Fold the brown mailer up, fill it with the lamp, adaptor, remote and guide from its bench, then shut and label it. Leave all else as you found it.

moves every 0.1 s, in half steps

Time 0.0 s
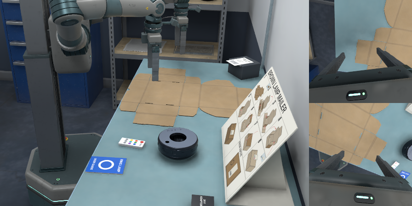C527 R499640599500600500514500401128e428564553 L533650703500600500513500401128e499599779

R497498500 L499498502
R499492502 L498492503
R498480503e504482501 L496480502e501484498
R498460503e504464501 L497460500e501466498
R496442502e503448502 L497442500e501448496
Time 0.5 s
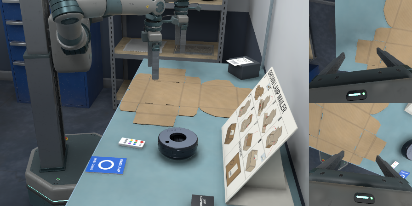C527 R499639599500600500514500401128e428562553 L533648703500600500513500401128e499597779

R497434500e503442502 L497434500e501442496
R497432500e503440502 L498434503e501440496
R499436502e503440502 L499438502e500442497
R499446502e504446501 L499448502e501448498
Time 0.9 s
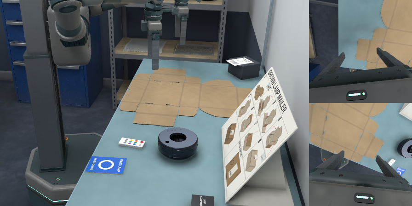C527 R499627599500600500514500401128e427552554 L533637703500600500513500401128e499587779

R499464502e507458497 L499464502e503462500
hold
hold
hold
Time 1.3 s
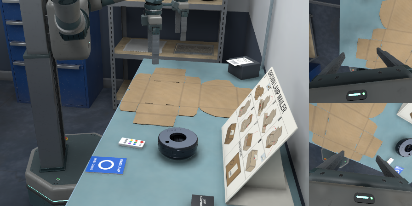C527 R499623599500600500514500401128e428547553 L533633703500600500513500401128e499582779

R496496502
L496496502
hold
B499499499
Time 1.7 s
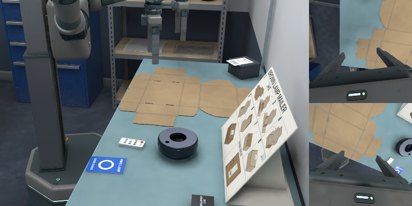C527 R499623599500600500514500401128e428547553 L533633703500600500513500401128e499582779

B494494493
B485484482
B475474470
B467465460
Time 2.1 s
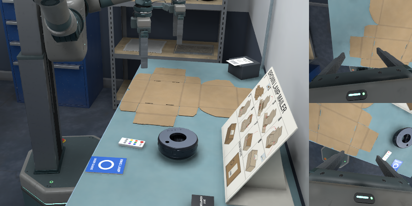C527 R486623584500600500507500400128e415547544 L527633686499600500507500400128e498582767

B461460452
B458457449
B458458449
B461460453
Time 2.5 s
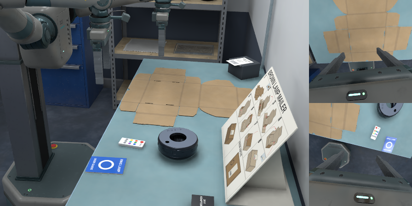C527 R451623549500600501492501400128e377547522 L506632643500600500492500400128e491582730

B466466459
B474474468
B484483479
hold
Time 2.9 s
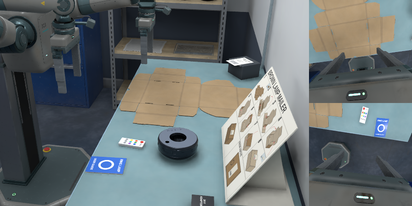C527 R430623533501600501484501401128e350546511 L493632623500600501484501401128e484582707

hold
hold
hold
hold
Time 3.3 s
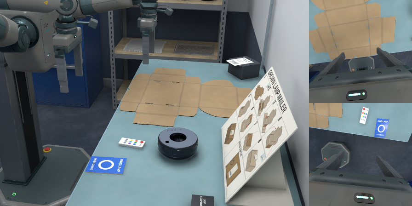C527 R432623534500600500484500401128e350546511 L495633624499600500484500401128e484582707

hold
hold
hold
hold
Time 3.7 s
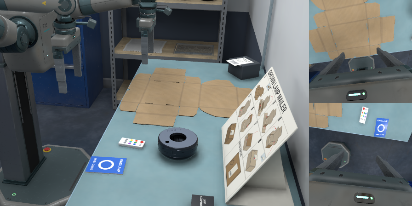C527 R431623534500600500484500401128e349547511 L494633624500600500484500401128e484582706

hold
hold
hold
hold
R497498500
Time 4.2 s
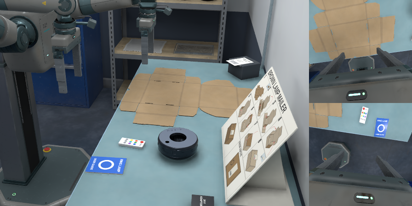C527 R431623534500600500484500401128e349547511 L494633623500600500484500401128e484582706

R497500498501502498500
R493500493502504497500
R492502487502506497500
R490504483505508496500
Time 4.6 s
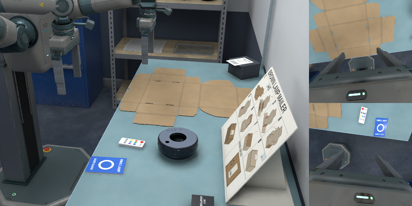C527 R430624532501600502482502402128e347549510 L494633623500600500484500401128e484582706

R490508480505510496500e481540479
R489512477506512495500e477552474
R489514475506512495500e475558472
R489518475509512494500e475564472
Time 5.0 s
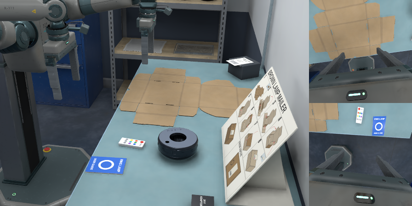C527 R429626528505600506476507403128e343556506 L494633623500600500484500401128e484582706

R489522477509512494500e478572472
R492528480511512495500e484578471
R497532483511512495500e492586470
R504536488511512495500e498592469
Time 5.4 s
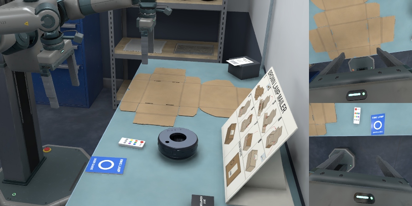C527 R428631524508599512469514406128e339569502 L494633623500600500484500401128e484582706

R510538493512510497500e505598469
R516540499512508497500e515600472
R523542506512506497500e529602474
R529542514512502497500e538606475
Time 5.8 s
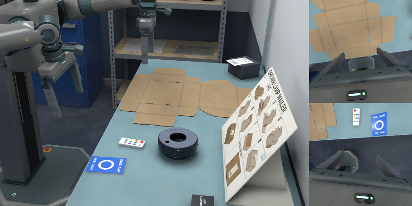C527 R431638524512598519465522409128e340584497 L494633623500600500484500401128e484582706

R538540520510500497500e551604477
R545536527510498497500e563598481
R553532533507498497500e574592486
R556526538506496499500e583582491 Le500502497
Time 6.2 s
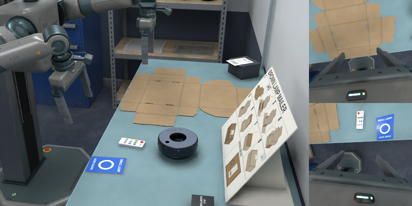C527 R438643527513596524466527410128e349600494 L494633623500600500484500401128e484582706

R560520543503494500500e591572494
R564514548501490498500e599560500
R566508552498490499500e601552504
R568502553497490498500e605534509
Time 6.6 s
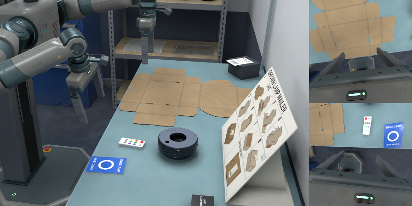C527 R449647535512596525471528409128e363610493 L494633623500600500484500401128e484582706

R565494554494490498500e602526512
R563490553494488498500e598514514
R559484552492488497500e596506517
R555482550490490497500e592500519
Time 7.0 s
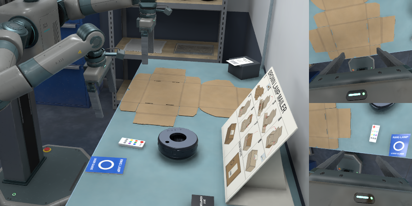C527 R460645543511597523477525406128e380613495 L494633624500600500484500401128e484582706

R551478546490492497500e582492520
R546476543488492496500e576488520
R541476539490492497500e569484520
R536476536490492497500e560484519
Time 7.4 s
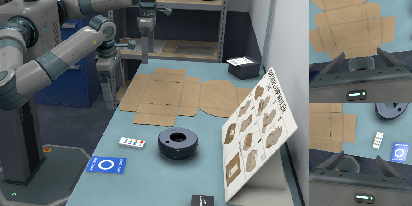C527 R468642550511598517482519404128e393612498 L494633624500600500484500401128e484581706

R531478529490494497500e552482517
R524480525491496496500
R518484520492496497500
R513486517
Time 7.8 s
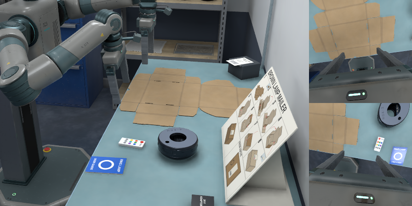C527 R472639554512598512485514402128e400609501 L494633624500600500484500401128e484581706

hold
R504494505498500499500
hold
hold
hold
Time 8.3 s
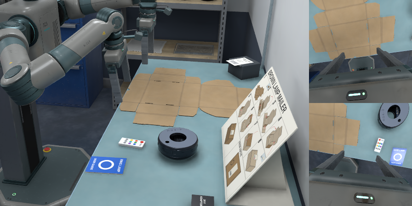C527 R473639554512599512485514402128e402608502 L494633623500600500484500401128e484581706

hold
R498496503
R496496505
hold
R496496505
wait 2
R529512514498500503483e528492513 L526516536500500500483
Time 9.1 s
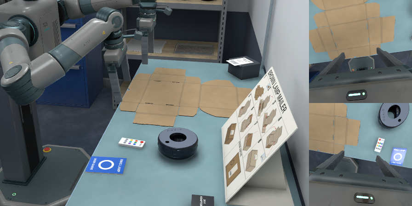C527 R473638555513599512485514402128e402608502 L494633623500600500484500401128e484581706

R560526523496500505466e557492526 L554532569500500500467
R585540532494500505500 L578548598
R593544535494500505482 L587554609500500500482
R594542533494500505500 L587550609
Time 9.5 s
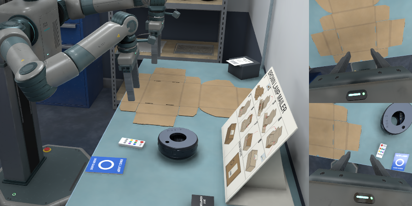C527 R484644559509599509485511402076e413608507 L504639636499600500484500401078e485586718

R592542534495500504483 L583550607500500500483
R592544534493500503500 L582550606
R592544534493500503483 L583552607500498500484
R594546533492500504500 L585550608
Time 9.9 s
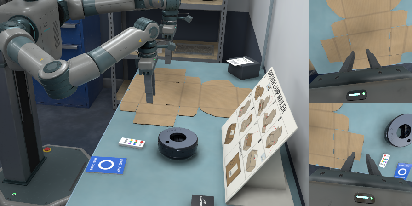C527 R500651563506600507484507401042e427610517 L519648653499600500484500401045e486592730

R594544533494500505483 L587552609500498497483
R594544533494500505500 L585552608500500497500
R593544532493500503484 L585552608500500497484
R592544534493500503500e575498588 L585552608
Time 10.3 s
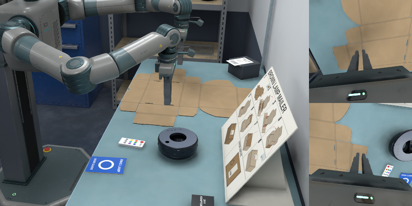C527 R516659569502600503484504401008e440612529 L533657670499600500484500401012e484598740

R590546533493500503492e574498595 L585552605501500498488
R578554532 L577560592
R559564530494500501500 L562568574
R537566524 L538570542
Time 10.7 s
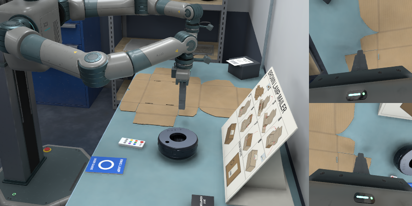C527 R528666573500600501484501401000e450613543 L545665684499600500484500401000e484603744

R517558517 L517566514
R506548512 L504554495
R500538507501500498500 L499544492
R498530506 L499530494
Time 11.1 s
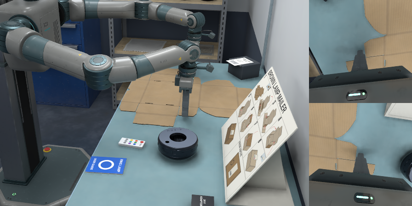C527 R532677576499600499484499401000e452617546 L549677687500600500484500401000e484608743

R498522503 L498520499
L497512500
hold
hold
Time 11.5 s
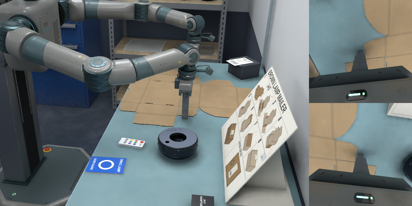C527 R532679577500600500484500401000e452619546 L549679687500600500484500401000e484609743

R500502510 L495500489
R502500518 L494498478
R502498521 L493498475
hold
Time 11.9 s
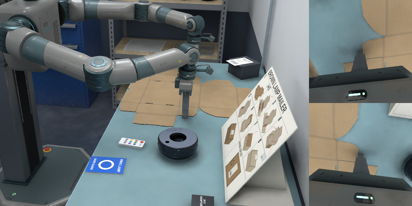C527 R532679578500600500484500401000e452619548 L549679685500600500484500401000e484609741

R499494512 L496494492
R499488512 L496488492497500500500
R493480513506498499500 L491480491494500501500
R489470515511498498500 L487470491489500502500
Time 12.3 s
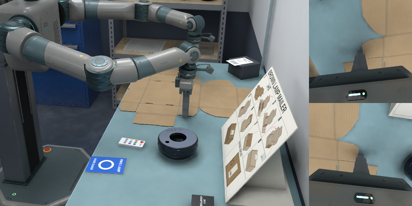C527 R532678578500600499484499401000e453618548 L549678685500600501485501401000e484609741

R484460518517498497500 L481460486483500503500
R482454524522500496500 L476452482478500504500
R482450529528500495500 L472450477473500503500
R482448536531500495500 L472448470469500505500
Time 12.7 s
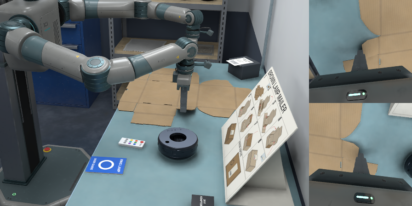C527 R530672580502600508484509402000e450617543 L546672684499600491485491402000e483607747

R485452546532498496500e487500481 L472452460468502504500
R488458555532498496500 L473456451468502504500
R495470565527498497500 L474472440472502505500
R500486576521498498500 L477486429479502505500
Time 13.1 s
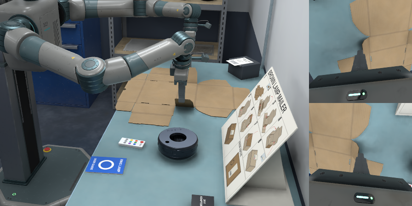C527 R528664587504597525485525404000e448617540 L543664678497597475485474404000e482607752

R505500582 L478502420
R509504580507500500500 L485508418
R508512577502500501500 L484516417499500502500
R508522575497500500500 L486524421503500500500
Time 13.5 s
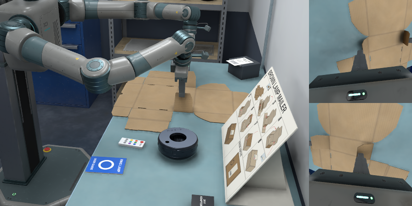C527 R530665600504595530485530406000e451619546 L540665665495595470485470406000e483609746

R507534569493500500500 L487536429506500499500
R506544561490500500500 L488544437508500499500
R505548545490500500500 L491550451511500498500
R502548531489500502500 L491550464511500498500
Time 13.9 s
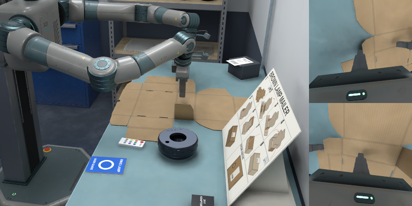C527 R531671611504597525485525404000e455622553 L538671655496597474485474405000e485611736

R502538518490500500500 L493540475510500497500
R500526510493500500500 L495526487507500497500
R499512504496500499500
hold
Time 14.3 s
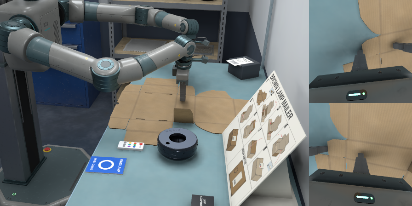C527 R532677613503598521485521403000e456623557 L538677652497598479485479403000e486613732

L498500499
hold
hold
R497492498 L497492500
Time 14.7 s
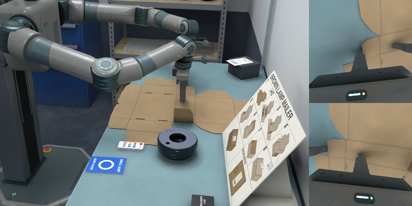C527 R532677613503598520485521403000e456624557 L538677652497598480485479403000e486613732

R495468487e502478494 L499468512
R488446479503500500500 L496444522500496500511
R460448501516500499500 L474442523500474500500e495464541
R428470532531500495500 L443458514500450500513e493478551
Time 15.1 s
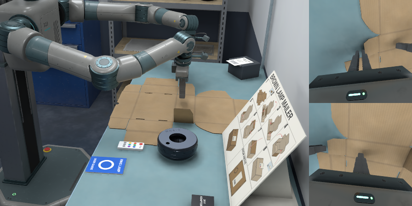C527 R530671611504597522485523404000e455621553 L537671654498598479489479403011e485609735

R403492556541500495500 L420474502500430500500e488484561
R394502565546500494500 L411482497500422500511
R402516560543500494500 L407486495499418502500
R418528552538500495500e436576452 L408484498499418502511
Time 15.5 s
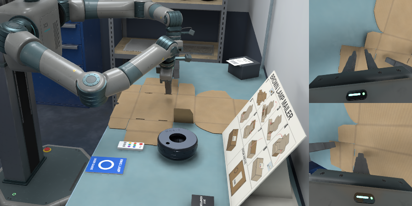C527 R515671621507590544486544411000e445633540 L524668654507598480529479406033e484607745

R445534535526500499500 L406486497499418502500
R470534518 L407486499499418502512
R487528508 L405486498499418502500
R496524502 L407486499499416502511
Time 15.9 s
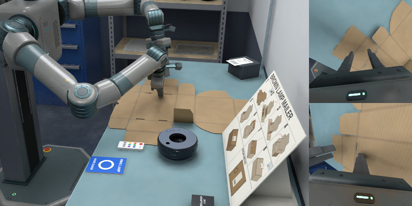C527 R508676625508584553487554417000e438640537 L511666654514598484563479426056e483604748

L405484498499416502500
L404486500500418500508
L402492499500426500500
L395498496498436496500
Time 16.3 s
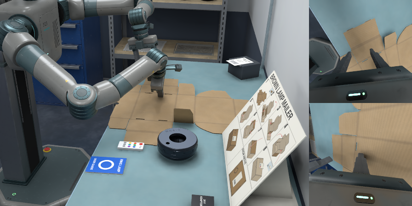C527 R508677625508584554487555417000e438641537 L493663654521598493592478467075e484601743

L382510489497458490500
L377524486497478483500
L401538488498492486500
L434544492499498492500
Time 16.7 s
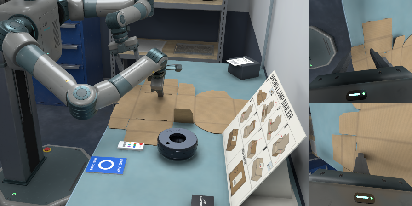C527 R508677625508584554487555417000e438641537 L474666652529596495594471485075e486603733

L468534497
hold
L494506501500500500500
hold
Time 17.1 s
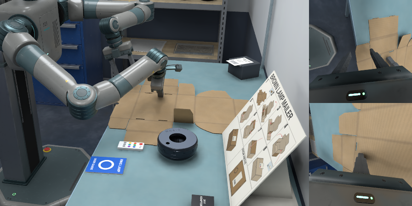C527 R508677625508584554487555417000e438641537 L471671651530595495594469485075e486606731

hold
hold
L542492513501498508500
L585486526503498517500
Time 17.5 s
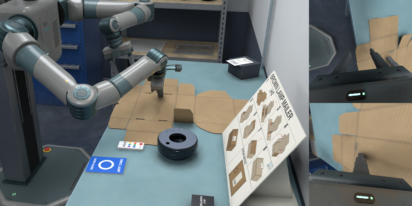C527 R508677625508584554487555417000e438641537 L472671652530595496594470485075e486606732

L618486538502496524500
L628492541501496526500
R499502502 L631502540501496526500
R499492502 L633512541503498527500
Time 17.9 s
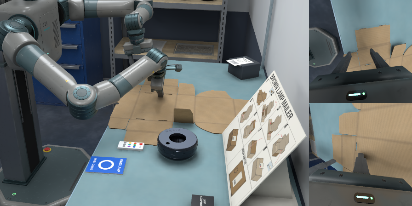C527 R508677625508584554487555417000e438641537 L492670658516599498598484487075e484606743

R499478502 L633516541503498527500
R499466502 L625520538502498524500
R497466500 L588528529501498516500
L547538517
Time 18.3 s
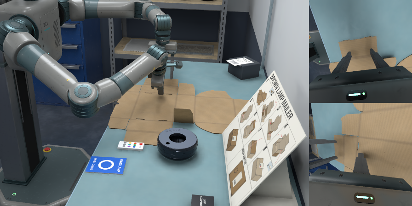C527 R508673625508584554487554417000e439639537 L512673664501600500599499488075e484608744

L515538506
L502532501
hold
L499508502
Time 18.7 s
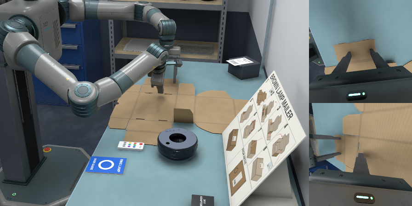C527 R508672625508584554487554417000e439638537 L514678664500600500599500488075e484611744

L501504513
L503504530
L508504555
L511504574500502500500
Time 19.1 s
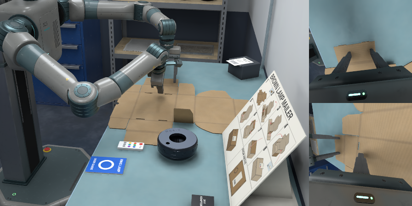C527 R508672625508584554487554417000e439638537 L515678667500600500599500488075e483611747

L513504588
L514504594502504501500
L514504597
L515504599503502500500
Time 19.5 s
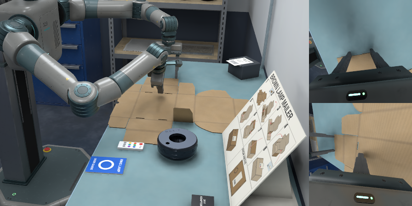C527 R508672625508584554487554417000e439638537 L517678679500600499599500486075e479611758

R499498502 L515502592501502498500
L512498583501502498500
L509498566
L507500549503502500500
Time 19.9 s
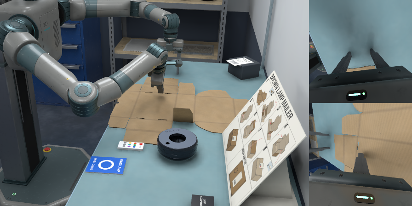C527 R508672625508584554487554417000e439638537 L520679694500600499599500486075e475611768

L503498530
hold
hold
hold
hold
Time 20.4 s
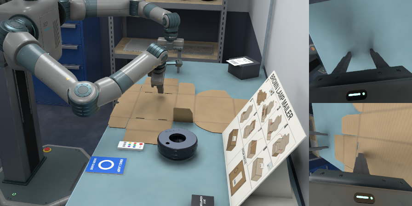C527 R508672625508584553487554417000e439638537 L521679699500600500599500485075e473611770

hold
hold
R497498498 L497496500
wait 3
R498500499 L498498499
hold
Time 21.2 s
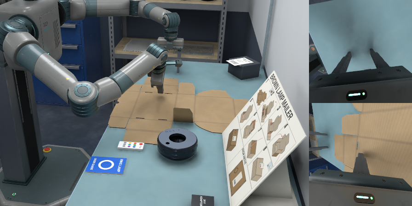C527 R508672625508584554487554417000e439638536 L521679699500600500599500485075e473611770

hold
R492488450498500499500 L496468485495512496480
R484480400496498499513 L494442471490528493470e500472503
R476484355491498499500e445474426 L494438454482550487500
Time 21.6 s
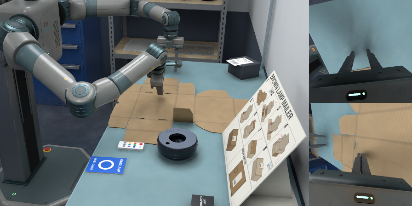C527 R508672621508584553487554417003e436637533 L521677698501600499598499482049e473609770

R472494340490498500514e436474424 L492456443476570482490
R474504334487498501500 L491478437472584480500
R474510334486496502513 L491486434469588478490
R475504332488496503500 L489490433469590478500
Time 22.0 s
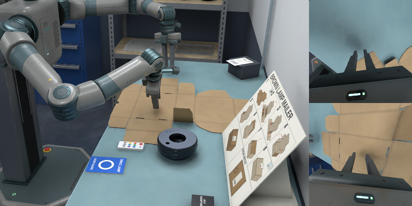C527 R504671595508587548488549414040e425633520 L520670689507599484583486447025e472608773

R482492337488496503500 L486488433468590477490
R505476363 L483486434468592477500
R535466400 L483486434468592477492
R582474444494500501500 L485486435469590478500
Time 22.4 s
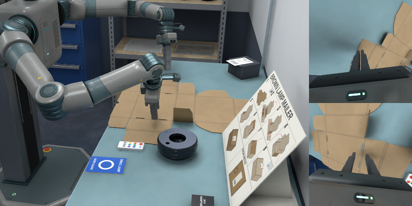C527 R503669568506590543489544411040e420628515 L517668677505592461538463415005e470613775

R621490476 L484488437469588478495
R631500493 L486488448474574481500
R616502497 L488490462479558485500
R574500499 L491492479487536491500
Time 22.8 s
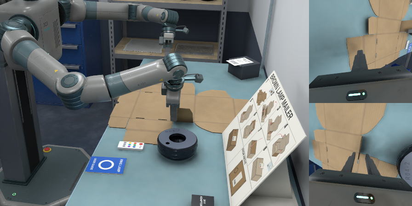C527 R522668564504590543489543410040e436624527 L515667668494585448495448415000e471619772

R539498501498500499460 L491494489
L495496496497506498500
hold
hold
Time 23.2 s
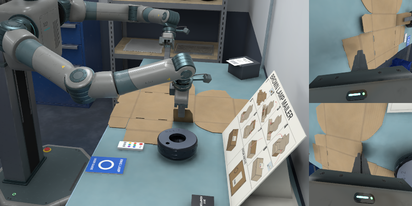C527 R527668564504590542489543410002e440622531 L514666666491584446487445417000e471620772

R500498503
R501498513498502499500e502498504
R502498528e505496506
R502498548
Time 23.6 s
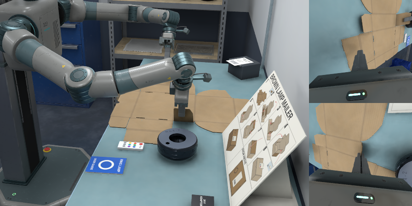C527 R527668565505591542489542410002e440622531 L514666666491584446487445417000e471620772

R502498566501502498500 L497500498
R504500580 L496504485
R504500587 L493508468
R505500590501502498500 L492510457
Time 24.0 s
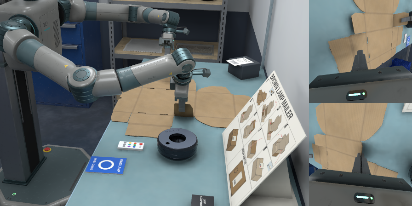C527 R528668577505591542488542410002e442623534 L514667664492584446487445417000e472620770

R504500587 L491512451
R504500584500504500500 L490512449
R504500577 L490512449
R503500564 L490512449
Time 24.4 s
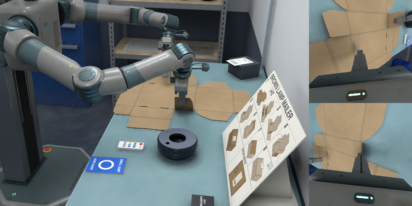C527 R530668590506591541486542410002e445625539 L513669656491584446487445417000e475622765

R501500547 L491510451
R500500527 L490508459
L493506468
hold
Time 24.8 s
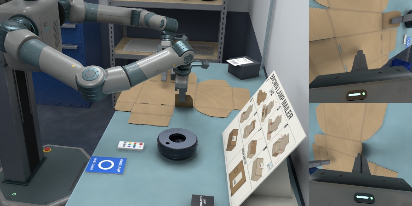C527 R530668596506591541486542410002e447625541 L512671649491584446487445417000e477623759

hold
hold
hold
hold
R499500502501500498523 L498514499e502502494
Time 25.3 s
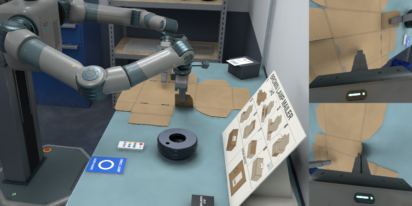C527 R530668596506591541486542410002e447625541 L512671648491584446487445417000e477623759

R498498503501500498540 L498528496
R497488510496500499540 L498534496
R498472516492500501515 L498532499
R500464527484500501500 L498524499
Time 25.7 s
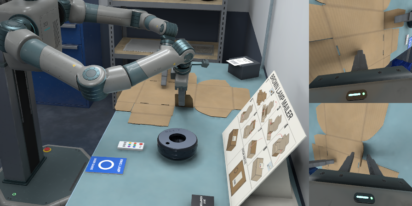C527 R530667598506591540486540410050e448624542 L512676647491584446487445417000e477625758

R502462536482500502500 L499520502
R504472552484500501500
R508482565489500502500e536476556
R510502571492500501500e534484556
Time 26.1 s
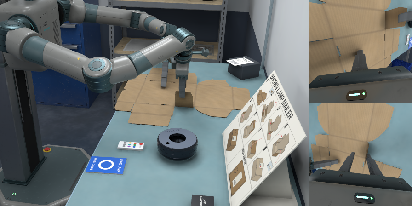C527 R531662604505594532486533407050e453619548 L512677647492583445487445418000e477626758

R512518573492500501500
R510536569492500501500
R507548562490500500500
R505552548490500500500
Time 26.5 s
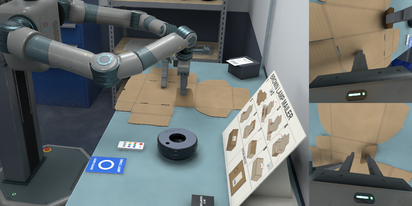C527 R533667616504596527486527405050e457619557 L512677647492583445487445418000e477626758

R503552534489500502500
R500540520492500501500
R500528510492502501500
R499514504
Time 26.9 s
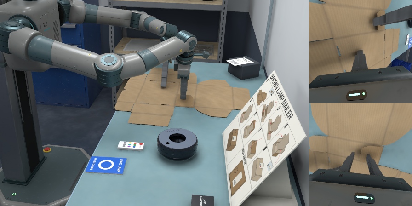C527 R533674621503598521485522403050e459622563 L512677647492583445487445418000e477626758

hold
hold
hold
hold
R498496499
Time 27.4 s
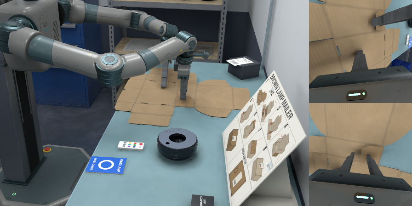C527 R533675621503598520485520403050e459622564 L512677647492583445487445418000e477626758

R497472488
R488446476503500500500
R451442479514500498500
R410460492525500496470
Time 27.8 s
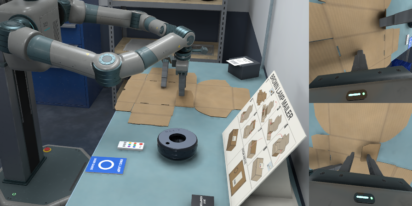C527 R531669619504598522485522404050e458620559 L512677647491583445487444418000e477626758

R375492516546500494500e415580372
R360518537563498491468e390612369
R386536539556498494500e401610404 L498494499
R430544526e431582448 L500478503503500500500
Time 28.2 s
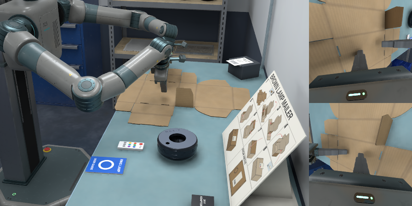C527 R510671623509586550487551415000e443634539 L512677647491584446487445417000e477626758

R471542513517500500500e466548483 L514464532506500499500
R488538506 L535456572508500499500
R493530503 L551458608512500497500
R496524502 L558462621514500498500
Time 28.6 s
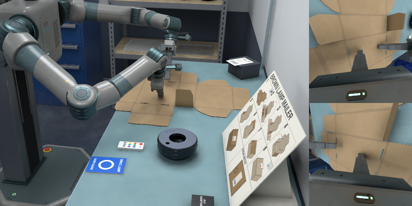C527 R508677624508584554487554417000e438641536 L517671658492586450486449415000e476621762

R499516502 L565468623514500498500
L571478620516500499500
L578484618514500498500
L582490616514500498500
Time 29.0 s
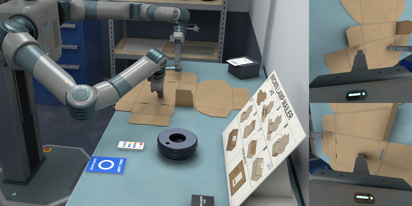C527 R508677624509584554487555417000e437641536 L528667676493589456486455412000e474616767

L586506596514500498500
L589526569514500498500
L568544529
L538554498
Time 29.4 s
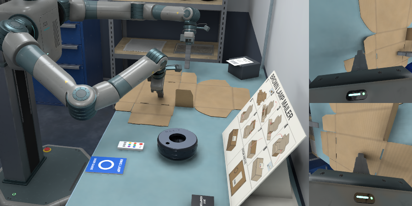C527 R508677624508584554487555417000e437641536 L543671689493592462485461409000e477615763

L513544485
hold
hold
hold
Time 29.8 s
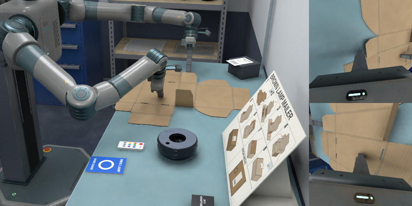C527 R508677624508584554487555417000e438641537 L544676687494593463485462408000e477617760

hold
L498500499
hold
hold
L498500499
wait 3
L499502487497498500500
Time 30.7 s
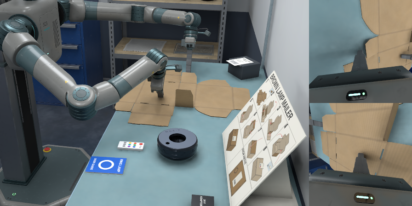C527 R508677624508584554487555417000e438641537 L543676687494593463485462408000e477617760

L498504476
L495498472494500501500
L496488475492500501500
L495474477492500501500
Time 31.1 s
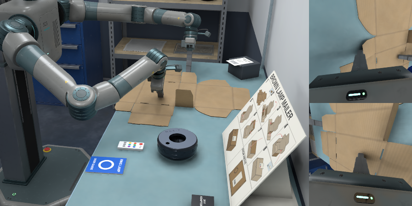C527 R508677624508584554487555417000e438641537 L543676683494591460486459410000e478618759

L494464471
L492458460503500500500e513474475
L491456451511500498500e522460459
L491456444518500496500e523458448
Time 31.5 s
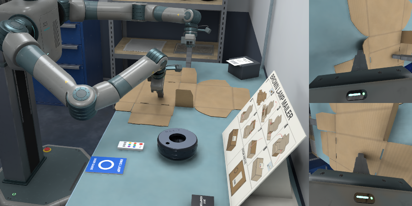C527 R508677624508584554487555417000e438641536 L542669677494592462486461409000e479614757

L490460439520500497500e527456435
L489472433517500497500e525468431
L488486427
L489502426506500499500
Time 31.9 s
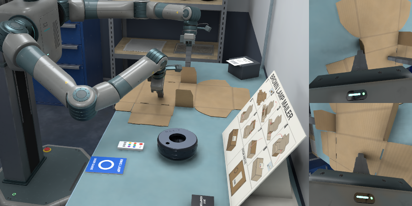C527 R508677624508584554487555417000e438642536 L541665667495595469485469406000e483609747

L488518427506500499500
L489536433506500499500
L489546440508500499500
L491552454511500498500
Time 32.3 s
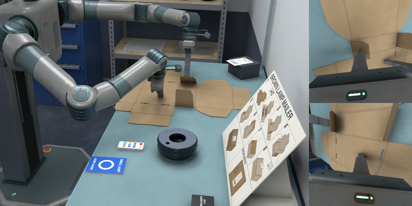C527 R508677624508584554487555417000e438642537 L539669656496596473485472405000e485610738

L495548467511500498500
L497538480510500497500
L498526489508500499500
L498514496
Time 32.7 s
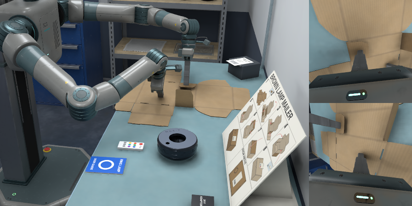C527 R508677624508583554487555417000e438642537 L538677652497598479485479403000e486612731

hold
hold
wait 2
L499498502
L501474513
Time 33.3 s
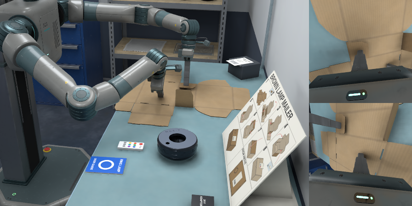C527 R508677624509583554487555417000e438642537 L538677652497598480485480403000e486612730

L495448524498496499511
L474444523498474499500
L445458512500448500511
L420476502499430502500
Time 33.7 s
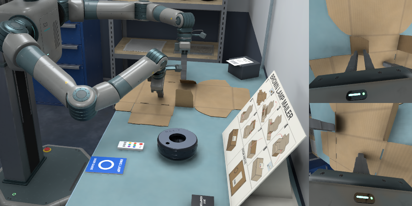C527 R508677624508583554487555417000e438642536 L534669654501598480502480402022e485608737

L411484497499422502512
L406486497499418502500
L406486497499418502511
L406486497499418502500
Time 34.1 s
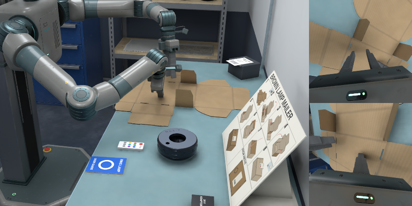C527 R508677624508583554487555417000e438642536 L520667654509598481540479411045e483606746

L405486498499418502511
L405486498499418502500
L405486498499416502511
L407486499499416502500
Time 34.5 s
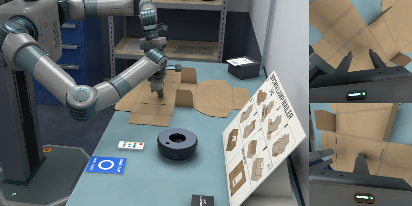C527 R508677624508583554487555417000e438642537 L503665653518598487579478443067e483604747

L405488498499418502508
L401492498500426500500
L395498496498436496500
L382510489498458489500
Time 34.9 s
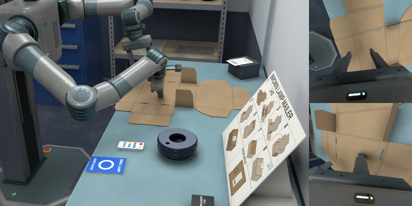C527 R508677624508583554487555417000e438642537 L487664653523597495595477479075e484602741

L377524486497478483500
L401538488498492486500
L434544492
L468534497500498497500
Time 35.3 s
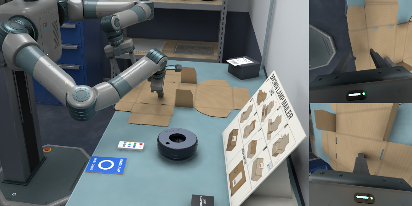C527 R508677624509583554487555418000e438642537 L472669651530595495594469485075e486605732

L487520501
L494508501500500500500
hold
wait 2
L500498500
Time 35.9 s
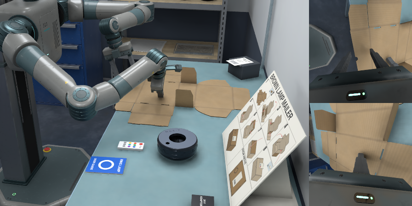C527 R508677624508583554487555418000e438642537 L471671651531595495594469486075e486607730

hold
L502496501
hold
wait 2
L509528501e498514506
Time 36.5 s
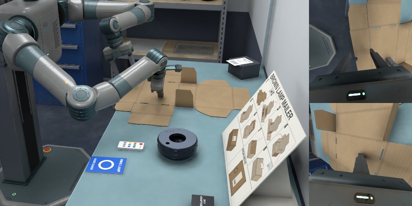C527 R508677624508583554487555418000e438642537 L471671651531595495594469485075e486607731

L517552500
L521560498
L518546498
L516526499
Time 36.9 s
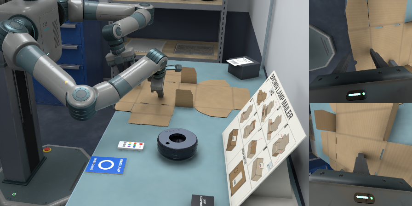C527 R508677624508583554487555418000e438642537 L474679651530595496594469485075e486612732

L513508499
L508490499
L504476501498500499487
L500462500498500496500
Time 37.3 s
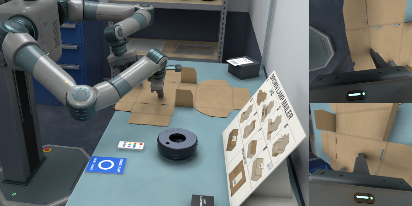C527 R508677624509583554487555417000e438642537 L475679651530595496594469485068e486612732

L502452501499500492484
L507444497498500489500
L515438496498498486491
L523436495
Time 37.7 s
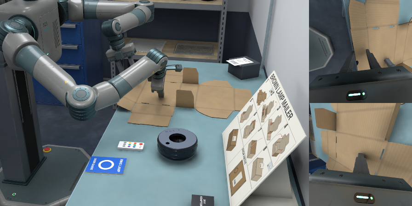C527 R509677624509584554487555417000e438641536 L476671651535594495592465485045e486607732

L536438494499498494493
L547444492499500502500
L560454492500500507500
L569468490501500513500
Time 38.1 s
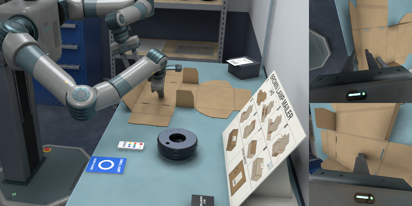C527 R509677624509584554487555417000e438641536 L483663649535594495592465485038e486601733

L576484490502500518500
L581502490503500527500
L584518489504498535500
L581538490507498542500
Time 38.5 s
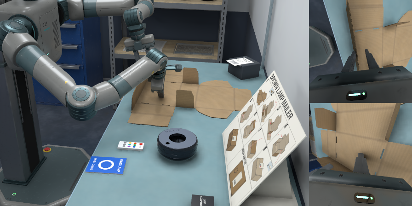C527 R509677624510584554488555417000e438641536 L493661648524597496596476485038e486601734

L575554492506500546500
L559566493507500549500
L545568495505500551500
L528560498506500543500
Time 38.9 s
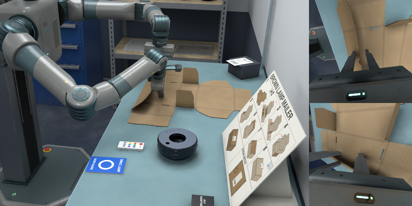C527 R509677624510584554487555417000e438641536 L505669646492600501598508484040e486607726

L520556500505498533500
R495512504 L517550500504498518500
hold
L512538501501498496507
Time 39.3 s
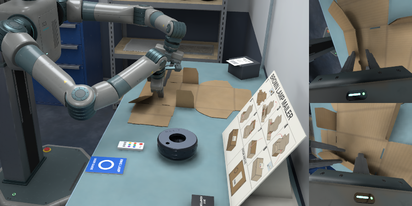C527 R508677624510584554488555417000e438642537 L506672646473596504595528484041e486611718

hold
hold
hold
L506526502
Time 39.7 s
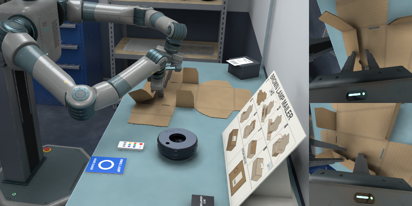C527 R508677624510583554487555417000e438642537 L507674645474596504595526485039e486611719

hold
hold
hold
hold
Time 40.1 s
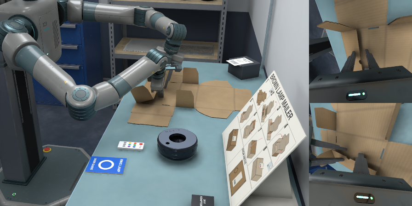C527 R508677624509583554487555417000e438642536 L507675645475597504595526485039e487611719

hold
hold
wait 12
L500510503499498494500
L492488504498498479500
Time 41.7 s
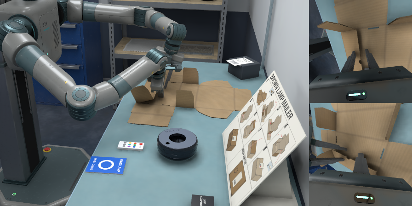C527 R508677624509583554487555417000e438642536 L507675645475597504596525485039e486611719

L481462506494498464510
L460438508494500457505
L440426511495500462515
R496502505 L425432512495500472500
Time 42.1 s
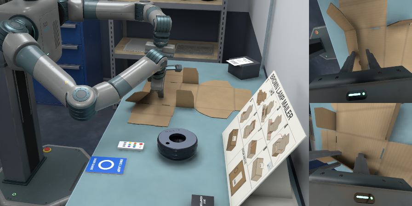C527 R508677624509583554487555417000e437642536 L502667646495600501599505485046e486605728

R496492505 L418444515497500480500
R496476505 L433450528499500492500
R496458502496496499510 L451452541502500501500e493466537
R493442485485476489507 L469458554502494504500e491470543
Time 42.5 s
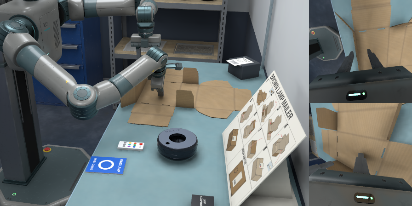C527 R508674624508584554488554417000e439640537 L492659650503600500599497485055e486599735

R486434468472454480512 L476466557504486505500e491478547
R475434452463436476500 L480478562504478501500
R465438445459426475516 L482488563507470497500
R456444441458422480500 L482494566508466496500
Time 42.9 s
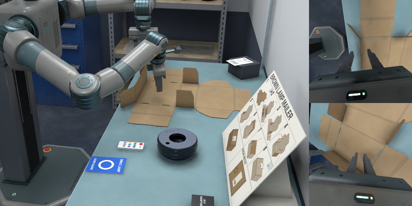C527 R506665619505590543514542410022e442629536 L489654658502600501600498493055e484596743

R451446438458420482510 L481498568508462496500
R447448437459420485500e508418489 L481498568508462496500
R442450436458422487510e501402481 L481498568509462494500
R426462439456434493500e493390475 L482496566509462494500
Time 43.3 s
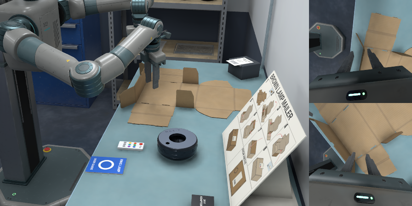C527 R498657609501598522557517420042e444616534 L486654669504600506599495514055e482594750

R405476444453450501509 L481496568507464493500
R381492449451468507500e489378487 L481500568506474495500
R369504455450482511504e491368499 L481504568
R380506461456490513500e494376508 L484506557503494500500
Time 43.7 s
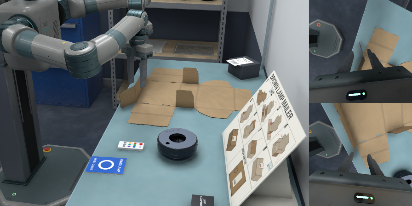C527 R480653600499600492578496438055e442597531 L483654681506599511594491532055e479593758

R403506470466496513500e498410513 L487504545
R440504481480498508500e501448513 L491502526
hold
hold
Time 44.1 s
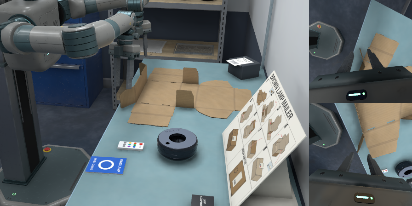C527 R468654596495597477580490441055e441585532 L482655687506599512594491533055e476594764

hold
hold
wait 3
R498500503 L497498500
hold
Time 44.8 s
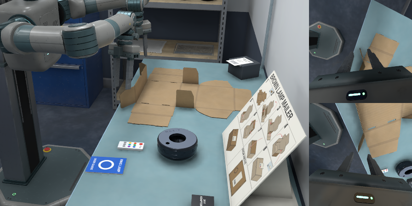C527 R468655596494597476580491441055e441585532 L482655687506599512594491533055e476594764

hold
hold
hold
R499524504503524510495 L506526492499482509495
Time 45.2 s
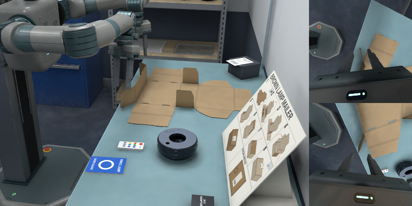C527 R468655596494597476580491441055e441585533 L482655687506599512594491533055e476594764

R500550510504544518480 L513552485500468517480
R503574510504542518500 L514574483500468517500
R503578507503526510483 L510578490500482510483
R499558502 L502558497
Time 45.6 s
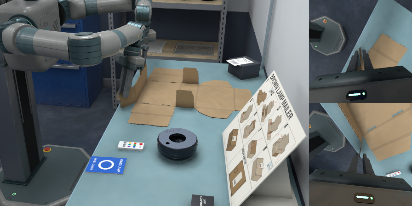C527 R468666597481596481566499425018e444592534 L484666685495599512588499547018e478601761

R496532502501502498482 L497532500500498500482
R496512499
R498508496500500500500
hold
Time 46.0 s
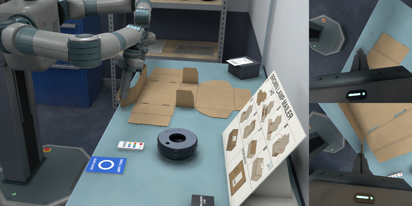C527 R468668598482596481566498425002e444594534 L484668685496599512588498547002e478603761

R499508494502498501500 L500504503499502502500
R507508487500482503500 L510504507499518502500
R517508480499462502500e500498500 L522504511500538503500
R529508474499438502500 L535504513502562501500
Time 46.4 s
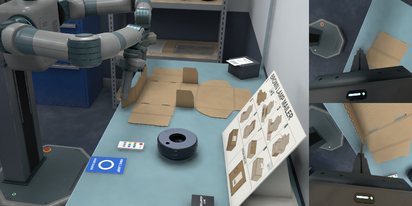C527 R470668596484596478575498434002e444594534 L486668686498599513594498535002e478603761

R539508469499420502500 L545504513502580501500e499496502
R547508472499410502500 L554504507502590501500
R551508477499406502500 L556504501502596501500
R555508485500404500500 L556504494500596500500
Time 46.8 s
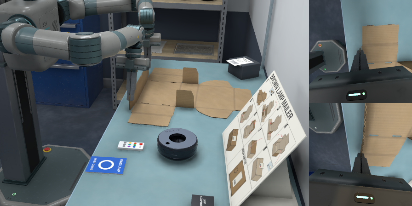C527 R477667593495596472598499478002e445593535 L494668687504599514599499486002e478602761

R556508491500402500500 L555504485500596500500
R556508501500402500500e496502495 L552504479500596500500
R554508507501402498500e493496493 L550504472500598497500
R553508516500400497500 L546504464500598497500
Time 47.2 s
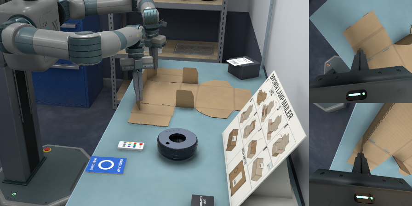C527 R486667593509596473595500532002e444592535 L502668683509599511577500436002e479602759

R548508522500400497500 L540504458500598497500
R545508530500400497500 L534502453500598497500e508496479
R540508536500400497500 L527502448501598496500
R534506542500400497500 L520502445501598496500
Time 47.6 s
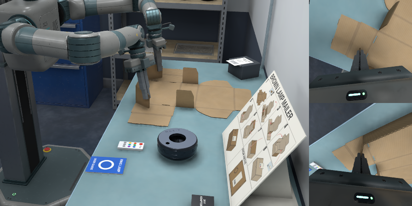C527 R494667598521596482564500577002e444591534 L507668676513599504532500405002e480601756

R528506547498400496500 L512502442501596496500
R520506551500400497500 L505502442501596496500
R513506554500400497500 L498502442501596496500
R505506555500400497500e496508495 L489502443501598496500
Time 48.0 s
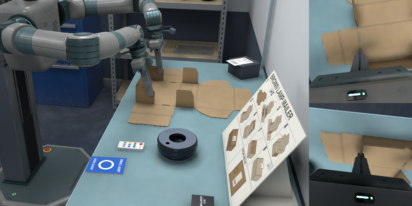C527 R498667605527596494521500598002e443592533 L508668668514599498485500401002e481601752

R498508555500400497500e496508495 L482502443501598496500
R488508555498400499500e498508496 L474502447501596496500
R480508552498400499500e498512496 L467502449501596496500
R472508549498402499500e498512496 L461502455501596496500
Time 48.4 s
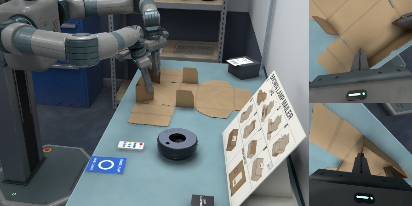C527 R497667615527596509466500594002e442593532 L504668660511599491435500424002e482601749

R466508544498402499500e498512496 L456504461501596496500
R463508538498408499500e498510496 L455504467501590496500
R463510530497418500500 L457504474501580498500
R469510519497436500500 L464504482501562498500
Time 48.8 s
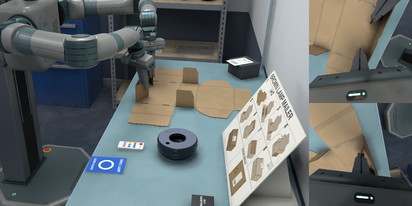C527 R492667622520596521424501565002e442593531 L498668655506599486406501465002e483602748

R476510512497456500500 L475504487501544498500
R485510504497474500500 L484504491501526498500
hold
hold
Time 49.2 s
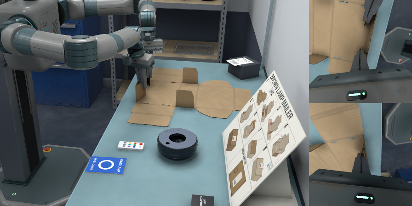C527 R489667624515596525413501549002e442594531 L494668654503599485401501484002e483602748

hold
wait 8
R499510494498504499500 L502504494501496498500
R512510487498528499500 L516504499501470498500
R525510476498556499500 L531504505500442497500
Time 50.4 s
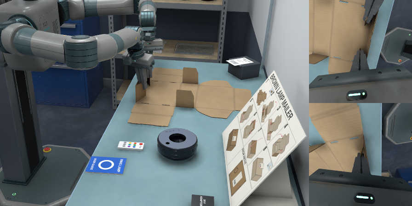C527 R489667624515596525414501550002e442594531 L495668654503599485401501483002e483602748

R533508465498580499500 L542504513500420497500
R534508456498592499500 L546504521500408497500
R530508448498600499500e504492505 L546504528500402497500e500494507
R524508443498600499500e504490505 L542502535500400497500
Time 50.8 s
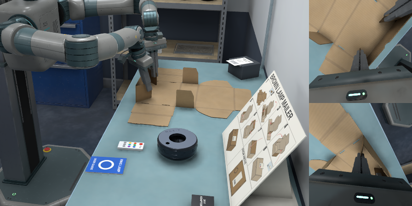C527 R495667619524596516443500582002e442593532 L501668657508599488418500443002e483602749

R514508446498590499500 L533502536500410497500
R507508453500576497500 L524502535500422497500
R500508458500566497500 L518502530500432497500
R498508462500558497528 L515502528500442497528
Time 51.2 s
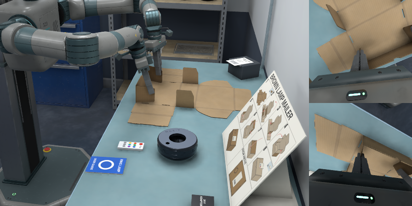C527 R498667610528596502493500600002e442592532 L507668663513599494458500409002e482601751

R497508473500540497500 L509502519500458497500
R499504484500522497500
hold
R497490498498504499504 L499492504500496497504
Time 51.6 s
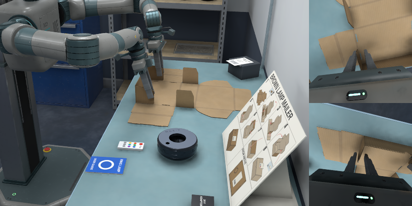C527 R498669606529596497511500599030e442592532 L508668665515599496475500403030e482601751

R496468495500512500500 L500468510500488500500
R495440487500520500496 L501440516500480500496
R496414475501520506500 L504414525500480503500
R496406458501512513487 L509406539501488506487
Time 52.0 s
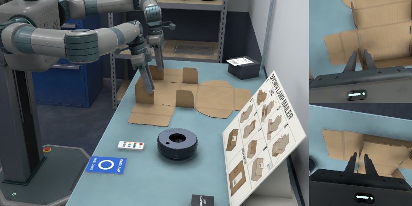C527 R498663605529596495517500598030e441588532 L509663667515599497482500402030e481597753

R499426426505502528500 L523426571502498514500
R501458392506496539492e462490460 L537460603503504520492
R500492370510494541500e459512454 L545494626504506522500
R496516362509496536500e461522455 L545518633503504520500
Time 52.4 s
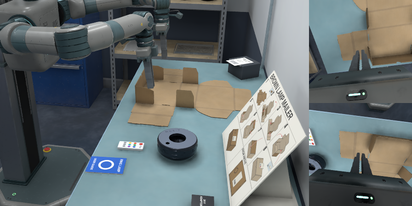C527 R498652590510599497519501598008e435585526 L514652682506600499484500401009e478593761

R488540363505498523500e455532450 L535542633502502514500
R480558367502500511492 L526560632503502507491
R478574376499500504500 L519574624e460536572
R479582389 L517582610
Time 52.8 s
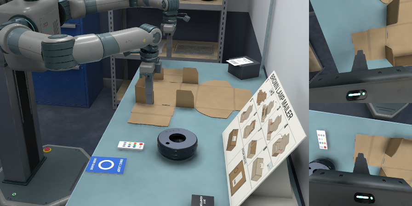C527 R495660568500600500518500598000e426591517 L520661703500600500482500402000e472599774

R484582420 L512582580
R491576451 L508576547
R494566481 L502566518
R496556495 L499556504
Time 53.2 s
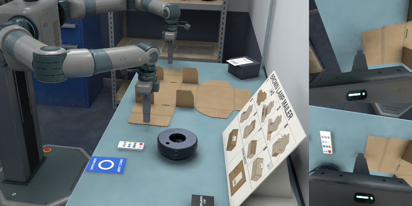C527 R494673557499600500518500598000e421598512 L522674713500600500482500402000e468604780

R498540503e508514503 L497540500
R498524503 L498524499e502514497
R499510502e505500504
hold
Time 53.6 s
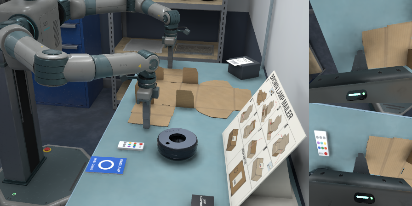C527 R493679557500600500518500598000e422600513 L522679713500600500482500402000e468607780

R500500500
hold
hold
R501500516 L495500489
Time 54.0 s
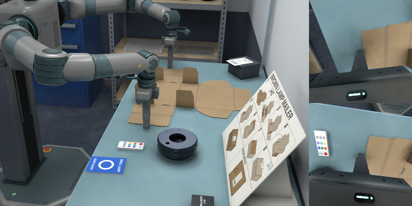C527 R493679557500600500518500598000e422599513 L522679713500600500482500402000e468607779

R502500528 L491500481
R502500528 L491500479
hold
R499496512 L494498491
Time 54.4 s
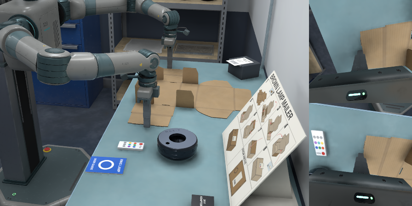C527 R494679560500600499518501598000e423599514 L521679712500600501482501402000e469607778

R499492512503498500500 L494492491497500500500
R499482512506498499500 L495484489494500501500
R499472514507498497500 L495472487492500501500
R500458517510500497500 L496458482489500502500
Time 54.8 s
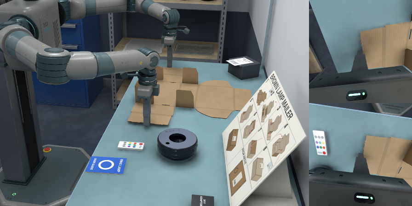C527 R494677560500600499518501598000e423599514 L521677712500600500483500402000e468606779

R502450524512500497500 L494450478486500502500
R503444530515500496500 L494446471486500502500
R505446533517500497500 L493448465486500502500
R505460531 L492460467
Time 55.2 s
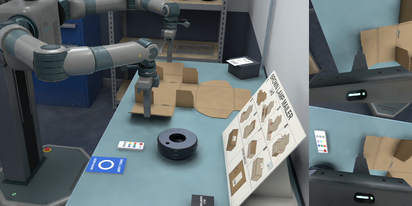C527 R494668563501600506518494598000e422596513 L520668709499600495483494402000e468603779

R503480520 L494480478
R497520493501500498500 L499520504497502500500
R495552469496500499500e496520495 L503554530503502500500
R493568458490500500500e495522496 L505570541508500499500
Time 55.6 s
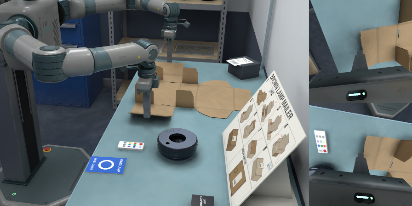C527 R494671562501600505517495598000e422597513 L520671710499600495483495402000e468604780

R492564463489500502500 L505566538511500498500
R495544477489500502500 L501546523
R496522492 L499522509506500499500
R498508503 L496508499
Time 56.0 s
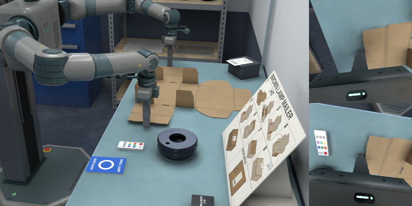C527 R493678558500600500517500598000e422599513 L521679714500600499483499402000e467607780

hold
L498500499
hold
hold
R498498506508500499500 L496496492493500500500
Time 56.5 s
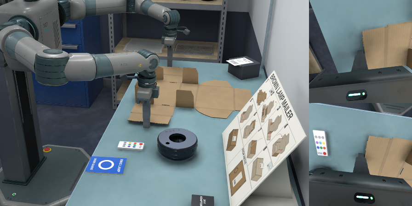C527 R494679558500600500517500598000e422599513 L521679713500600500483500402000e468608780

R499494514517500497500 L494494484484500501500
R500488517529500494500 L494488481472500505500
R500474520539500494500 L496476482461500506500
R502448524546500491500 L494446478454500509500e472500536
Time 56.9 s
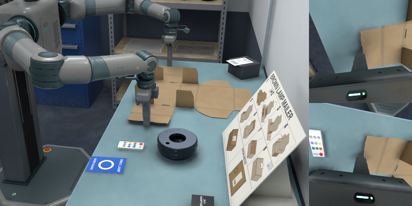C527 R494678560502600510517490598000e418601510 L521678711498600490483490402000e465609783

R505418533546500491500 L493418468453500508500
R508396547535500493500 L489396453464500506500
R508388560522500496500e511466508 L489388440
R511388577508500499500 L486388423493500500500
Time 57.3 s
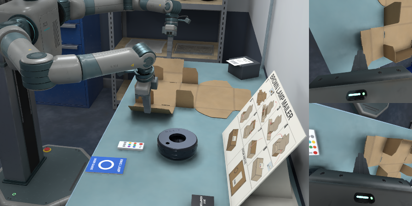C527 R494665565506595532516468593000e414600508 L519666706494594468484467407000e462606787

R515394589497500500500 L484394412504500498500
R515406602486500502500 L480406397512500497500
R517422610478500504500 L479420392522500496500
R517442610469500505500e600430594 L479442389529500494500
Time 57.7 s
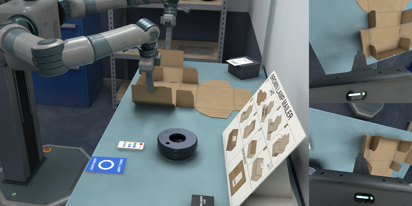C527 R498647582505596528517471594000e424591515 L517648690495596472483471406000e470598776

R515460602468500504500 L479460399532500493500
R510476571475500504500 L485478428523500495500
R503490534 L492490470
R493510475497500500500 L503508527503500500500e496498509
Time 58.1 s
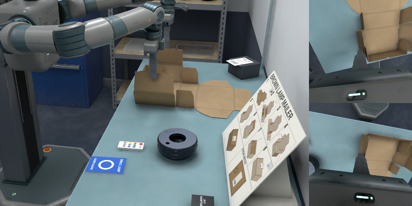C527 R500643594502599515517485597000e436582527 L515643678498599485483485403000e477591761

R485528425 L511528577
R479550389500500500500 L515550612500500500500
R476558372494500501500e440534440 L519560627506500499500
R474536368487500501500 L520536633514500498500
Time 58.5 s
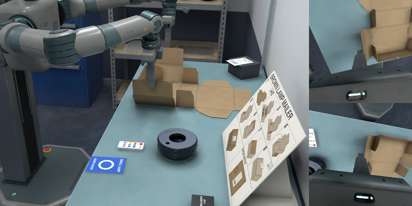C527 R497649580502599514517486598000e428587519 L517649692498599486483486403000e472594772

R475498376482500502500 L521498626520500497500
R482440416479500502500 L511440587521500495500
R490402463480506503500 L506402536520500497515
R501404513489530505500e525442533 L518398471514500498500e529436435
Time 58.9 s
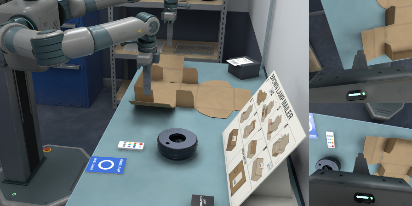C527 R494647564501600505517495598000e422584515 L520647707499600495483495402000e469591777

R506428543496560505500 L538420424508500499512
R510454559505584504500 L556456395
R511466564508594503500 L567484386503500500507
R510474569509596504500e527476531 L573504385
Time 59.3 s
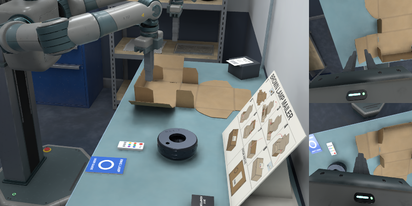C527 R496634572500600504554497584000e427577520 L528635694499600500482500402031e477584760

R509480573511596505500e527478531 L574520386500500500506
R510490576511596508500e528482533 L574534390
R508500577513594512500e528492530 L573548395498500503505
R510504576513592512500e529494531 L568562406497500508500
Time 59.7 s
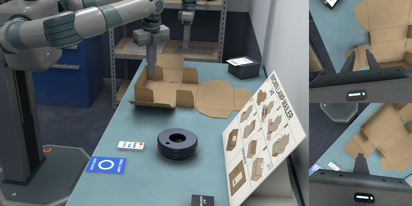C527 R498632582500600509587495549000e431573525 L539638678498600500482500402043e484585737

R509506573513588512500e526496529 L564572418496500512503
R509506573513588512500e525496528 L552570434496500512500
R510506576515590513500e523496526 L539560449496500509500
R510506579515592513500e523494526 L523540468
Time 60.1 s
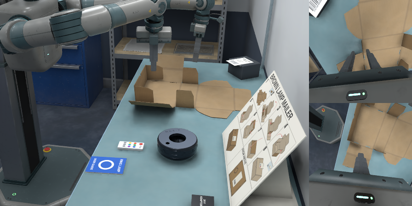C527 R500634596500598518600501494000e434572529 L550650663489599498483496402045e486592712

R512506580515594513500e522490528 L512522484
R513514581516594516500
R513526581518594520500
R514540579519592526500 L498500503500500500500
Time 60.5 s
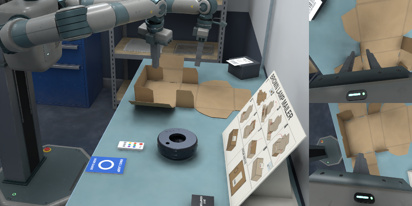C527 R502636607503597525586510450000e437571534 L551653661489599497483495402045e486593707

R516550578522590528500e533524529
R516556578522590531500e532526528
R516556578522590531500e529526525 L496498502
R516558578522590531500e529524528
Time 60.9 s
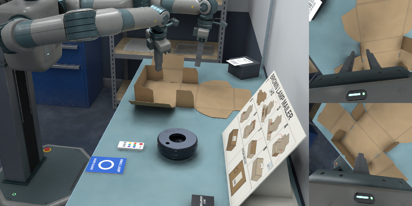C527 R505644620503594534547529417000e442574538 L552653661489599498483496402045e486593706

R518556577523588529500e527524527
R515548568520578527500
R513538554516562522500
R507524535512542514500
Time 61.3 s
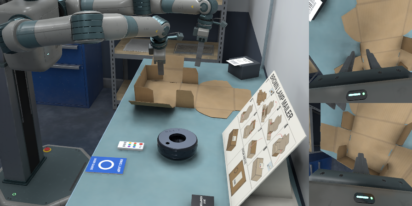C527 R508654632506589544494545411000e446577542 L552653661489599497483496402045e486593706

hold
hold
hold
R499498502
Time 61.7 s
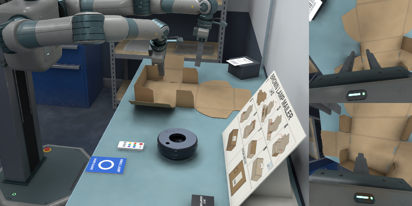C527 R509656634508588546484547413000e447577542 L552653661489599497483496402045e486593706

hold
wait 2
L493498503
hold
hold
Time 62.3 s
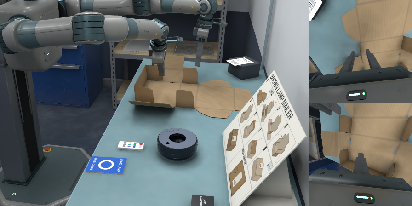C527 R509656635508588546485547413000e447577542 L551653661489599498483496402045e486593707

hold
R503544537 L490532500500500500494
R509588566e547546558 L487560498
R508616567e550560561 L488568499501500498494
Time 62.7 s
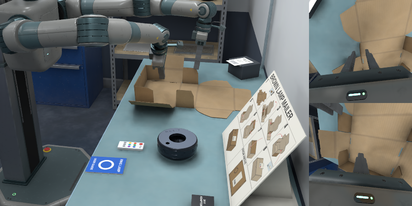C527 R510664641508588546485547413000e450580546 L550659661489599498483496402033e486596708

R507610542e537558544 L493550503
R500584517 L493524503500500500494
R496560502
R497532500 L494500498500500500494
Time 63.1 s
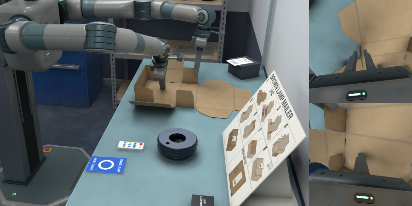C527 R511677644508588546485547413000e454588551 L550664661489599498483496402021e486599710

hold
L497500500500500500494
hold
L497500500500500500495
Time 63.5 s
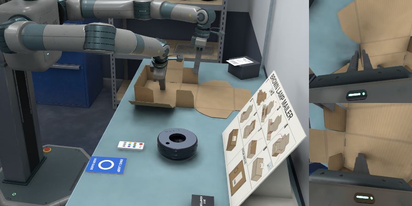C527 R511677644509588547485548413000e454588551 L550664661489599498483496402010e486599710

hold
L499498502500500500497
hold
L499498502500500500497
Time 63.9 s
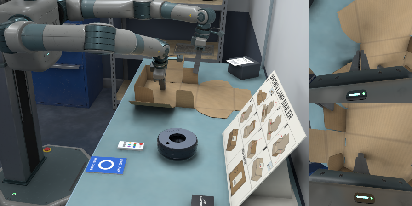C527 R511677644509588547485548413000e454589551 L550664661489599498483496402002e486599710

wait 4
L497500500500500500504
hold
L500500500
hold
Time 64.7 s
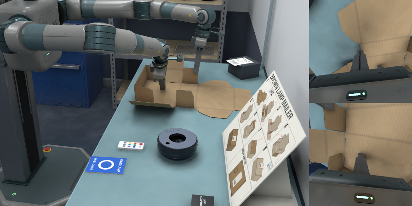C527 R511677644509588547485548413000e454589551 L550664661489599498483496402002e486599709

hold
hold
R497512500
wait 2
L496496502498500489500
L490490503495500479500
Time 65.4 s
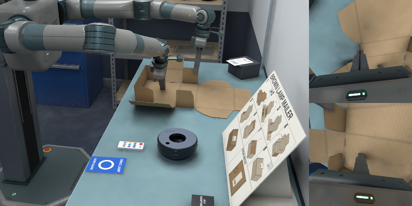C527 R511677644509588547485548413000e454589551 L550664661491600498482497402002e486599710

L482484504495500467500
L475480507492500460500
L471478506493500455500
L465478507492500453500
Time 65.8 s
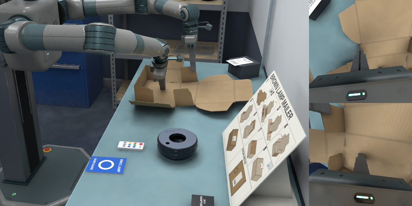C527 R511677644509588547485548413000e454589551 L547661661515599495482497402002e486597731

L460480508493500448500
L453480508491500444500
L446482510492500440500
L437488512490500431500e476502579
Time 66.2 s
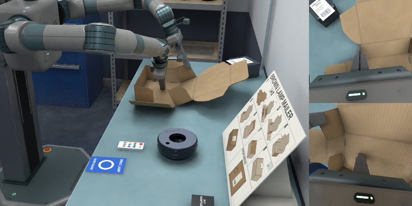C527 R511677644509588547485548413000e454589551 L541658662544589490482498402002e482595748

L430492511490500431500e480496559
L423502511491500444500e486504539
L420512512494500464500
L421522510
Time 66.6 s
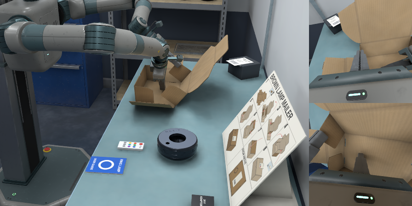C527 R511677644508588547485547413000e454589551 L529657664575565486482499402003e480597757

L426532511500502497504
L434538509502502504500
L445538508
L462530505
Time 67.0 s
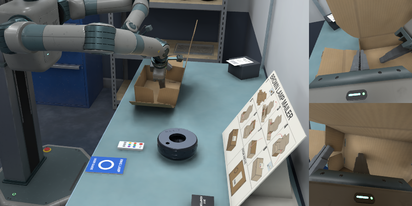C527 R511677644508588547485547413000e454589551 L520662666576564485481500402003e479600758

R500508497
R498492489
R496466475
R492426453e474462464
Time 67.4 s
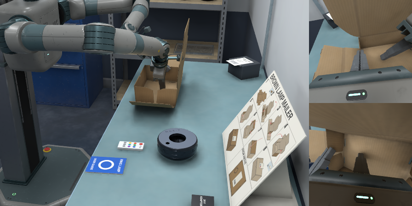C527 R510675642508588546484547413000e454588550 L519663666575564485481499402002e479602758

R488388437e461442452
R482374423500502497500
R477380412497502493500
R471398393495506489500
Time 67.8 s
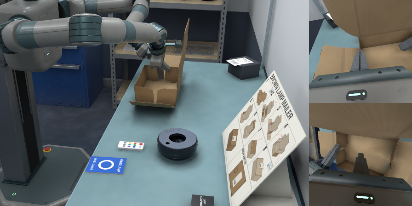C527 R508658631510588546485547413000e445578540 L518663666575565485481500402002e480601758

R467416378494508484500e408452409
R465440364494510481500e395464403
R465458357492510480500
R466478352492510480500
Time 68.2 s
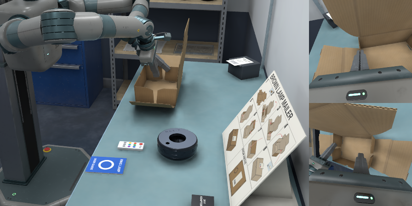C527 R503646607523588542485546412000e428571524 L518663666575565485481500402002e479601758

R468492349493510483500
R469504347497510483500e385534413
R469510347499510484500e382544418
R464514351506508485500e374558422
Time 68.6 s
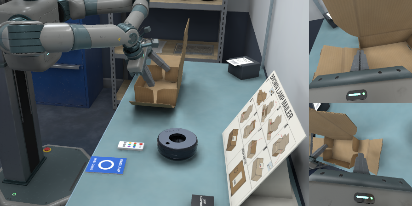C527 R498647582534586539485546413000e408576508 L518663666575565485481500402002e479601758

R462522357512506487500e374572429
R467532368517506487500e386578443
R478544393515506489500e415568461
R508568451510504493500e474548484
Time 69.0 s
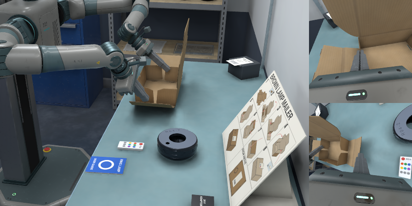C527 R493652561542579545485554417000e388588498 L518663666575565486481500402002e479601758

R533592512505502496500e543532509
R555604564e589514527
R557598588
R547578585
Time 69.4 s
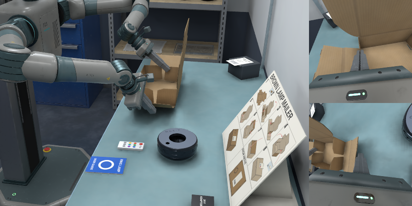C527 R501669569542578546486556418000e398591501 L518663666575565486481500402002e479601758

R534554569
R521532547
R502500501500500500510 L499498502500500500500
R501502506500500500505
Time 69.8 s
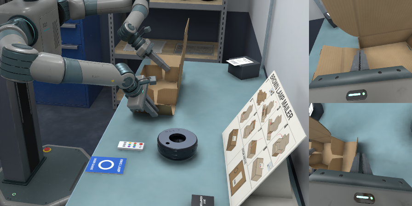C527 R502671572542578546486556418010e402592502 L518663666575565486482500402002e480601757

R501500506500500500497
R501498506
hold
hold
R501490496
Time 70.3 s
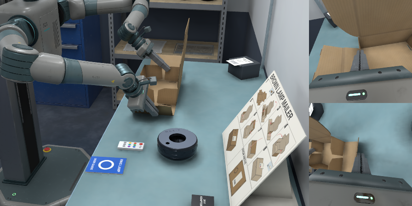C527 R502671572542578546486556419003e402592502 L518663666575565487483500402002e480601757

R503484482
R502480470498500499505
R501480464498500499505
R500486473500500500497
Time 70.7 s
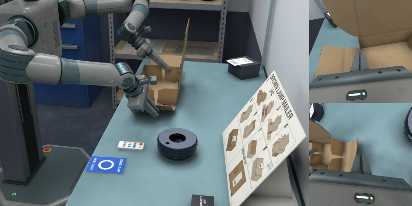C527 R503669567542578546486556418004e400593501 L518663666574565486482500402002e480601757

hold
R498494496500500500505
hold
hold
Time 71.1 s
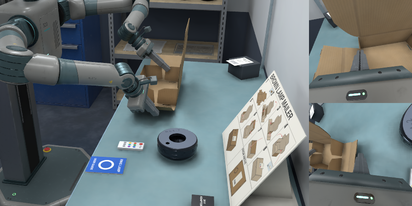C527 R503668566542578546486556418000e399593501 L518663666574565486482500402002e479601758

R499498502
hold
hold
hold
R504516495500498500500
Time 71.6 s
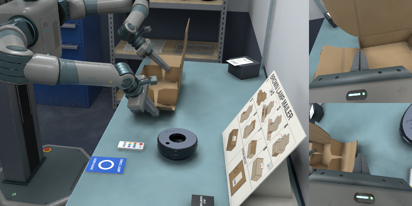C527 R503668566542578546486556418000e399593501 L518663666574565486482500402002e480601758

R509532491498496499500
R510538500
R508530513
R504518525
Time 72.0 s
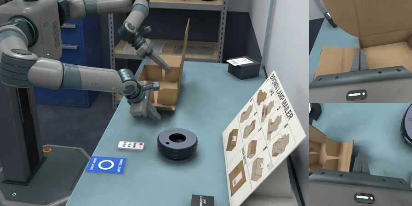C527 R505674566542578547488556418000e401596502 L518663666575565486482500402002e479601758

R504508532500500500500e528494513
R504500540
R505496548
R504494550
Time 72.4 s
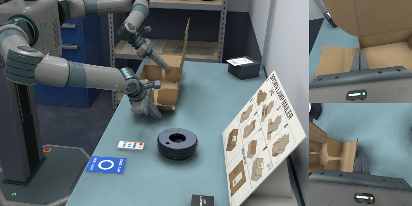C527 R505675571542578547488556418000e405594503 L518663666574565486482500402002e480601757

R503494547
R503496534
hold
hold
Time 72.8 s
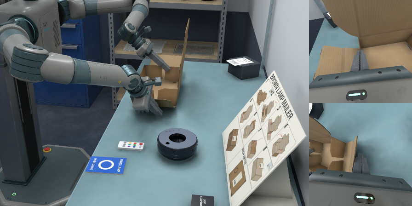C527 R506674577542578547488556418000e408593505 L518663666575565486482500402002e480601757

hold
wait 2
R504496525500502497500
R509490546500506493500
R512470555501510486500e519480514
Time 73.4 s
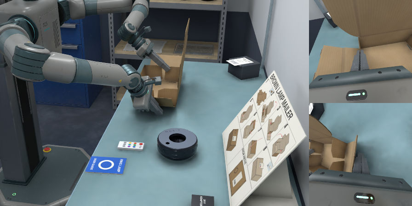C527 R507674580543577546488556418000e410592506 L518663666575565486482500402002e480601758

R514450549501516478500e505484506
R514440542501520471500e492508494
R515438540503522468514e490536490
R518446537503524465500e491572489
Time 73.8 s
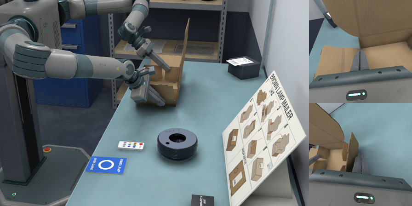C527 R510666587557571541487558419013e409592506 L518663666574565486482500402002e479601758

R518450530502526462527e493590490
R519456528501528461500
R517458532501526461517
R515468548501522468500
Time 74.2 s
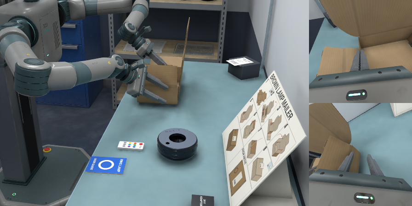C527 R512660592576557532487560421057e409606505 L518663666575565486483499402002e479602758

R514476569500516476503
R514488584495510487500
R512502593487504493503e595520566 L496500495501504498504
R511516584467498501500e607486577 L494500491500508500504
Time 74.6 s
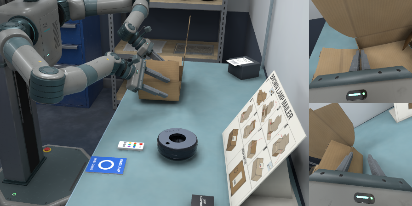C527 R515657601583550523486559421060e419613511 L519663668576565490487500401008e480602757

R507526566445496508506 L492500487500512500504
R505536545426496511500 L491500486500512503504
R501546533419496513500e618450614 L489500485500512503504
R498560516423496514500 L492500487500510503504
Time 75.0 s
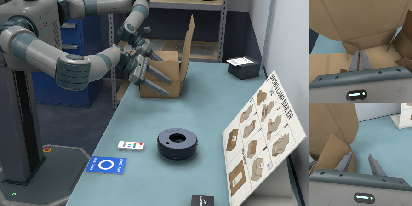C527 R516661609582557509485535407066e438607526 L518663667575565488484500401010e480601757

R499556494436498511488 L499500502500502500504
R495540489458500507500 L499498502500500500504
L497496500500500500504
L497496500500500500490
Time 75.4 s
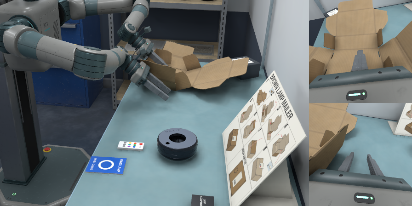C527 R516670609578561489485502401053e447605537 L518663666575565486482500402000e480601757

hold
hold
R499498502500500500500
R497496498500500500492 L504492505502500504500
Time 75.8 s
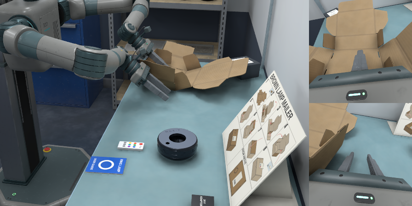C527 R516670609578561489485501401053e447605537 L518663667575565486482500402000e480601757

R493494485 L526466526504502518500
R489490467500500500482 L551440552509506536518
R483484448 L576436576512508555500
R478476438502500501500e450482442 L585446588513510568530e474444540
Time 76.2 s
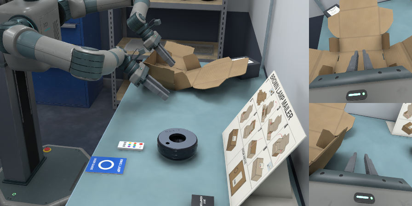C527 R515669606578562489485501401030e444604533 L524658672566574488481502402018e476592764

R481458447507498510500e448458443 L580450584510510571500e485448514
R485438469515494523500e449432448 L570448575510510569500
R489422492522492531489e453420459 L558442564509510563504
R490422507524490535500 L552452555509508556500
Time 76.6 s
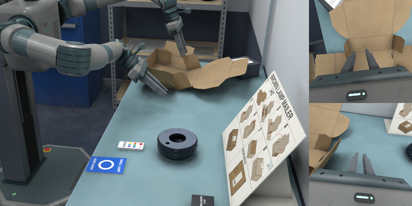C527 R512661598572569495487506401019e435595524 L539649687528596493475500403040e475584764

R493432520525490533500e474450484 L550466551508508547500
R495440528524492532500e491480496 L551480546508506540500
R497444532524492532488e498498499 L551486546509506536500
R495436534526490539500e508512506 L544506542508504533500
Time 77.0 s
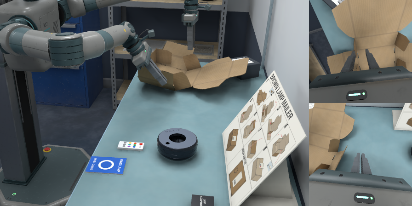C527 R511650602558581508490517402005e432589522 L548645695502600496471497404040e480583751

R493420537534486549495e517510514 L536538536508504530500
R487410559541482559500 L524550525506504522500
R479412591548482564500 L514538515
R473436609544482559500
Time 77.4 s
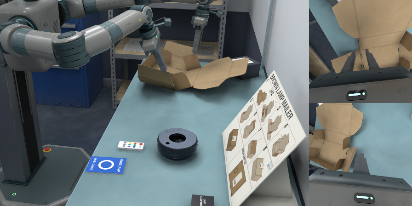C527 R510638610530591530489534407000e436589526 L553651699487599499469495405040e484588737

R474470605535486547500
R480494576524490532500
R487504542 L496500502
R493502517
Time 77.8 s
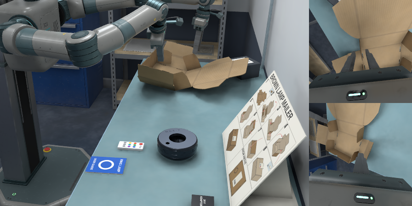C527 R507634624508589546487546412000e444592534 L553651700487599500469496405040e484588736

hold
hold
hold
hold
L497502500
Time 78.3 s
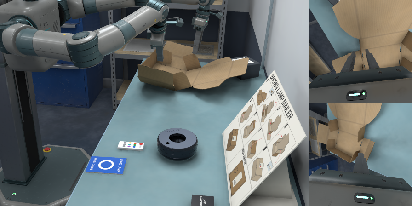C527 R507634625507588546486547413000e444592534 L553651700488599500469496405040e484588737

L491522499502498501500
L487546498503496500494
L486562499
L487564501501498498496
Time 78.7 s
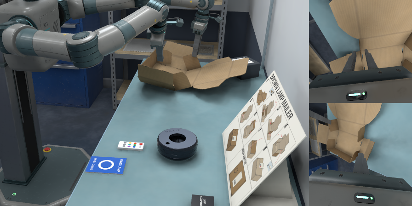C527 R507634625507588546486547413000e444592534 L552656699487599501470497405034e484591738

L491544499
hold
hold
L497498500500500500494
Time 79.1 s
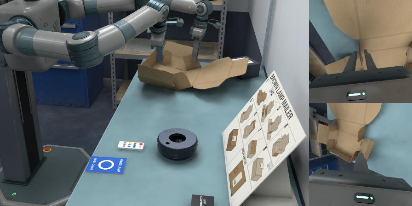C527 R507635625507588546486547413000e444592534 L551663699488599501471498404030e484594740

L497498500
L497498500500500500494
hold
L497498500501500498496
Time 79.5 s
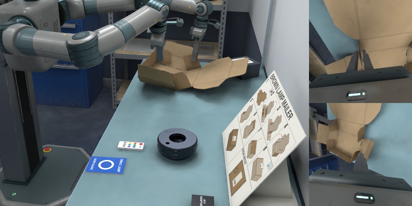C527 R507634625507588546486547413000e444592534 L551663699488599501471498404018e484594740

hold
hold
hold
L497498500500500500495
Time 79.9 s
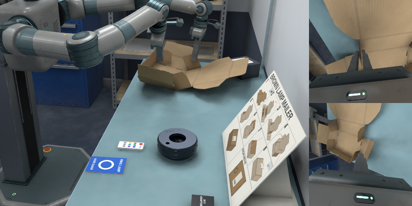C527 R507634625507588546486547413000e444592534 L551663699488599502471498404014e484594740

hold
L497498500500500500497
hold
L497498500500500500497
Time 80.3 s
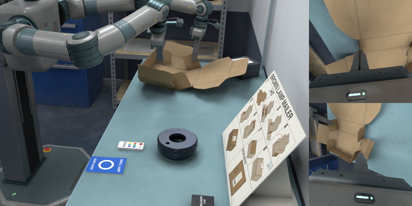C527 R507634625507588546486547413000e444592534 L551663699488599502471498404002e484594740

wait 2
L497498500500500500504
L497498500498500499500
L493496503496500492500
L489494502494498484500
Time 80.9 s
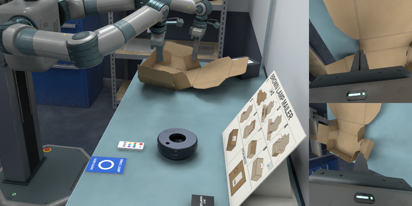C527 R507635625507588546486547413000e444592534 L551663699490599501470498404002e484594741

L486492499494498481500
L485492494494498481500
L482494477495498487500
L480496459496496492500
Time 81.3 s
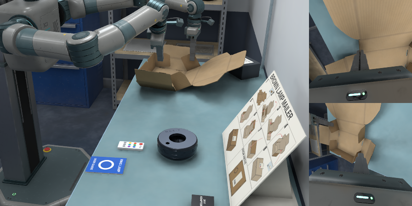C527 R507634625507588546486547413000e444592534 L549662698500600498472498404002e481592751

L476496434498494496500
L475496418498492499500
L473496407500490500500e515492442
L471496403499490502500
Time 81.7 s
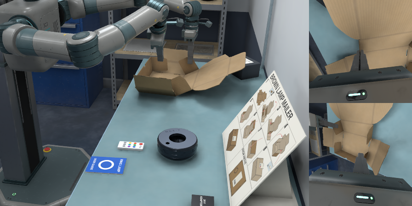C527 R507635625507588546486547413000e444592534 L545662685501600498476498403002e482591747

L472496406500490500500
L472496409500490500500
L475496418500492500500
L477498429498492499500
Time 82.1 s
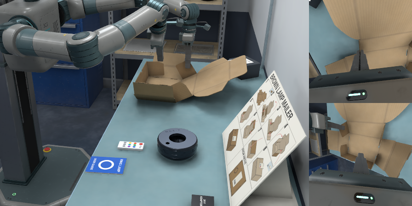C527 R507634625507588546486547413000e444592534 L541662670501600498481498402002e484590737

L482498446
L485498462500496497500
L489498477
hold
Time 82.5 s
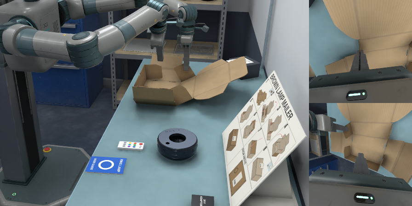C527 R507634625507588546486547413000e444592534 L539662664503600498484498401002e485590733

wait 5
L499496502
hold
hold
R504546525
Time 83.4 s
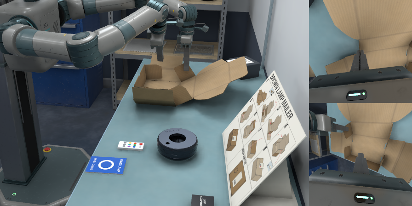C527 R507635625507588546486547413000e444592534 L539662664503600498484498401002e485590733

R509594549e526546529
R510636571500498500500e534566539
R512648580 L499498502
R509652583
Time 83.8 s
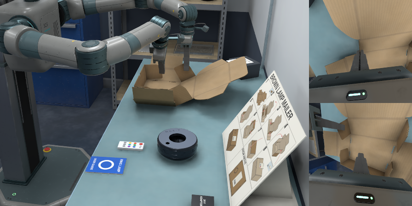C527 R510656636506588546487547413000e448601539 L539662664503600498484498401002e485590733

R508646582
R504620560
R501590533
R499558512
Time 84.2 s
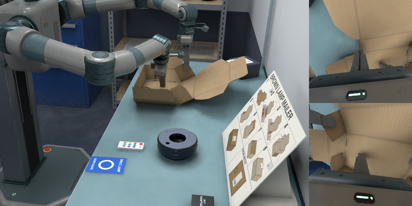C527 R511675645506588546487547413000e453613547 L539662664503600498484498401002e485590733

R498538503e499524504 L496496499500498497500
R497522500e499512502 L493496500500498490500
Re500506503 L487492501497498480500
L478490504494498464500
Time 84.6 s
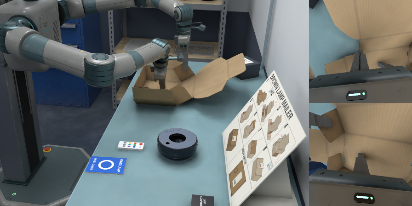C527 R511677645507588547487548413000e452615547 L538662664510599497485499401002e484589735

L469490505492498450500
L460494508491500437500
L454496509490500431500
L450502508490500429500e482496556
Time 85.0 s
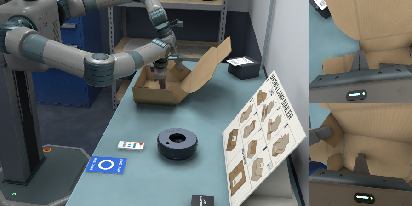C527 R511677645507588547487548413000e452615547 L533661664542590493485499401002e481585749

L450508508490500429500e492518531
L448514507490500441500
L449518505494500464500
L456522503497500483500
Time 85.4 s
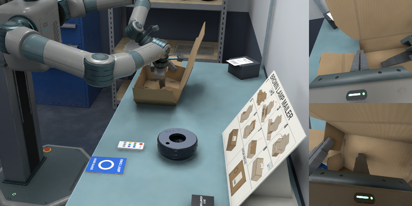C527 R511677645507588547487548413000e453615547 L526662666573567488484499401002e480590754

L462522502
L472520502502502501504
L480514500501502506500
R499502494
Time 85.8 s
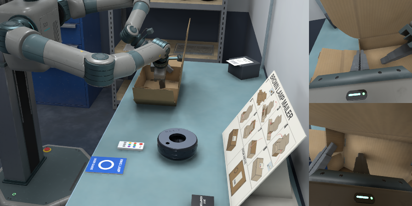C527 R511677645507588547487547413000e453615547 L522665666576564488484500401003e480593753

R498484486 L490506500
R495452467
R491408444
R487372429500502497500e470432446
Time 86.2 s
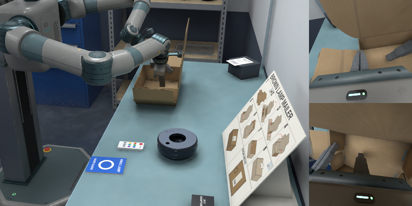C527 R510669639507588547487547413000e451612544 L522665666575565488484500401002e480592754

R486360421502502494500e462426440 Le500500500
R485360415501504491500
R484362410503506490500
R480368404502508487500
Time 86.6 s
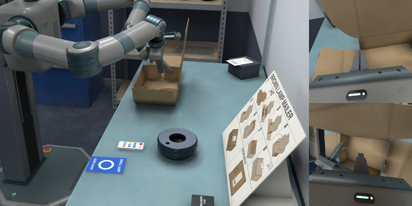C527 R508649627512587547487548413000e443600532 L521665666575565488484500401002e480592753

R477376395502508484500
R472396384502508484500
R466422369503508482500e401478414
R458454359503510482500
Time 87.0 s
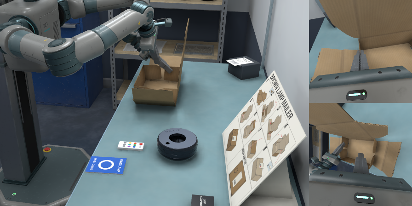C527 R503630606524585547488551415000e429594519 L521665666575565488484500401002e480592753

R455480350503510482500
R459500348503510485500
R468514346503510485500
R484538361502510487500e392538445
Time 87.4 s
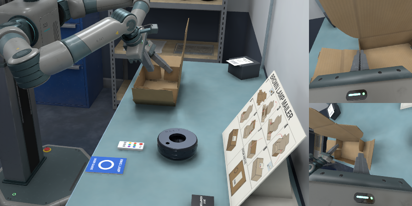C527 R497630580535581547488554417000e408597505 L521665666575565488484500401002e480592753

R503578386502508487500e413540460
R519614422501508488500
R529640459503506490500
R534646497
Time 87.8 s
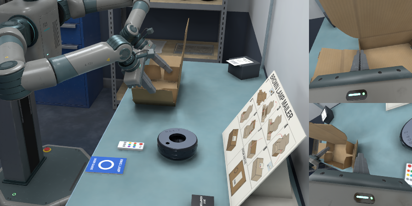C527 R499645568541578547488556418000e396604499 L521665666575566488484500401002e480592753

R537646531501504496500
R534628559
R529600573
R521566564
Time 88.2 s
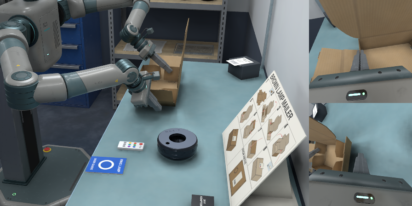C527 R506669576543577547488556418000e402614502 L521665666575566488484500401002e480592753

R511534543498500499500
hold
hold
hold
hold
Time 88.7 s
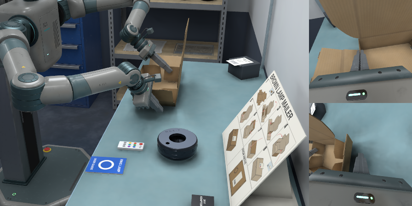C527 R507672580543577546488556418000e405616504 L521665666575566488484500401002e480592753

R498494516501502496500e508492503 L499504502499500502490
R501488530501504491500e509494504
R505476538502508487500
R509464539501512481500
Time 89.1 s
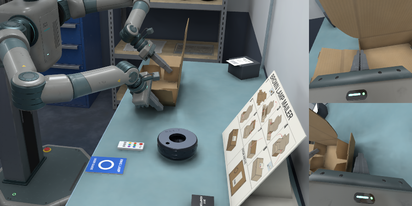C527 R507671583547575546488557419000e406615504 L521665666575565488484500401002e480592753

R515456538501518474500
R516452539503522468514
R518450537504524464500
R517452532504526461528
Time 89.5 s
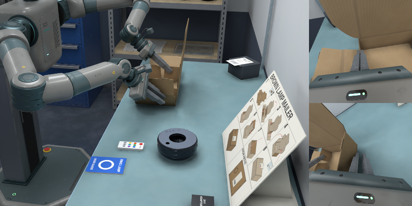C527 R510665588561568541488559420014e405616504 L521665666575565488484500401002e480592753

R515458533501526461500
R514464539498526464517
R512472555498522472500
R513480571500516480503
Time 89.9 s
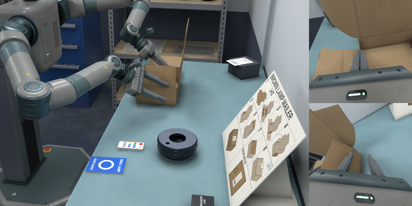C527 R513658595580553530489561421057e408625507 L521665666575565487485498401002e480592754

R511492584495508489500e576538555
R512502593486502495503
R509518583463498503500
R507536552440498508504
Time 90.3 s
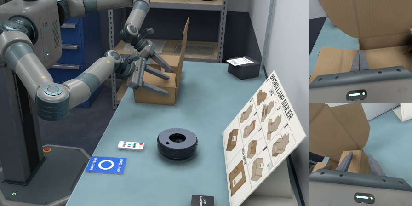C527 R515657607583550523489556418062e421630516 L521665667575565490487500401002e481592753

R501546526422500513500e613468589 L495504494499506502500
R499550509417500512496e605464590
R496558499425500512500e586474582
R494574491438500514488e561494566
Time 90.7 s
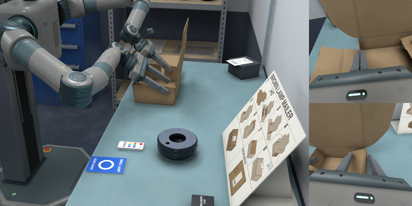C527 R516660611583557500487520403062e437624529 L521665667575565490486500401002e481592753

R493588483457500516500e532510541
R493598473472500519487
R504504498502500501500 L502502497500500500500
R504500501508500503505
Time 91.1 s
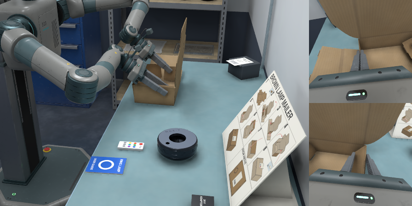C527 R514664609582556492486506401043e440626532 L521665667576564489485500401002e481593753

R512440511 L503500500
hold
hold
hold
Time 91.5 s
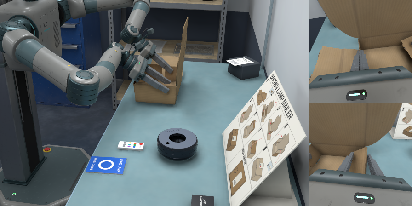C527 R516661611583555495486511402055e440625532 L522665667575565489486499401002e480593753

R500502500499500502496e503492502
R498506499
R499510502
R498510503498498499500 L498500499503502500518
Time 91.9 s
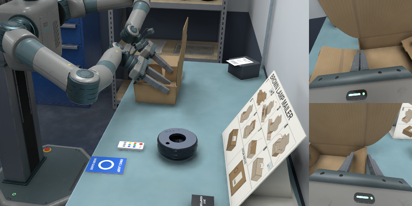C527 R516661610583555494486511402052e440624532 L522665667575565489486499401002e481592753

R498508503
hold
hold
L494492501
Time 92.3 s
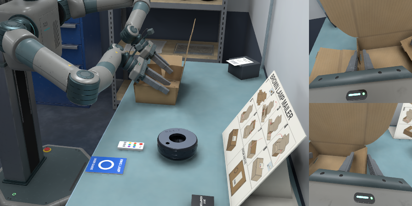C527 R516662611584555495487511401051e440625532 L522665667575565489486500401020e481592753

L475454507
L455416512498496503509
L452412515490480517500
L458434517483462534509
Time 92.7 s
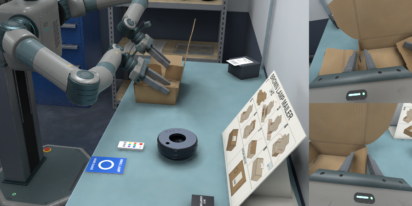C527 R516662611584555495487511401051e440625532 L517656668574567490488498401029e479586755

L469462515474446550500
L473476513469438557510e496478499
L474480509467432560500e497486500
L473480507466432562510
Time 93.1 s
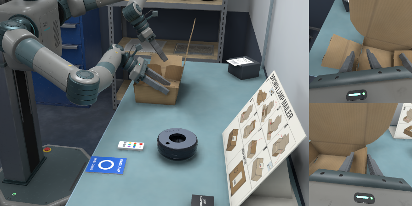C527 R516662611583555495487511401051e440625532 L513651671553585499523485404048e478581755

L475484504467430560500
L480488503470428555513
L490498500476420547500
L500508497485414538513
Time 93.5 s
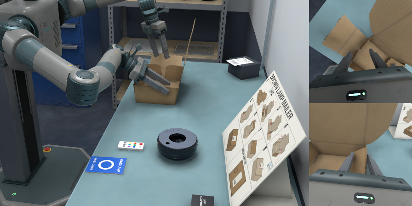C527 R516662611583555495487510401051e440625532 L510649671527596499560483422071e478582755

L506518492491410533500e516512460
L507522490493412530506
L507518490495424524500
L505512494496442519500
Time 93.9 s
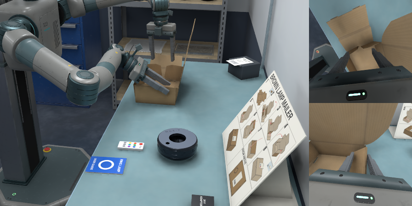C527 R516662611583555495487511401051e440625532 L511652670505600502594496467090e480584750

L502506497499464512500
hold
hold
hold
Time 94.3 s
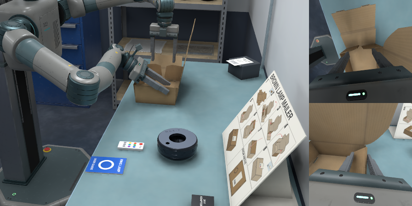C527 R516662611583555495487510401051e440625532 L511653670499600502598501482090e481585748

hold
hold
hold
R498498499
R500498497 L498500499
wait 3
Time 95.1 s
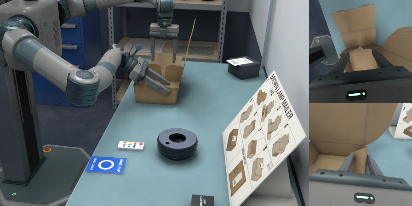C527 R516662611583555495487511401051e440625532 L511653669499600502598501482090e481585748

hold
L499510504498496499500
L500522510497494498500
L500530510497494498500
L498528506
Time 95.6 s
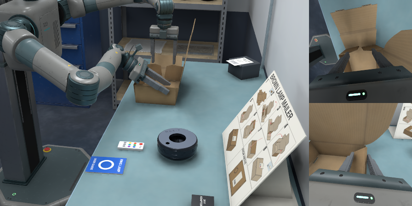C527 R516662610583555495487511401051e440625532 L512656670500600500599500484090e481587749

L499520502
L497512500500500500494
L497512500
L497512500499500502493
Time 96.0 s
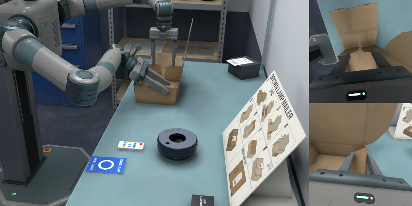C527 R516662610584555495487510401051e440625532 L512658670501600500599499485084e481588750

L496514502
L496514502499500502493
hold
L494512501502500501496
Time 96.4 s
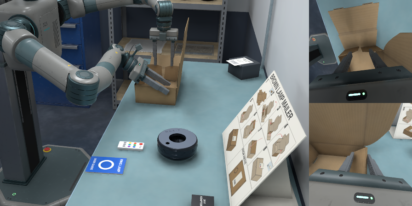C527 R516662610584555495487510401051e440625532 L512659670501600499599499485068e481589750

hold
L494512501
hold
hold
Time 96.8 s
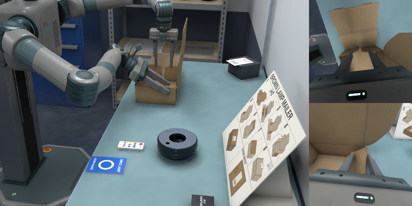C527 R516662610583555495487510401051e440625532 L512659670501600500599499485063e481589750

R496490509497500510505
R494482515493502517506
R494482518487502518500
R494494518485500511500
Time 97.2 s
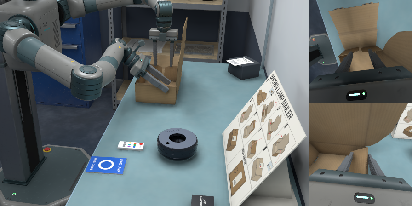C527 R516661612579561492485505401058e443622535 L512659671501600500599499485063e481589750

R496510512487500505500
R496524505490500503495
R496534502
R496534502e497516500 L496512502
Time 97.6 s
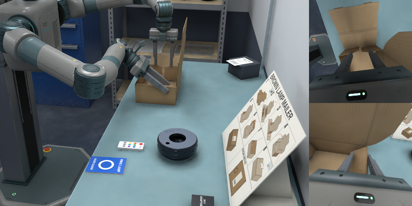C527 R515663612578561488485499401054e445621538 L512659670501600500599499485063e481589750

R498532503
hold
hold
R499506504
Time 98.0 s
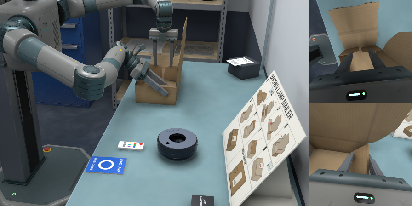C527 R515666612578561488485499401054e445623538 L512659670501600500599499485063e481589750

hold
hold
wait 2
R498516503500500500496
R499528502500500500490
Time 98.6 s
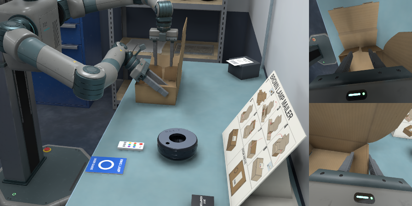C527 R515667612578562488485499401045e445623537 L512659670501600500599499485064e481589750

R497536498500500500490
R499534494500500500491
R499528492
R499518492500500500490
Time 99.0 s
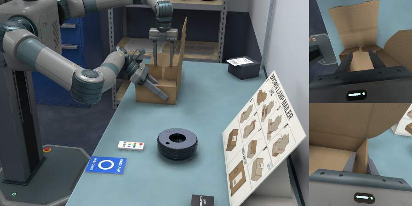C527 R515671611578562488486499401036e443626536 L511659670501600500599499485063e481589750

R498506486500500500488
R496502485500500500490
R495498479500500500490
R495494479500500500491e489488485
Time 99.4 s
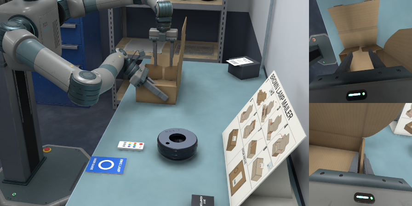C527 R515672608578562489486500401009e441626534 L511659670501600500599499485063e481589750

R497492483500500500485
R498492486
R497494490500500500500
hold
R497496493
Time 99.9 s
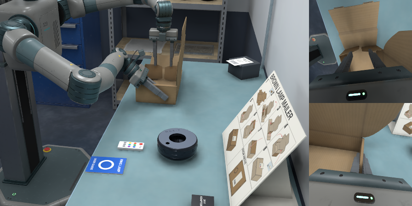C527 R514671607578562488485499401008e441625533 L511659671501600499599499485064e481589750

hold
hold
R499496494500500500509
R500496497
R500500497
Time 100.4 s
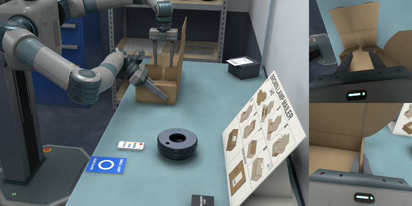C527 R514671607578562488485499401009e441625533 L511659671501600500599499485064e481589750

R501508496
R501516496
R501524496500500500500
R501530496
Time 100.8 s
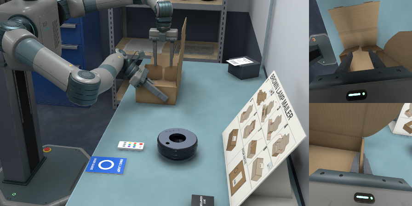C527 R514672607578562488485499401009e441626533 L511659670501600500599499485064e481589750

R501538496
R501536496
R501530496
R502514497
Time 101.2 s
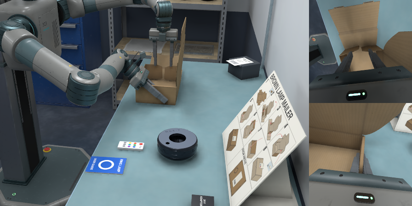C527 R514674607575565488485500401010e441626533 L511659670501600500599499485064e481589750

R504500495499500492490
R504498495
hold
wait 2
R504498498
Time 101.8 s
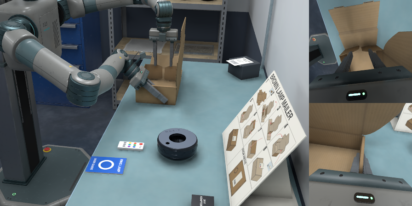C527 R514674607575565489485500401009e440626533 L511659670501600500599499485063e481589750

hold
hold
L498480503
L499454509
L507434542498504499500
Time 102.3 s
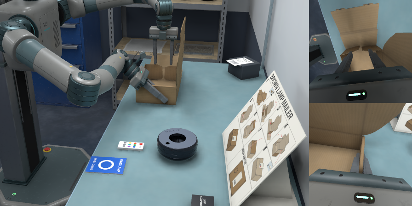C527 R514674607576564488485500401009e440626533 L511656671500600500599500485064e481588750

L515434582496512495485
L522456620493528485500e451490613
L528484639492546477470e435508638
L532504644488562469500
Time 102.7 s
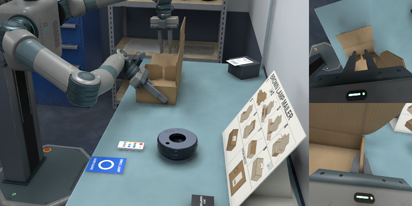C527 R514674607576564488485500401009e440627533 L516649690509599495594490469032e474585766

L534516638487572463485
L533526629486576461500
L530530623486576461483
L529532617486578461500
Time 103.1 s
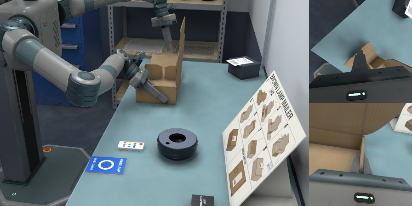C527 R514674607576564488485500401009e440627533 L521653711524595479569468435000e458594791

L526530605485578462500
L522524562485578462500
L512522511485576462500e449536540
L508548459485576462500e483536513
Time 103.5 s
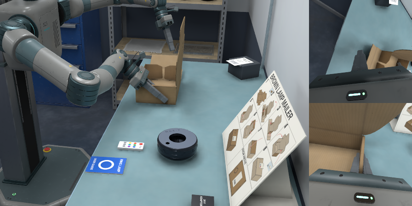C527 R514674607576564488485499401009e440627533 L525658720529586459527451417000e443602805

L503578431486572465500
L503594428488558472500
L499588436491544479500
L498560444493526485500
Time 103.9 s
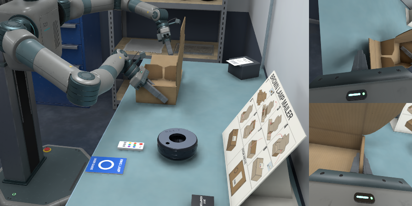C527 R514674607576564488485500401009e440627533 L525672709526579444492444417000e444609804

L493532448
L492510450
L490500449
L490496449
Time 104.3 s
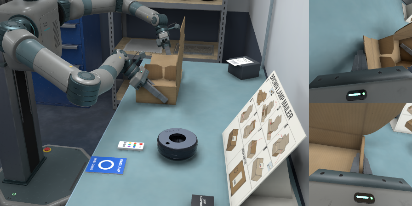C527 R514674607576564488485500401009e440627533 L524675701526577442488443418000e448612801

L492494453
L493496465
hold
hold
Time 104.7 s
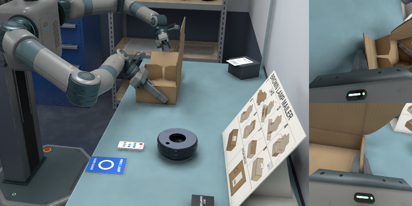C527 R514674607576564488485500401009e440627533 L524675696526577442488444418000e450612799

L498498496
hold
hold
L499494474500498497500
L498486452497496493500
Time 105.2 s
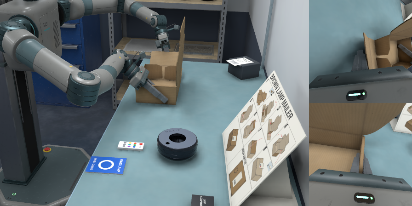C527 R514674607576564488485500401009e440627533 L524674694527577442488443419000e451612799

L499466440496490485500
L501448447494486478500e510486493
Re500500500 L503446458494484478500
L502456470494486481500
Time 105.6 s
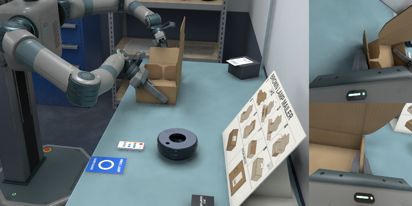C527 R514674607576564488485500401009e440627533 L524668687537573442488442419000e453611797

L502472480
L501486488497496493500
hold
L498498499498500499500
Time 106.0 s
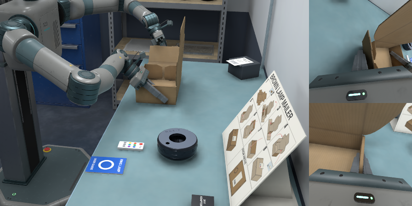C527 R514674607576564488485500401009e441626533 L524665684543569442487441420000e453610797

L498498499
hold
L501494496500498497500
L503486490496492492500
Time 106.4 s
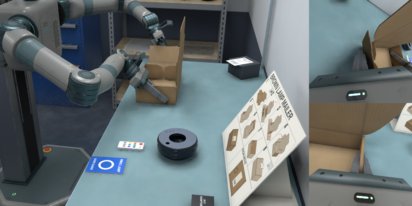C527 R514674607576564488485500401009e441626533 L525665684544569442487441420000e453611797

L506478485493486483514
L506468477491478474500
L507464473491474469537
L503462465491474464500
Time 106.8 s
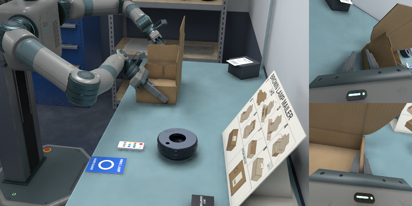C527 R514674607577563489485501401009e440626532 L526661681560559446489439421039e453615796

L499468453492476467517
L495476435493482475500
R500504497495500496500 L490486419499490484504
L484496402506496492500
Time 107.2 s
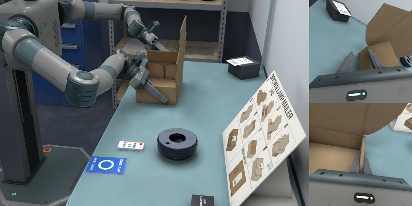C527 R514674605576564488484501401009e439626531 L526657673573549452489439422060e458624789

R500502507 L476510396523504495504
L487532429549502493500
L492540460570502491504
L491550474581502490500
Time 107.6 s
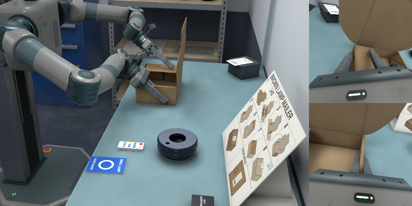C527 R514674606575564487485499401009e441625533 L524660662576556466487462408067e471624772

L493558485579502493496e566466377
L496560495565502495500
L497560500546504498490
L499558512
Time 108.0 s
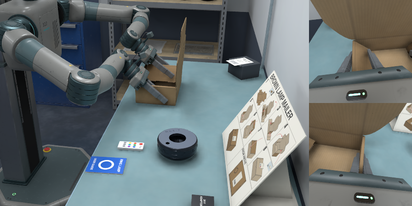C527 R514674606576564487484499401009e441625533 L524668662579560487486497401054e479620755

L498548516510502503487
L501534523
L501522523500500503469
L502506528
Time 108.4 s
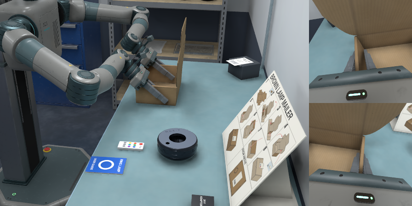C527 R514674606575565488485499401009e440625532 L524672665579560487485498401026e478621757

L501504523502500501490
L502504518505500504490
L502504514506500502490
L502506511506500502490
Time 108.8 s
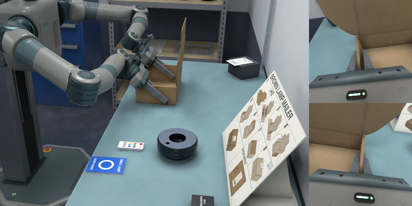C527 R514674606576564488485499401009e441625533 L524671667578561486485498401018e477621760

L501506508504500501491
L501506508504500501491
L500508507504498501492
L500506503504500501495
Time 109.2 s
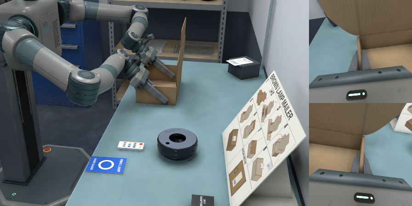C527 R514674606575565488485499401009e441625533 L525671668578561487485498401010e477621760

L500508503504500501495
L500506503503500502495
hold
hold
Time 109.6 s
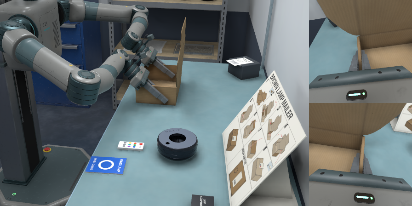C527 R514674606575565488485499401009e441625533 L525671668578561488485500401009e477620760

hold
L499512502500500503508
R502500501499498492508 L499518502
R503510502 L499526502
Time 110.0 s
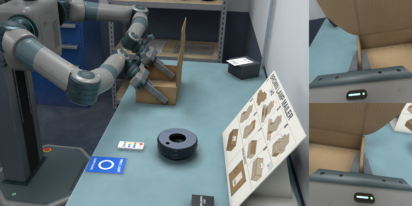C527 R514674606576564488485499401009e441625533 L525672668578561488485500401009e477620760

R503520502499500492500 L499534502
R503522502 L499540502500500500500
L500544500
L502542501
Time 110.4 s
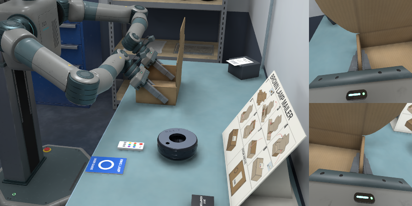C527 R514674606576564488485500401010e440626533 L524674668576563488485500401010e477621760

R503520502 L502534501
R503506502 L504518501
R503492502497500490520 L504502501499500492520
R503490502 L504498501
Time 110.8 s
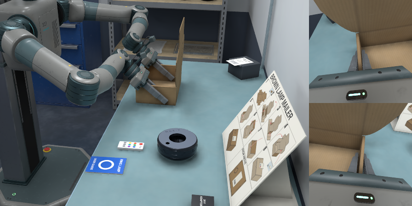C527 R514674606575565488485499401018e440626533 L524675668575565489485500401011e477621759

hold
hold
R500488500 L502496504
R496452502500500497500 L498460503
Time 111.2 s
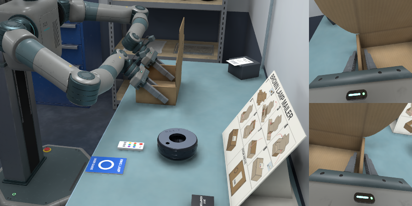C527 R515673606577562488485499401030e440626533 L524674668577563488485500401030e477621760

R488410503500500503500e511442498 L489416505500500500500
R465380507502500514500e516414499 L465384507502500511500
R441378510502502524500e517402500 L440378511504500522500
R434398509503500527500 L434400509506500526500
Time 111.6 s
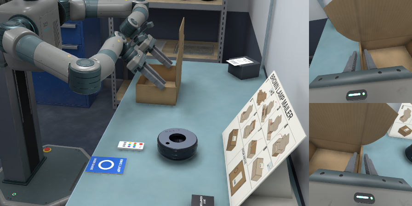C527 R511657607573567489485499401030e442615532 L521659669574566488485499401030e478611761

R443424508504500522500 L443424508505500523500
R465454504501500516500 L464456506
R482478502
hold
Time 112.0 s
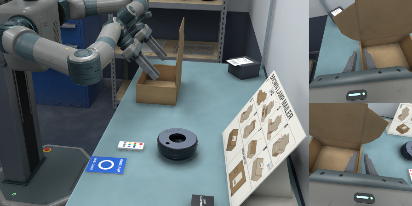C527 R504648608566574490486499401030e443607533 L513649670567574490485500401030e478602760

L496498499500500503500
hold
hold
hold
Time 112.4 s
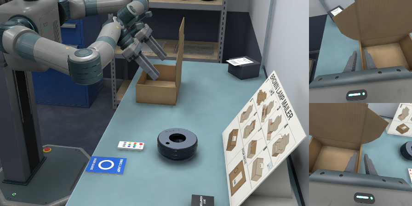C527 R503648608566574489485499401030e443606533 L513649670566574490485500401030e478602760

R496504450503500507500 L498484550
R494508399504500515511 L498468599499500502500
R489514357506502529500 L496458640498500503500
R485518346507502542512e402484407 L492456652498500506500
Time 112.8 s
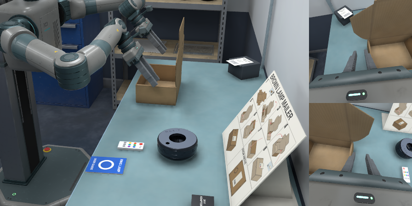C527 R503649593558581491485499401052e434606523 L513644685565575489485499401030e472600773

R483520342507502552500 L488462657499500504500
R483520342510502559510 L486468657e376490642
R480516343511502560500 L480470658502500497500e365496632
R479510344511502560500 L475472655502500494500e356500621
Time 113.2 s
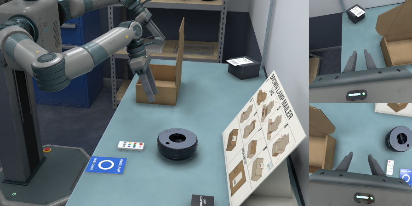C527 R500653567529596495484500401062e421603512 L511639711565575489484499401030e452598798

R480504343510500554500 L472478638
R482500347509500549500 L475482613
R486502362506500536500 L483488572
R491504385 L490494537
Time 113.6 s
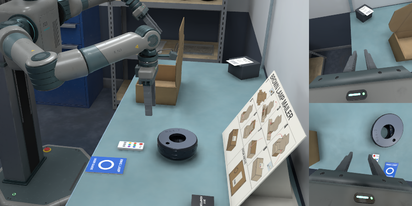C527 R497653542503600501484502401062e418602510 L508637728566574489484500401030e432599812

R495506425
R495504462498500503500
hold
R497498498
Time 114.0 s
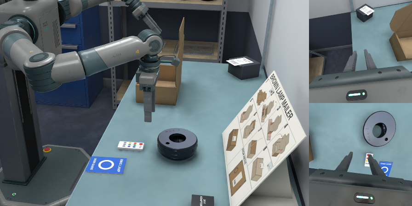C527 R497654536500600501484501401062e417602509 L508637729566574490485500401030e430599813

hold
L498498499
hold
hold
L498498499
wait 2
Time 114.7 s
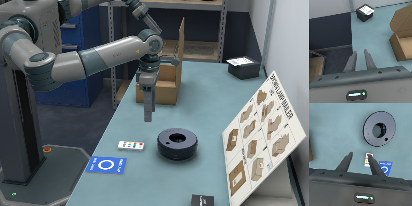C527 R497654535500600500484500401062e417602509 L508637729566574490485500401030e431599813

B503497500
B510489500
B521479500
B531469500
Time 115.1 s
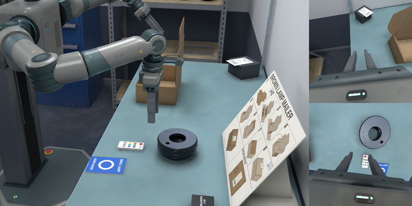C527 R501653529501600500484500401062e421602504 L512636723566574489485499401030e434599808

B537462500
B540458500
B539459500
B534465500
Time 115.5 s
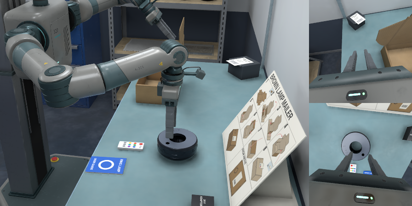C527 R516655508500600501484501401062e434602485 L527637701566575490485500401030e448599788

B526473500
B516483500
hold
hold
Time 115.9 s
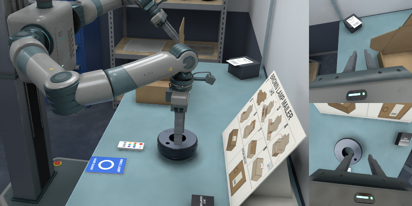C527 R521655501500600501484501401062e440602475 L531637694566575490485500401030e454599780

hold
hold
hold
hold
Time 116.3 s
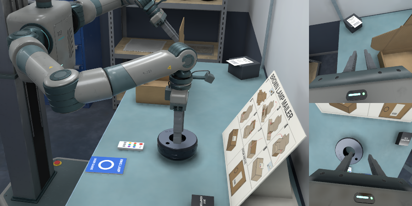C527 R520654502500600501484501401062e440602476 L531637695566574490485500401030e454599780

hold
hold
hold
hold
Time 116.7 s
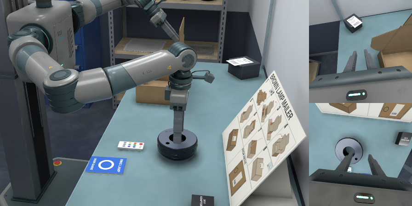C527 R520654502500600500484500401062e440602476 L531637695566574490485500401030e454599780

R493514507
R488532513
R488554513
R493568507
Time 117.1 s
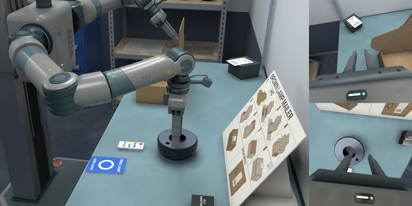C527 R519660504500600500484500401062e439604475 L531637695566574490485500401030e454599780

R498578503
R499578502
R497564500
R497546500
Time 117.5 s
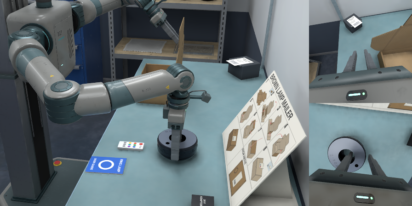C527 R519672504500600500484500401062e439610475 L531637695566574490485500401030e454599780

hold
hold
hold
hold
R499496502500500500468
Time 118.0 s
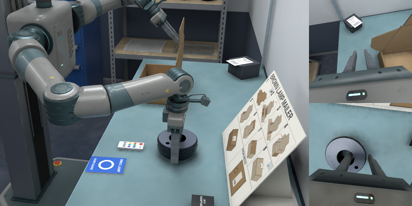C527 R519674504500600500484500401062e438611475 L531637695566574490485500401030e454599780

hold
hold
hold
R498490499
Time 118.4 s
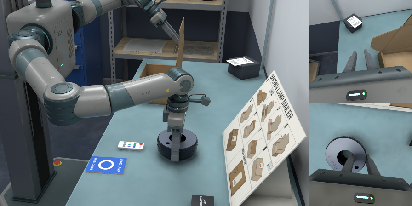C527 R519674504500600500484500401041e438611475 L531637695566574490485500401030e454599780

R498480499
R498456499
R497426500e506466502
R497396500e512450504
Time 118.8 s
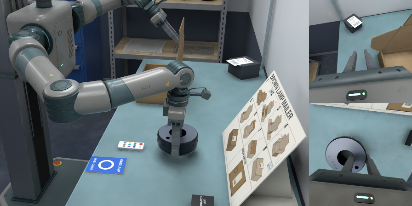C527 R519667504500600500484500401041e439609475 L531637695566574490485500401030e454599780

R499376502
R497390500
R497428500
R497466500
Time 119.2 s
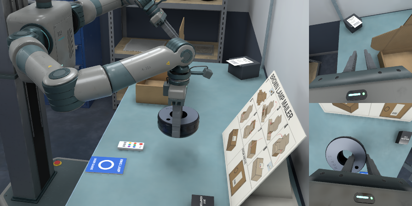C527 R519651504500600500484500401041e440601476 L531637695566574490485500401030e454599780

hold
hold
hold
R496442509
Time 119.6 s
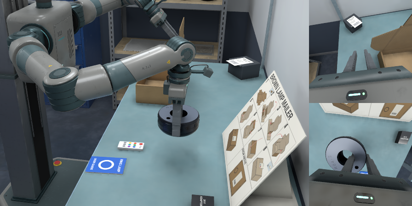C527 R519650504500600500484500401041e440600476 L531637695566574490485500401030e454599780

R494388523e512430514
R488350551e514390522
R481350578e515374531
R473372609e515376538
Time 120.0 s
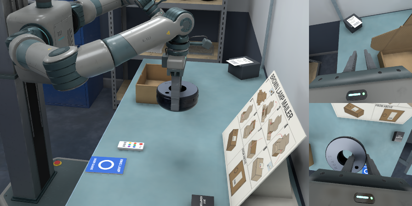C527 R517628512500600500484500401041e442587478 L531637695566574490485500401030e454599780

R467398631e523398544
R463426651e532424548
R460448661500500500500e541444552
R459466667e550456558
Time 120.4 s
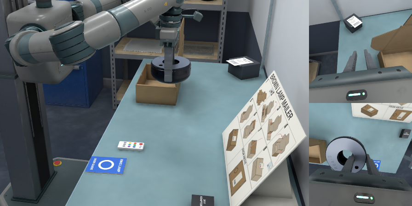C527 R512616537501600499484499401041e446572485 L531637695566574490485500401030e454599780

R458476672501498498500e553460563
R455482672e557462571
R455484672e560462580
R455484672501500498500e561460590
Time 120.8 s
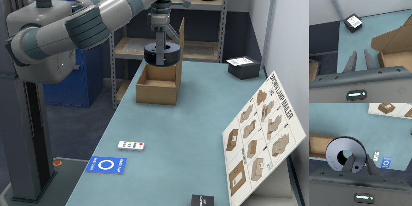C527 R506613561501600499485499401041e454564496 L531637695566574490485500401030e454599780

R455482672e561458600
R455478672e558454611
R455474672e557454620
R460472673e553456629
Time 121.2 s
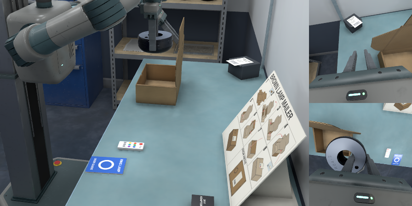C527 R500610589502600498485498401041e464556514 L531637695566574490485500401030e454599780

R468470671503498502500e548460638
R485476672e546468649
R503488667503500502500e545482653
R527528647e547512637
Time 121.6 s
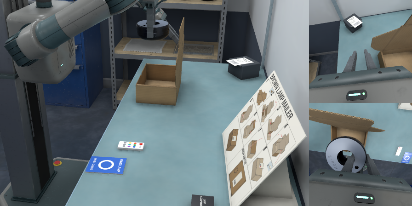C527 R497606621500600498485499401041e472550538 L531637696566574490485500401030e454599780

R542574619504500501500e550542612
R546622580e554574576
R541650549e556600542
R530666527
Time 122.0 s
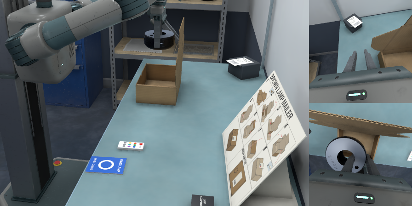C527 R505626635499600499485499401041e480558553 L531637695566574490485500401030e454599779

R519674514
R511676508
R506672505
R503654502e523588506
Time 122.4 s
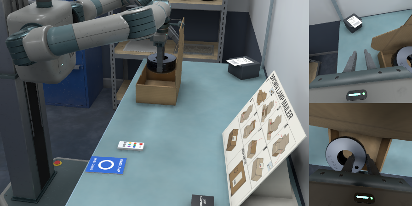C527 R507654637500600500485500401041e487576554 L531637695566574490485500401030e454599779

R500628500e517574507
R498594499
R497568498
R497544498
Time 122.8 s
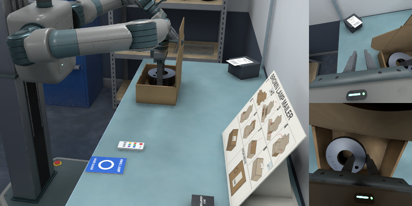C527 R508670637500600500485500401041e489587555 L531637695566574490485500401030e454599779

R498528499
R498514499
hold
hold
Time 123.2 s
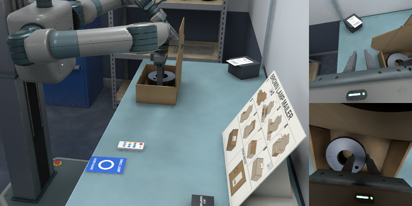C527 R508673637500600500485500401041e489589555 L531637695566574490485500401030e454599779

hold
hold
R498498499500500500500
R498498499500500500513
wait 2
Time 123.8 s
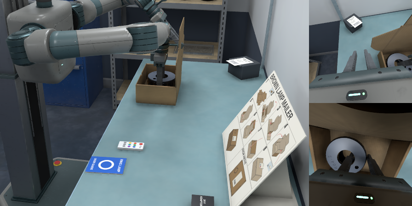C527 R508673637500600500485500401054e489589555 L531637695566574490485500401030e454599779

R497498498
R497468498
R498412496
R499360492e484420491
R499330484e477402488
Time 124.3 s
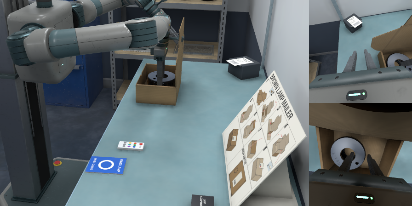C527 R508663636500600500485500401054e488583554 L531637695566574490485500401030e454599779

R500324473498500496495
R504324461497502493500
R507334439497502488495
R511346412496504485500
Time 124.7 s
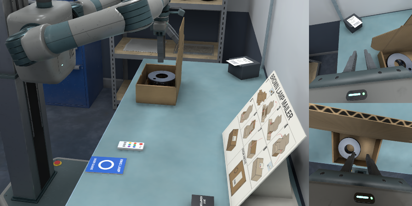C527 R509634631504600499485500401044e483566549 L531637695566574490485500401030e454599779

R516374381494504484494e448428411
R521410355494504481500e445450389
R526446334494504481494e443474373
R528474323494504478500e440496364
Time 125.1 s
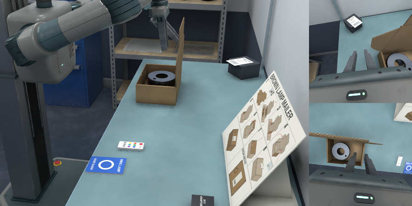C527 R512617610514599496483499402032e473557532 L531637695566574489485500401030e454599779

R534488320494504478494e438510364
R535496321492504477500e434520369
R536498319490506476494e431526374
R538500320491506474500e424532379
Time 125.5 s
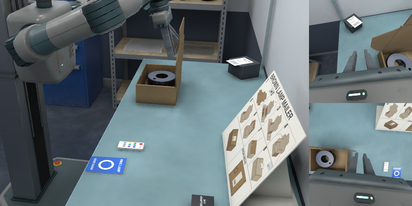C527 R518616580527596492480498402020e462559509 L531637695566574489485500401030e454599780

R539502319491506474495e421536384
R541504320491506474500e418542392
R542506321491506474494e418548399
R544508322493506473500e417554406
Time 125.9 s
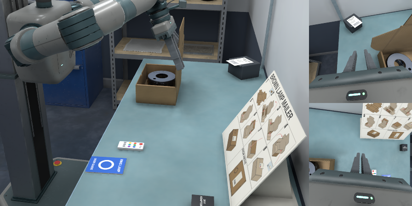C527 R525617551540591487477497403007e448565491 L531637695566574489485500401030e454599780

R545510321493506473500e417558413
R545514321494506474500e417556423
R546520323493506475493
R546526323493506475500
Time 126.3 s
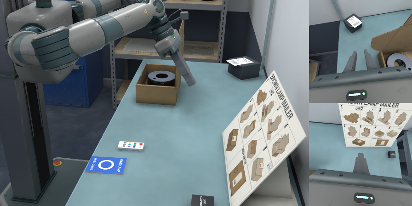C527 R533619522552584483473498404000e434574477 L531637695566574489485500401030e454599780

R546532326493506475500
R548536327493506475500
R548542330493504475500e442556464
R547548332495504477500e454552472
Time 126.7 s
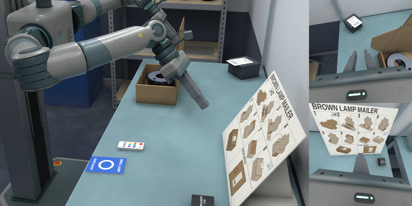C527 R540625493562576479470498405000e423585469 L531637695566574490485500401030e454599780

R547552335495504477500e462548478
R548558337494506478500e474548484
R550562339494506478500e491542491
R553564341495504479500
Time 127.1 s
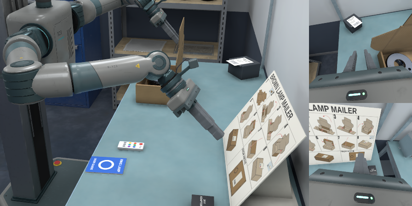C527 R548635466570567475467499405000e418592466 L531636695566574490485500401030e454599780

R555568345497504480500
R558570347496504482500
R561568364496504485500
R562560390497504488500
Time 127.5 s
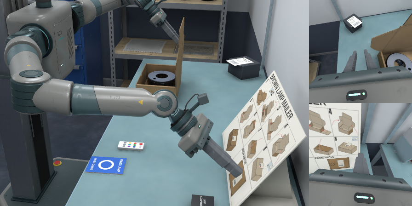C527 R558647441575560473466500406000e422599467 L531636695566574490485500401030e454599780

R554542425
R535522461
hold
hold
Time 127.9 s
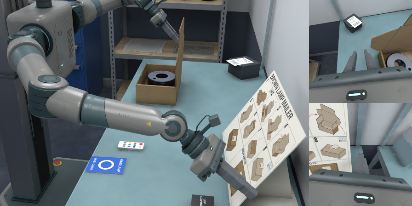C527 R564653431576558471465500406000e430603470 L531637695566574490485500401030e454599780

R500496503498500499500
R500498503
R505502504
R521512508500498500500
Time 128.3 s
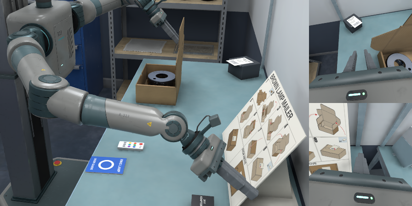C527 R565653431577557471465500406000e430603470 L531636695566574490485500401030e454599780

R541522512e551512529
R542524520500496500500e555510530
R533518526
R517508532
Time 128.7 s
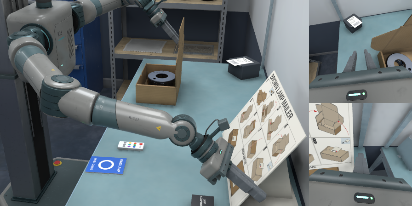C527 R571657434577558473467500406000e437605474 L531637695566574490485500401030e454599780

R506502536
R502498541
R500496544
R500496544
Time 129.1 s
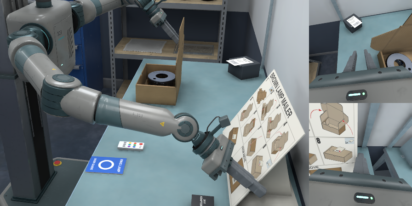C527 R572657440577558473467500406000e437604474 L531636695566574490485500401030e454599780

R498494543
R500494537
R499494532
hold
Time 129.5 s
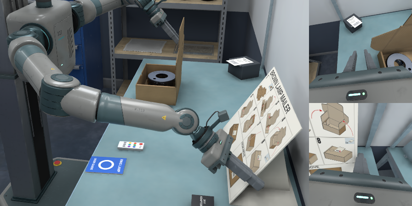C527 R573657446577558472466500406000e437604474 L531637695566574490485500401030e454599780

hold
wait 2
R498496503
hold
R488492499
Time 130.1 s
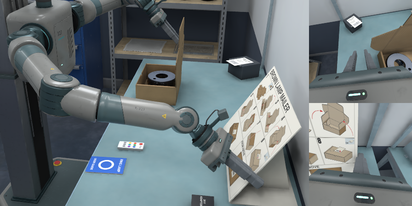C527 R572657447577558473467500406000e436604474 L531637695566574490485500401030e454599780

R474482491
R449478485502498511500
R422484486507492532500
R397494492513486551540
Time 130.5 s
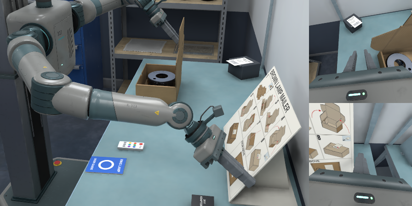C527 R564654445572565475468498405000e432601471 L531636695566574490485500401030e454599780

R380502502517480569540
R370508510520476581540
R371510515522474580536
R380510517520478571500
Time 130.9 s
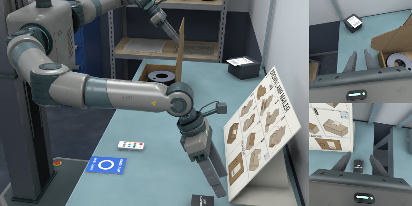C527 R544656445541590490481498402076e432595472 L531637695566574490485500401030e454599780

R410506512514484549500
R447502509
hold
hold
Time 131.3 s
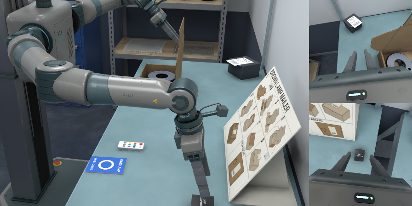C527 R535657446527596496487500401076e435594473 L531637695566574490485500401030e454599780

R496498502500500503500
hold
hold
hold
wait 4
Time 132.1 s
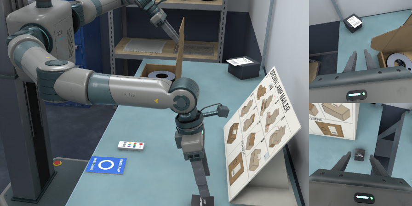C527 R535657446526597496487500401076e436594474 L531637695566574490485500401030e454599780

R498522503
R499546504
R499564504
R499564502
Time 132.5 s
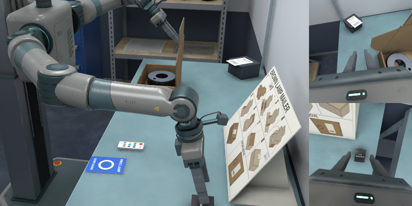C527 R536664447526597496487500401076e436596474 L531637695566574490485500401030e454599780

R499564502
R496560502
R496550502
R497538500
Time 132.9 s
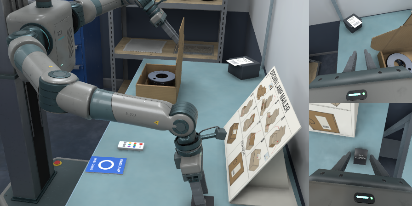C527 R535674447526597496487500401076e436601474 L531637695566574490485500401030e454599780

hold
R499506502
hold
R499496502500498500462
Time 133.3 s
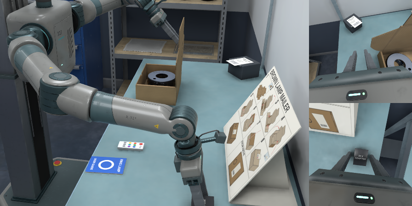C527 R535676447526597496487500401076e436603474 L531637695566574490485500401030e454599780

hold
hold
hold
R497496500
R497486500
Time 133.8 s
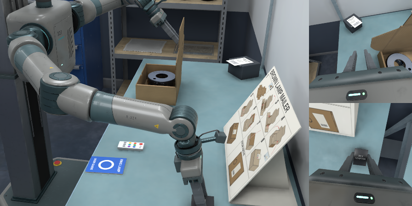C527 R536676447526597497487500401049e437603474 L531637695566574490485500401030e454599780

R497470500
R499438502e502470504
R498410503e506456505
R498384503
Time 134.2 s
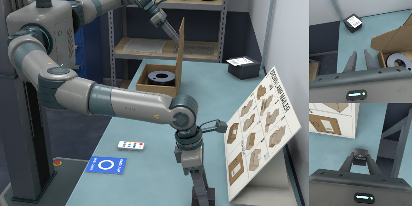C527 R535666447526597497488500401049e436599474 L531637695566574490485500401030e454599780

R498378503
R498406503
hold
R497480500
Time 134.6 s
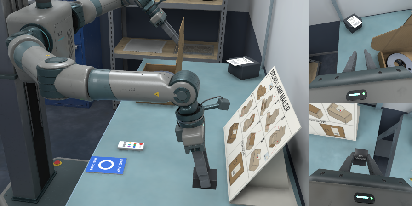C527 R535652447526597497488500401049e436592474 L531636695566574490485500401030e454599780

hold
hold
hold
R492446521500494500500
R486400544500488500500
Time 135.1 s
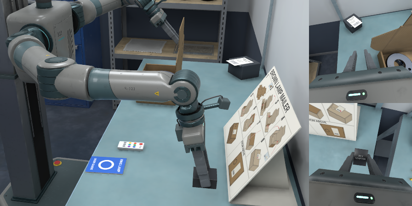C527 R535652447526597497488500401049e436591474 L531637695566574490485500401030e454599780

R473380586500478500500e471448492
R461398622500470500500e459454485
R455432652502464501500e456468483
R453458665502458504500
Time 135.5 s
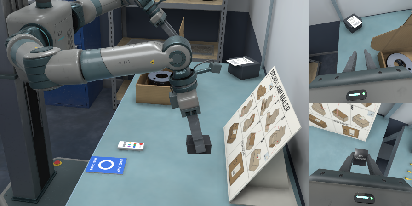C527 R531634464527596500502499400049e429584472 L531636695566574490485500401030e454599780

R452478673504454505500
R453488678504452505500
R455494679505450504500e503496502
R456496681505448504500e516492509
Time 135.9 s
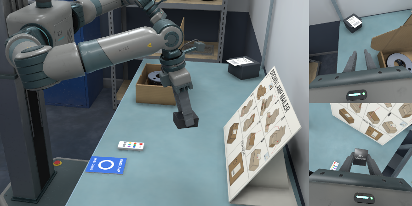C527 R524631492524597507528500404049e426583471 L531637695566574490485500401030e454599780

R458496682505446504500e527492514
R460496683506446502500e539492521
R463496682504446501500e547488527
R464494681504444501500e555488532
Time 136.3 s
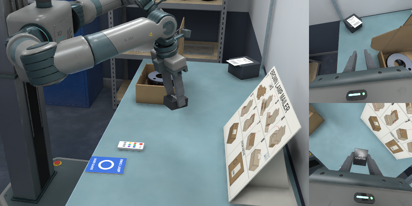C527 R519631518520597514552502415049e430581473 L531637695566574490485500401030e454599780

R465494682503444500500e566482542
R465492682503444500500e573480550
R468492681501446498500e582476561
R469490680501448498500e587476570
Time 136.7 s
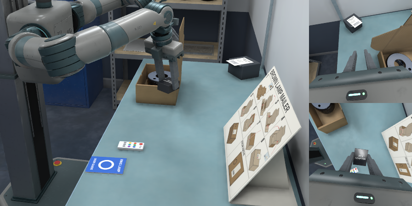C527 R513630551514597520578502437049e441578480 L531637695566574490485500401030e454599780

R469490680501450498500e590478577
R470488678501452498500e593478589
R470488678501454498500e594478599
R472486677501456498500e591478607
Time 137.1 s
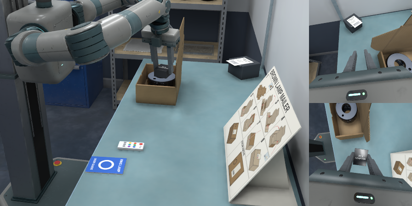C527 R509628580509597523592501461049e456573494 L531637695566574490485500401030e454599780

R472482677501460498500e588476617
R472486672501464498500e582478623
R476512660501474498500e575494618
R480548638503482500500e566514604
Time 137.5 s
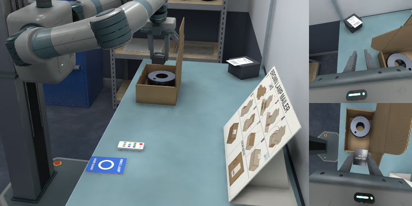C527 R505627609505597524598500481049e470569514 L531637695566574490485500401030e454599780

R488598595e553546570
R495636551
R497662518
R498668503501500498500
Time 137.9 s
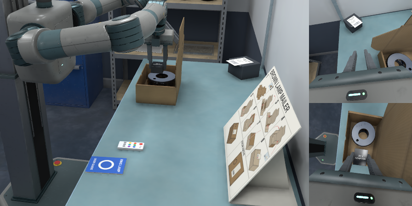C527 R504646621503597525599500485049e478578522 L531637695566574490485500401030e454599779

R497654498e519590501
R496628499e513572502
R497596498
R497568498
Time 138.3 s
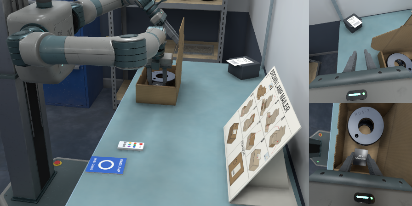C527 R504669622504597525599500485049e481591523 L531637695566574490485500401030e454599780

R497544498
R497528498
R497514498
R498506499
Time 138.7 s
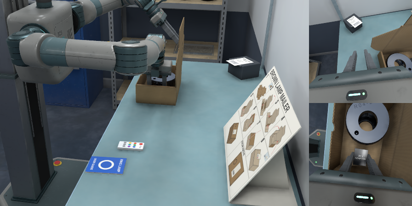C527 R504675621504597525599500485049e481596523 L531637695566574490485500401030e454599780

hold
hold
R498500499500500500519
hold
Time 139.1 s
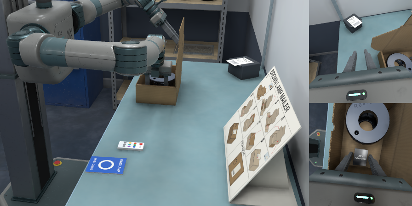C527 R504675621504597526599500485068e481596523 L531637695566574490485500401030e454599780

hold
hold
R497468498 L499496514
R498416496 L504494542
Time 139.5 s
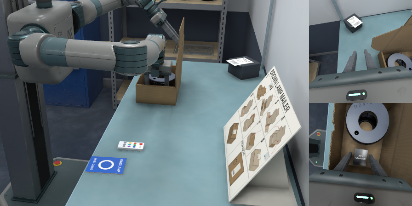C527 R504673621504597526599500485068e481595523 L531637696566574490485500401030e454599780

R499364492500502500500e486418492 L508494565
R493336485499506502500e478400489 L507496569
R486350458498516503500 L504498552
R477390415496532505500 L502500531
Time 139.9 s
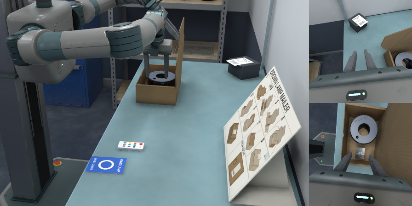C527 R504652619504597525598500482068e478581520 L532636706566574489485499401030e444600784

R472438371494548508497
R464474344493560510500e418472387
R459496330492570511500e409482383
R457504326491576513500e401488384
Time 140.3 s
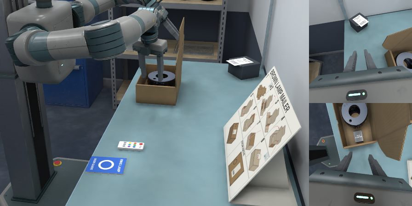C527 R499644597507598520588503453065e465575503 L533637708566574489485500401030e443600785

R456502325491580513500e395494390
R456500325491580513500e390498399
R454496324488582513497
R455494322488582513500
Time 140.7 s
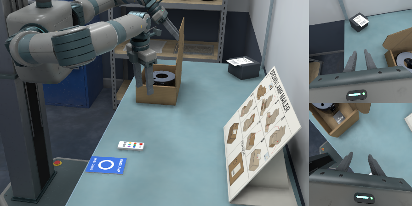C527 R492644568508599512559505419062e446574485 L533637708566574489485500401030e442601785

R454496324489582515500
R454502324491578513500e382524425
R455526332491574513500e391532436
R459558348490568510500
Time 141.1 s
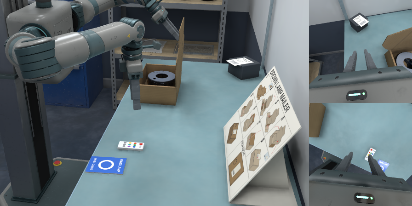C527 R484646537504600504512504401062e426578472 L533636708566574489485500401030e443600785

R468588381491556509500
R478602420493540507500 L498498499
R488588459494526505500
R493554483
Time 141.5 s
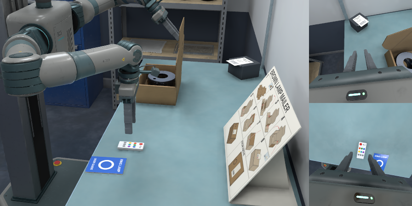C527 R480659524500600501491501400062e418586467 L533636708566574490485500401030e443601785

hold
hold
hold
hold
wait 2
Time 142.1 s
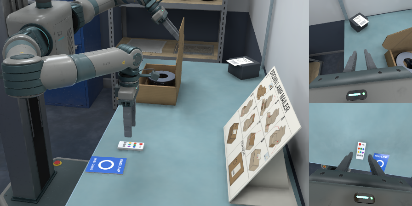C527 R480662524500600500488500401062e418587467 L533636708566574490485500401030e443601785

hold
R500500500
hold
hold
R498498499
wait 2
R500522497
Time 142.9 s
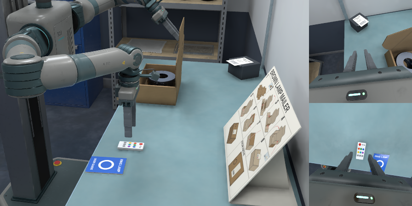C527 R480663524500600500488500401062e418588467 L533636708566574490485500401030e443601785

R502548497
R502574497e510522500
R500582497
R498570499
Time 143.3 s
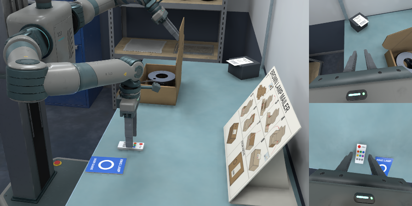C527 R481674523500600500488500401062e419591467 L533637708566574490485500401030e443601785

R497550500
hold
hold
hold
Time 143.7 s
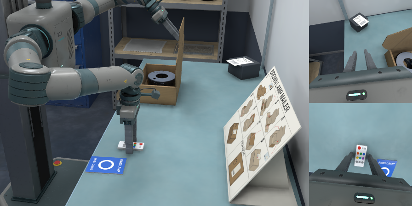C527 R481679523500600500488500401062e420593467 L533636708566574490485500401030e443601785

hold
R498496499501500498466
hold
hold
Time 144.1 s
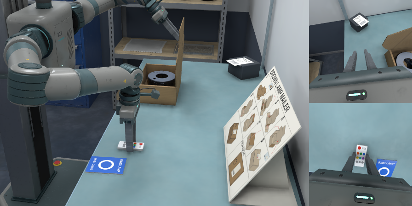C527 R481679523500600500488500401039e420593467 L533637708566574490485500401030e443601785

hold
R499492502
R499482502
R499458502
R497428500
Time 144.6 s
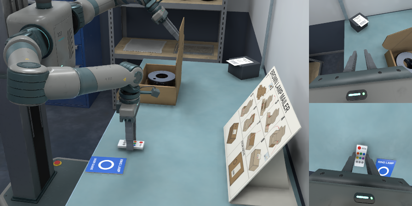C527 R481676523501600500488500401039e419592466 L533637708566574490485500401030e443601785

R497398500
R497378500e492450504
R497392500
R497428500
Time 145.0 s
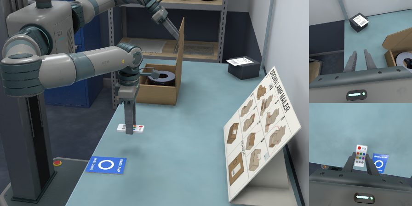C527 R481661523501600500488500401039e417586467 L533636708566574490485500401030e443600785

hold
hold
hold
hold
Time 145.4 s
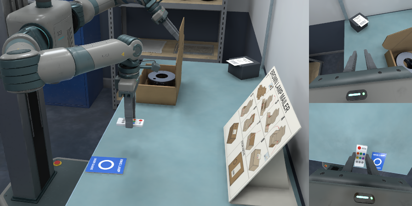C527 R481655523500600500488500401039e417584467 L533637708566574490485500401030e443600785

R508470540
R518448582
R526444625e603440559
R530458647499502502500e620440574
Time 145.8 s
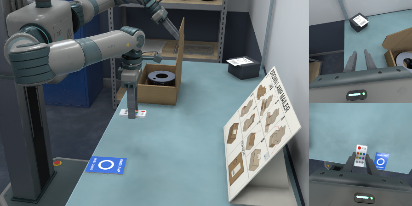C527 R483649533501600500488500401039e425579471 L533636707566574490485500401030e443600785

R530476660e631444592
R531486663502502501500e630454601
R531492663e625462610
R533494664e620468618
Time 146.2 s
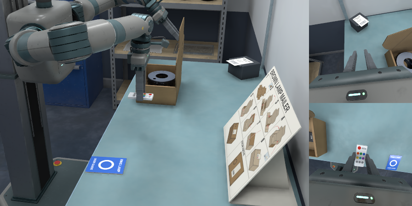C527 R489646560500600499487499401039e447570487 L533637708566574490485500401030e443600785

R533494664e614472626
R534492665503502500500e605474632
R534488665e596478638
R535486663e585480642
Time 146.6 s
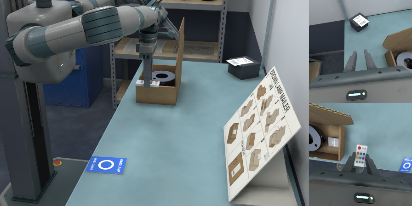C527 R495645587499600499486499401039e465565509 L533637708566574490485500401030e443600785

R536484662
R536486659501502498500
R535492651
R533510629
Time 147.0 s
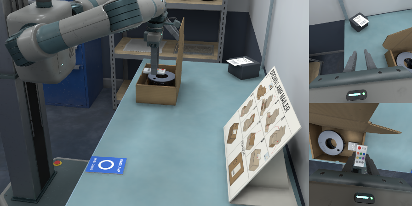C527 R502643613499600499485499401039e477563533 L533637708566574490485500401030e443600785

R522556575e535532575
R510600520
R501620486
R497614480
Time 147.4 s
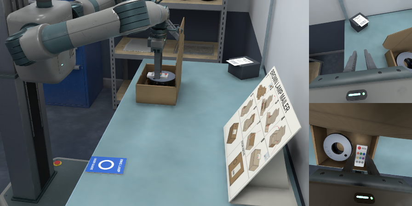C527 R504655622499600499485499401039e482570542 L533637708566574490485500401030e443600785

R497590488501500498500
R498566496
R498544499
R497528498
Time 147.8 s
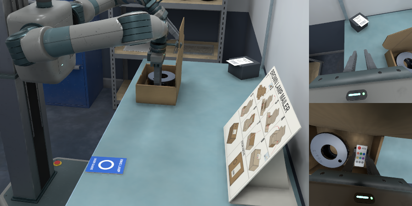C527 R504668621500600500485500401039e484578541 L533637708566574490485500401030e443600785

R498516496
hold
hold
hold
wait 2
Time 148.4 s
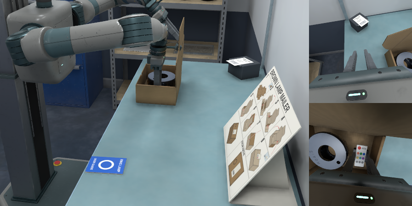C527 R504671620500600500485500401039e485579541 L533637708566574490485500401030e443600785

R498498499500500500510
R498498499500500500509
hold
hold
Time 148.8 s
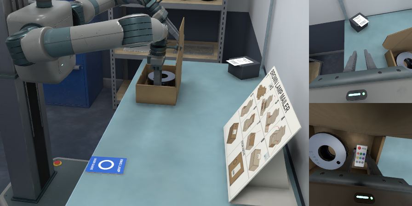C527 R504671620500600500485500401048e485579541 L533637708566574490485500401030e443600785

R497470498e494478501
R496418495e485450494
R493372485e473424483
R489350470e463416466
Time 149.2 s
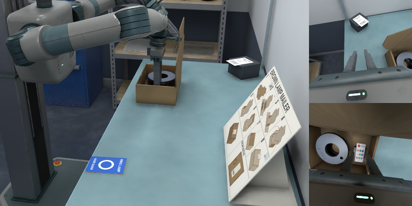C527 R504658619500600500485500401048e483572540 L533637708566574490485500401030e443600785

R479382440500500500509
R468446403
R460508370500498500518
R456546355
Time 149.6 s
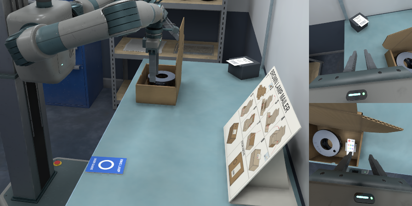C527 R499649604501600500486500401068e475565526 L533637708566574489485500401030e443600785

R453556350500498503510e441536366
R451556349499498502500
R449546348499496502511
R447538344
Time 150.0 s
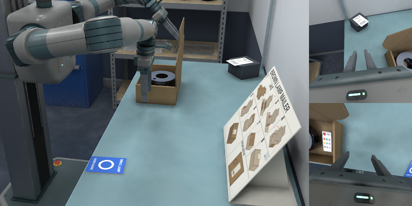C527 R492658579500600500487500401089e464571504 L533637708566574489485500401030e443600785

R447528341499496502510
R445518340e378534375
R444508339499498502508e365532383
R442500340500498500500e354528395
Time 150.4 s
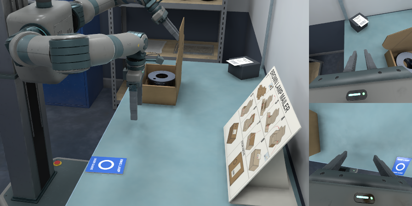C527 R483661553500600501489501401107e444578482 L533637708566574489485500401030e443600785

R442492340498498499500
R441486342497498500500
R443482343497498500500
R441480342
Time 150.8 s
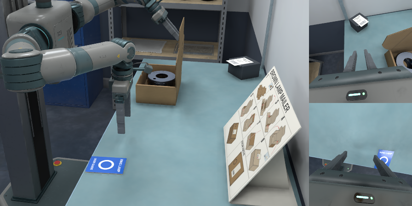C527 R474659527500600501490501400107e418584467 L533636708566574489485500401030e443601785

R441484342499498502500
R440492341
R446512360497498500500
R458536391
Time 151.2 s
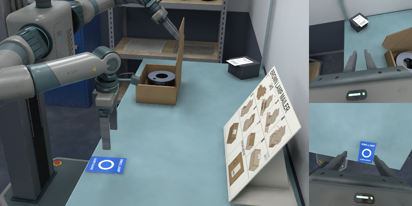C527 R464659503500600501492501400107e392594460 L533636707566574490485500401030e443601785

R471542430
R487530463
hold
R498502496
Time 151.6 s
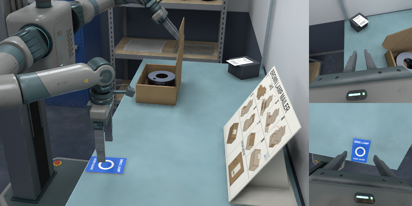C527 R462664496500600500492500400107e385598460 L533636708566574490485500401030e443601785

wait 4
L499498502
hold
hold
R502524501
R502548501
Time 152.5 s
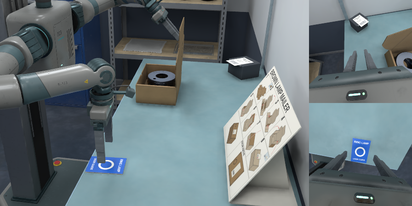C527 R462666496500600500492500400107e385599460 L533636708566574490485500401030e443601785

R500570503e509504501
R499572502
R499560502
R499544502
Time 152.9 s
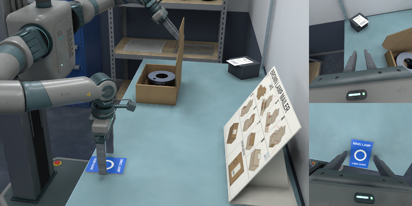C527 R462677496500600500492500400107e386599460 L533636708566574490485500401030e443600785

R499524502501500498500
R499508502
hold
hold
R498500499500500500475
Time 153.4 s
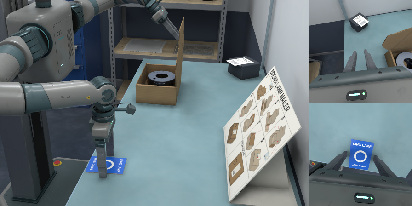C527 R462679496500600500492500400107e386600460 L533636708566574490485500401030e443600785

hold
hold
L497498500
R497494500
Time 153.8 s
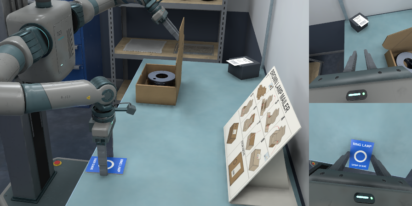C527 R462679496500600500492500400085e386600460 L533636708566574490485500401030e443600785

R497484500500500500496
R498458499
R500426500500500500500
R500396500
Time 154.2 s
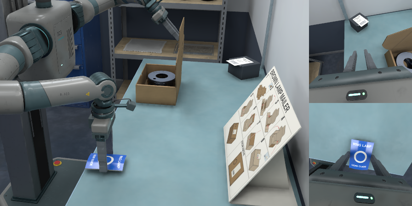C527 R462674496500600500492500400083e385599460 L533636708566574490485500401030e443600785

R499378502
R497390500
R497428500
hold
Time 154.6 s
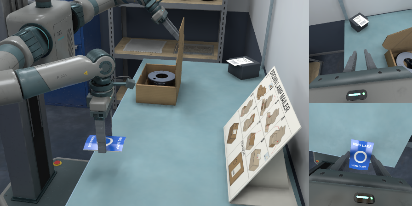C527 R462656496500600500492500400083e385597460 L533636708566574490485500401030e443600785

hold
hold
hold
R514488549e541472505
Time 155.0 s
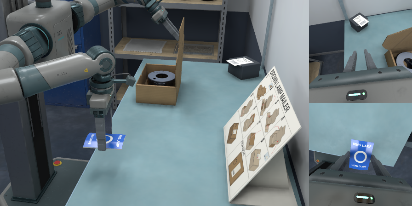C527 R462655496500600500492500400083e386596460 L533636708566574490485500401030e443600785

R528478599e581448511
R540474640e618432521
R544482655500502500500e634426532
R545490660e646432543
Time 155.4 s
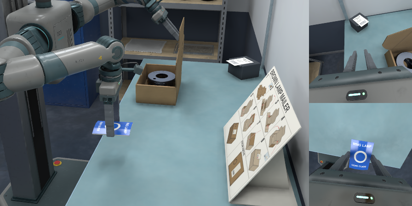C527 R468652514500600500491500400083e401587462 L533637708566574490485500401030e443600785

R544494662e651436554
R545498663503502500500e656442568
R545500663503504500500e659444584
R545500663
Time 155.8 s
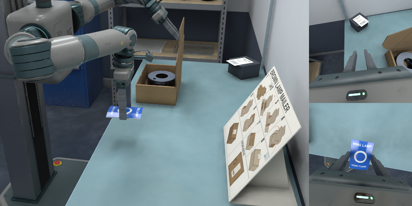C527 R476652540500600499490499401083e427576473 L533636708566574490485500401030e443600785

R545500663
R545500663503502500500
R547500664e635468627
R547500664501504498500
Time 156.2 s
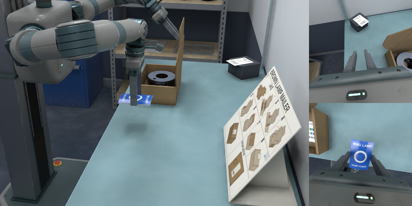C527 R484652567499600499488499401083e451570491 L533637708566574490485500401030e443600785

R547500664
R548498663
R546500661503502500500e593492648
R546500661e582496650
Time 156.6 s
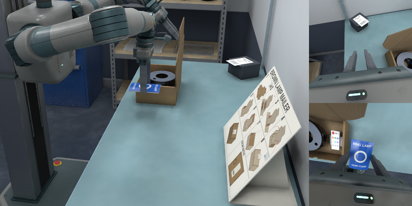C527 R493652593499600499487499401083e469566514 L533637708566574490485500401030e443600785

R546500661503502500500e572500653
R548498663e562506653
R548498663502502497500e553510656
R546502661e544518658
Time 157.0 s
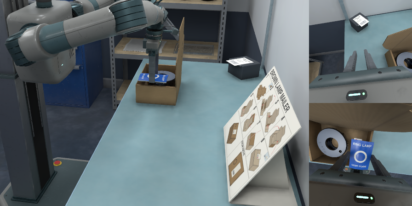C527 R501652619499600499486499401083e480566540 L533637708566574490485500401030e443600785

R544506658e535526653
R537522630e527534630
R529538597e520540598
R516548556e516540560
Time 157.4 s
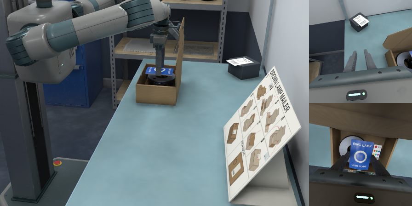C527 R507654640499600499485499401083e485570562 L533637708566574490485500401030e443600785

R509548526e512536528
R503538507e509528511
R499526502e505518506
hold
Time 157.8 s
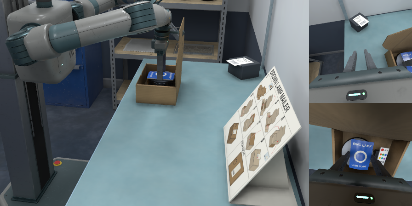C527 R509663645500600500485500401083e487575566 L533636708566574490485500401030e443600785

R498506499
hold
L498498499
hold
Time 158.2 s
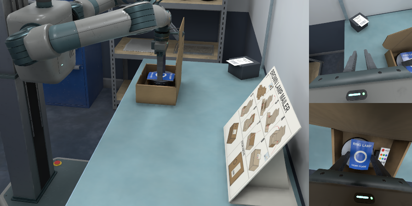C527 R509663646500600500485500401083e487575565 L533637708566574490485500401030e443600785

hold
R498502499500500500514
hold
hold
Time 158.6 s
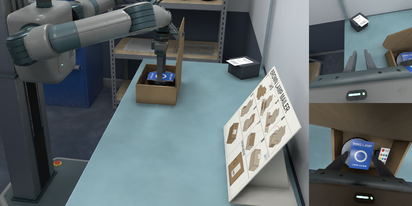C527 R509663646500600500485500401097e487575565 L533637708566574490485500401030e443600785

hold
R500472497 L490488490494488505500
R499418494 L473472476481468516500
R499366492 L456466461467448525500
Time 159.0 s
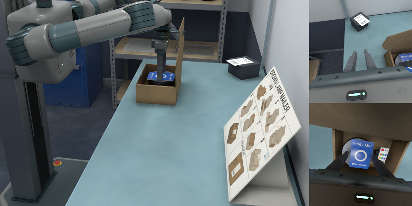C527 R509662646500600500485500401097e487573565 L532636708565575490488498401030e445600784

R499336487e471416489 L445474450461438531500
R500330480500498500496e468416487 L440490447459434532526
R501330474501492498500e464418482 L438498446458432534500
R505334462504482495500e463426466 L439504444458432534539
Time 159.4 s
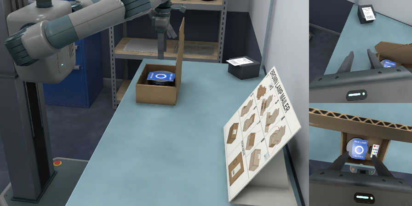C527 R509633643501600500487501401093e481559562 L523633699553585493529475408056e455596779

R509338447504472491500 L439506441458432534500
R512348425506462485496 L441514445461436534500
R517364404506456482500 L451528455466444530500
R525390383505452479500 L466532468475460521500e510504493
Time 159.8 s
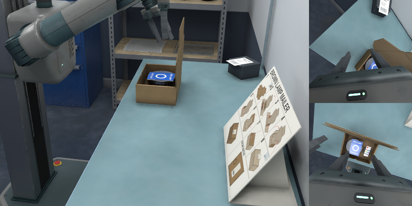C527 R511608632507600504506504400089e475549551 L513635690539592491565466432080e462595774

R535414365506450477500e462494372 L481522482486476512500
R551438357505448476495 L491510491494490505500
R573454358505446476500
R589468362505442476500
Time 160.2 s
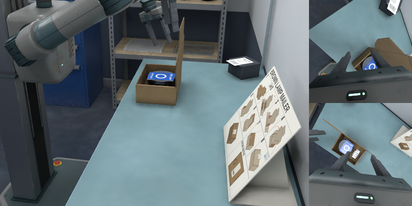C527 R519595610518598512535505406084e469550529 L511638688535593489573465441080e462595774

R600482368504442478500
R602494369504440481496e492562423
R599506366504440484500e495562435
R595516364507442487500e500564448
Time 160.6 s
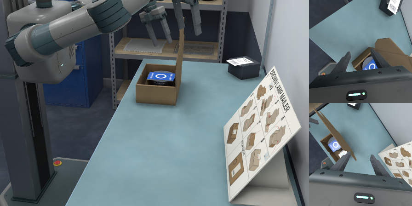C527 R536594589523595522565502424080e467560515 L512638688535593489573465441080e462595774

R591528363507442490500e508566464
R586544367509444494500e515568479
R580562375509446494500
R571584384509448494500
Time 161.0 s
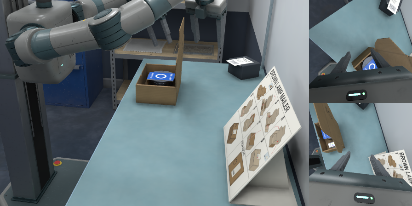C527 R551600567517593533586503449080e468571510 L512638688535593489573465441080e462595774

R561606398509450494500
R550628417509454494500
R537644438507458493500
R525644459506466492500e518584503
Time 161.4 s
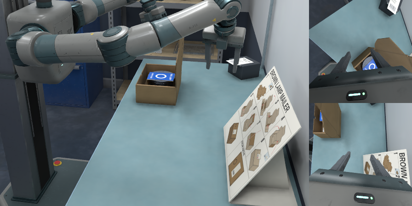C527 R560619552509590542596503474080e473584511 L511638688535593489573465441080e462595774

R513632475503478492500e507574493
R505598486502488494500e506554492
R499556494
hold
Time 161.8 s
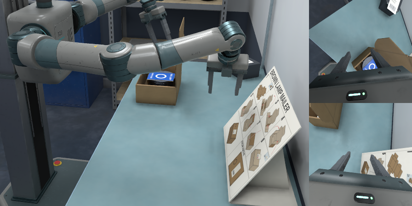C527 R562637549507589545599500484080e474594509 L512638688535593489573465441080e462595774

hold
R497500500500500500500
hold
hold
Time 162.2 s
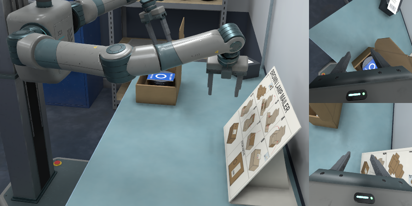C527 R562638549507589545599500484080e474595509 L511638688535593489573465441080e462595774

hold
B497505497
B492514492
B486525487
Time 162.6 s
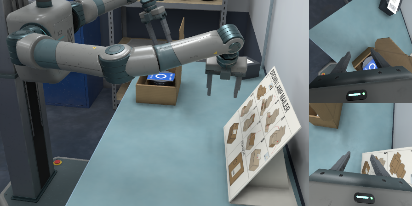C527 R560639549507589545599500483080e471594511 L511638689535593489572466440080e463595776

B481534483
B477542478
B474549474
B471554472
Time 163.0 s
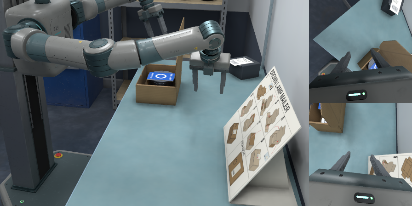C527 R548638557510589544597500477080e457594524 L508638699534593486568465436080e465595789

B469557470
B468558469
B469558469
B470556471
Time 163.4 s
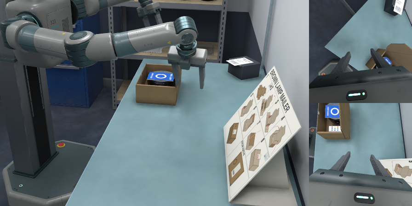C527 R532638568514589543595500468080e439594544 L505638714533593483562465430080e471595807

B472552473
B475546476
B479538480
B483529484
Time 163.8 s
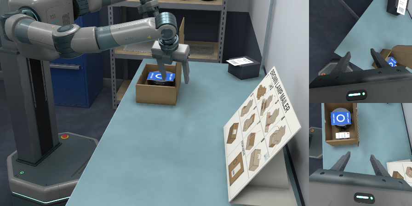C527 R520638579518589542592500462080e425595561 L504638727531593480557465426080e476595821

B489519489
B495510495
hold
hold
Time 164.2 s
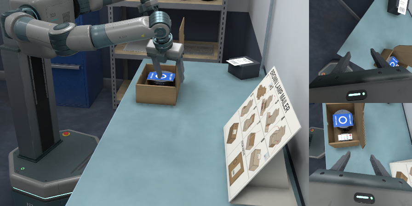C527 R517638582518589542591500460080e422595566 L504638729531593480556465424080e478595825

hold
hold
hold
hold
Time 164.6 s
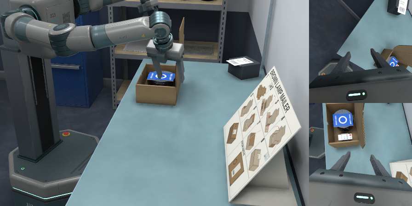C527 R517638582518589542592500460080e422594566 L504638729531593480556465425080e478595825

hold
R493500503 L524498463491480513500
R488502506 L550500427480458528500
L567504400472440539500
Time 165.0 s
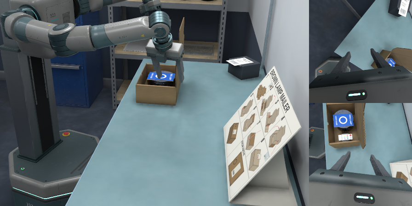C527 R516638582518589541592500460080e421595565 L507638725527594478564466431080e481595821

L570510395470434542500
R494500501 L567506400467430543500
L566498405465430542500e541512436
L567488403465428542500e540508430
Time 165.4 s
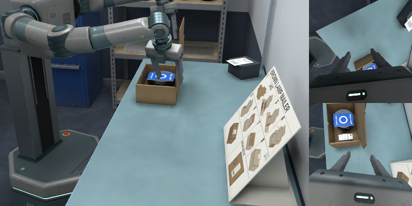C527 R516639582518589541591500460080e420595564 L519640708513594470591477467080e490597809

L570484400465430542500e539508429
R497498500 L569490404472440536500
L560496417476452530500
L540498445484470518500
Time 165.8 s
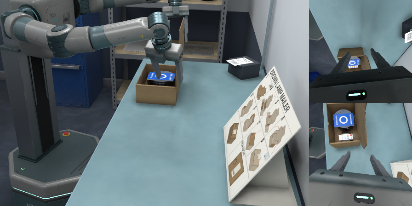C527 R516639582518589542592500460080e420595564 L530638693505591458600496503080e496598798

hold
L507496490
hold
L498498499500498497500
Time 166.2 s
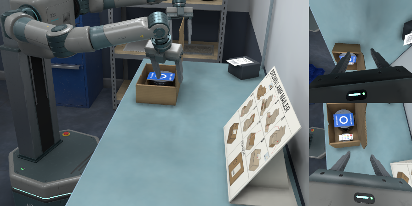C527 R516638583518589542592500460080e420595564 L532638689504589455599501510080e497599795

hold
hold
hold
hold
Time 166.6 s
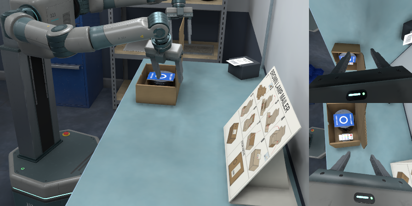C527 R516638582518589542592500460080e420595564 L532638689505589455599500511080e497599795

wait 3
R504496532500500503500 L497496470499500504500
R510496559501500506500 L495496442500500507500
R511496567 L493498434
R508500550500500503480 L495498449500500503480
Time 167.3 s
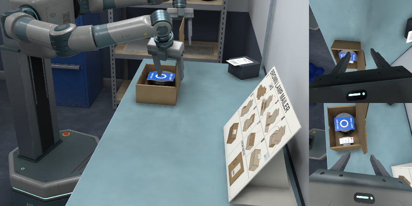C527 R517638589516589542592502460080e423595567 L532638682502589455599503511080e499599789

hold
R498496513500500500460 L495496489500500500460
R496496502500500500460 L497498500500500500460
R497496500500500500462 L497498500500500500469
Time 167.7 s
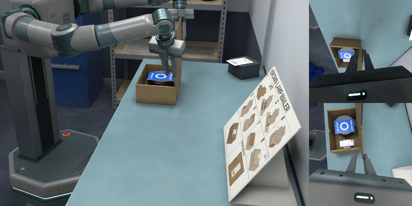C527 R518638593516589542591502460020e423595567 L532638679502589455599503511021e500598786

hold
hold
hold
R496500499500506500500 L496500502500496500500
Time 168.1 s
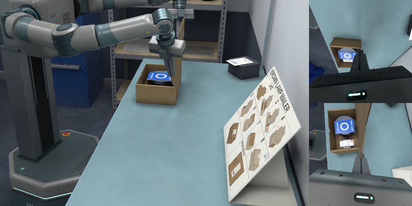C527 R518638593516589542592503460002e423595567 L532638679503589455599502511002e500598786

R485500504498524499500 L486500499500478497500
R473500510498546496500e435508443 L472500495500454497500
R463502518499566492500e410504426 L460502491499434492500
R456504523498576489500 L452504488497426490500
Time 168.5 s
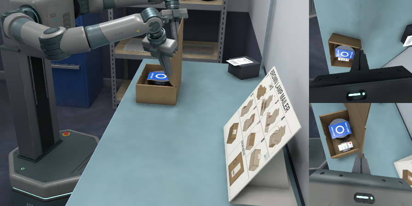C527 R515638595529589536579499438002e414596560 L528638678517589457594499535002e499597788

R459504527500574490500 L454504485497426490500
R466504527501566491500 L461504482497434493500
R474502526502558494500 L470502481496442495500
R479502526502554497500 L474502481497446498500
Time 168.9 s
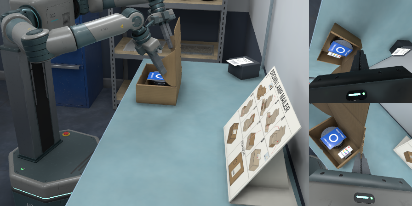C527 R510639599545587522550496414002e402595552 L522639676536586465574496567002e501595784

R481502526504554495500 L475504480495448496500
R483504527505552494500 L476504478494448495500
R483506527504552491500 L475506477493448493500
R483506530504552491500e508490506 L476506475493448493500
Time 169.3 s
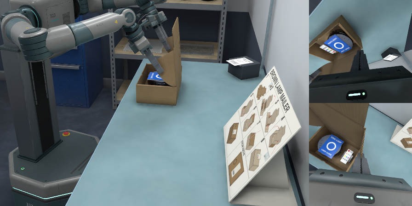C527 R507640603554584509522496403002e400594551 L518640672549584476550496586002e503593773

R484508533507556487500e517496510 L475508472490444490500
R486510537508566486500 L476510468488436489500e508490385
R486514537508562481500 L475514470487440483500e501468385
R485518528506546475500 L476518478486454478500e496462406
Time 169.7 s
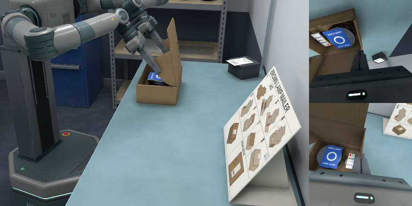C527 R505641608561579493491499400002e404594553 L515641668560579488522499598002e505591755

R482524519501526468500 L475524490489474470500e494466429
R479528509497510463500 L475528497491488464500e493472438
R478532506495502459500 L473534503493498458500e491472434
R478536504493498455500 L477536505494502457500e484472422
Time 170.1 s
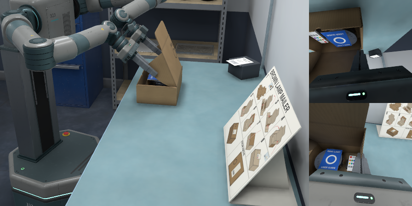C527 R502646610578561486480502402002e402603551 L511646667579561490511502599002e503585743

R480534503492496460500 L478536506496504458500e484470420
R484532501491496464500 L484532508498506462500e481476420
R489524502491496474500 L490524507500506473500e482482436
L493514507e490490463
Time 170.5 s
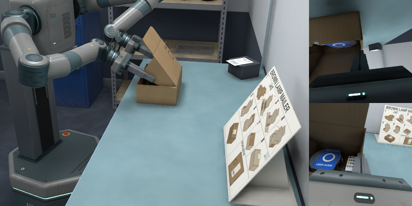C527 R500651610589542485483501401002e395616549 L509651667589543487514501599002e500581731

hold
L496502505500500500500
R498500503
hold
L498500503499500502526
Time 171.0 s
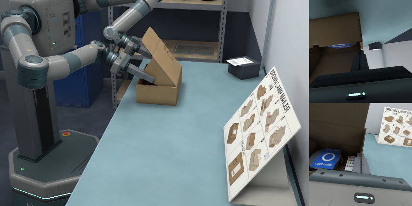C527 R500652610590541485483501401002e395618548 L509652667590542487515500599002e500580728

hold
hold
hold
L493500503500500503500e498494499
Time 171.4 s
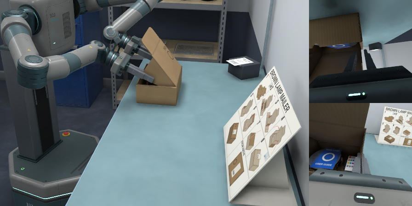C527 R500652610590541485483501401002e395618548 L509652667590542486515501599028e500580729

L460504508505500521500e490464497
L429508520508500540500e489450515
L437506550509500553500e503448581
L469498581509504556500e509454649
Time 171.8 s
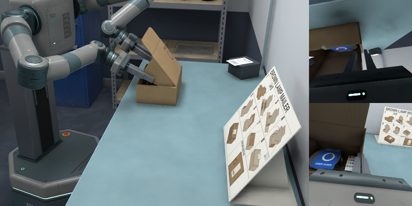C527 R500652610590541485483501401002e395618548 L501653670581557488515500599028e499574731

L504476594519522548500
L521452587528546540506
L527434566531564532500e462436714
L529426545532570528500e448434682
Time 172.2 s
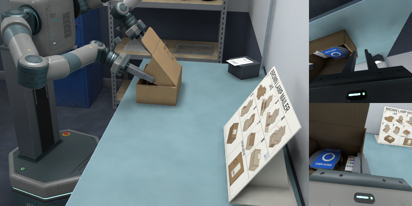C527 R500652610590541485483501401002e394618548 L503648684562577484534491594034e498564764

L530422527531570525508e442432636
L534418505531570525500e448438586
L537414490530568524508e463454548
L541412480530570524500
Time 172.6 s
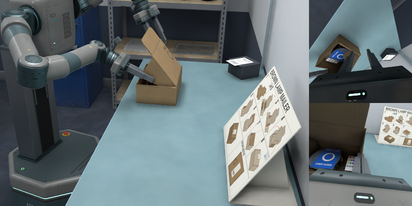C527 R500652610590542485483501401002e395618548 L509635687543588479569484571050e489554782

L541410478530570524500e505504489
L540410465533572526513e526522450
L537414435535574527500
L528422402535576527507
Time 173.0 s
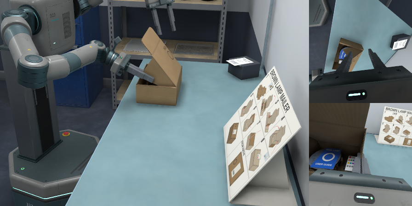C527 R500652610590542485483501401002e395618548 L516622682525595482590485541063e491555777

L513434376532574523500
L493450359529568521500
L467474351524556518500
L447498358519542514500
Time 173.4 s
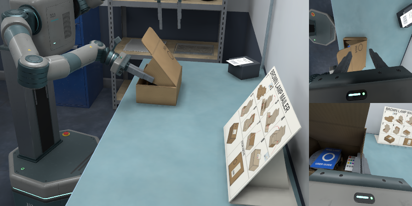C527 R500652610590542485483501401002e395618548 L518612663505600493600495500070e493554745

L438522394513526507500
L443540439506512502510
L458550477502504504500e501518474
L468556497500502507510
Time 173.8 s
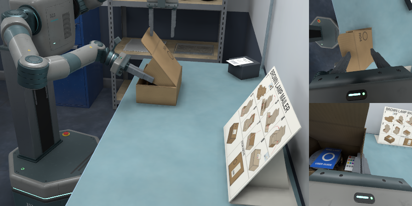C527 R500652610590541485483501401002e395618548 L508616646499600501599501485080e491556729

L470560503500500507500
L470566503501500506505
R499498502499500504500 L483568503498498499500
L496564502499500492500
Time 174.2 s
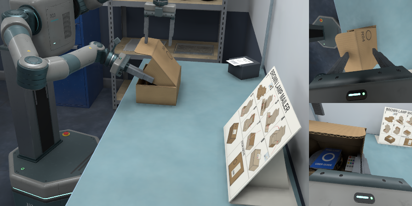C527 R500652610590540486484502401002e394619548 L504626646496600501599505484095e493560729

L506554502496500485500
L512546501498500479485
L512536501496498475500
L512526501495498477486
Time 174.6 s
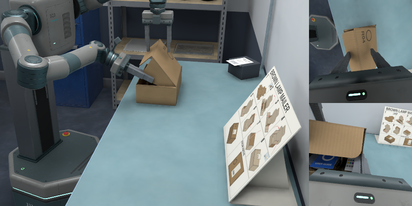C527 R500652610590541485484501401002e394618548 L505633645505600500599495484080e494561730

R499498502 L500516503497500483500
L495508506497500490487
L494504505499500494500
hold
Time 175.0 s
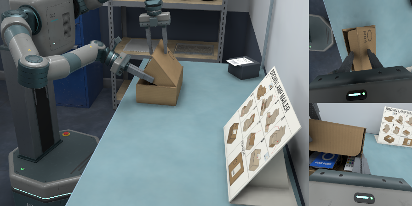C527 R500652610590542485483500401002e395618549 L505635645512599498598488484054e494560732

hold
hold
hold
R498498503502498501526
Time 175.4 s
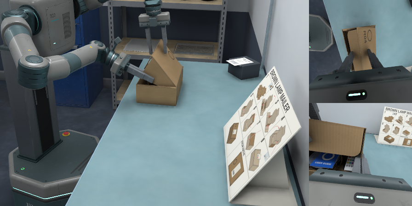C527 R500652610590541485483500401002e395618549 L505635645512599498598488484054e494560732

hold
hold
hold
R489500505503500507500 L500500503
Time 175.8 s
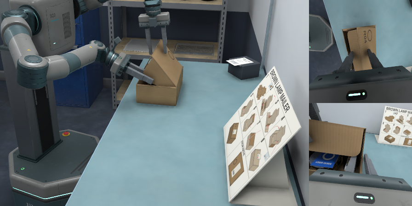C527 R500652610590542486484501401028e394618548 L505635645512599498598488484054e494560732

R460504508504500525500 L503500502500500500500
R434506499506500543500 L507500500500502500500
R437506464508500555500e471418482
R459488436507500552500e458408477 L503504502500502497500e502506497
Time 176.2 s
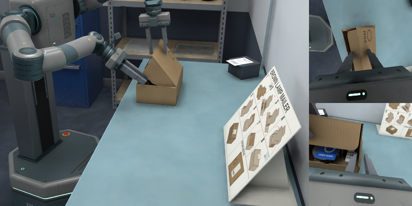C527 R492653609580558487484500401028e393610547 L505635645512599498598488484054e494560731

R494438437506500536500e469404485 L493514503498500486500e496492502
R522384456e490406497 L484526506494500474497
R543348474e512408511 L475540507492500460509
R557336479502500504500e523408519 L470548508491500454500
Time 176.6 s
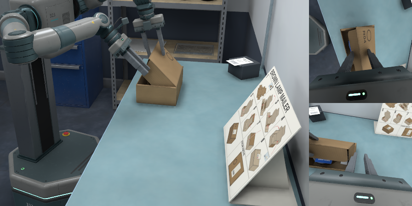C527 R495636600570570489484501401028e389595545 L503639646528596495595472484053e493557732

R563338471503500507500 L471552509492500453500
R563350464505500513500 L475550507494500457500
R554372470509500529500 L481542506496500465500
R543396484516500543500 L485532504494500474500
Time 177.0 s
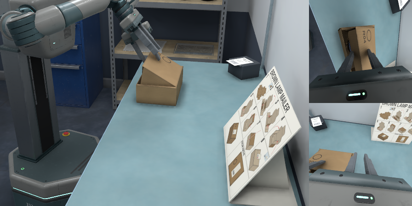C527 R504615594565576491483502401028e394581550 L499646646548587492586451485054e489554727

R536410501520500554500 L489526505497500480500
R531422532522498558500 L487518505498500496500
R528430567520496558500 L481514506504500515500
R528448599514496552500 L475510507505500531516
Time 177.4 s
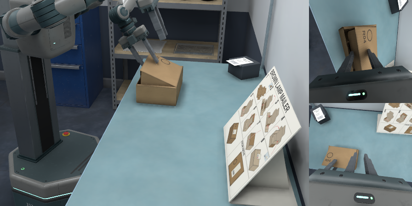C527 R510600599534594503483510402028e411568564 L497650647551586492584448486054e489555724

R528486621498498533500e606456623 L467510508507500542500
R527528623486498517500e579480596 L463516508506500543526
R518568594483498507500e556506560 L463528508505500541500
R508582557488498506500 L470536503504500532503
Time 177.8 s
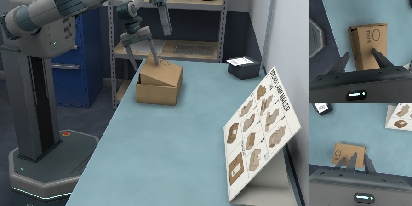C527 R515605617522597498484502401028e426563580 L492653648530595495594469484096e492559728

R501564526494500505500 L479548502504500525500
L486550502504500518500
L492536501502500511500
L496506502
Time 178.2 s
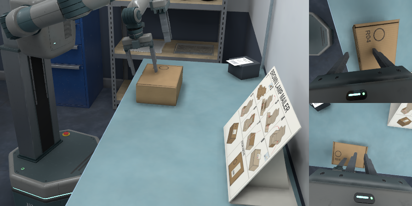C527 R515611619520598497483500401028e428566582 L490660648521598497596479484095e495566728

L505450506500498500500e492472511
L524402515500494493491
L563388528501490481500
L601408545503484475484
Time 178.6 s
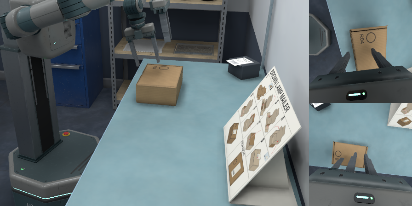C527 R515611619520598497483500401028e428566582 L496647651526596498596474487072e493559731

L634440557503480468500
L654464559505476462483
L663474558506474457500e496490512
L666476557505472455483e497494500
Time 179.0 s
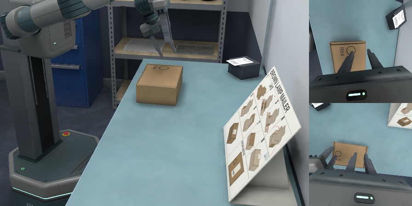C527 R515612619520598497483500401028e428566582 L521641660545589505589455499039e492555737

L665476555507470453500
L665478555507470453488
L666480553507470453500
L666484553505472455500
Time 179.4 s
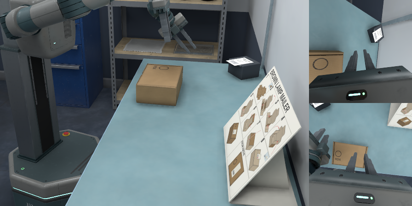C527 R515611619520598497483500401028e428566582 L548638668564575517575434511024e492556736

L665492552504474456500e524564473
L661500550506474457500e529584474
L655520548506476460500e535612471
L643540544506478465500
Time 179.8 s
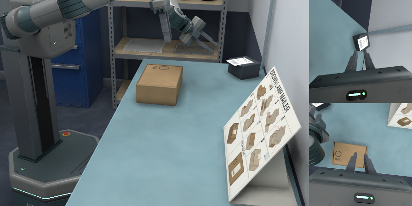C527 R515611619520598497483500401028e428566582 L575639676575559530556419518024e496567732

L606562534504484474500
L568568522502490480500e517594470
L532550511e512570479
L512528504
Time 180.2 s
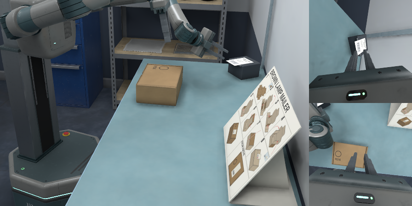C527 R515611619520598497483500401028e428566582 L587649680578551536547414520024e500581728

hold
hold
hold
L500504500501500496500
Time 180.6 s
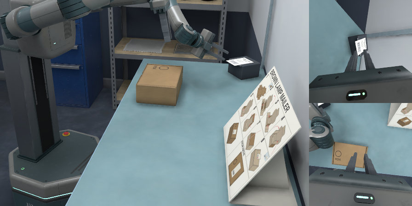C527 R515611619520598497483500401028e428566582 L587649680579550535546414520024e500583728

L510526507506500485500
L523550512511500474500
L538554520512500477500
L548540522
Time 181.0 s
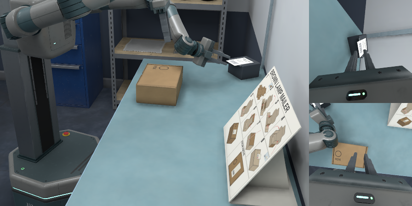C527 R515611619520598497483500401028e428566582 L592657682584539538536408516024e500590725

L550518523e504548495
L542506523e507548507
L529500518e506538509
L515500511e503526502
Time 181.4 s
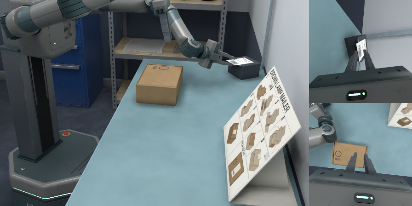C527 R515611619520598497483500401028e428566582 L598659685584538538535407515024e501596725

Le500510497
hold
hold
L497498500498500499476
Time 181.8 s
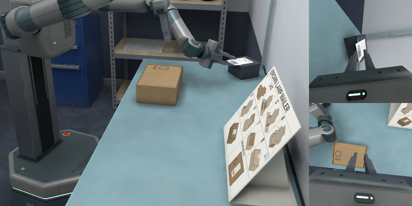C527 R515611619520598497483500401028e428566582 L599658685585538538535407515022e501597726

hold
hold
L497498500500500500500
hold
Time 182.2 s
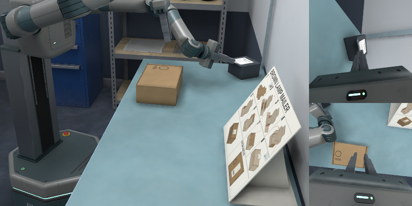C527 R515611619520598497483500401028e428566582 L599658685585537538534407515000e501597726

hold
L497498500
L500486503
L502470504
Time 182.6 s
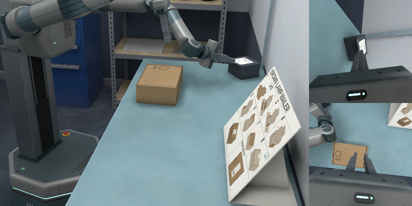C527 R515611619520598497483500401028e428566582 L599658685585537538534407515000e501597726

L504452505
L505440506
L497430500
L488420496
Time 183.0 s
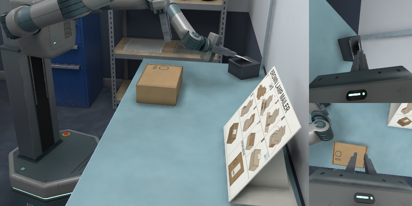C527 R515611619520598497483500401028e428566582 L600648685585537538534407515000e501591728

L479412492
L476414492
L480436493
L488464496
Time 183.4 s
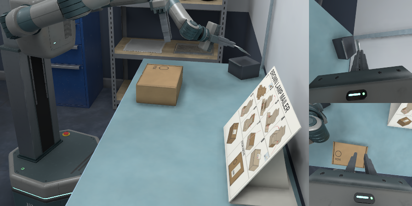C527 R515611619520598497483500401028e428566582 L597636684585537538534407515000e500583730

hold
hold
L499496502
hold
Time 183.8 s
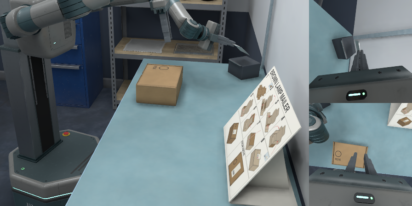C527 R515611619520598497483500401028e428566582 L596635684585538538534407515000e500582729

hold
hold
hold
L498496503
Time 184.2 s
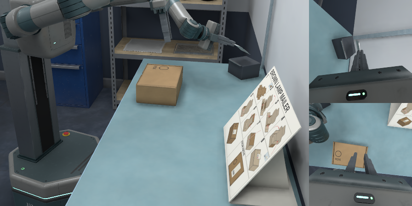C527 R515611619520598497483500401028e428566582 L597635684585537538534407515000e500582730

hold
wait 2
L497498500
hold
L475492490500502500500
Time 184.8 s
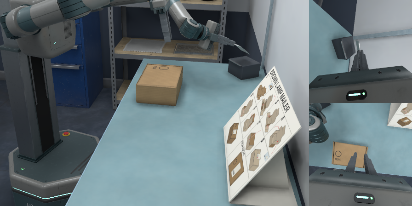C527 R515611619520598497483500401028e428566582 L596635684585537538534407515000e500582730

L435484471500508500500
L396478453500514500500
L373482443500518503500
L365490438500520503500
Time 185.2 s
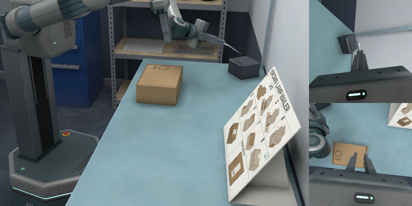C527 R515611619520598497483500401028e428566582 L581633677587538531536407513000e499576732

L362498435499524504500
L360502434499526504500e488470486
L360502434499528504500
L360500431500528503500
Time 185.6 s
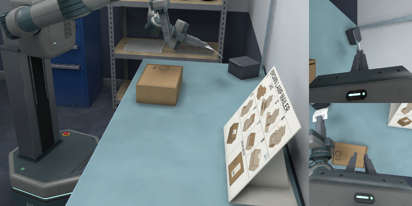C527 R515611619520598497483500401028e428566582 L558633666590539517539408507000e498570732

L360500431500530503500
L360500427500530503500
L363500426500528503500
L361500422500528503500
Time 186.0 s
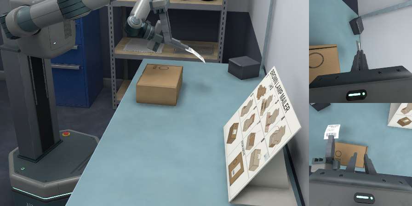C527 R515611619520598497483500401028e428566582 L536633654591540502540409500000e495567727

L364498422500526503500e475488435
L364498419500526503500e471490427
L365498420500524503500e466492421
L376504426499518502500e459488416
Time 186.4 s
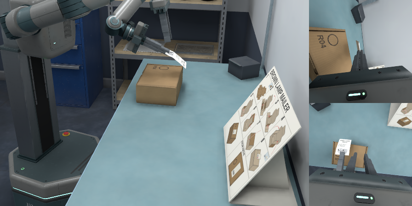C527 R515611619520598497483500401028e428566582 L517633643590542490541409495000e490565715

L397512438499512502500e450482415
L425514456e459486431
L458512477e475492460
L481506492500502500500
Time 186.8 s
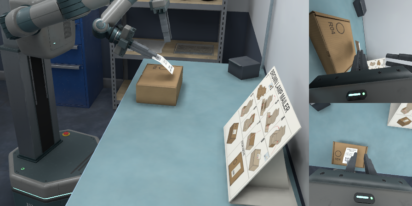C527 R515611618520598497483500401028e428566582 L502635634590542485541409493000e483562703

hold
hold
hold
R499540514 L499516502
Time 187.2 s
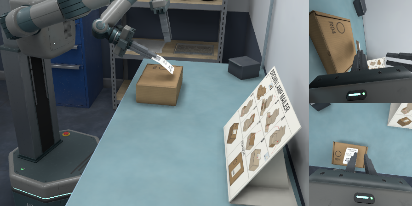C527 R515611619520598497483500401028e428566582 L502635634589542485541409493000e483562703

R500582527 L500536503
R500620537 L498548503
R502630541e521566495 L496550502
R503632547e523566502 L488550503
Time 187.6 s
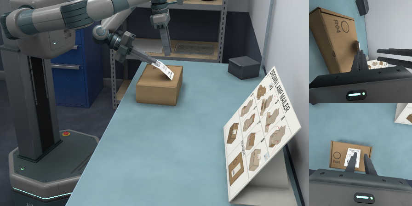C527 R515630624520598496483500401028e431575581 L502643634589542485541409493000e484567701

R503626551e524566508 L478554506
R502614546e523564509 L475556507
R503598534e520558510 L477556505
R500580520e512548504 L484540506
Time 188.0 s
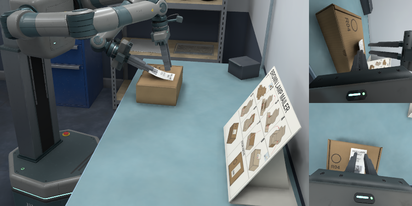C527 R516649630520598496483500401028e434584582 L498652634589542485541409493000e484573696

R499566512e507542500
R498550503e504532498
R498536503
R499520502 L496498502
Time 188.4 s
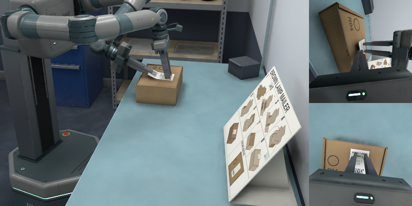C527 R516657631520598497483500401028e435589581 L498654634590542484541409493000e483576695

R499512502 L496498502500500500510
R499508502 L497498500499500502509
R499508502500502500500
hold
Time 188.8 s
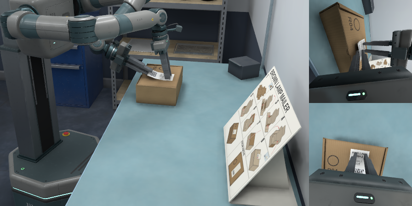C527 R516657631521598497483500401028e435590581 L497654634589542484542409493008e484576695

L498498503
L478494506
L450486511e475474477
L412470516e450454457
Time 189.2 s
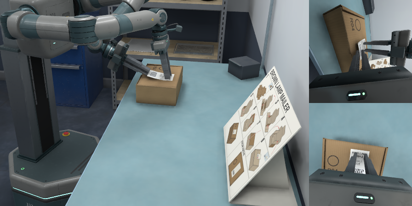C527 R516657631521598497483500402028e435590581 L493653635589543484542409493008e482575694

R499504502 L391456528501498498522e425426444
R494488501 L408456569503488500500e423410457
R485472504 L445462614501476498537e443412484
R460470508 L481466649500464500500e459414510
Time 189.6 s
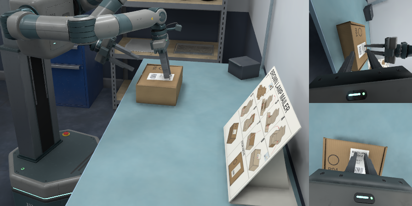C527 R515655631521598497483500402028e435589581 L480647647590542490542409495050e471562687

R436478513 L501468663500458500520e482430529
R442504512 L509470649500460500500e482432532
R464524509 L512474624502464501500e488446531
R485530504 L509482580502474501500e490464520
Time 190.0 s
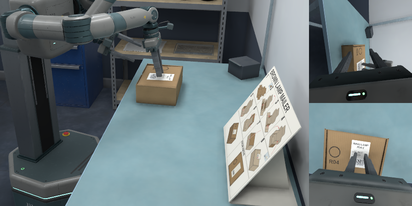C527 R507656633521598496482500402028e431588577 L481642669590542508542409504071e467550691

R496524502 L506490543
hold
R498504503
R493488503
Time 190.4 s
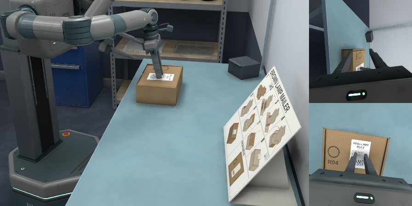C527 R507657633521598496482500402028e431589577 L482641672590543512542409506071e467548693

R485470504
R457468508
R432476513
R437504512e481496479
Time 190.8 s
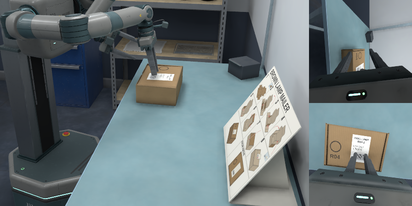C527 R500654634521598496482500402028e429587574 L482641673590543513542410506071e467548693

R461524509
R485530504
R496524502
R498512503
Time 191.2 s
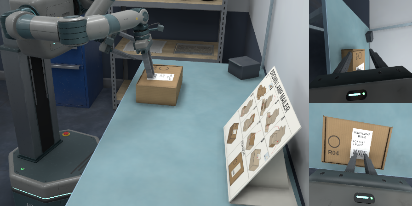C527 R497658634521598496482500402028e428588573 L482642672590543513542410506071e467548693

R498502503
R498482503
R496456499
R491412479
R481378454500500500522
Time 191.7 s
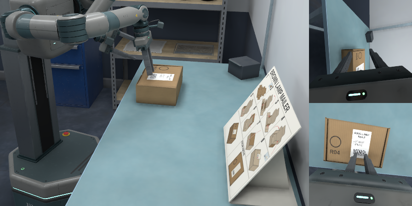C527 R497654634520598497482500402028e427585572 L482642672590543513542410506071e467548693

R468364425e439434458
R458372408500500500533e426440449
R458398408e427456450
R464426420
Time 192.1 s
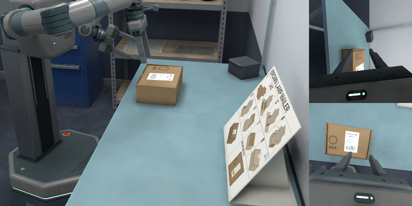C527 R491632620521598497482500402070e415575565 L482641672590543513542409506071e467548693

R477456449
R489478475
hold
hold
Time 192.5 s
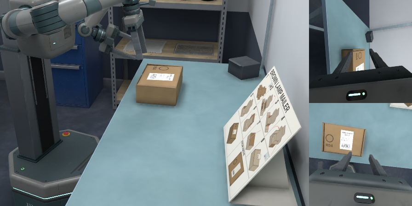C527 R488626613521598497483501402070e410574561 L482642672590543513542410506071e467548693

hold
hold
hold
hold
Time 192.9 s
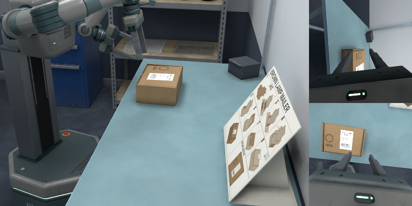C527 R488626613521598497482500402070e410574561 L482642672590543513542410506071e467548693

L499500504
hold
R499498504
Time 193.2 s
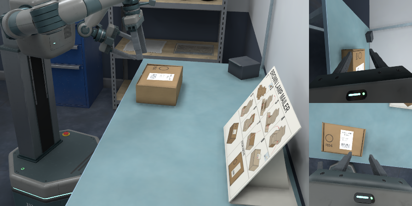C527 R488626613521598497482500402070e410574561 L482642673590543513542410506071e467548693

hold
hold
hold
hold
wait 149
done
